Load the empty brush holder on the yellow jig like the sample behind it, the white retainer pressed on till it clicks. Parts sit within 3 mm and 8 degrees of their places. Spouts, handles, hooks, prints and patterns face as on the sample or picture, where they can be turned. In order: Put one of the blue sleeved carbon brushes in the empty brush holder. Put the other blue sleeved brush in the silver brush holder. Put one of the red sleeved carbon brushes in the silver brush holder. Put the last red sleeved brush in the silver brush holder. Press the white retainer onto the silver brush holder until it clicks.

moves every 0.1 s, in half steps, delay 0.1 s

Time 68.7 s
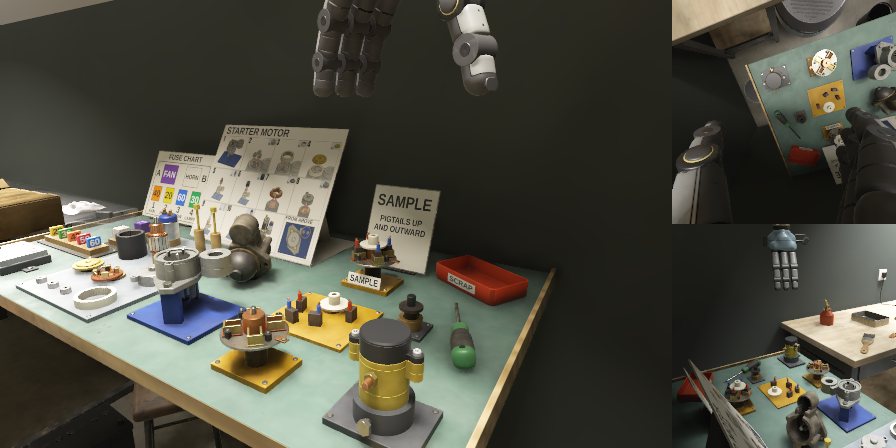C516 R519494365500600500441500581152t500408676i530590678m500590678r470590678e417390322

hold
Ri500503499r500503499
Ri500513494r500513494
Ri500520490r500520490
Ri500527483r500527483
Ri500521485r500521485
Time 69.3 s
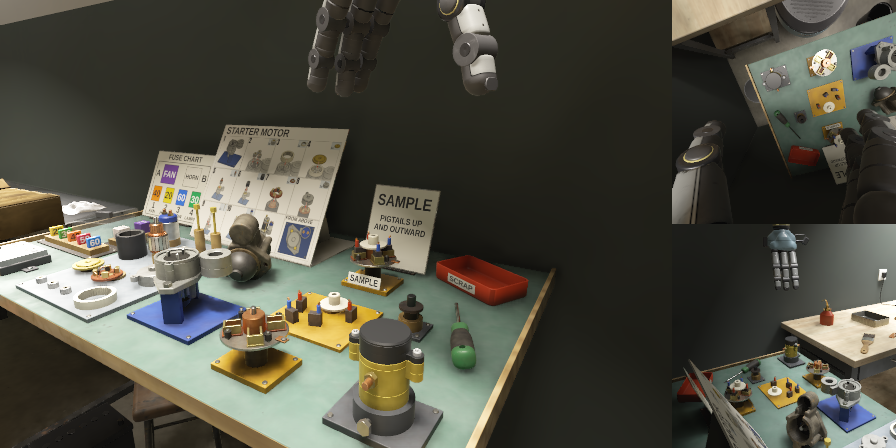C516 R519494365500600500441500581152t500408676i530606671m500590678r470606671e417390322

Ri500513490r500513490
Ri500507494r500507494
hold
Ri500501499r500501499
Rt500504500m500497500
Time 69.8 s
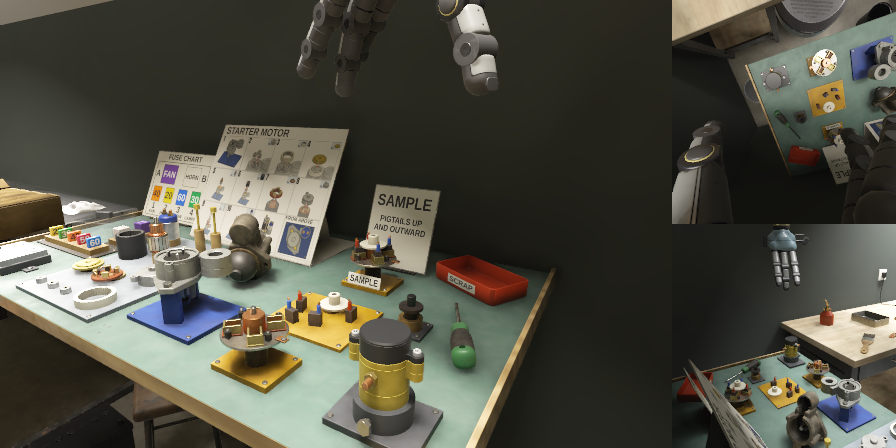C516 R519494365500600500441500581152t500407676i530624657m500590678r470624657e417390322

R499500502t500507500m500493500
R498500504500502500500t500510500m500490500
R496500505500504500500t500510499m500490499
R496500505500506500500t500509499m500490499
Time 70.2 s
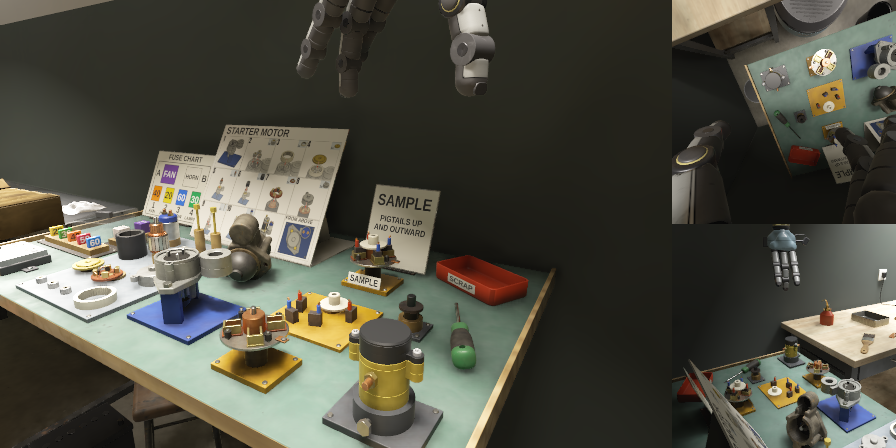C516 R518494366500600500442500581141t500416676i530625657m500581679r470625657e417390322

R495500506500508500500t500508500m500490500
R493502510500508500500t500507500m500490500
R492504512502510501500t500506500m500490500
R492508512502512501500t500507500m500489500
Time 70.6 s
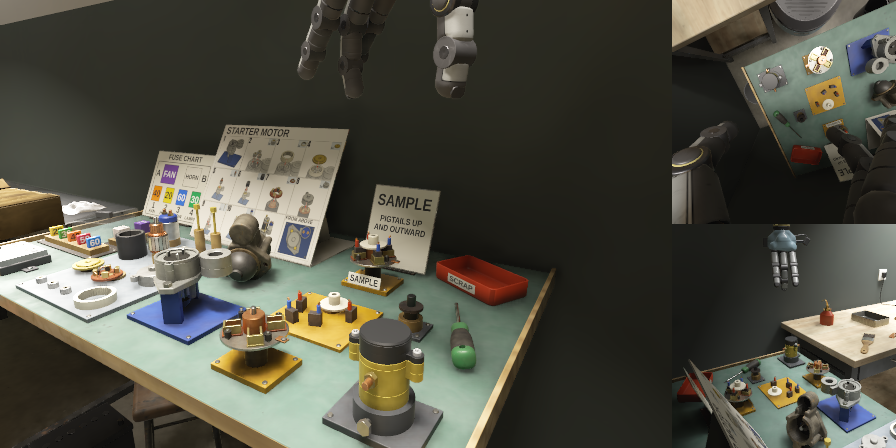C516 R517495368500600500447500585118t500426676i530625657m500568678r470625657e416390323

R490512513500512500500t500507500m500489500
R488518516500514500500t500508499m500489500
R487520518502516501500t500509499m500489500
R487526518502518501500t500509500m500489500
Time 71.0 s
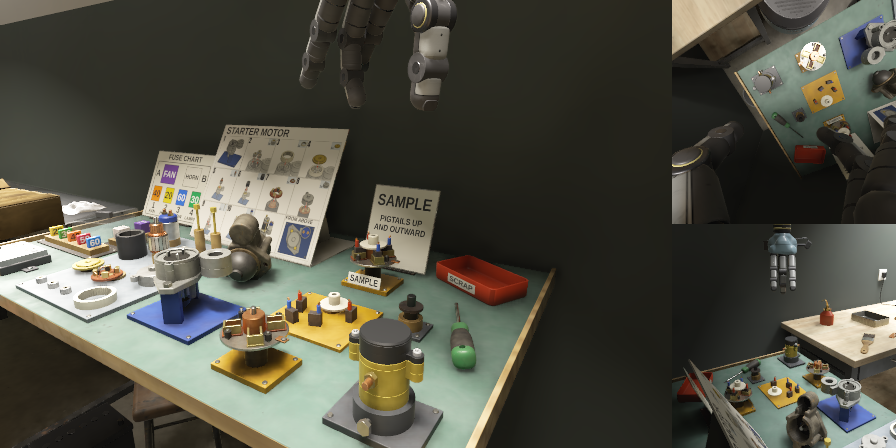C516 R515498371500600501456499590097t500434676i530625657m500554678r470625657e416390324

R486530520502518501500t500509500m500489500
R485534522502518501500t500509500m500489500
R486536520500518500500t500509500m500488500
R487542518500518500500t500509500m500488500
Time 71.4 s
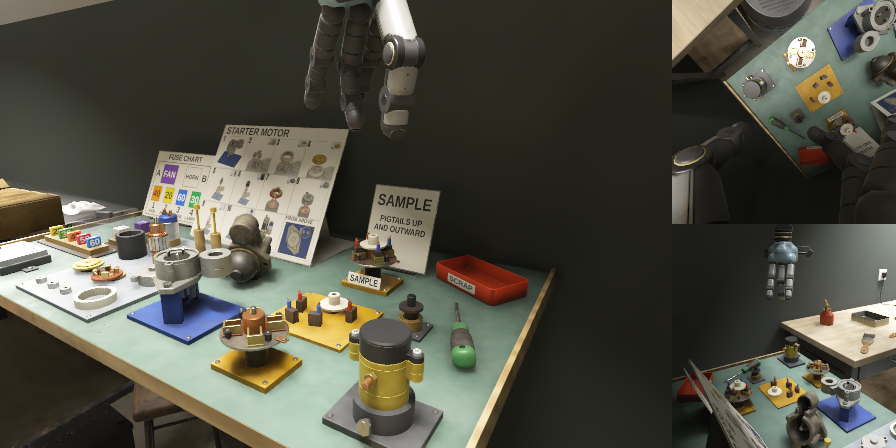C516 R512505376499600502469498595073t500444676i530625657m500541678r470625657e417390326

R484546519502518501500t500510500m500488500
R485550522503518499500t500511500m500489500
R486552520502518501500t500512500m500490500
R486554520502518501500t500512500m500495500
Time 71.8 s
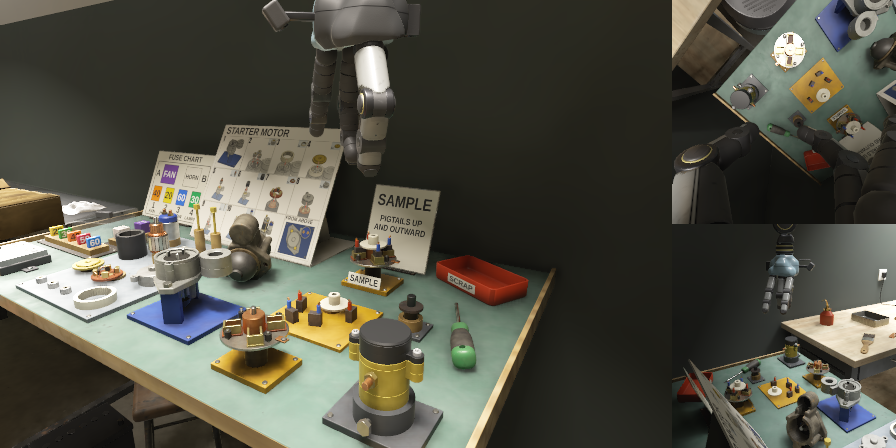C516 R509515380500600503483497598048t500456676i530625657m500527678r470625657e418392330

R486554520500518500500t500512500m500496500
R484554519501518498500t500512500
R484554519503518499500t500512500
R486552520503518499500t500503499i500499501m500494498r500499501
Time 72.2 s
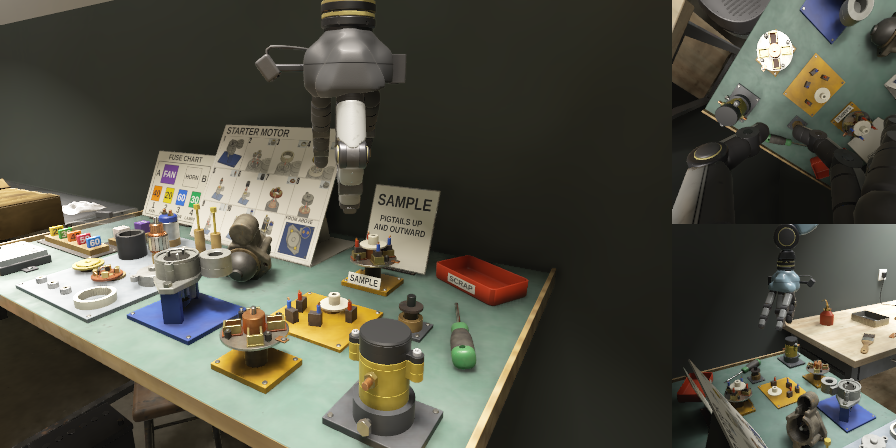C516 R505528384500600503497497600029t500469676i530625657m500522678r470625657e421394334

R486548520502516501500t500509497i500495505m500482494r500495505
R485544517500514500500t500502500i500500499m500501500r500500499
R489540515501514498500t500503500i500501499m500500501r500501499
R491534515503514499500t500501501m500510503
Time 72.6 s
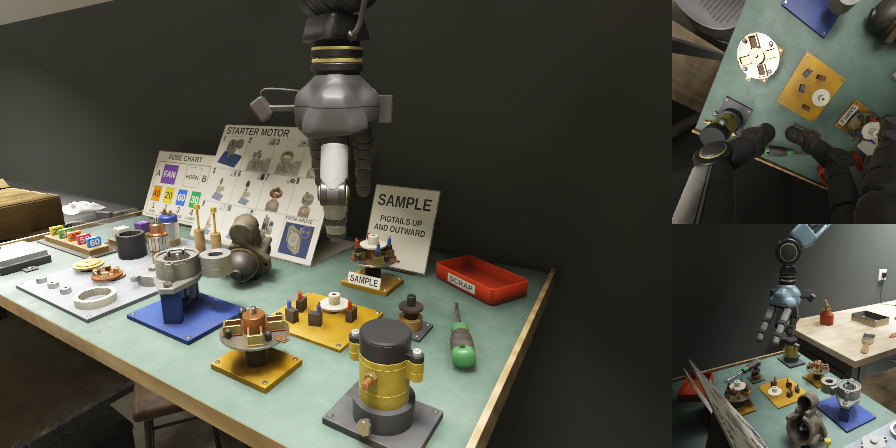C516 R503538388500600504509496599015t500476675i530622659m500514676r470622659e424397338

R490532513502512501500t500501501
R493528510500510500500m500504501
R494522508500508500500
R494518508501506498500
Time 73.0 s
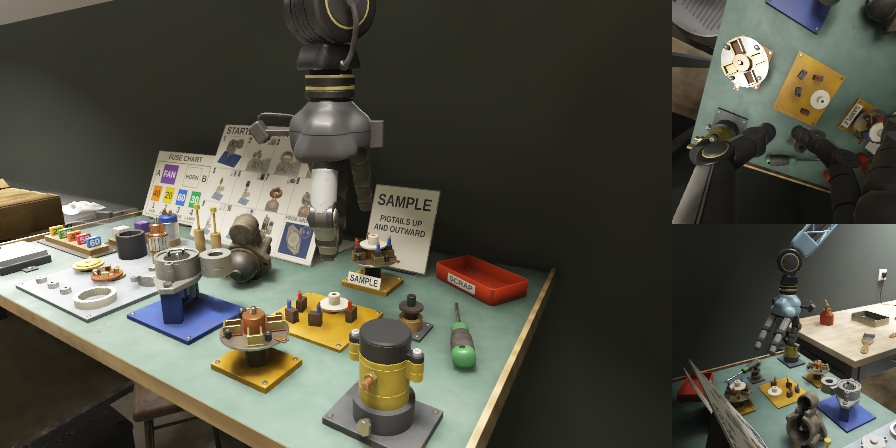C516 R501545391501600505518495598021t500477676i530624657m500521678r470624657e426399342

R495516506501506498500
R496510505500504500500
R499506502
R500504500500502500500
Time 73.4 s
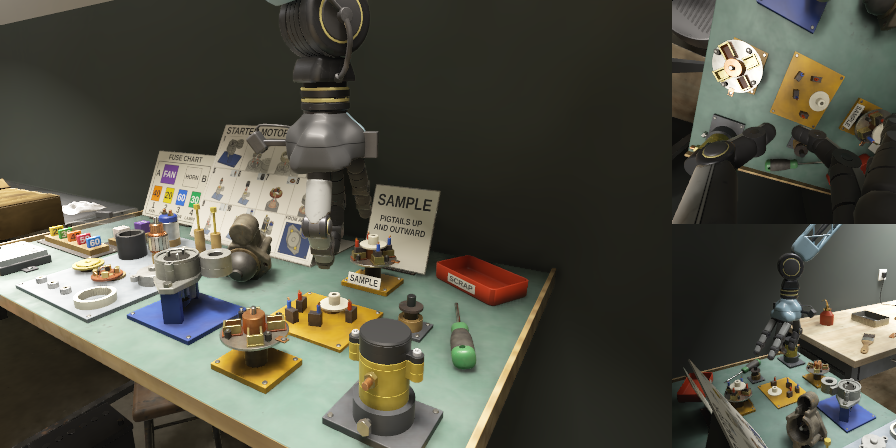C516 R500548393501600505522495598021t500477676i530624657m500521678r470624657e427400344

hold
hold
R499500502
R495506506
R490514513
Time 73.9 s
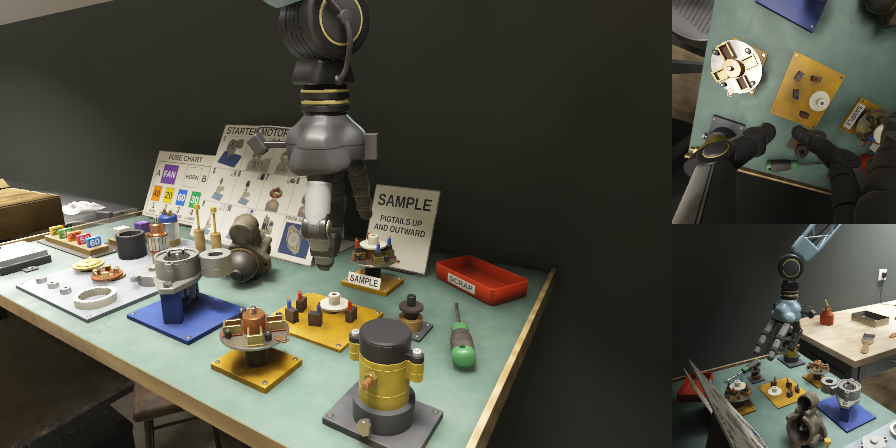C516 R500548393501600505523495597021t500477676i530624657m500521678r470624657e427400344

R483534523
R478554532
R478568534
R479566530502498501500
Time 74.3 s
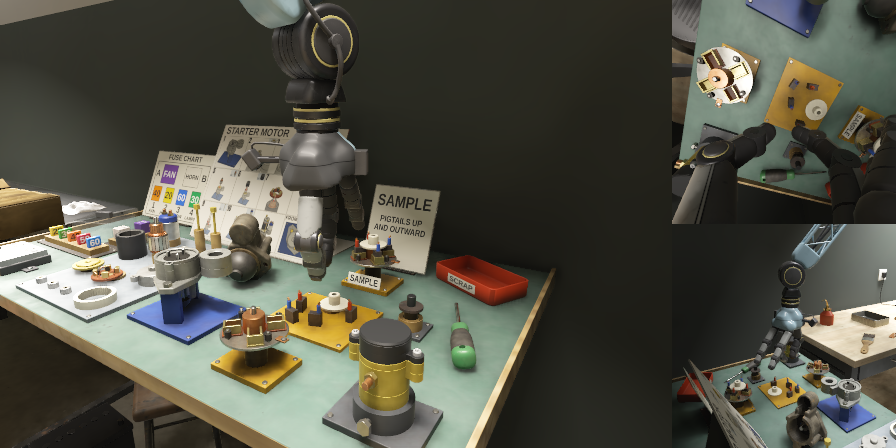C516 R496556397501600505523495597021t500477676i530624657m500521678r470624657e429403349

R487550518
R495532506
R497514501
hold
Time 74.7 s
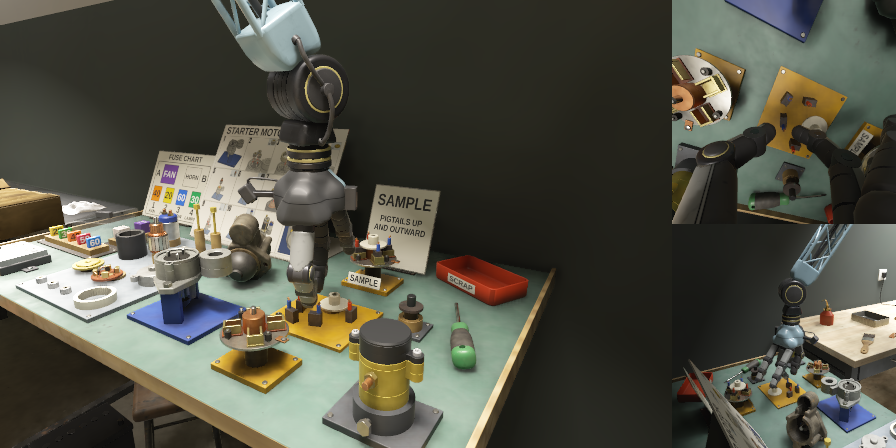C516 R494567402501600505522495597021t500477676i530624657m500521678r470624657e434409354

hold
R500508500
R501518503
R502524501
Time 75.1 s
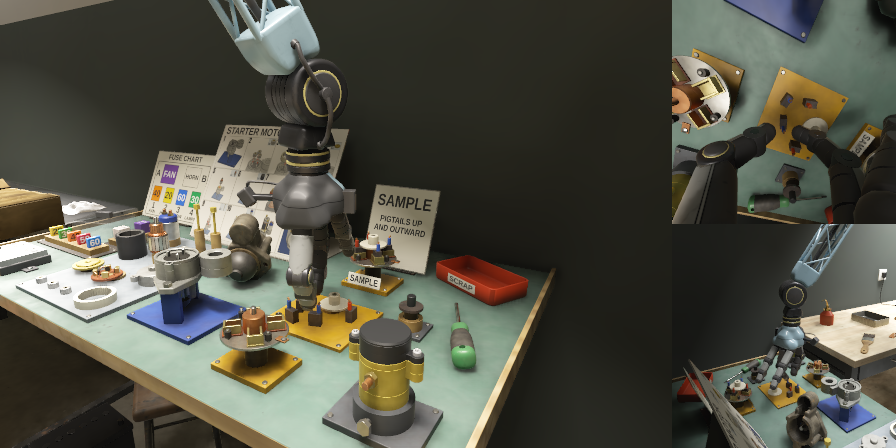C516 R493568402501600505522494597021t500477676i530624657m500521678r470624657e434409354

R500526500
R500524500
R500520500
R500516500
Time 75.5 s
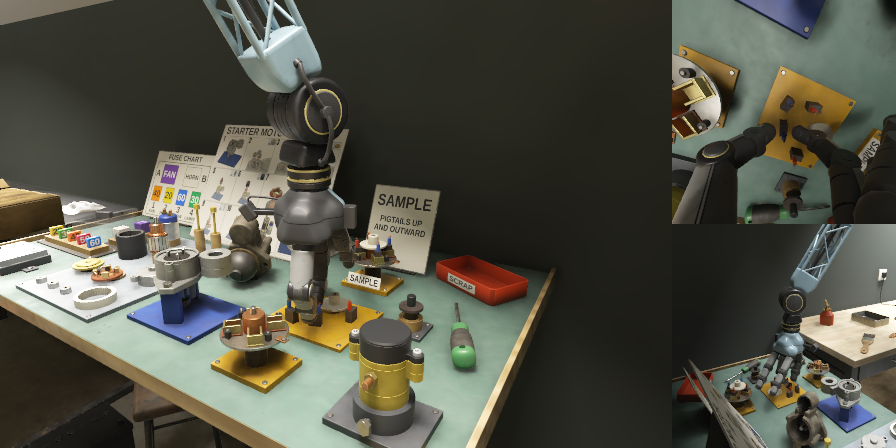C516 R494574402501600505522495597021t500477676i530624657m500521678r470624657e437413356

R500510500
R500504500
hold
hold
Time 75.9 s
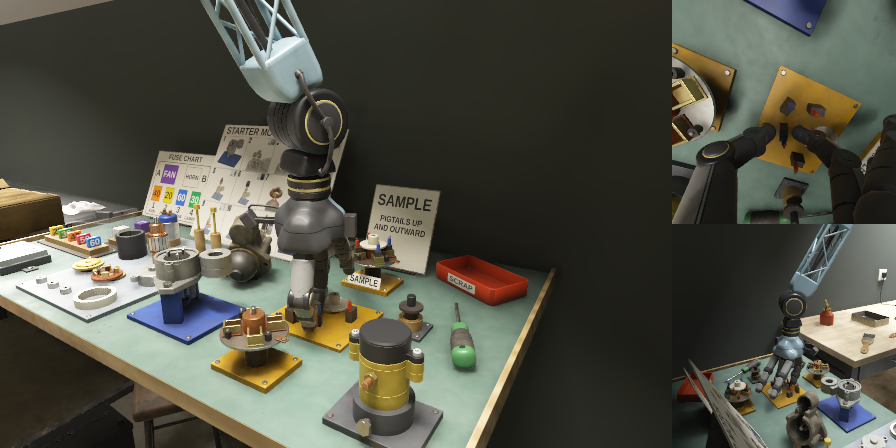C516 R494576402501600505522495597021t500477676i530624657m500521678r470624657e438414357

Rt500504500m500497500
Rt500505500m500495500
Rt500505500m500495500
Rt500503499m500496499
Rt500510496i500495504m500485494r500495504
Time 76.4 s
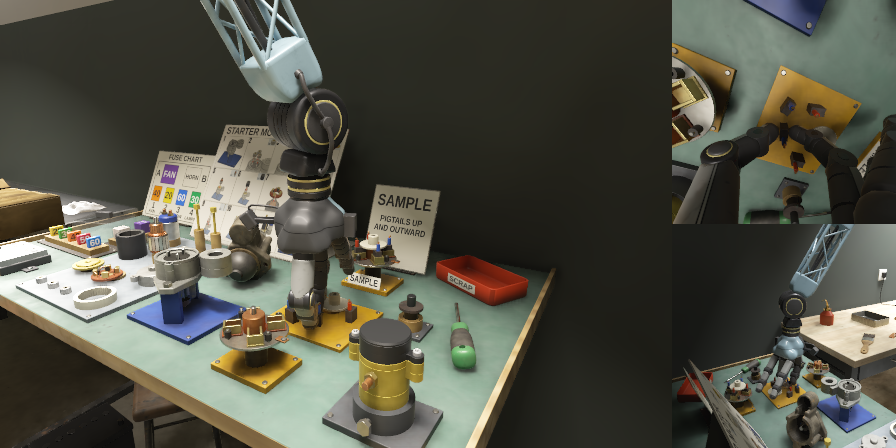C516 R494576402501600505522494597012t500481676i530624657m500516678r470624657e438414357

Rt500501499i500500499m500498499r500500499
Rt500506498i500497502m500492497r500497502
Rt500511496i500494505m500485494r500494505
Rt500515494m500478490
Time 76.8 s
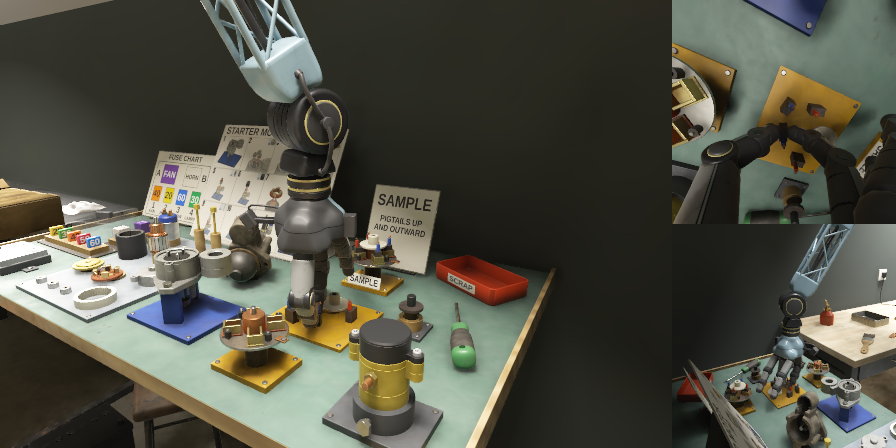C516 R494576402501600505522495597007t500483675i530621659m500514677r470621659e438414357

Ri500492506r500492506
R500494500t500512495i500492506m500481491r500492506
R500482500t500511496i500492505m500483493r500492505
R495462491499498497500t500510496i500492505m500484493r500492505
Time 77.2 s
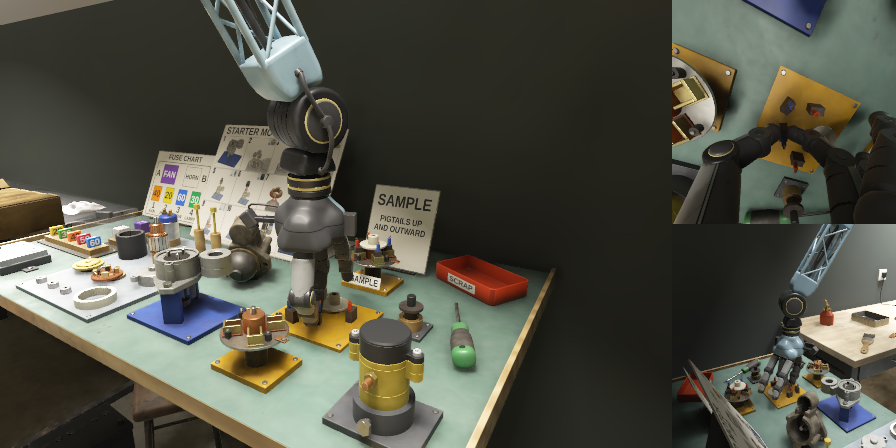C516 R494575402501600505522495597006t500484675i530612667m500513677r470612667e438414356

R488444479499490497500i500492505r500492505
R478436458500478500500t500509496i500492505m500486494r500492505
R471436435499468502500t500509497i500492504r500492504
R465450424499462502500t500508497i500493503r500493503
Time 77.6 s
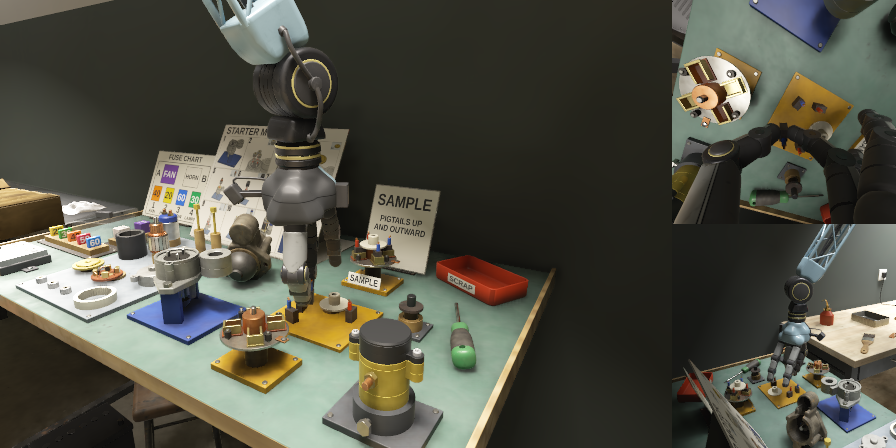C516 R490563395501600505510495599006t500484675i530602673m500513677r470602673e432406350

R461470422499460502500i500494503m500487495r500494503
R465488433499466502500
R476498451499476502500m500488495
R486500473499486502500
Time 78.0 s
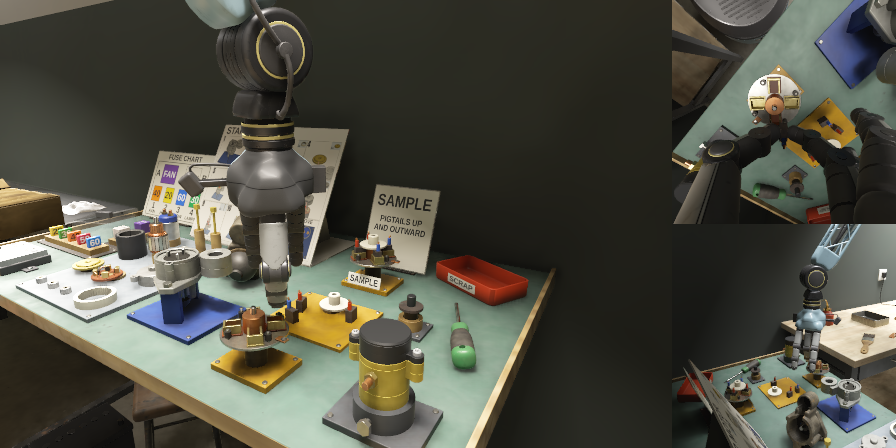C516 R483557380500600505483495598006t500484675i530595676m500513677r470595676e426397335

R495500491t500507497
R501500498m500489495
Rm500489496
hold
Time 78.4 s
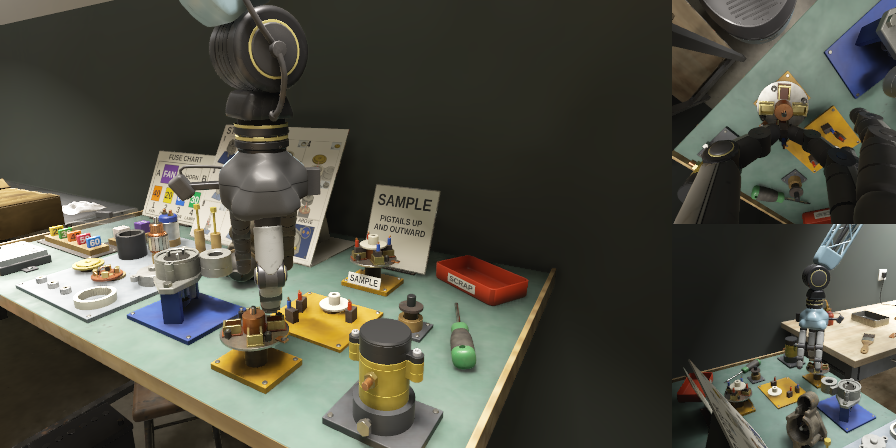C516 R481557378499600505479495598006t500484675i530595677m500513677r470595677e426396333

R500502500
R500506500503500499500
R502510501504500497500
R501512498
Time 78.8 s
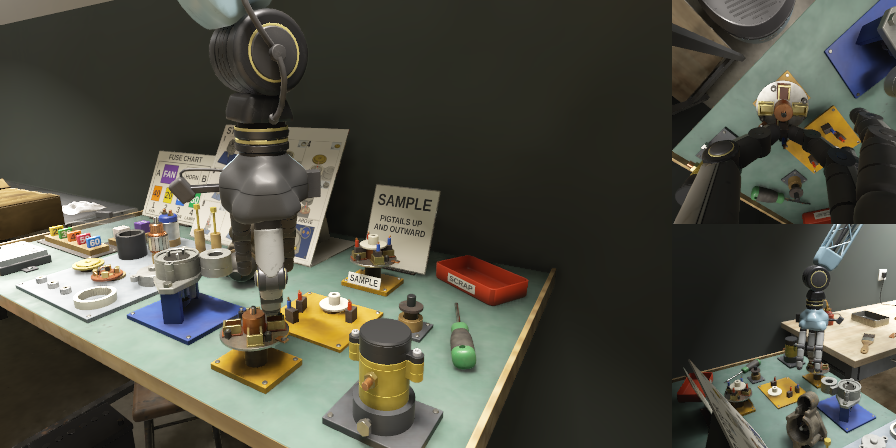C516 R482558378499600506479494598007t500484675i530595677m500514677r470595677e426396333

R500514500
R500514500
R500512500
R498512499
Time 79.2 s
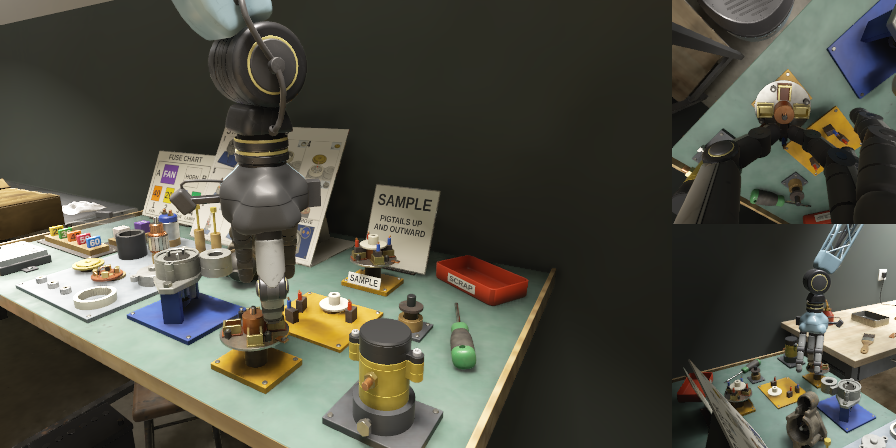C516 R482561378500600507479494598007t500484675i530595677m500514677r470595677e428398333

R500510500
R500508500
R500506500
hold
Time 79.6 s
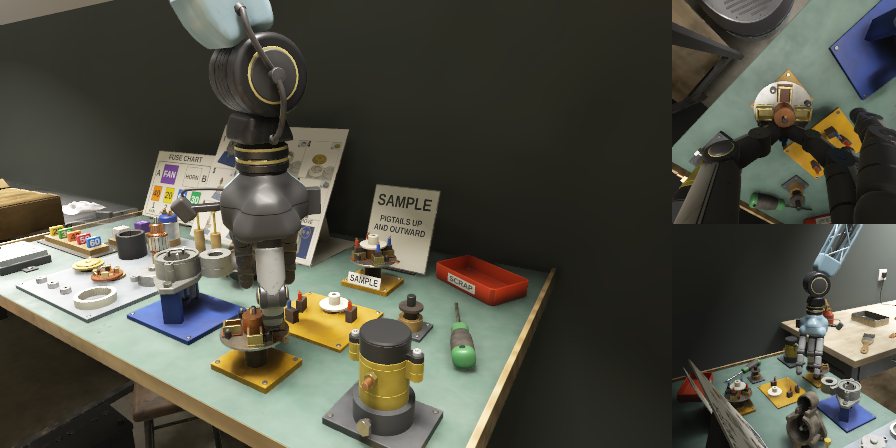C516 R482563378500600507479494598006t500484675i530595677m500514677r470595677e429399334

hold
Rt500503499m500494498
Rt500500501m500499500
Rt500499500m500501500
hold
Rt500499500m500501500
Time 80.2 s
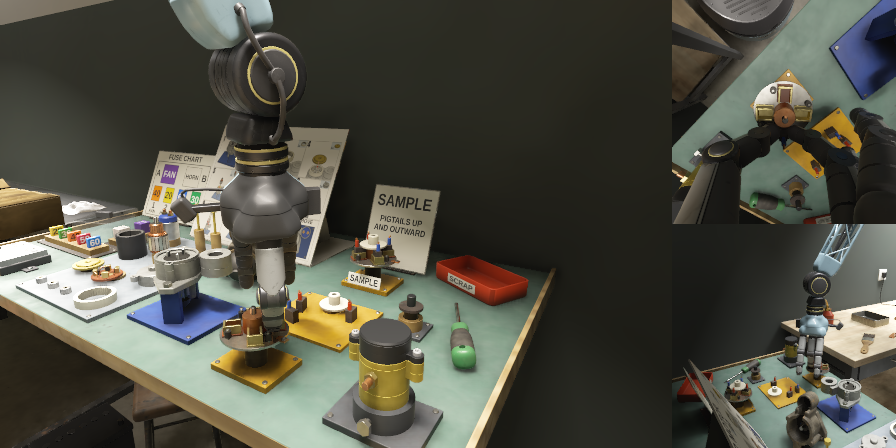C516 R482563378500600507479494598009t500483675i530595677m500515678r470595677e430399334

Rt500498500m500501500
Rt500495500m500504500
Rt500495500m500504500
Rt500495500
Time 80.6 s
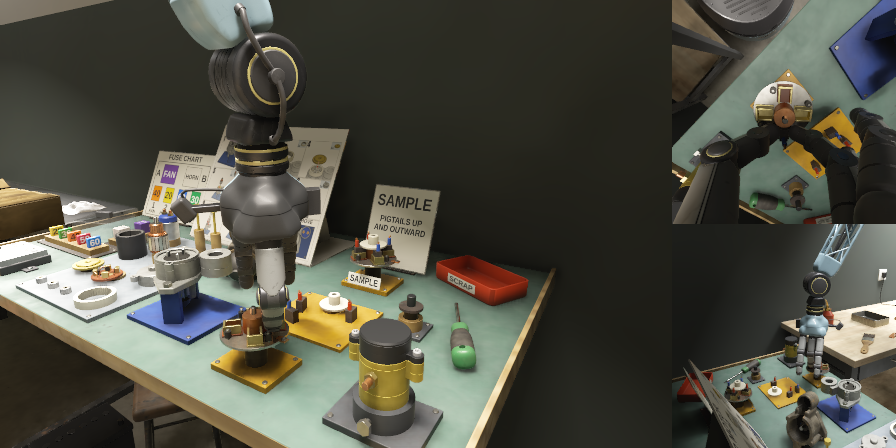C516 R482564378500600507479494598012t500482675i530595677m500516678r470595677e430399334

Rt500498500i500505497r500505497
R500492500i500517491m500501500r500517491e492496503
R500478500t500500501i500519489m500501500r500517491e481488498
R500460500i500515490r500515490e472480489
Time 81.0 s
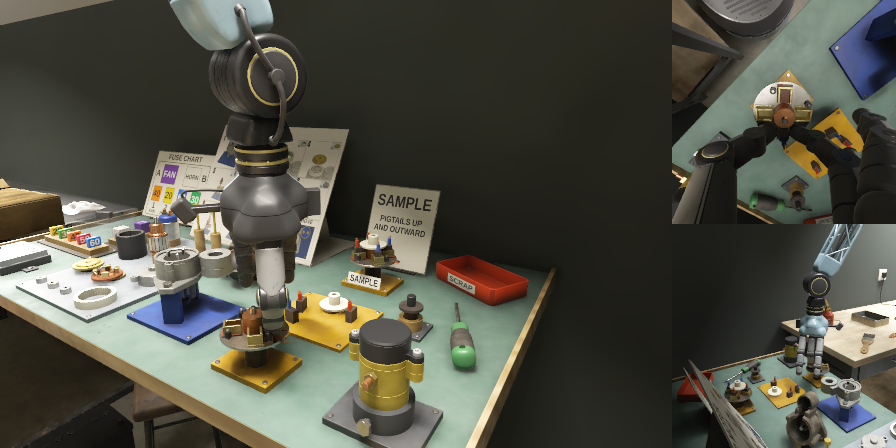C516 R482563378500600507479494598019t500478675i530601673m500519678r470601673e429399334

R499444502i500512491m500501500r500512491
R501444516500516500500i500510493r500510492
R504460539500542500500t500499500i500507494r500508494
R508486559499560502500i500504496r500505496
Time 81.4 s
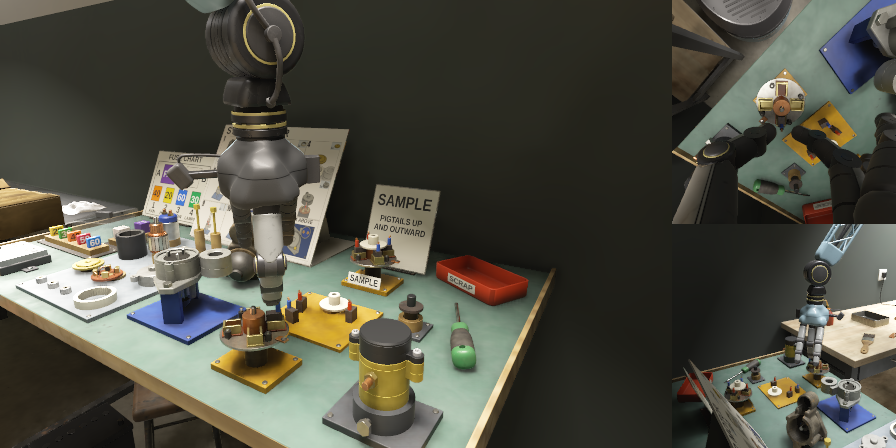C516 R482553379501600507484493599020t500477676i530620661m500520678r470619662e422394332

R509512566498570504500
R510530569499574502500i500502498r500501499
R509550570498578499500
R509570570498578499500
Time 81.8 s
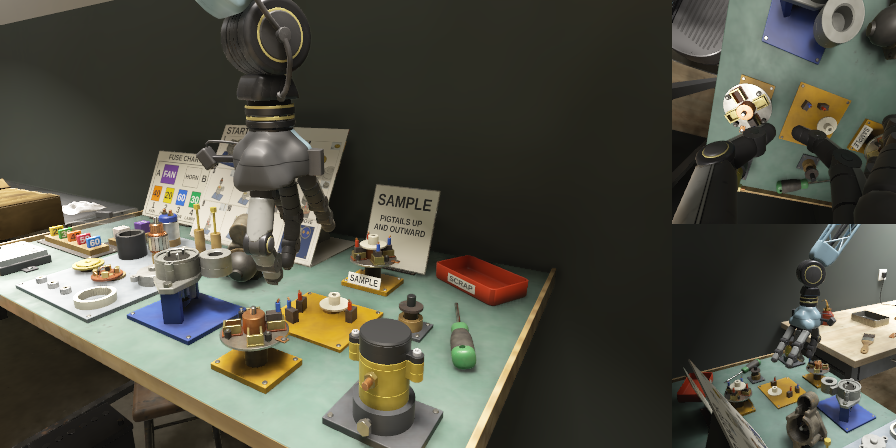C516 R484554393502600505535494594021t500477676i530624657m500521678r470624657e420397345

R506566554500556500500r500502498
R503546526501528498500
R502522505501510498500
hold
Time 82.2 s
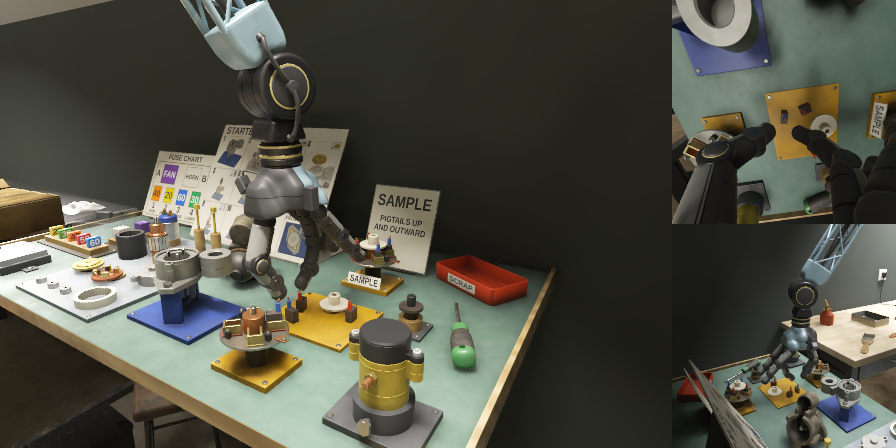C516 R485566404504600503570495571021t500477676i530624657m500521678r470623659e423406362

R500502500
hold
hold
R500508500
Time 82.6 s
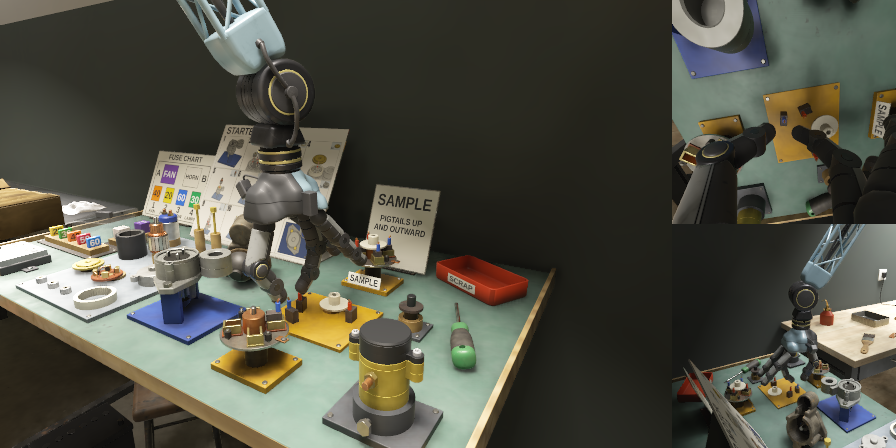C516 R485567404504600503571495570021t500477676i530624657m500521678r470623659e424407362

R500516500502498501500
R500524500
R500526500
R498524499
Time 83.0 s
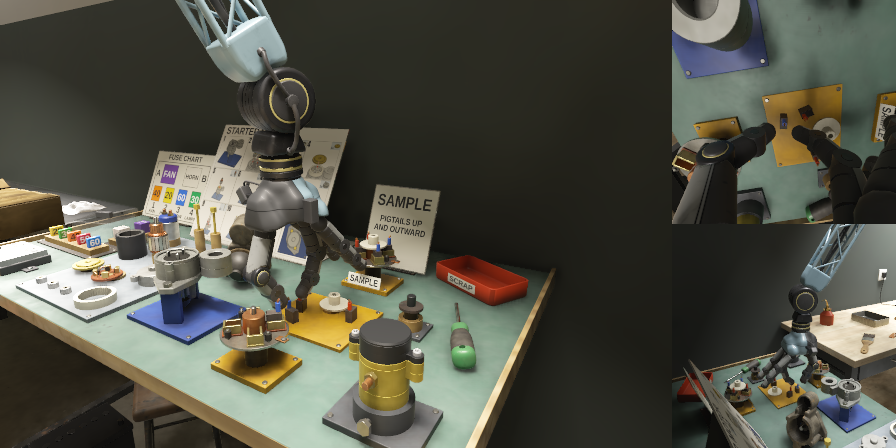C516 R485571404504600504570495571021t500477676i530624657m500521678r470623659e426408363

R500522500
R500516500
R500510500
R500506500
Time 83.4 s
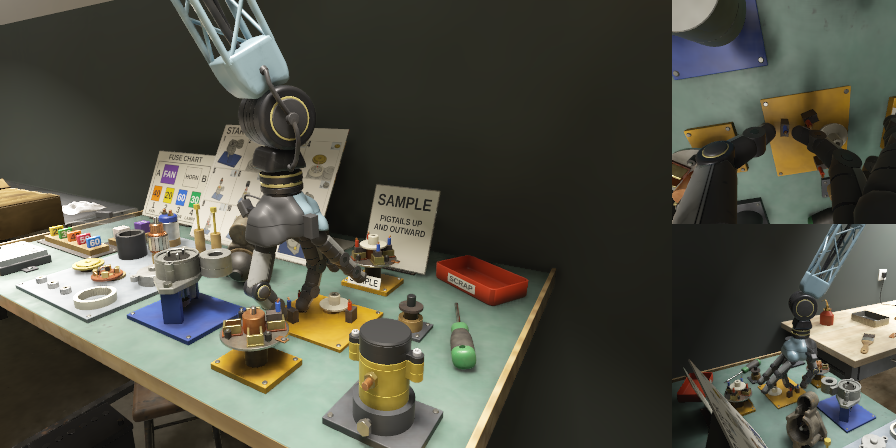C516 R485575404504600504570495571021t500477676i530624657m500521678r470623659e428411365

hold
R500500500
hold
Rt500501500r500502498
Rt500505500m500496500
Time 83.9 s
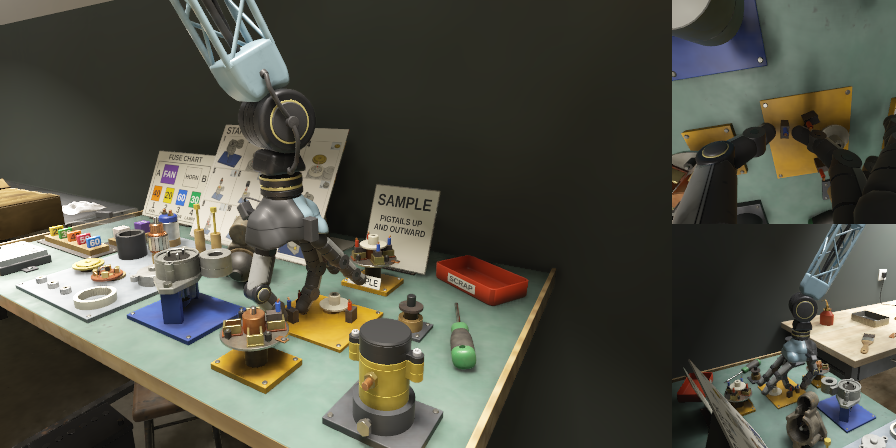C516 R485576404504600504570495571021t500477676i530624657m500521678r470623659e429411365

hold
Rt500505500m500496500r500502498
Rt500502500
Rt500508497i500498502m500488496r500500499
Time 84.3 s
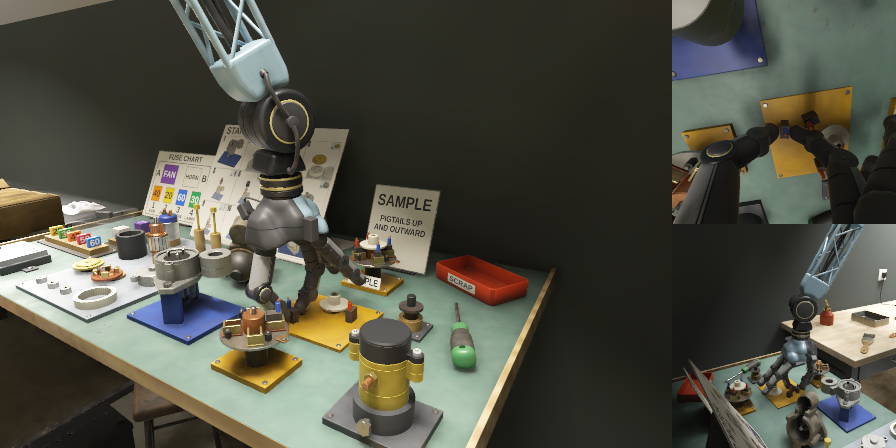C516 R485576404504600504570495571012t500482676i530624657m500517678r470622659e429411365

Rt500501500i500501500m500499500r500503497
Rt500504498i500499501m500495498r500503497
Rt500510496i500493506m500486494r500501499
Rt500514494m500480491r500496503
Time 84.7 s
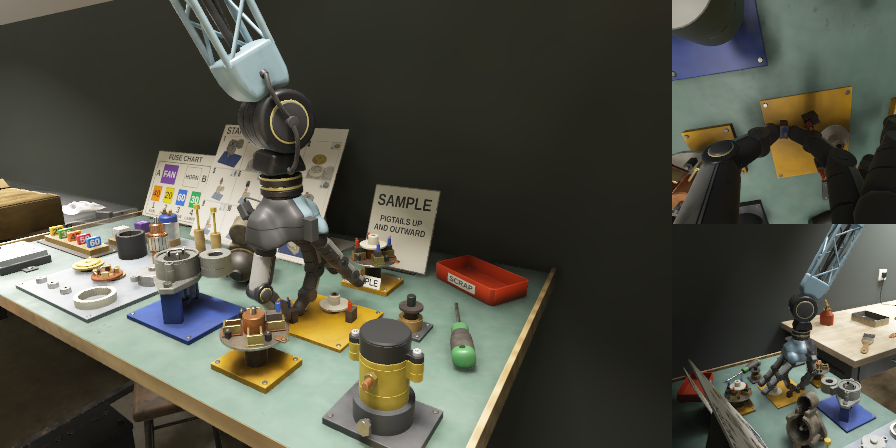C516 R485576404504600504570495571008t500483675i530623658m500514677r470620661e429411365

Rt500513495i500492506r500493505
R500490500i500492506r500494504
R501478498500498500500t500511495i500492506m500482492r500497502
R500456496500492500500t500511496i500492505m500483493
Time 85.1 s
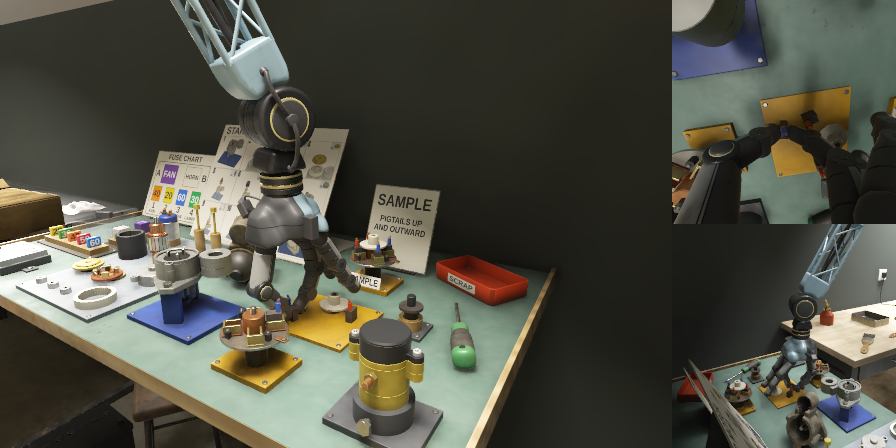C516 R485575404504600504570495571006t500485675i530613666m500513677r470607671e428411364

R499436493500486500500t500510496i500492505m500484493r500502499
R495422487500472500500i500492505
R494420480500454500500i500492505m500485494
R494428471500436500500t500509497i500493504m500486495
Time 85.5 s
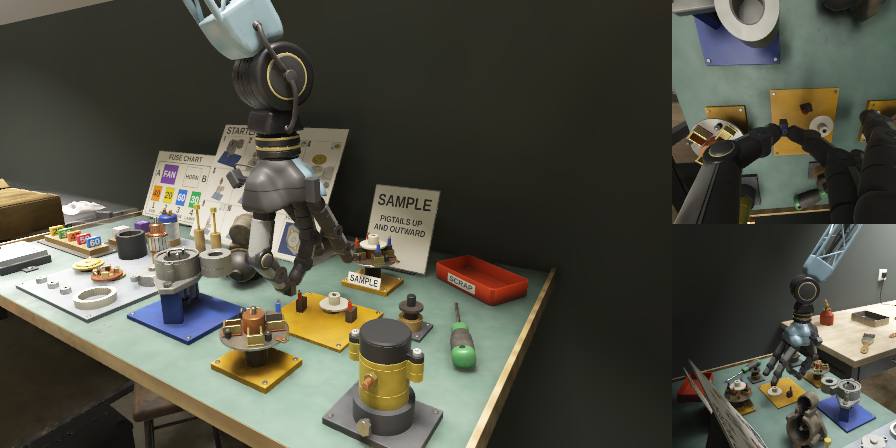C516 R484560402503600505557494582005t500485675i530604672m500513677r470607671e423404357

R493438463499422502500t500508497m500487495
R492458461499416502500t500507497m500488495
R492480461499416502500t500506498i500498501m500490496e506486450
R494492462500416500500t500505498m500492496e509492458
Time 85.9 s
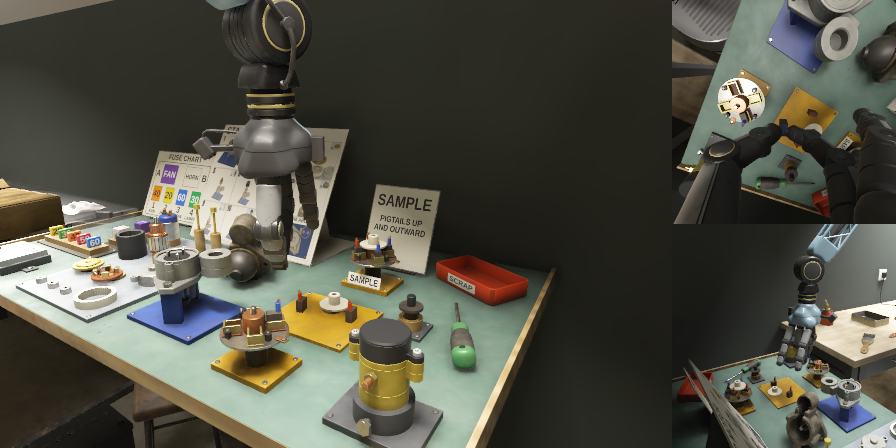C516 R483549394500600506501494600005t500484675i530598675m500513677r470608670e421396342

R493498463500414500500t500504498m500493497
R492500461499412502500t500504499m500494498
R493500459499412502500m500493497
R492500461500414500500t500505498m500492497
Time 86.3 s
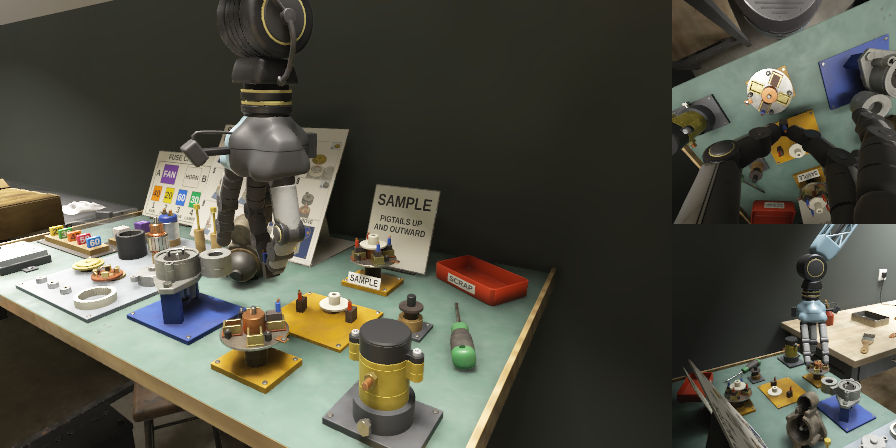C516 R481548386497600504439495579006t500484675i530597676m500514677r470608670e423395332

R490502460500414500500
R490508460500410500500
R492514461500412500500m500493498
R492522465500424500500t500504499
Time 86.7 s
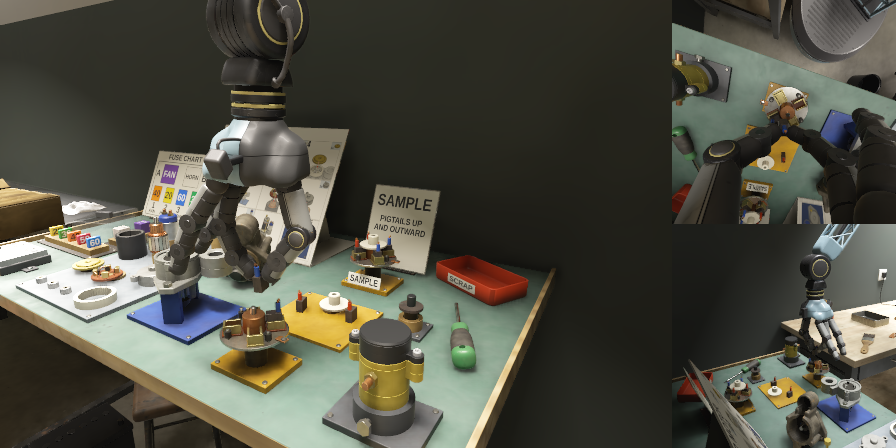C516 R479550377495600501403495524006t500484675i530597676m500514677r470608670e426394323

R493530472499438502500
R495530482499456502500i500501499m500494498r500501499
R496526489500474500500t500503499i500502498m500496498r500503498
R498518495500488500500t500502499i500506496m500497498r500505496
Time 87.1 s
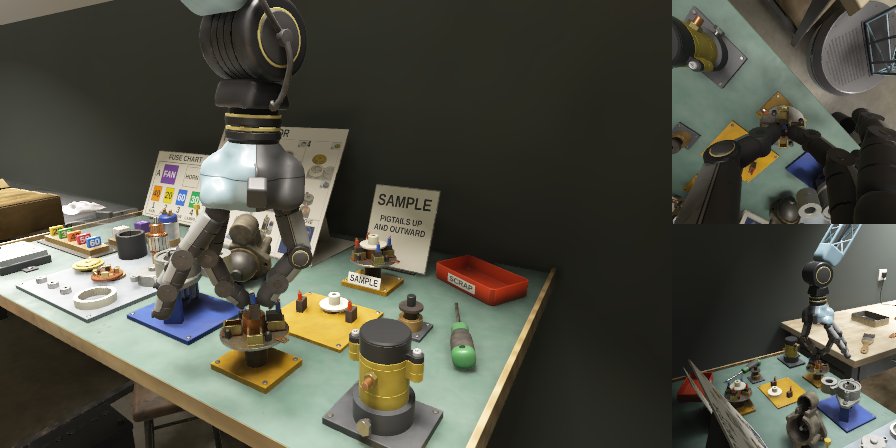C516 R478556372495600499402494482006t500484676i530597675m500514678r470608670e431397318

R501512498t500501500i500510495m500498499r500505496
Ri500511494m500498499r500505496
Rt500502499i500508495m500496498r500508494
Ri500503498r500507495
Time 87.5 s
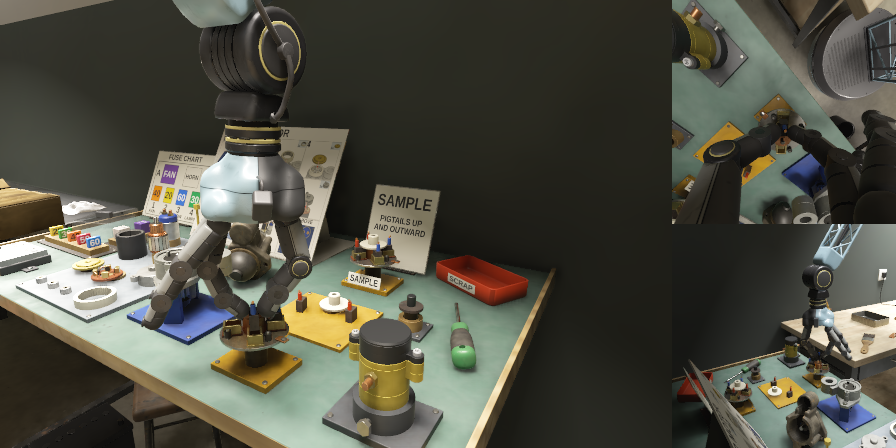C516 R478558371495600499402494479008t500484676i530608669m500514678r470610669e434398318

Rm500496499
Rt500505498i500499501m500493498r500502498
R498504504499502502500t500506498i500493504m500491497r500498502
R499508506500504504500i500492505r500495503
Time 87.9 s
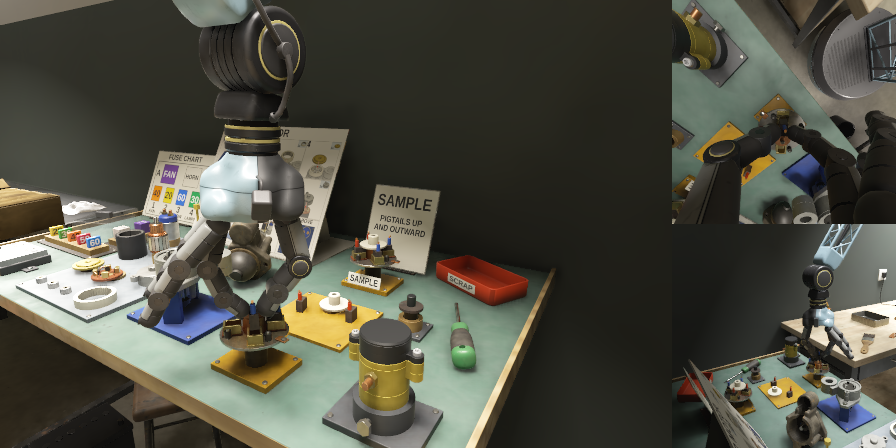C516 R477558371494600499402494479006t500484675i530609669m500514677r470615665e433398318

R499512506500504504500t500504499i500492504m500494498r500492505
R499512502t500503499m500495498
R499512502i500499500m500496499r500495503
R499512502t500502499i500505497m500497499r500498501
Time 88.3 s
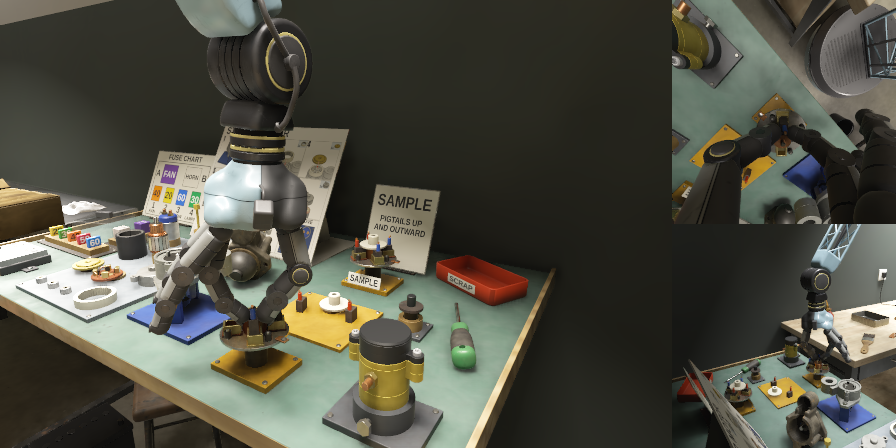C516 R477560372492600499402492481006t500484676i530600673m500514677r470607670e436400319

R499512502i500509495m500498499r500502498
R498512504t500501500i500510494m500499499r500506496
R498510504i500509494r500508495
R499510502i500507496m500496499r500507496
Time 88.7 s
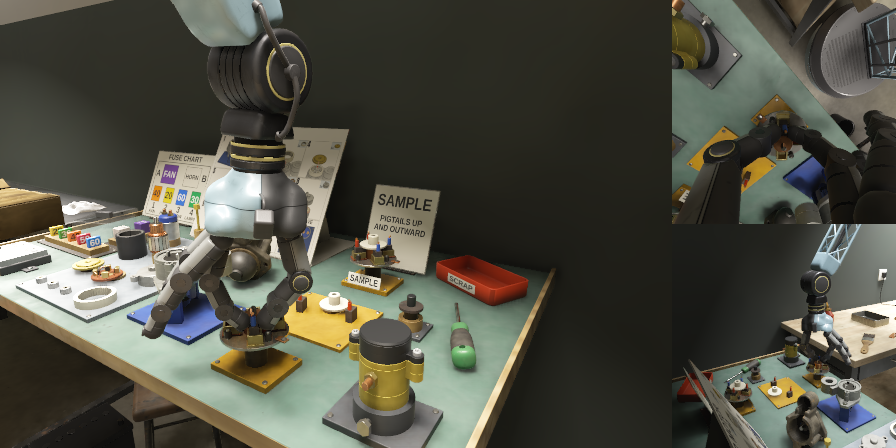C516 R477563372492600499402492481007t500484675i530610668m500514677r470610668e438401319

Rt500504499i500501500m500492498r500501500
R498508504t500507498i500493505m500488496r500494504
Rt500507497r500494504
Ri500492505r500494504
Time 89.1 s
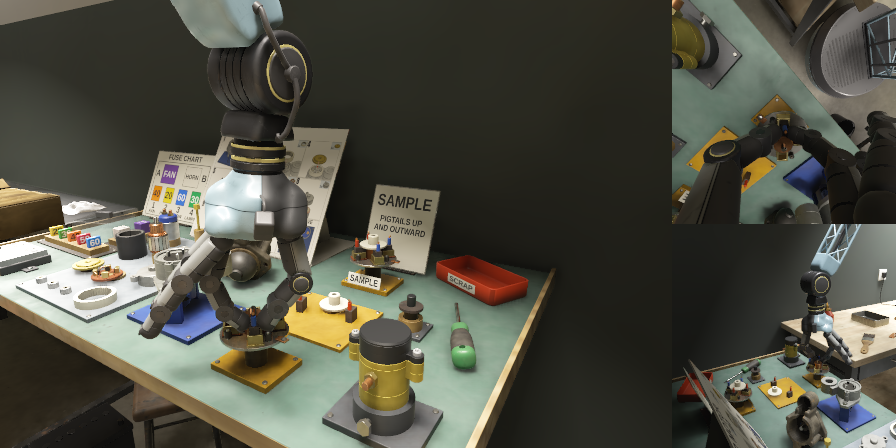C516 R477563372492600499402492481006t500485675i530610668m500514677r470610668e438402319

Rt500505498m500492497r500496503
Rt500501500i500501499m500497499r500501500
Rt500499500i500505497m500500501r500503498
Rm500501500
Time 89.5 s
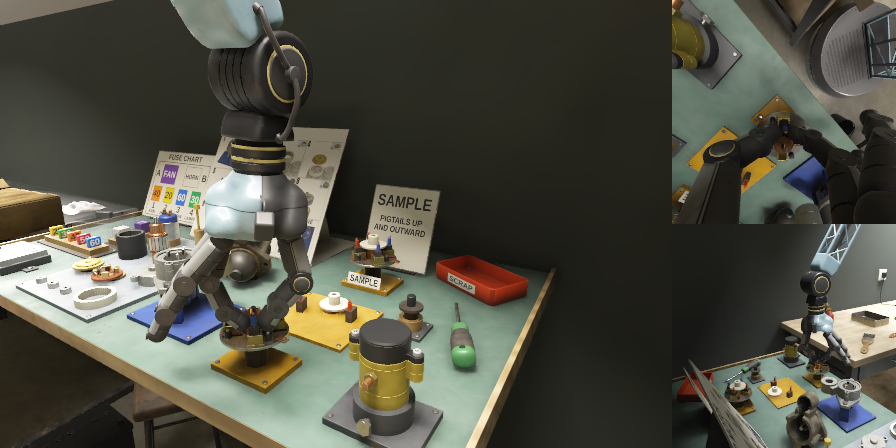C516 R477563372492600499402492481007t500485675i530606671m500515677r470608670e438402319

Rt500499500
Rt500499500m500501499
Rt500496501m500503500
Rt500494501m500504500
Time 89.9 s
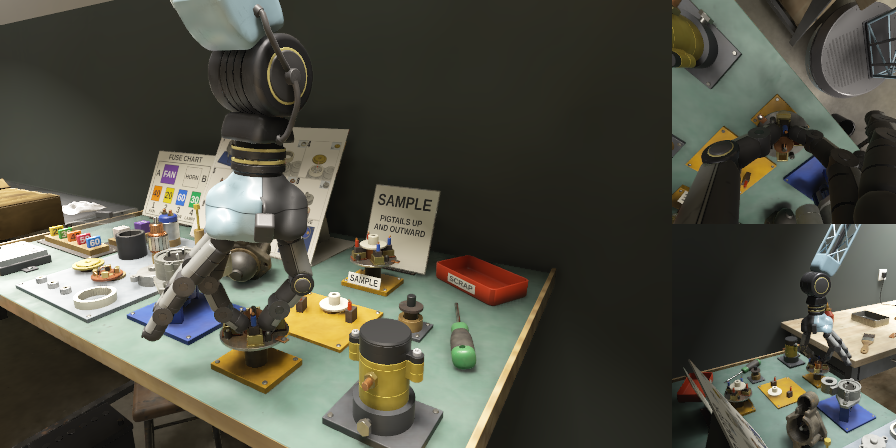C516 R477563372492600499402492481010t500484675i530610669m500516677r470610669e438402320

Rt500494501
Rt500494501m500500501
R501500498m500499500
R501490498
R500478500
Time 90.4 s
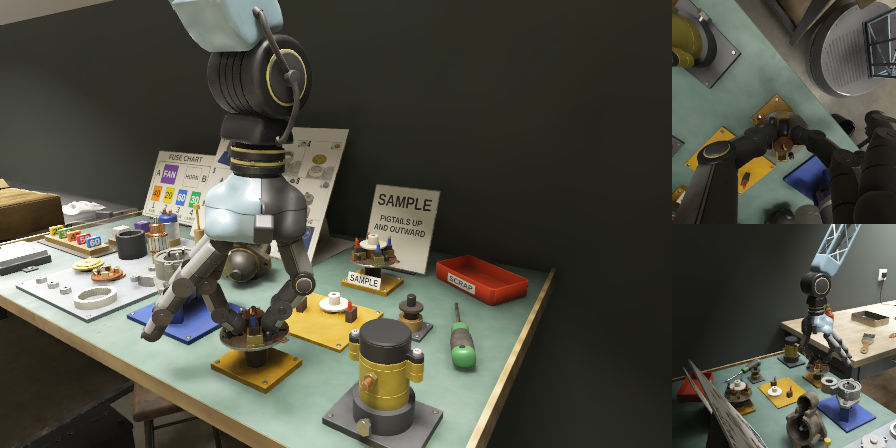C516 R477564372492600499402492481018t500478675i530610669m500519677r470610669e438402320

R503462504500502500500t500499500i500505496m500501500r500505496
R506452510500504500500t500501500i500510493m500502501r500510493
R520450523500508500500i500511491r500511491
R534458536500514500500t500501500i500508493r500509493
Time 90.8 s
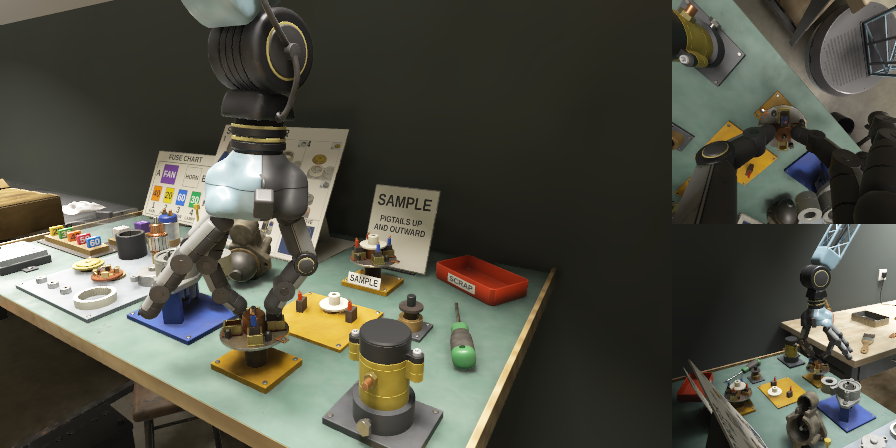C516 R478556373492600499402492483020t500476676i530615665m500519677r470615665e434399318

R550474554500522500500i500504496
R562490567501528498500t500499500i500505496m500501500r500503497
R565506573499530497500i500508493
R567516574499530497500i500505496
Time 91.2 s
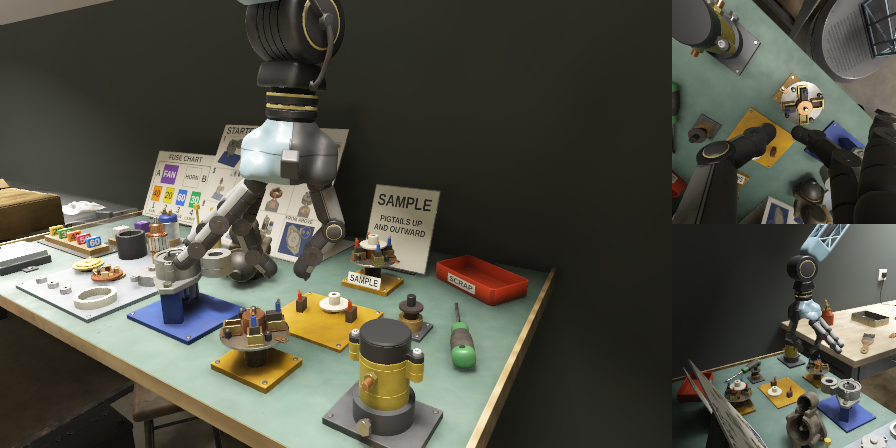C516 R488550384493600500400493498020t500477676i530619662m500520678r470623658e437401322

R566534571499530497500i500503497
R562550566502528496500e545556563
R549562556502522496500e540554556
R536560541500516496500
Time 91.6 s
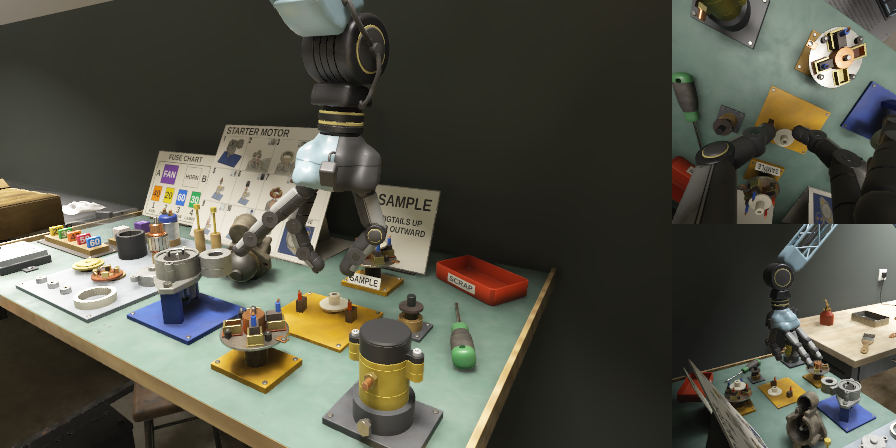C516 R503557399494600501402493521021t500477676i530624657m500521678r470624657e447412335

R521548521
R509530509501504498500
R504512502
hold
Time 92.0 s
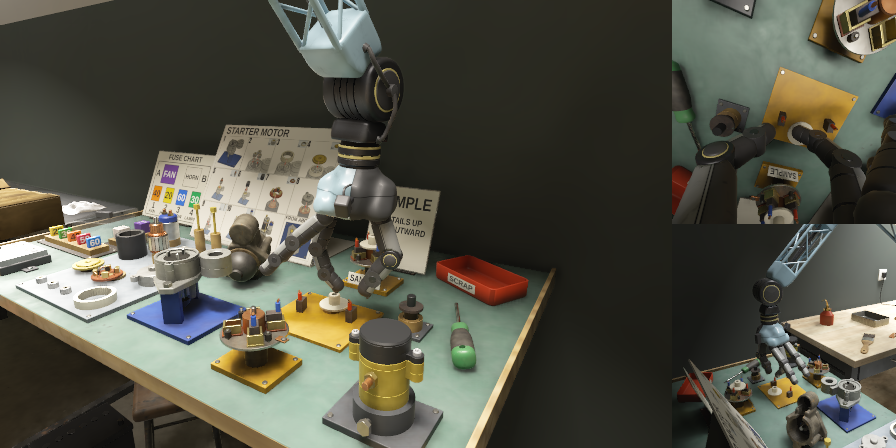C516 R508567406495600501404495529021t500476676i530625657m500521678r470624657e453421342

hold
R498500499
hold
R500508500
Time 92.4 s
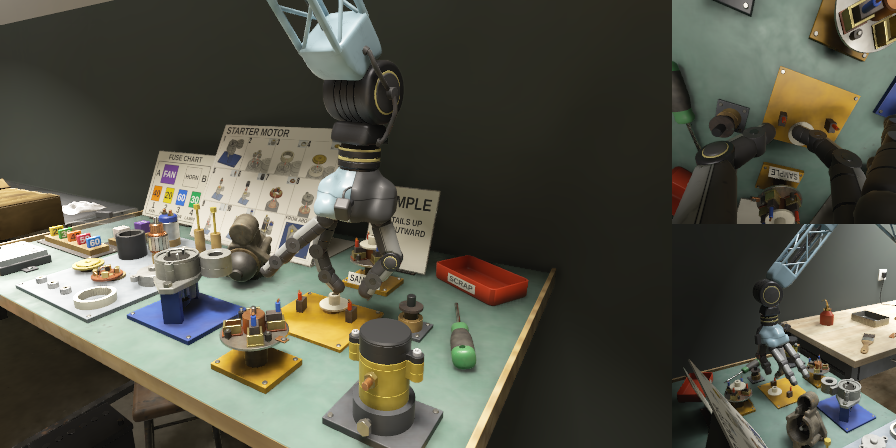C516 R508567406495600501404495529021t500476676i530625657m500521678r470624657e453421342

R500518500
R500524500501502498500
R500526500
R500524500
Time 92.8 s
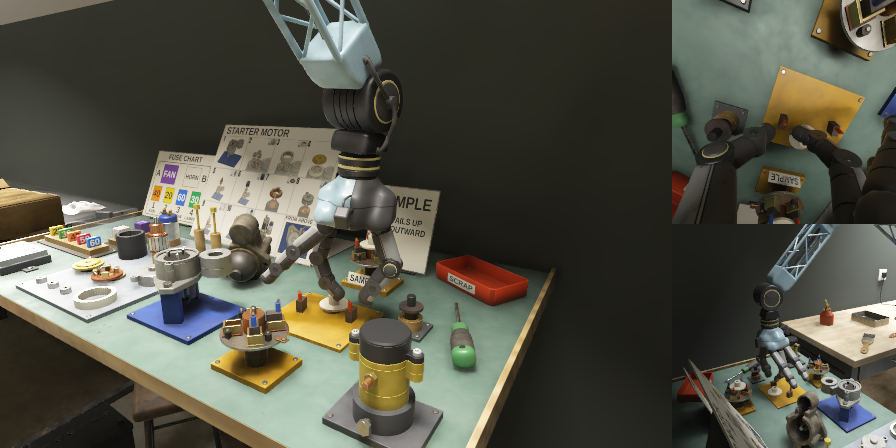C516 R508571406496600502405495530021t500476676i530625657m500521678r470624657e454422343

R500522500
R500516500
R500510500
hold
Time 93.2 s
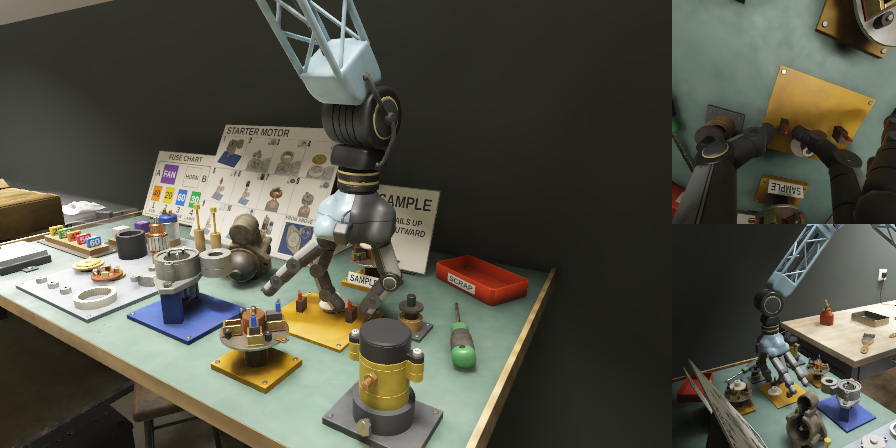C516 R508576406496600502405496530021t500476676i530625657m500521678r470624657e456425344

hold
hold
Rt500501500m500499500
Rt500505500m500496500
hold
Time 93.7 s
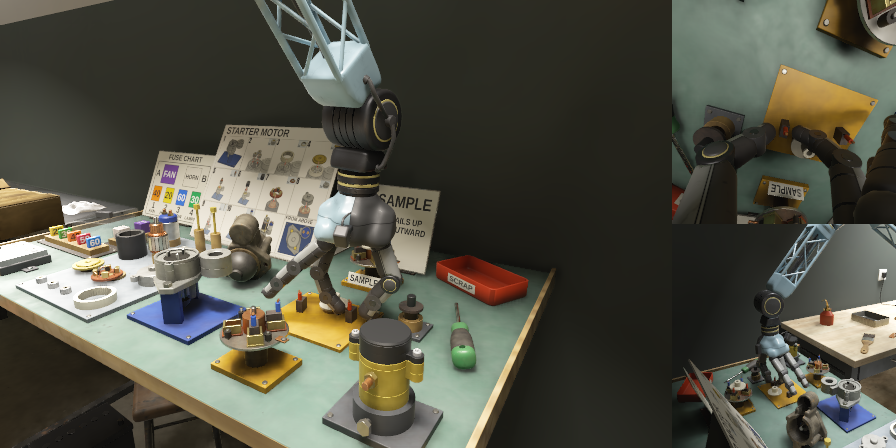C516 R508576406496600502405496530020t500477676i530625657m500521678r470624657e456425344

Rt500505500m500496500
Rt500502499i500499501m500496499
Rt500509496i500495504m500485494r500496504
Rt500502500i500501500m500498500r500501500
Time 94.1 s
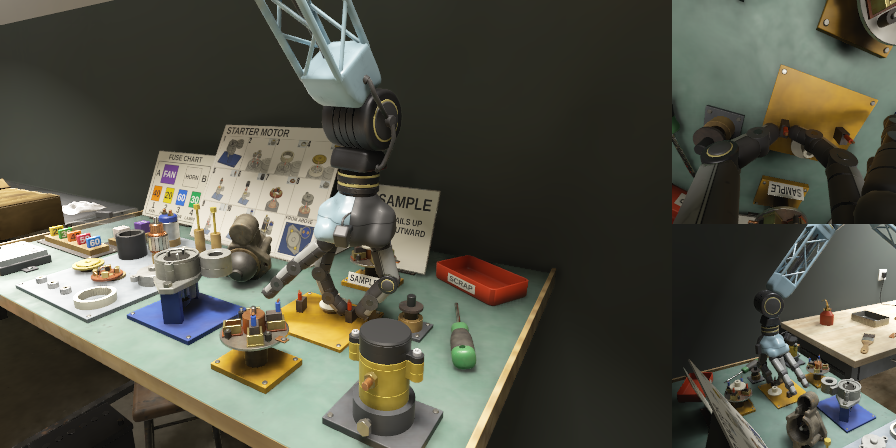C516 R508576406496600502405496530010t500482675i530624657m500515677r470624657e456425344

Rt500505499i500499501m500493498r500498501
Rt500512495i500494505m500482492r500496503
Rt500518492m500474487r500493506
Rt500515493i500492506m500478489r500494505
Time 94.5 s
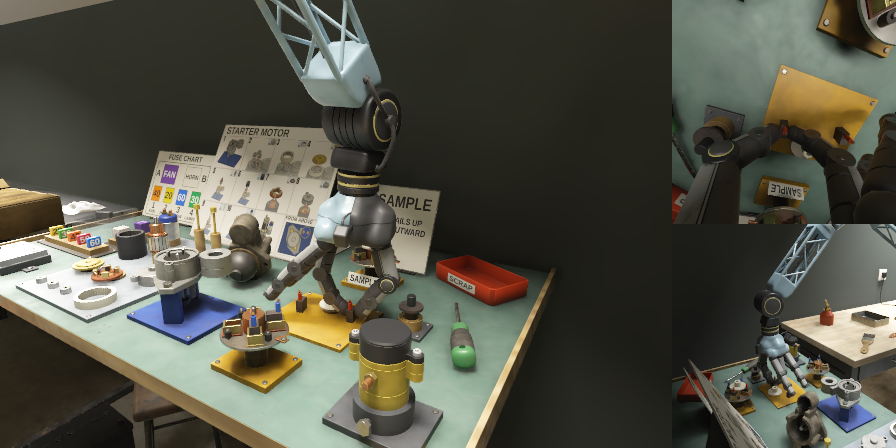C516 R508576406496600502405496530006t500484675i530620661m500513677r470617664e456425344

R498492499t500513495i500492506m500480491r500495504
R498482499500502500500t500512495i500492505m500481491r500495504
R495466496500512500500i500492505m500482492r500496503
R490454493499522502500t500511496i500492505m500483493r500497502
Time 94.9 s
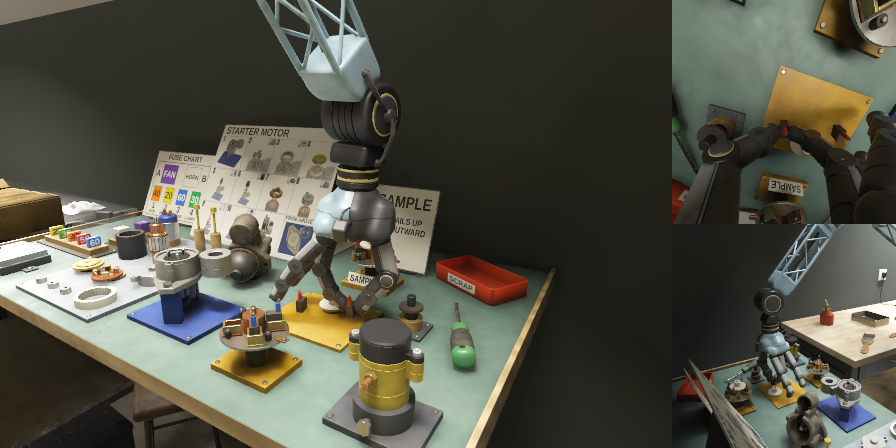C516 R508573406496600502405496531006t500484675i530610668m500513677r470610669e455424344

R482448487499538502500i500492505
R475448482500556500500i500492505m500484493
R465452477500576500500t500510496i500493504r500499500
R458460471500590500500t500509497m500485494r500499501
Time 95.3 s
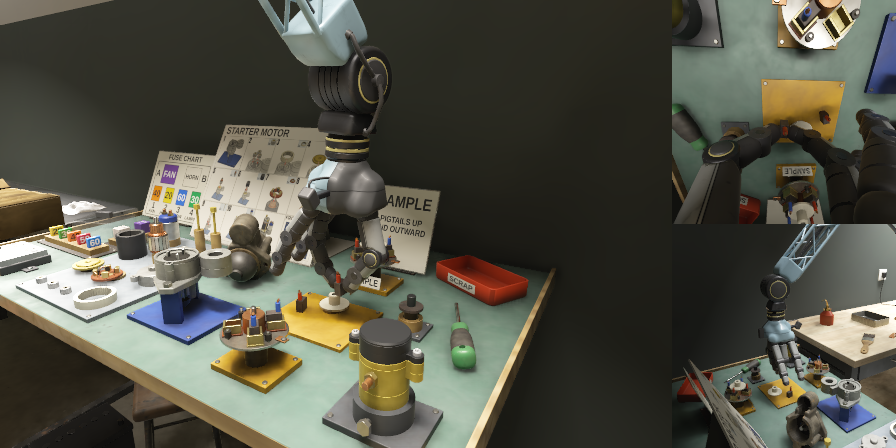C516 R504562402497600503422495562006t500484675i530600674m500513677r470608670e447415342

R457474469499596502500i500498501m500486495r500497502
R455488468499598502500t500508497i500499500m500487495r500496502
R456496471499596502500t500507497m500489495r500499501
R456498471499594502500t500506498i500499500m500490496r500499500
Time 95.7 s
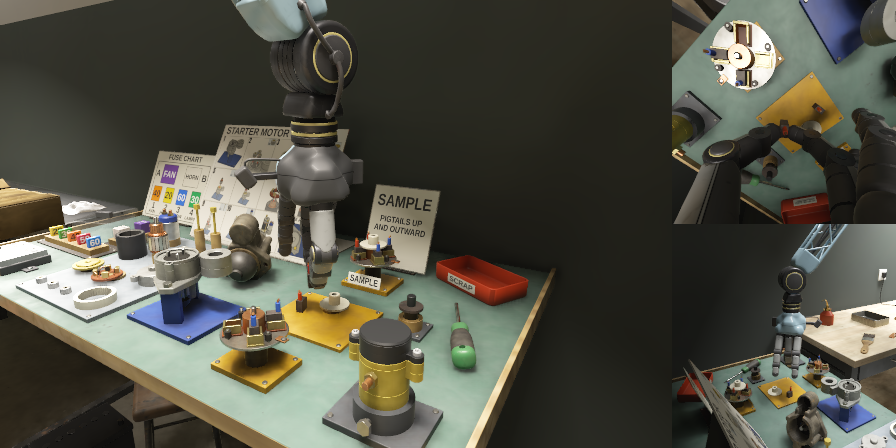C516 R494558396500600505484495599006t500484675i530597676m500513677r470604672e433404344

R457500469497594501500t500505498i500498501m500492497r500498501
R457500469497594501500r500499501e441478532
R457500473498594499500t500504498m500493497r500497501
R457500473498592499500r500499500
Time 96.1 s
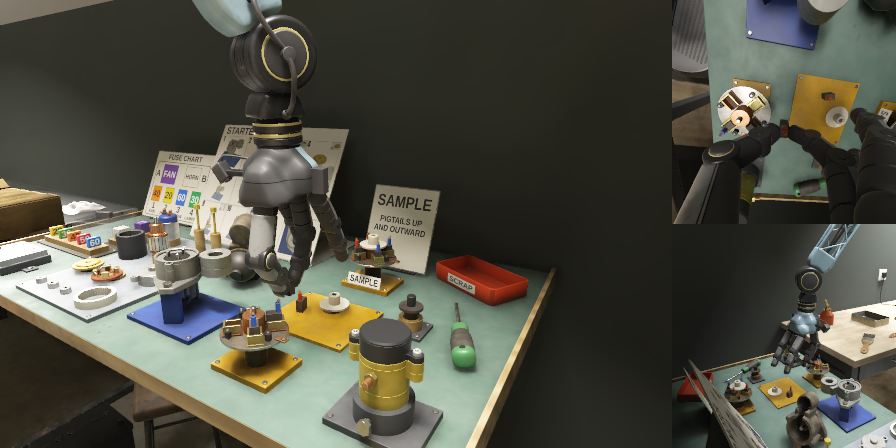C516 R485558389503600504554495584007t500484675i530595676m500514677r470604673e421399349

R462500473499586502500r500501499
R467500476499570502500t500506498m500492497r500497501
R475500484498554499500t500507497m500489495
R483500490498536499500t500508497m500488495
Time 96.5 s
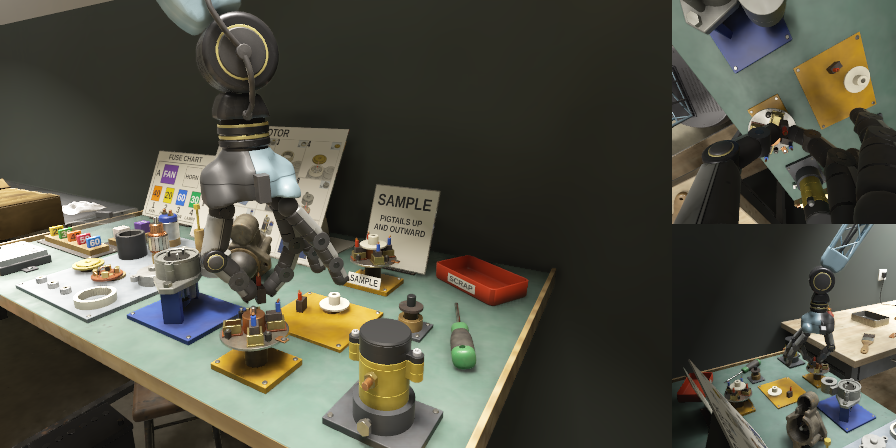C516 R477558384504600502592495539007t500483675i530595677m500514677r470600674e411396353

R492500494499520502500r500496502
R497500496t500509497m500487495r500496502
hold
hold
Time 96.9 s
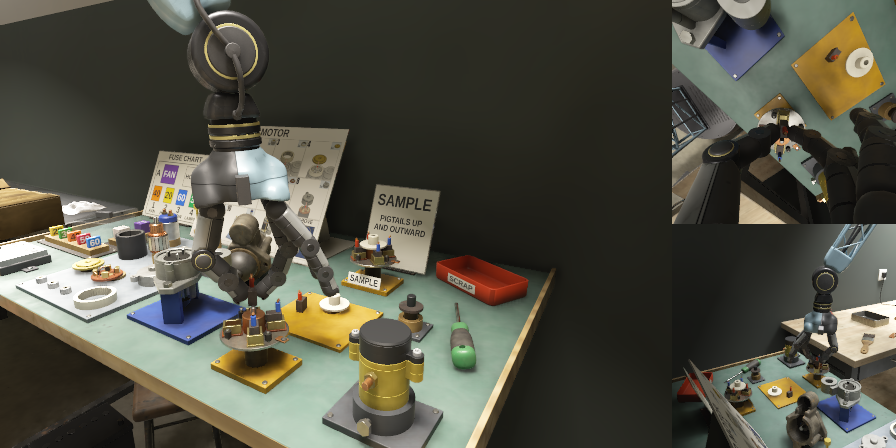C516 R475558383504600501596496526006t500484675i530595677m500513677r470596676e409395355

Rt500508497m500488495
R500502500501500498500t500507498m500489496
R499504497503500495500t500506498m500490496
R499508497503500493500
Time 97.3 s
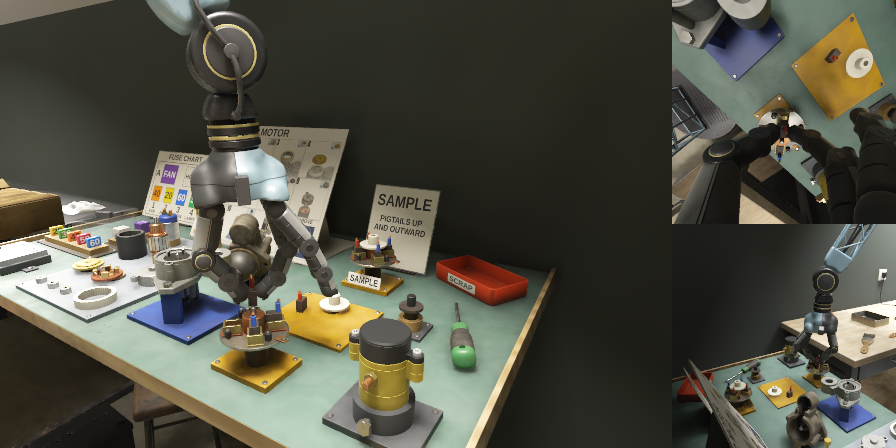C516 R475558383505600502596495526007t500484675i530595677m500514677r470595676e408395355

R501510498503500495500t500505498m500492497
R500512500502500496500
R500514500t500504498m500493497
R500512500
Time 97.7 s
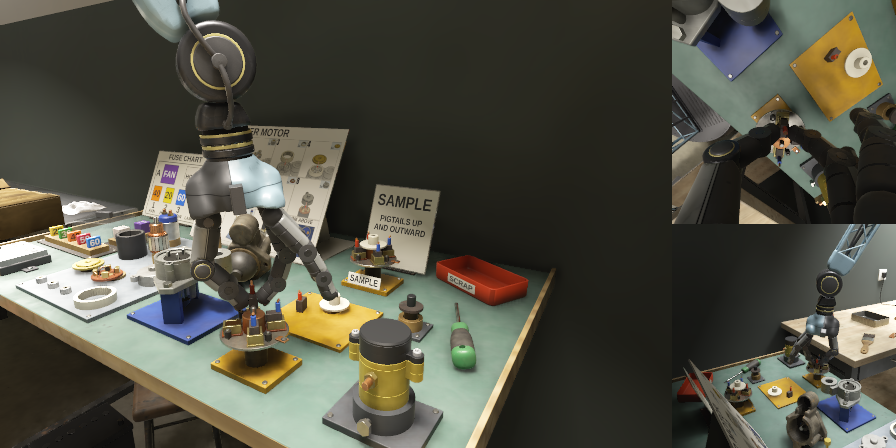C516 R475560382509600503596491526007t500484675i530595677m500514677r470595677e409395355

R500512500i500501499r500501499
R500510500t500505498m500492497
R500508500t500507498m500489496
R500506500t500508497m500488495
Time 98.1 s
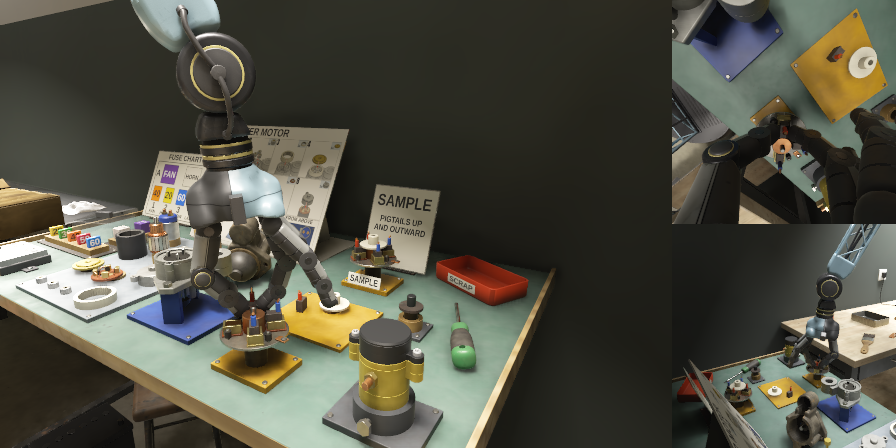C516 R475563382509600503596491526007t500483675i530595676m500514677r470595676e411397356

Ri500499500r500499500
Rt500507498m500489496
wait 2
Rt500504498m500493497
Rt500501499m500498499
Rt500499500m500501500
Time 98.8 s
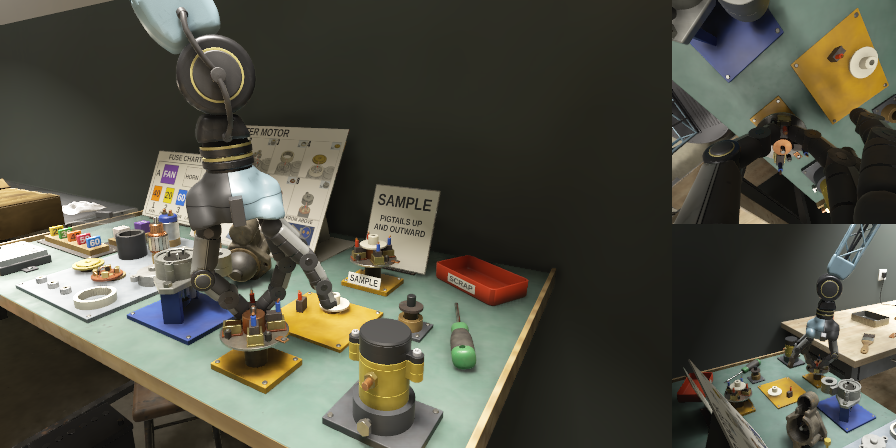C516 R475563382509600503596491526007t500484675i530594676m500514677r470594676e411397356

hold
Rt500499500
Rt500498500m500500499
Rt500495500i500502499m500504499r500502499
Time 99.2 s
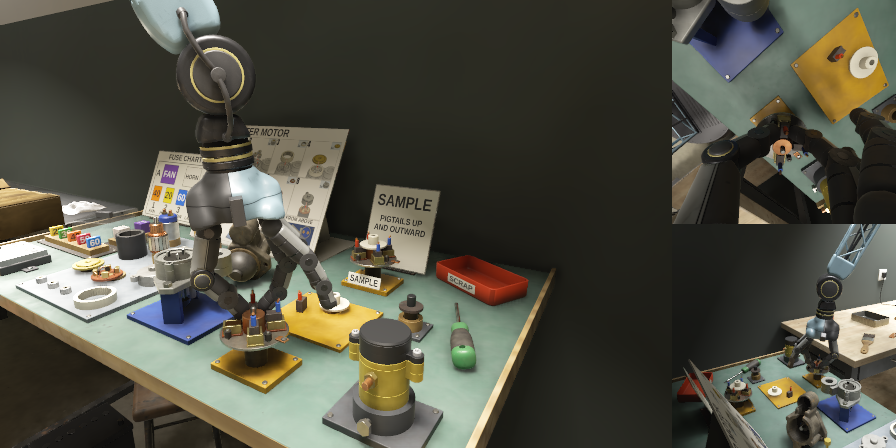C516 R475563382509600503596491526010t500483675i530594676m500516678r470594676e411397356

Rt500494501m500505500
Rt500494501
Rt500495500m500501500
R500496500t500497500
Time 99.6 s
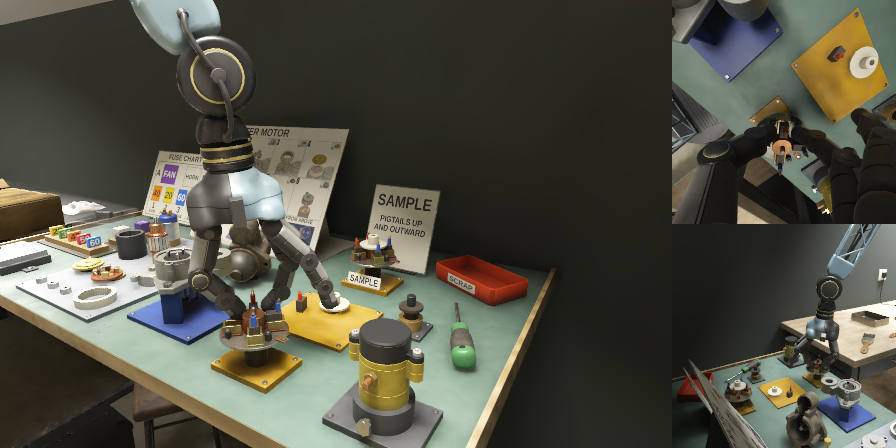C516 R475563382509600503596491526019t500478675i530596675m500520677r470596675e411397356

R500486500t500501500i500507497r500507497
R500472500t500501501i500518491m500500501r500518491
R500456500i500520488m500501501r500520488
R502446505500504500500i500516489r500516489
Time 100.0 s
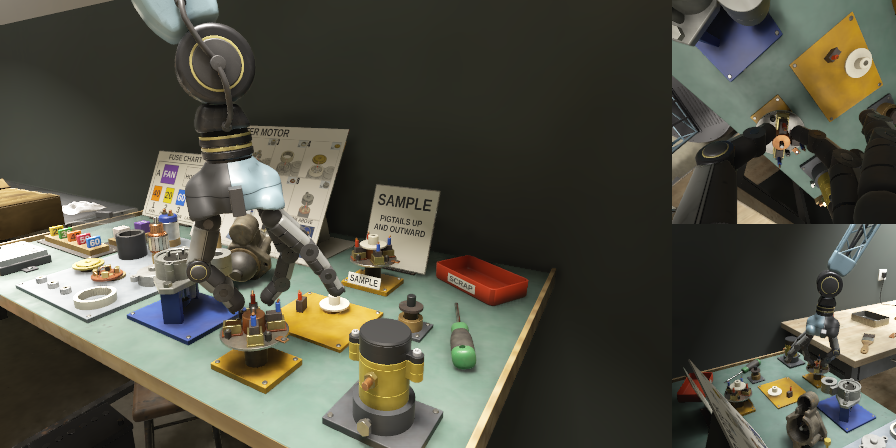C516 R475559382509600503596490526020t500477676i530609669m500520678r470609669e409396355

R508450521499512502500i500511491r500511491
R516464541499522502500i500508494r500508494
R528486566499534502500i500505496r500505496
R535508585498542504500
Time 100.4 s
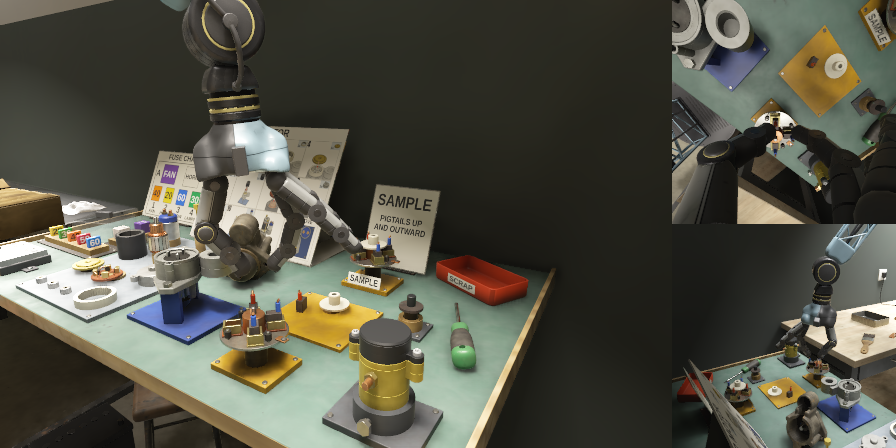C516 R477550389509600502599491514020t500477676i530623658m500520678r470623658e403393354

R540532594498546504500i500501499
R537552590499546502500
R530566576501540503500
R524566558502530501500
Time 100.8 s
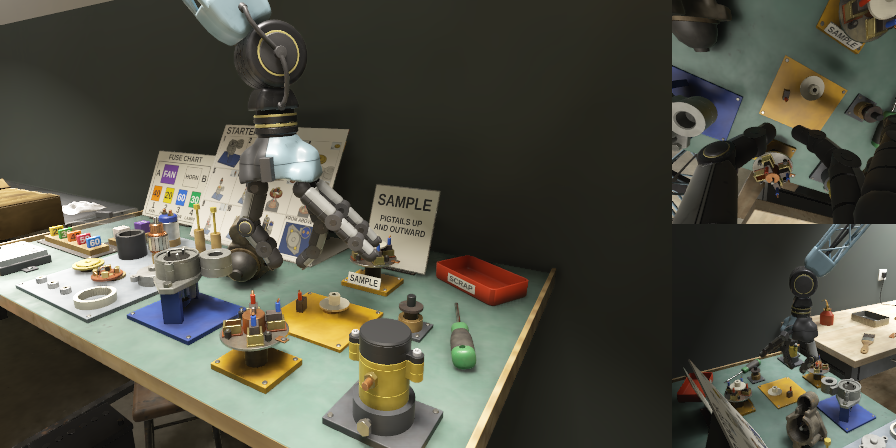C516 R485558408506600498598494480020t500477676i530625657m500520678r470625657e407404373

R516550532501516498500
R506530511501506498500
R499512502
hold
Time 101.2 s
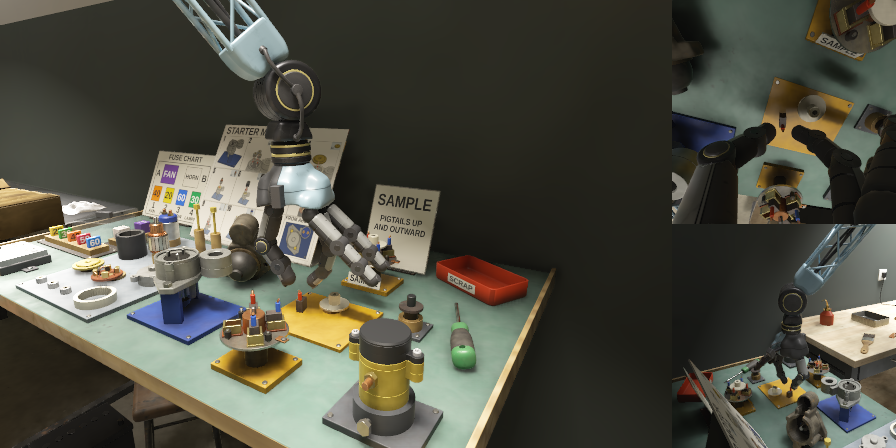C516 R488567415505600498595494469020t500477676i530625657m500520678r470625657e411415383

hold
R500508500
R500518500
R500526500502500501500
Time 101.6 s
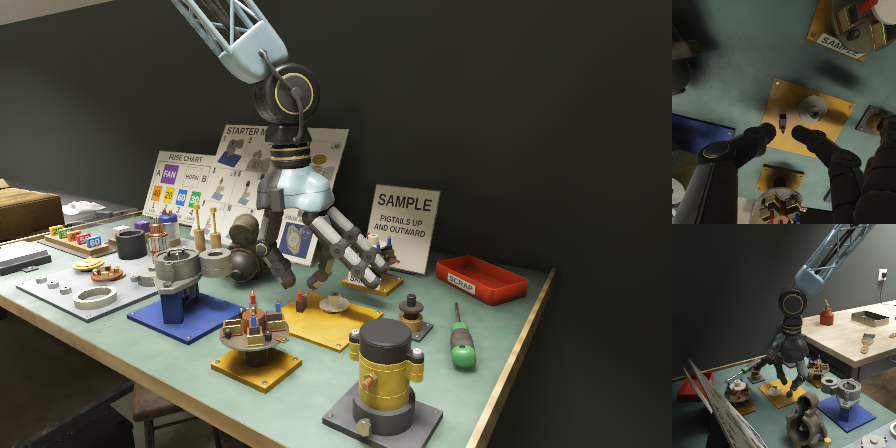C516 R488569415505600498595494469020t500477676i530625657m500520678r470625657e412415384

R498526499
R498524499
R500520500e503512512
R500516500
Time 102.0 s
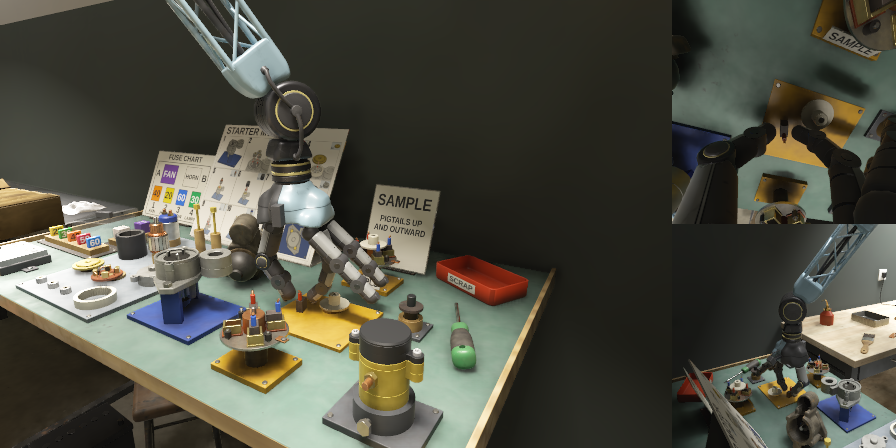C516 R488574415505600499595495469020t500477676i530625657m500520678r470625657e414418385

R500510500
hold
hold
hold
Rt500504500m500497500
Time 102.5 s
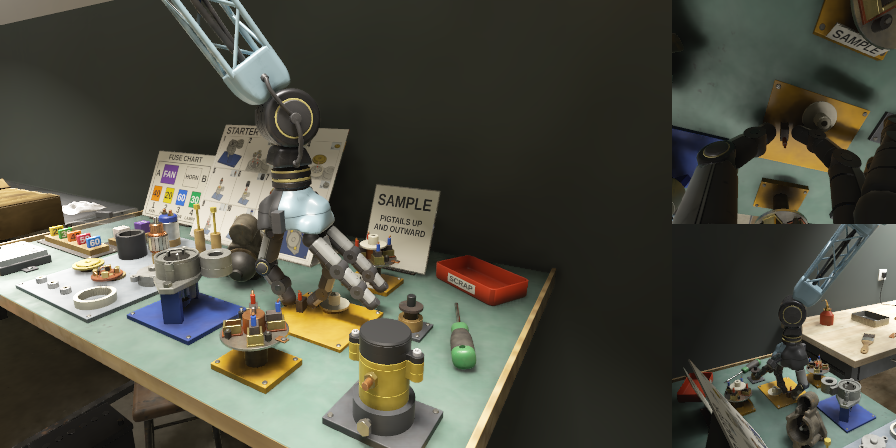C516 R488576415505600499595495469020t500477676i530625657m500520678r470625657e415419386

R501500498t500506500m500495500
Rm500495500
Rt500504499i500499501m500495499
Rt500510496i500495504m500486494r500497503
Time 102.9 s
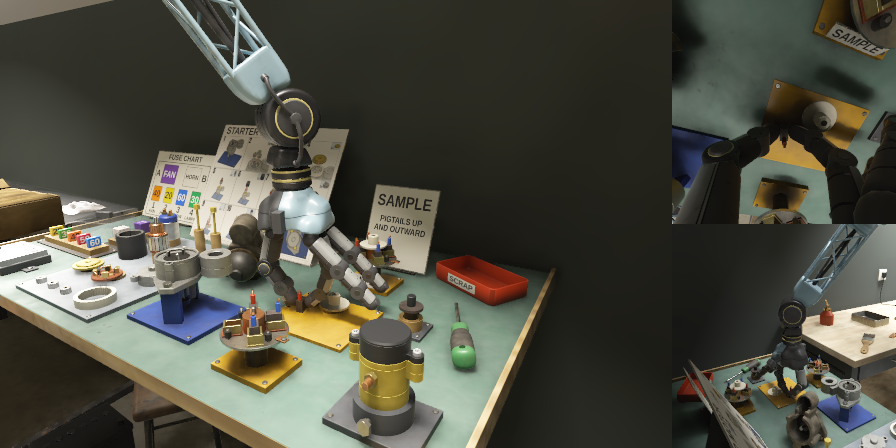C516 R488576415505600499595495469011t500482676i530625657m500516678r470625657e415419386

Rt500501500i500499500m500499500r500500499
Rt500504499i500499501m500495499r500499501
Rt500507497i500494505m500490496r500495504
R500490500m500489495r500492506
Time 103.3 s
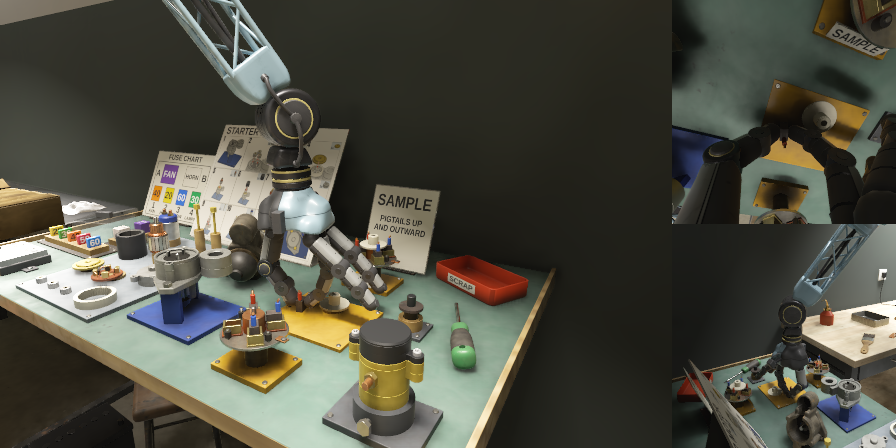C516 R488576415505600499595495469008t500483676i530623659m500514678r470623658e415419386

R500472500t500506498i500492506m500491497r500492506
R496444494500504500500t500505499i500492506m500493498r500492506
R491416482500514500500i500492505r500492505
R481402460500530500500t500504499i500492505r500492505
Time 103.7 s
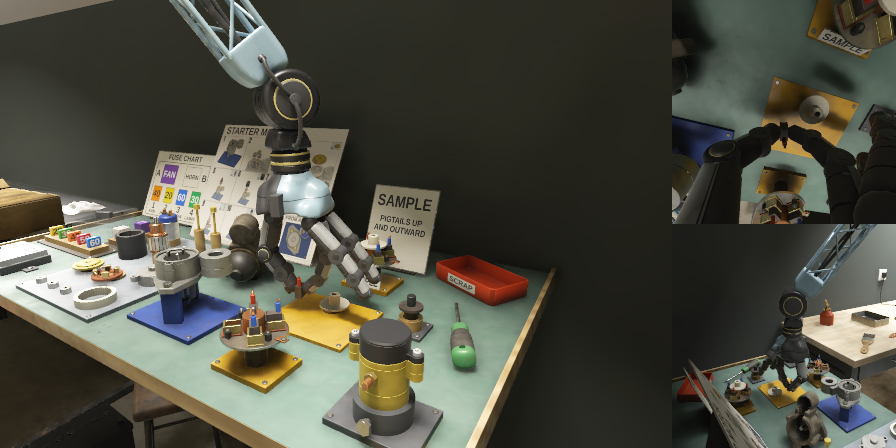C516 R487567414505600499594495466007t500484676i530612667m500514678r470613666e412416384

R470402433500550500500t500503499i500493504m500495498r500492505
R460424411499566502500t500502499i500496502m500496499r500496503
R456458400497576501500i500502499m500497499r500502499
R456490400497578501500t500501499i500507496m500498499r500506496
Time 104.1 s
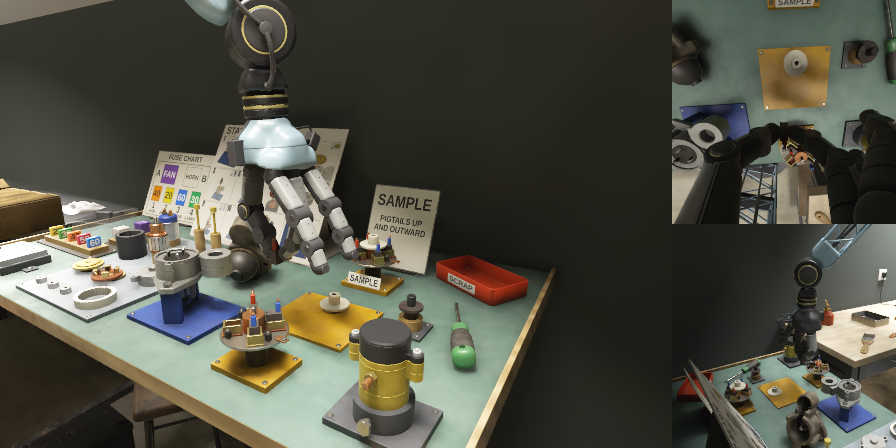C516 R480549398504600498573495432008t500484676i530604671m500515678r470605671e399402374

R457510403497576501500i500509495r500508494
R464524417497564501500i500508495m500498499r500508494
R473538441497546501500i500506496r500507495
R485540466497528501500t500504499i500502498m500495498r500503499
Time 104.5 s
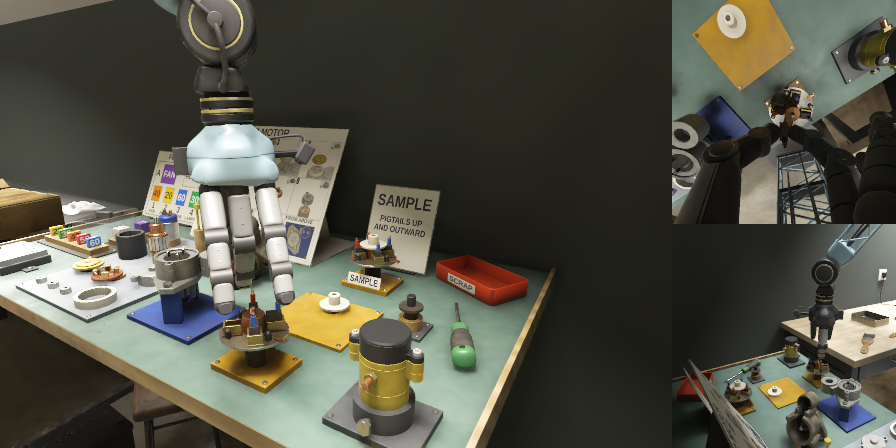C516 R472552379502600496529495404009t500483676i530615665m500515678r470614665e392398370

R496530485m500493498r500496503
R498516495500502500500t500505498i500497502m500493497r500492506
R498506499t500504499i500492505r500495504
Rt500503499m500495498r500495503
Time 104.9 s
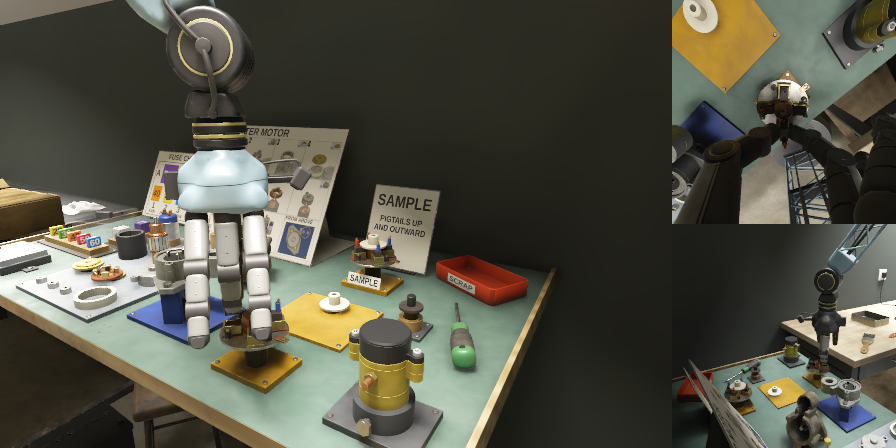C516 R470558376502600495521495402007t500484676i530614665m500514678r470611668e395400373

Rr500499500
Rm500496499r500502498
R500502500r500500499
R502506501497500501500i500501500r500499500
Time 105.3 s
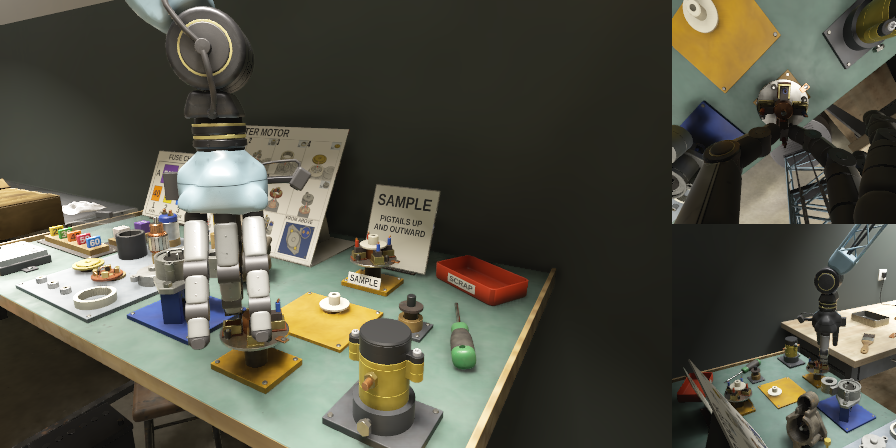C516 R470558376502600495521495402008t500484676i530608669m500515678r470610668e395400373

R502510501t500502499i500502499r500500501
R501512503i500503498m500497499r500503499
R500512500i500504497r500503498
R501512498i500504497r500505496
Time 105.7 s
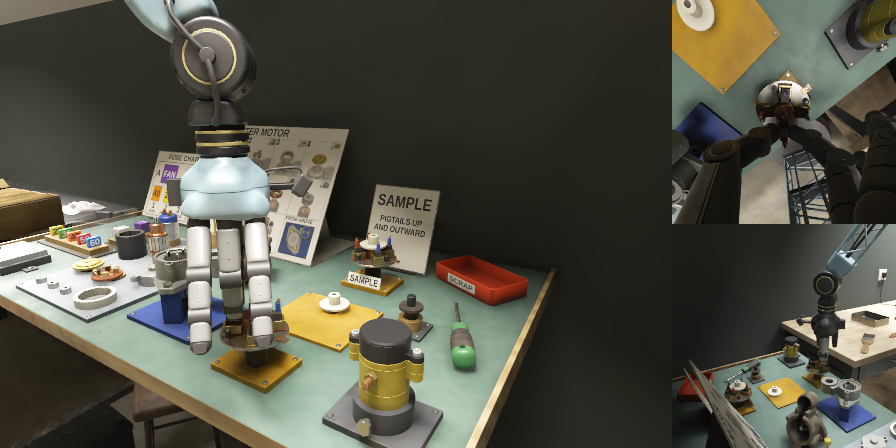C516 R471560376501600494521494402008t500483676i530610668m500515678r470611668e396402375

R500512500i500503498r500503497
R498510499m500496498r500501499
R498510499i500500501
R500508500i500498501r500499501
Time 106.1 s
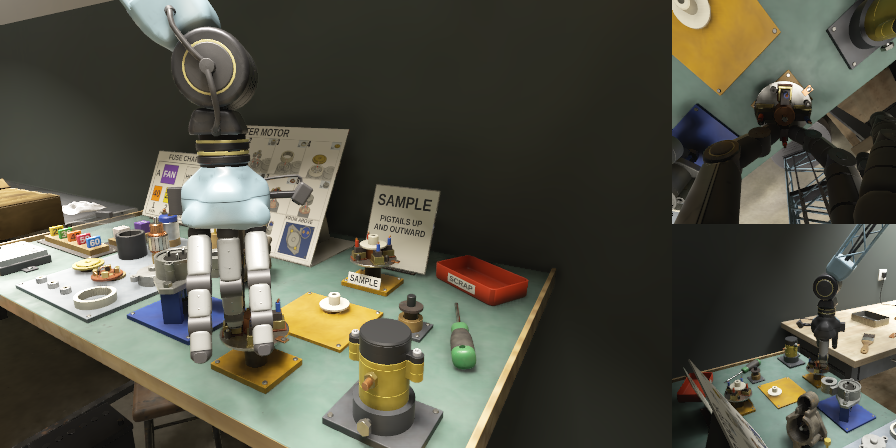C516 R471562376501600494521494402008t500483676i530614665m500515678r470614665e397403376

Rt500504499i500497502m500494498r500497502
R500502500t500506498i500497502m500491497r500492505
Ri500492505m500490497r500492505
Ri500492505m500491497r500492505
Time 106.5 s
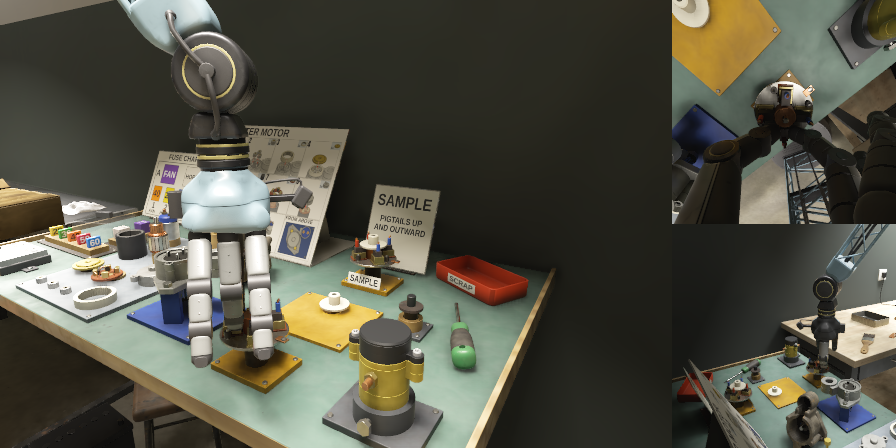C516 R471563376501600494521494402007t500484676i530611668m500514677r470609669e398403376

Ri500492505m500492497r500492505
Rt500503499i500499500m500496498r500498501
Rt500501500i500505497m500500499r500504497
Rt500499500m500501500
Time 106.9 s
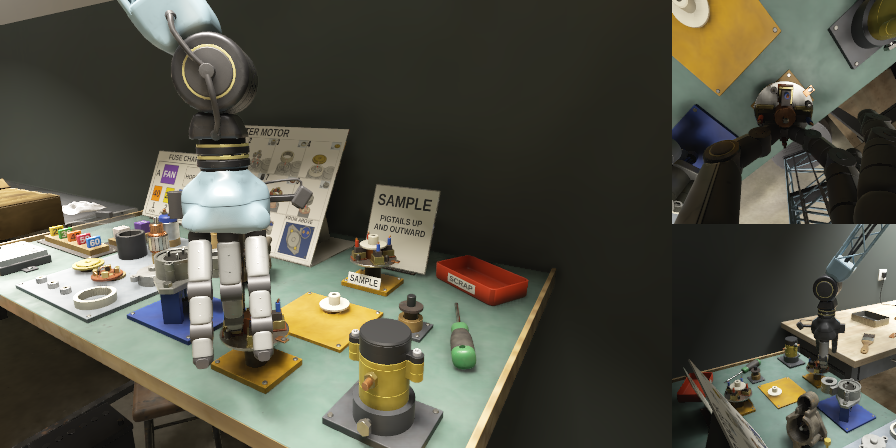C516 R471563376501600494521494402008t500484676i530604672m500515678r470602673e398403376

hold
Rt500498500m500501500
Rt500498500
Rt500494500i500501499m500505500r500502499
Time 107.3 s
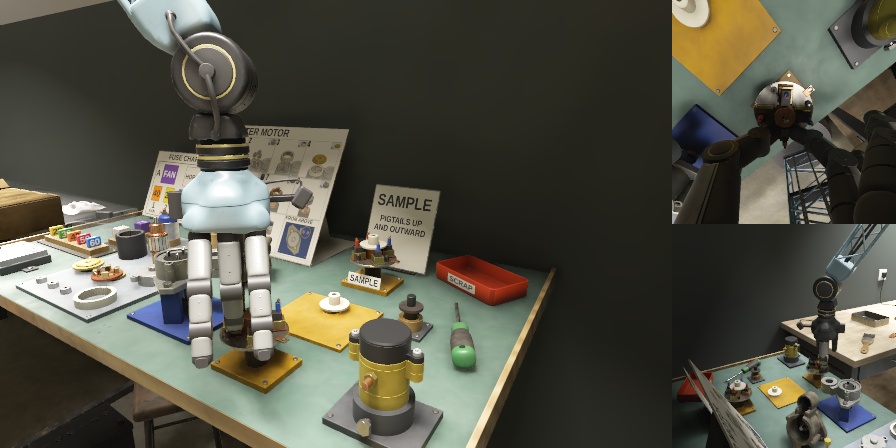C516 R471563376501600494521494402010t500483675i530609669m500516678r470607670e398403376

Rt500489500i500508494m500508500r500509495
Rt500489500i500512491r500511493
Rt500494500i500512491r500512491
Rt500494501i500508494r500509493
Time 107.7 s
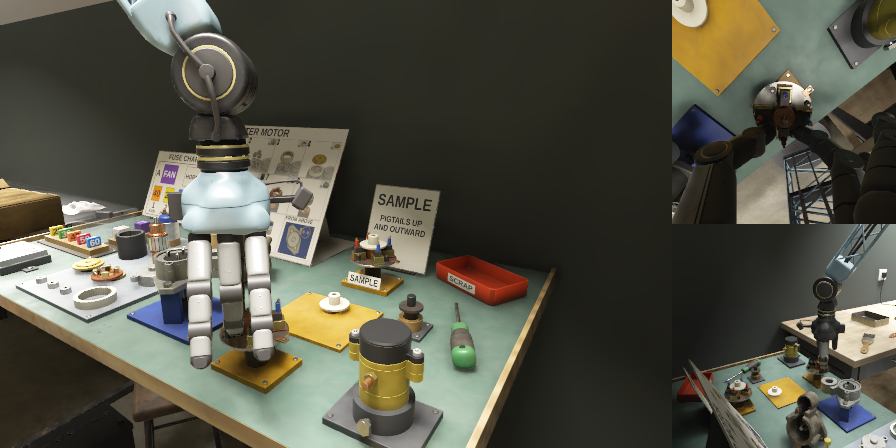C516 R471564376501600494521494402024t500476675i530618663m500524678r470616664e398403376

Rt500494502i500505496r500506495
R501494503r500503497
R501484503t500493502
R499472502
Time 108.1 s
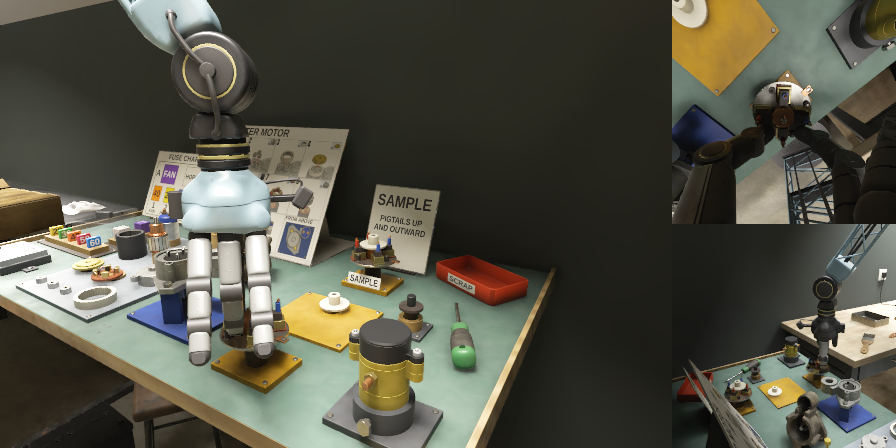C516 R471563376501600494521494402027t500474675i530625657m500524678r470623658e398403376

R499460502t500496501r500501499e470484488
R504452506t500501500
R512452517500502500500t500503499
R525464532500506500500
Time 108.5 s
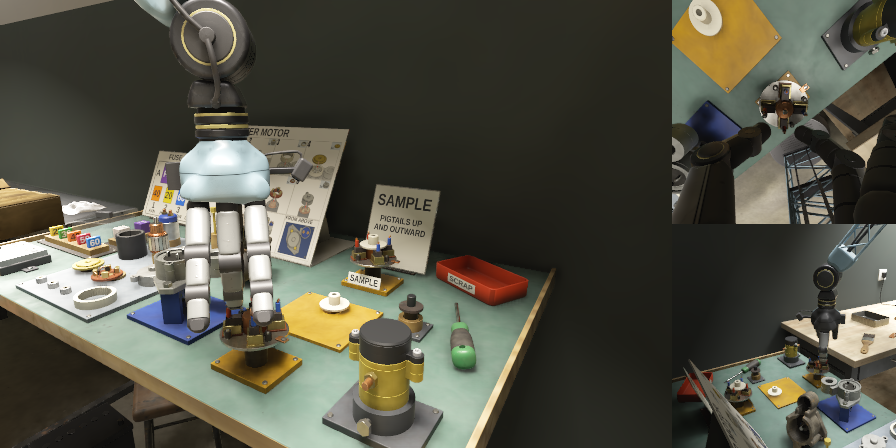C516 R471554377502600494521494402031t500470676i530625657m500524678r470624657e393400373

R539478549500510500500
R550492563500514500500t500501500
R558498574500514500500
R562508580500516500500
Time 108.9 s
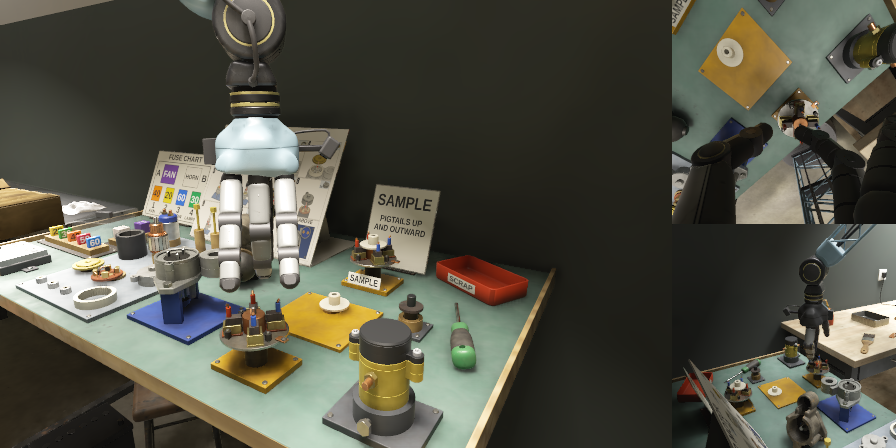C516 R480549388501600494512494401029t500473676i530625657m500524678r470624657e392403378

R561518582502516501500
R560534579503514499500
R558550574503514499500
R550560563503514499500
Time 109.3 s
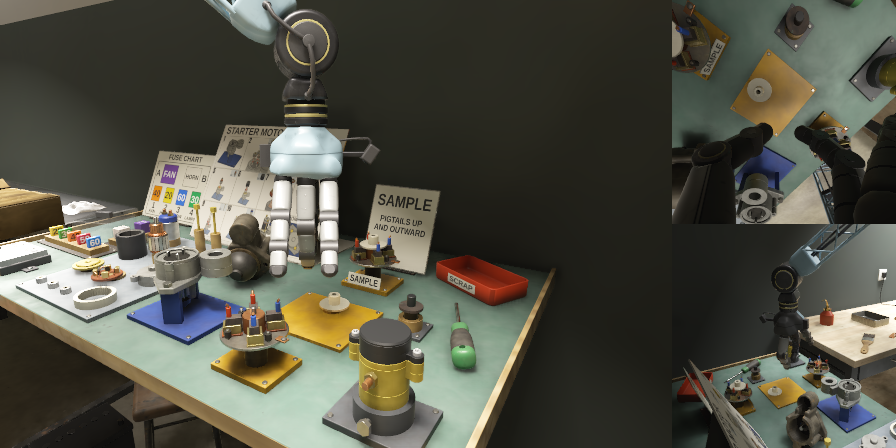C516 R494554406500600494501494400028t500473676i530625657m500524678r470624657e400416390

R540562547503510499500
R523550531503506499500
R511534514
R505518504
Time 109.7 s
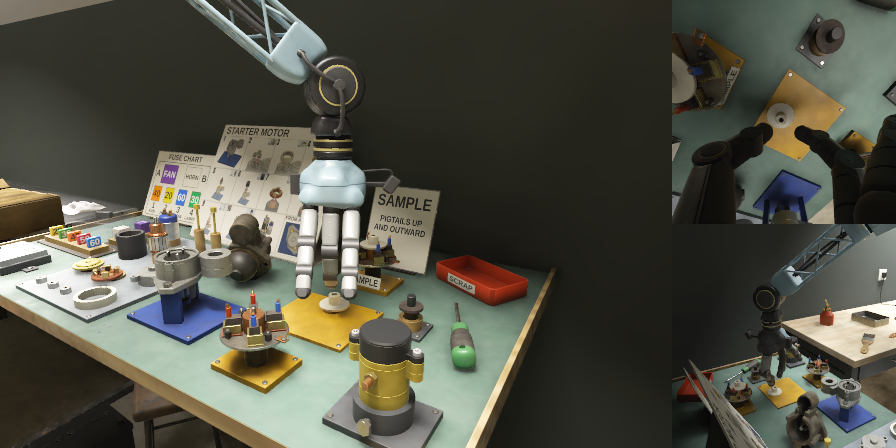C516 R501566415499600494494494400028t500473676i530625657m500524678r470624657e409430399

R500506500501500498500
hold
hold
hold
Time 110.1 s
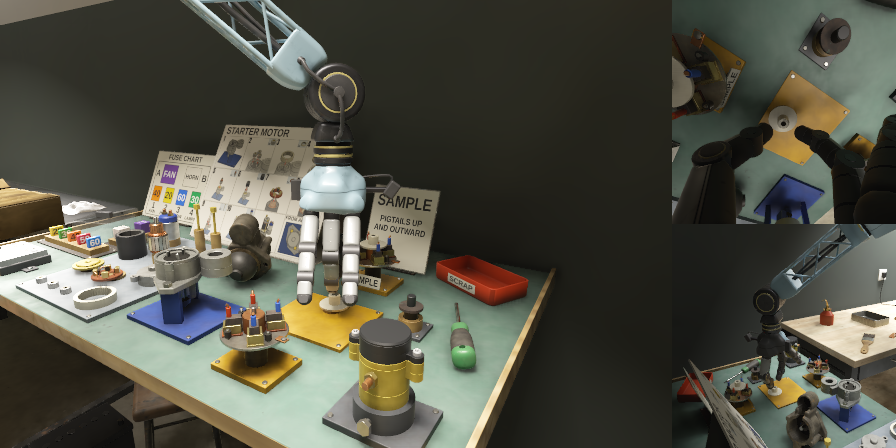C516 R501568416500600495494495400028t500473676i530625657m500524678r470624657e409431400

R500508500
R500516500
R500520500
R500520500
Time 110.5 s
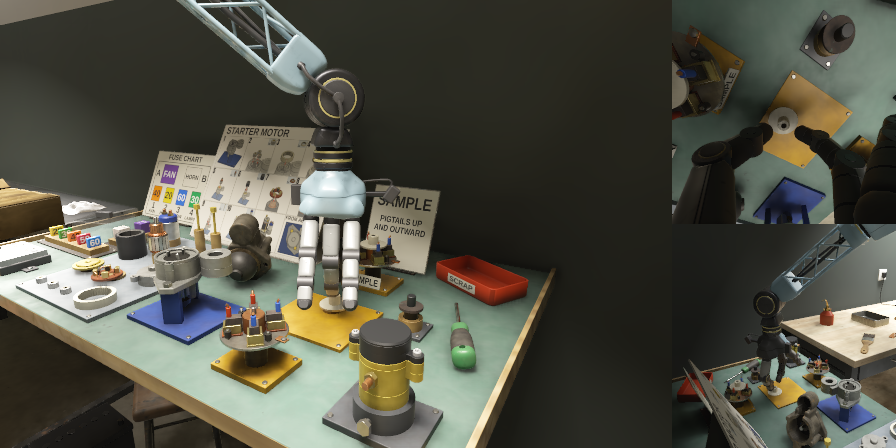C516 R501570416500600495494495400028t500473676i530625657m500524678r470624657e410432400

R500518500
R501516498e503512508
R501512498
R500508500
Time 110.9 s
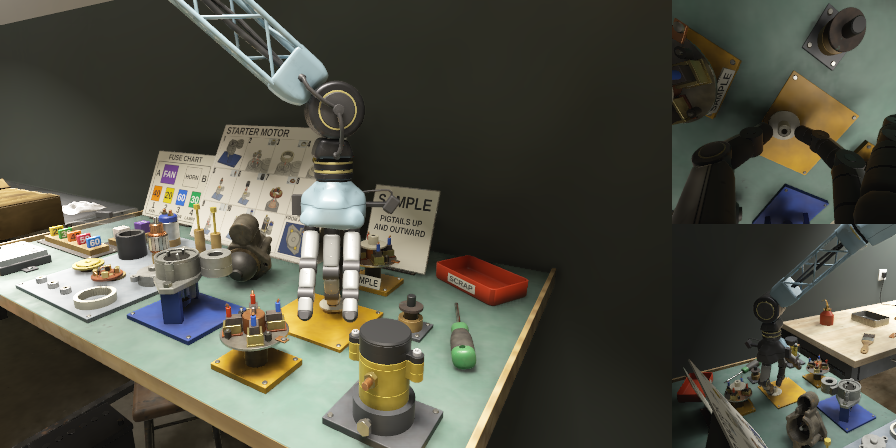C516 R501574416500600495494495400028t500473676i530625657m500524678r470624657e411434402

R500504500
hold
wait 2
Rt500503500m500497500
Rt500505500m500496500
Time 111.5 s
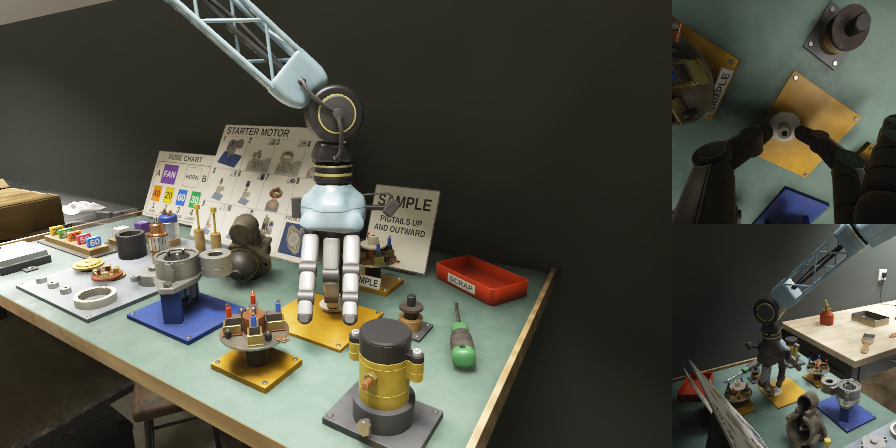C516 R501575416500600495494495400028t500473676i530625657m500524678r470624657e411435402

Rm500496500
Rt500501500m500499500
Rt500506498i500499501m500491497r500498502
Rt500501500i500500499m500499500r500501500
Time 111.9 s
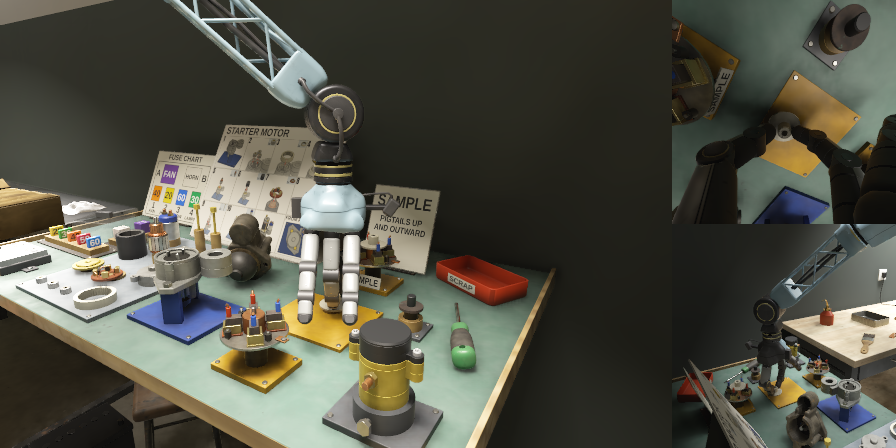C516 R501575416500600495494495400020t500477676i530625657m500521678r470624657e411435402

Rt500503499i500499500m500496499r500500501
Rt500511496i500497502m500485494r500495504
Rt500519493i500496503m500473488r500492507
Rt500519492i500495504m500474488r500492506
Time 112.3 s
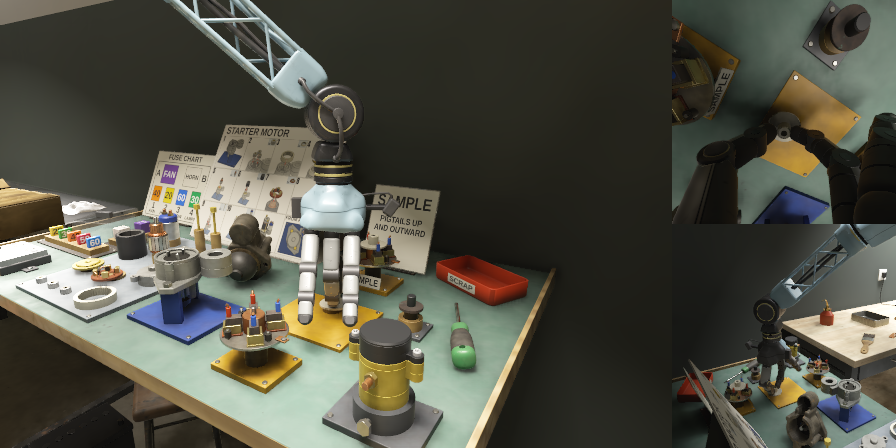C516 R501575416500600495494495400015t500478675i530617663m500516676r470621660e411435402

R500492500i500495503r500492506
R500476500t500516494i500497502m500479491r500492506
R496452494500502500500t500514495i500498501m500481493r500492505
R491430482500506500500t500513495m500483493r500492505
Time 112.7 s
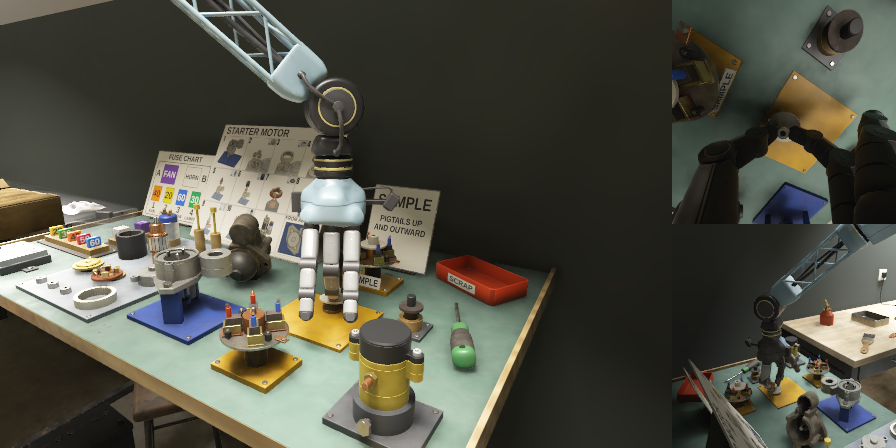C516 R501571416500600495494495400012t500480675i530607671m500515676r470612667e410434401

R478418467500512500500t500511496m500484494r500492505
R467420449500520500500t500509497i500504498m500487495r500492505
R456440433499526502500t500508498m500489496
R450468419499530502500t500507498m500490497r500497501
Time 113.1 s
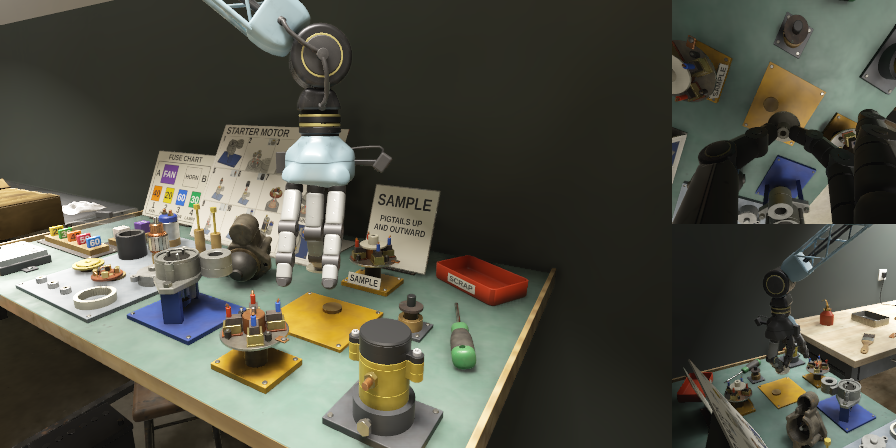C516 R496555407500600495482496402013t500480675i530605672m500516676r470601674e403422395

R445488415499532502500t500506498m500492497e463462476
R444498412499532502500t500505498i500499500m500494498r500499500
R445502419497530501500t500503499m500496499r500497501
R453506427497528501500t500502499m500497499r500499500
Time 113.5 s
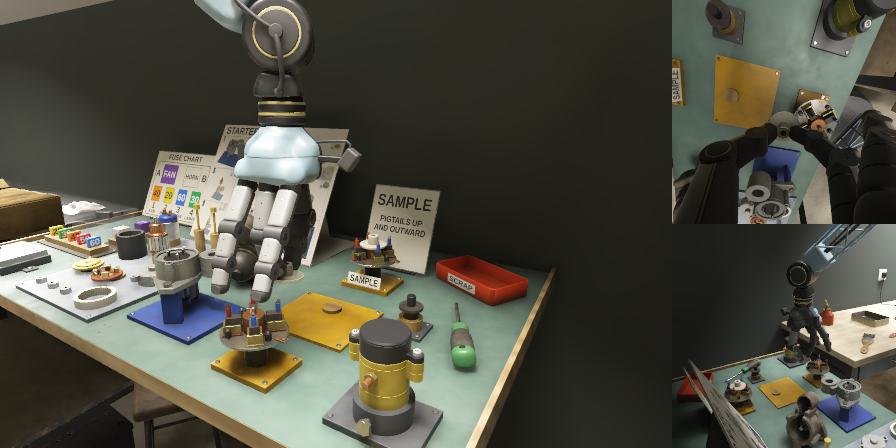C516 R483552388498600496459496409014t500480676i530606671m500516677r470599675e395412388

R463506443497522501500i500499500m500498499r500503498
R476508462497514501500t500501499r500508496
R488506479i500501499m500497499r500509496
R497504492499502502500t500503499m500494498r500505497
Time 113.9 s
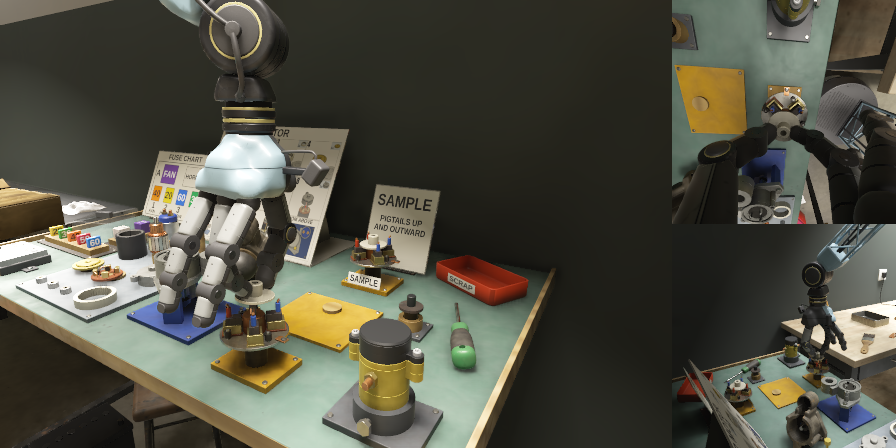C516 R476554378498600496446495416015t500479676i530605671m500517677r470603672e392408384

R500502500t500506498i500497501m500490496r500498501
Rt500508497i500493504m500489495r500495502
R500500500i500492504m500489496r500493504
Ri500494503r500493504
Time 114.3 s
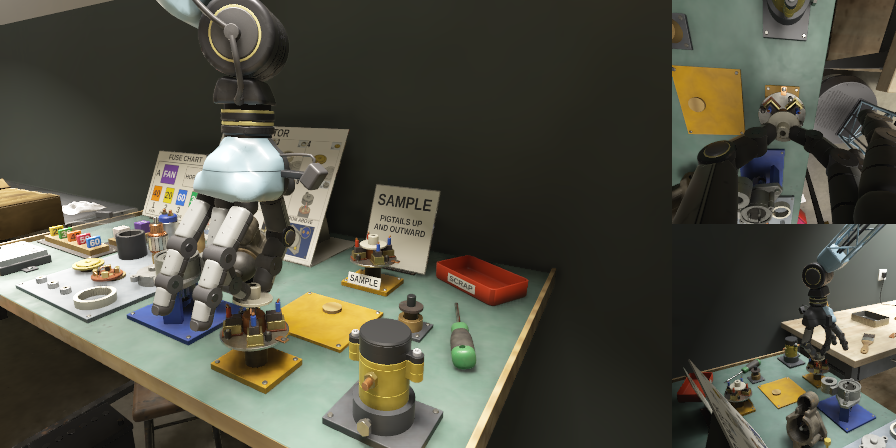C516 R476554377497600496446495416013t500479675i530601673m500515676r470602672e392408385

Rt500509497i500496502m500488496r500494503
R500502500504500495500i500497502
R497504496511500492500
R496504494511500490500t500508498m500490496r500499500
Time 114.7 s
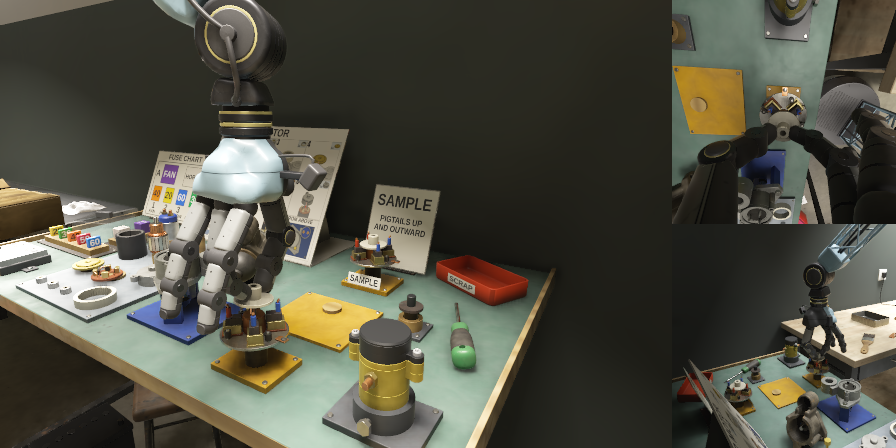C516 R476554377499600498446498416013t500479675i530596676m500515677r470596676e392407384

R498508495508500493500t500507498i500499500m500491496
R498510499t500506498m500492497
R500510500t500505498m500493497
R500510500t500504499m500494498
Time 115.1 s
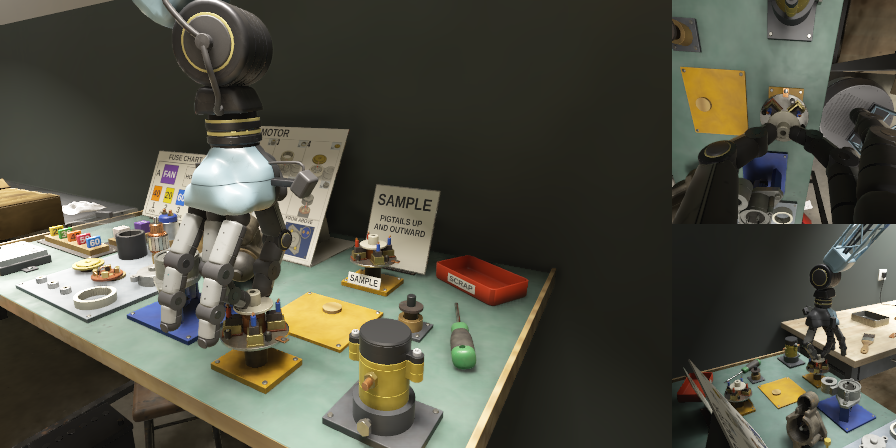C516 R476556377503600503446504416013t500479675i530595676m500516677r470595676e393404379

R500510500i500501500r500501500
R501510498i500502499r500502499
R501510498t500504499i500502499m500495498r500502499
R500510500i500503498r500503499
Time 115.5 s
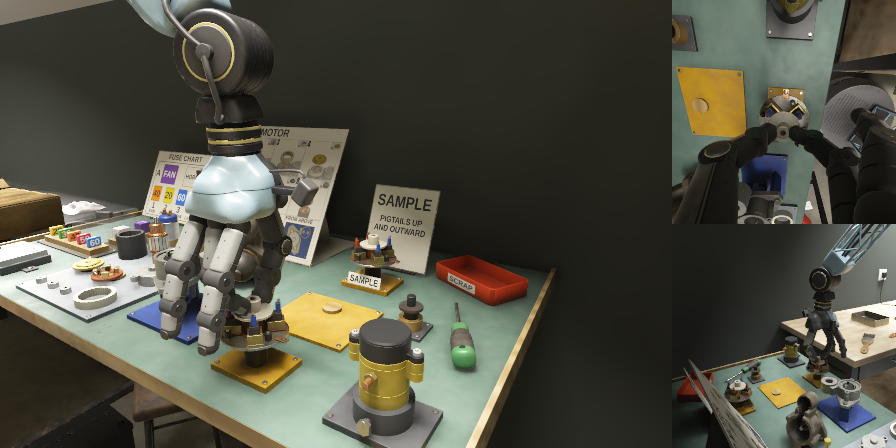C516 R476558377503600503446504416014t500479676i530596676m500516677r470596675e394405380

R500512500t500503499i500504498r500504498
R501516498t500503499i500504498r500504498
R501520498500500500500t500505498i500501500m500492497r500501499
R501522498t500510497m500488496r500499501
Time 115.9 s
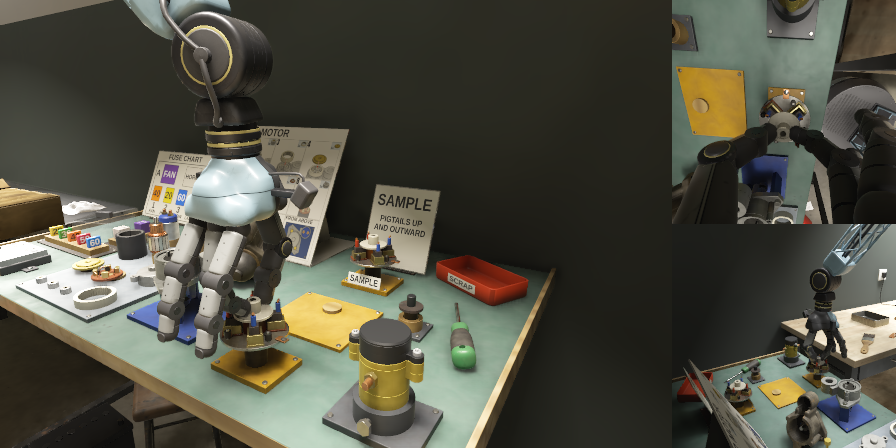C516 R476559377504600503446505416014t500479675i530600674m500516676r470600673e395405380

R501524498t500514495i500498501m500480493r500498501
Rt500520492i500497501m500473488r500497502
Rt500521492i500497502m500472488r500497502
R501520498i500497501r500497501
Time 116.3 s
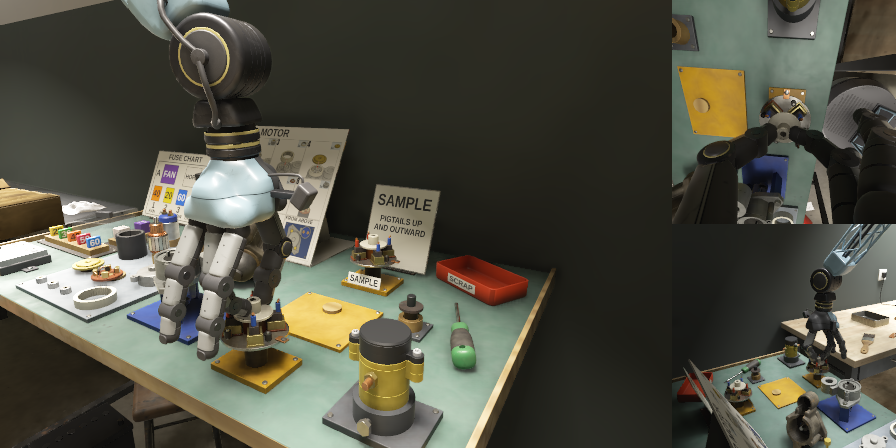C516 R476559377504600504446506416012t500480674i530598675m500515675r470598675e396405379

R501516498m500472488
R501510498
R501504498
R501500498t500518493m500475489r500499501
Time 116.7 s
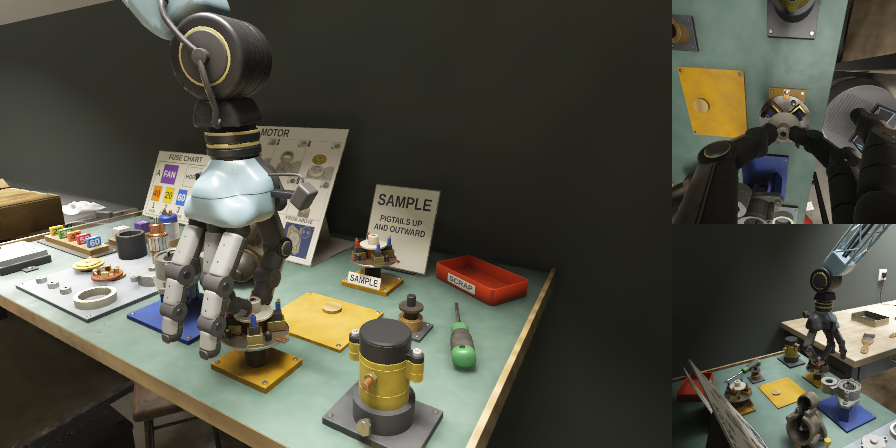C516 R476559377504600504446505416011t500480675i530595676m500515676r470595676e395405379

R501496498t500516493i500500501m500477490
R501494498t500514495m500481492
Rt500512496m500484494
R501494498t500510496i500499500m500486494
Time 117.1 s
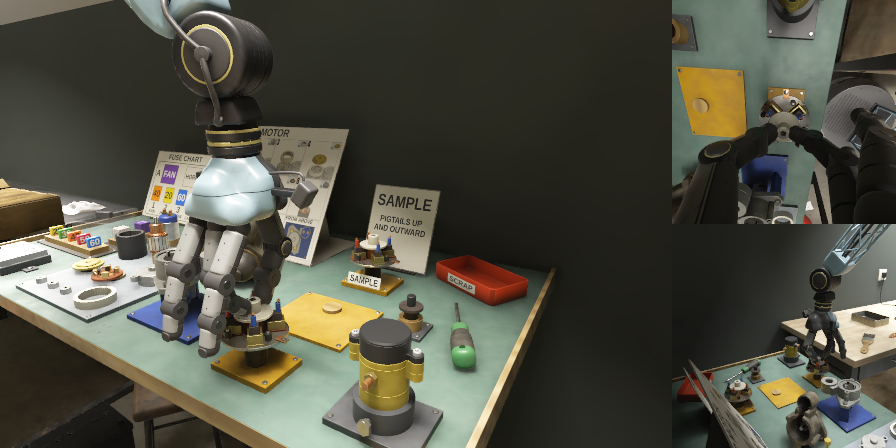C516 R476559377503600503446504416012t500480675i530595676m500515677r470594677e395405380

Rt500509497m500488496
Rt500507498m500491497
Rt500505498m500493497
Rt500504498m500495498r500501499
Rt500502499m500498499
Rt500501500m500499500r500500501
Rt500500499m500500499r500500501
Rt500499500m500501500
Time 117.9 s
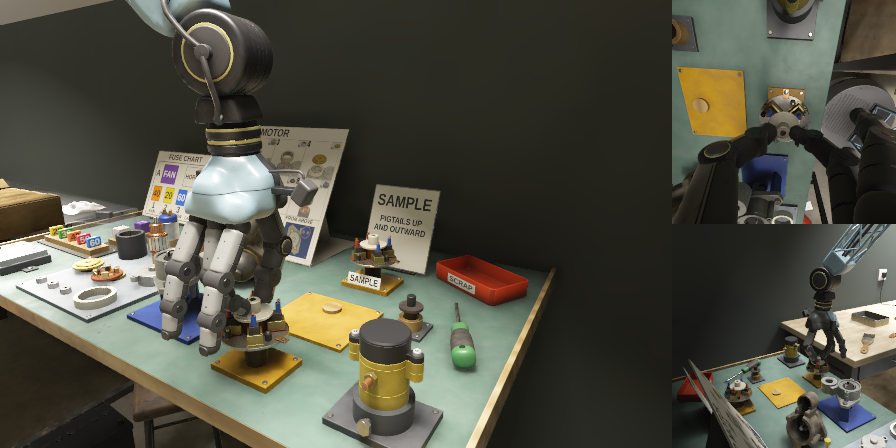C516 R476558377503600503446504416015t500478676i530594676m500517677r470595676e394405380

Rr500499500
Rt500499500m500501500
Rt500496500i500502499m500505500r500502499
Rt500492500i500515492m500509500r500516491
Ri500517491r500517491
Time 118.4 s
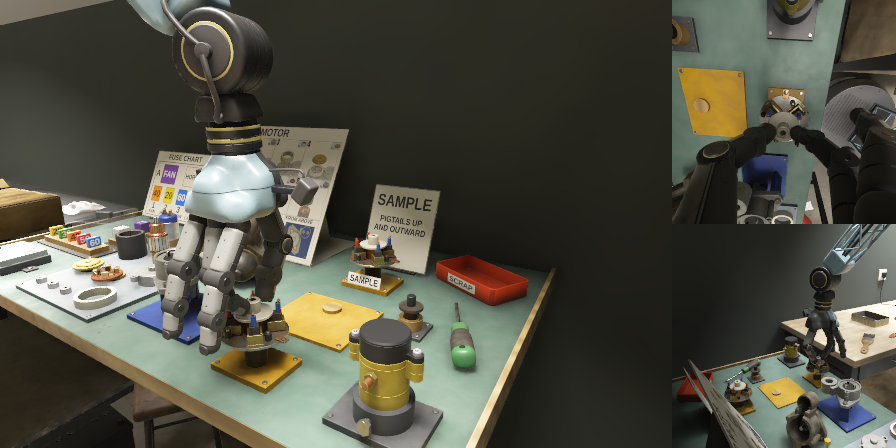C516 R476558377503600503446504416019t500477676i530595676m500519677r470595677e394405379

Ri500516490m500506501r500516490
Ri500515489r500514490
Ri500513491r500511491
R500494500r500509492
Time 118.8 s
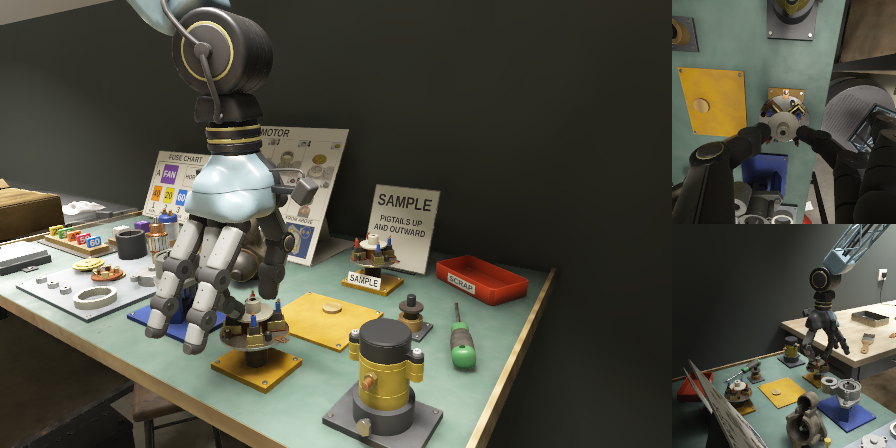C516 R476558377503600503446504416034t500470676i530615665m500527678r470615665e394405379

R500486500i500505496
R500470500
R500450500r500502499
R500432500
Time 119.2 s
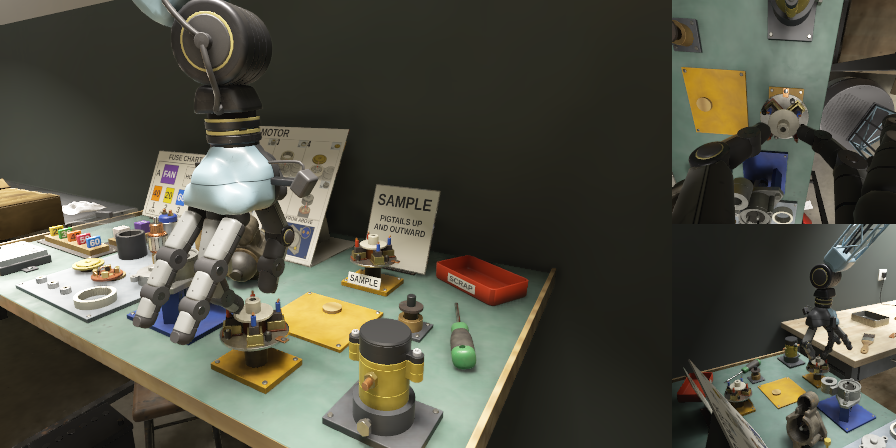C516 R476555377503600503446504416035t500470676i530624658m500528678r470623658e392403378

R498424499e458472471
R500422500e458474471
R500426500
R500436500
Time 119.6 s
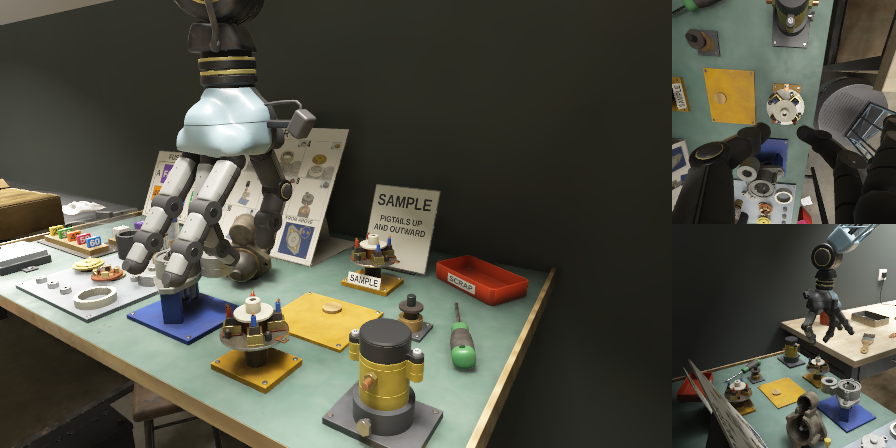C516 R476538377504600503446505416035t500470676i530624657m500528678r470625657e383397371

R502448501
R502464501
R500478500
R500490500
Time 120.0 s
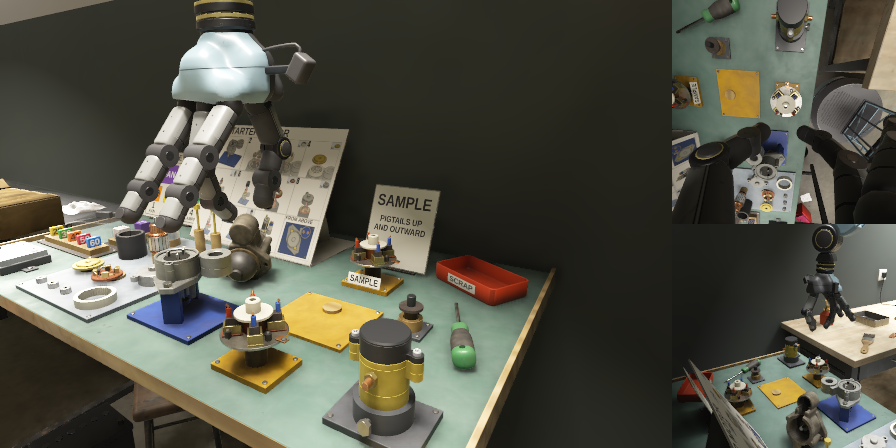C516 R476527376504600503446505416035t500470676i530624657m500528678r470625657e378393366

hold
hold
R500500500
hold
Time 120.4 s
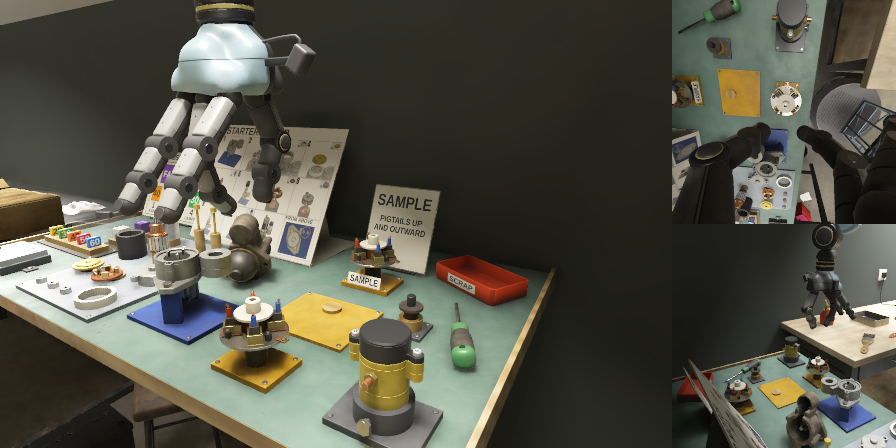C516 R476526376503600503446504416035t500470676i530624657m500528678r470625657e378392365

hold
hold
hold
hold
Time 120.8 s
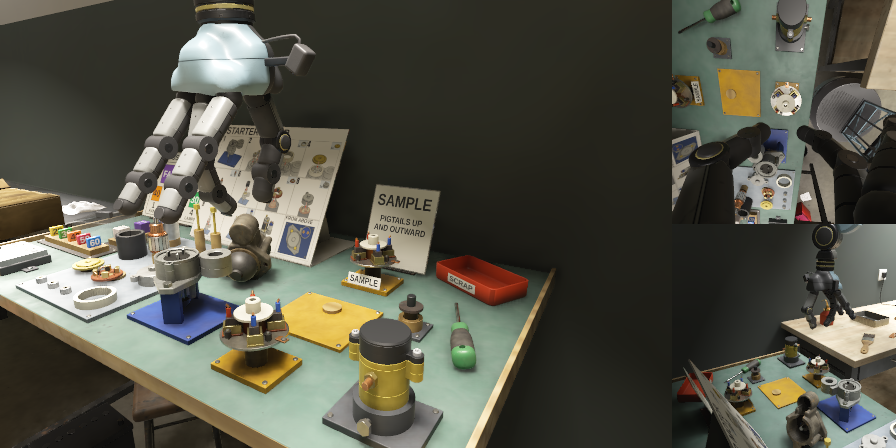C516 R476526377503600503446504416035t500470676i530624657m500528678r470625657e377392365

hold
hold
hold
hold
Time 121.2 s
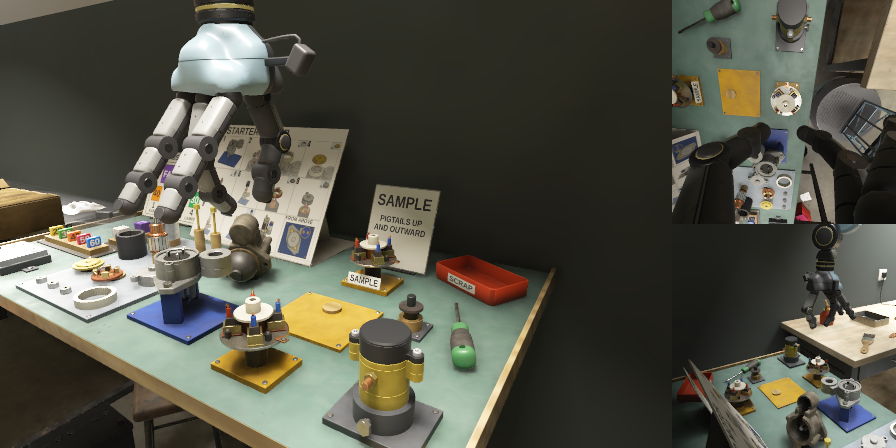C516 R476526377503600503446504416035t500470676i530624657m500528678r470625657e377392365

done
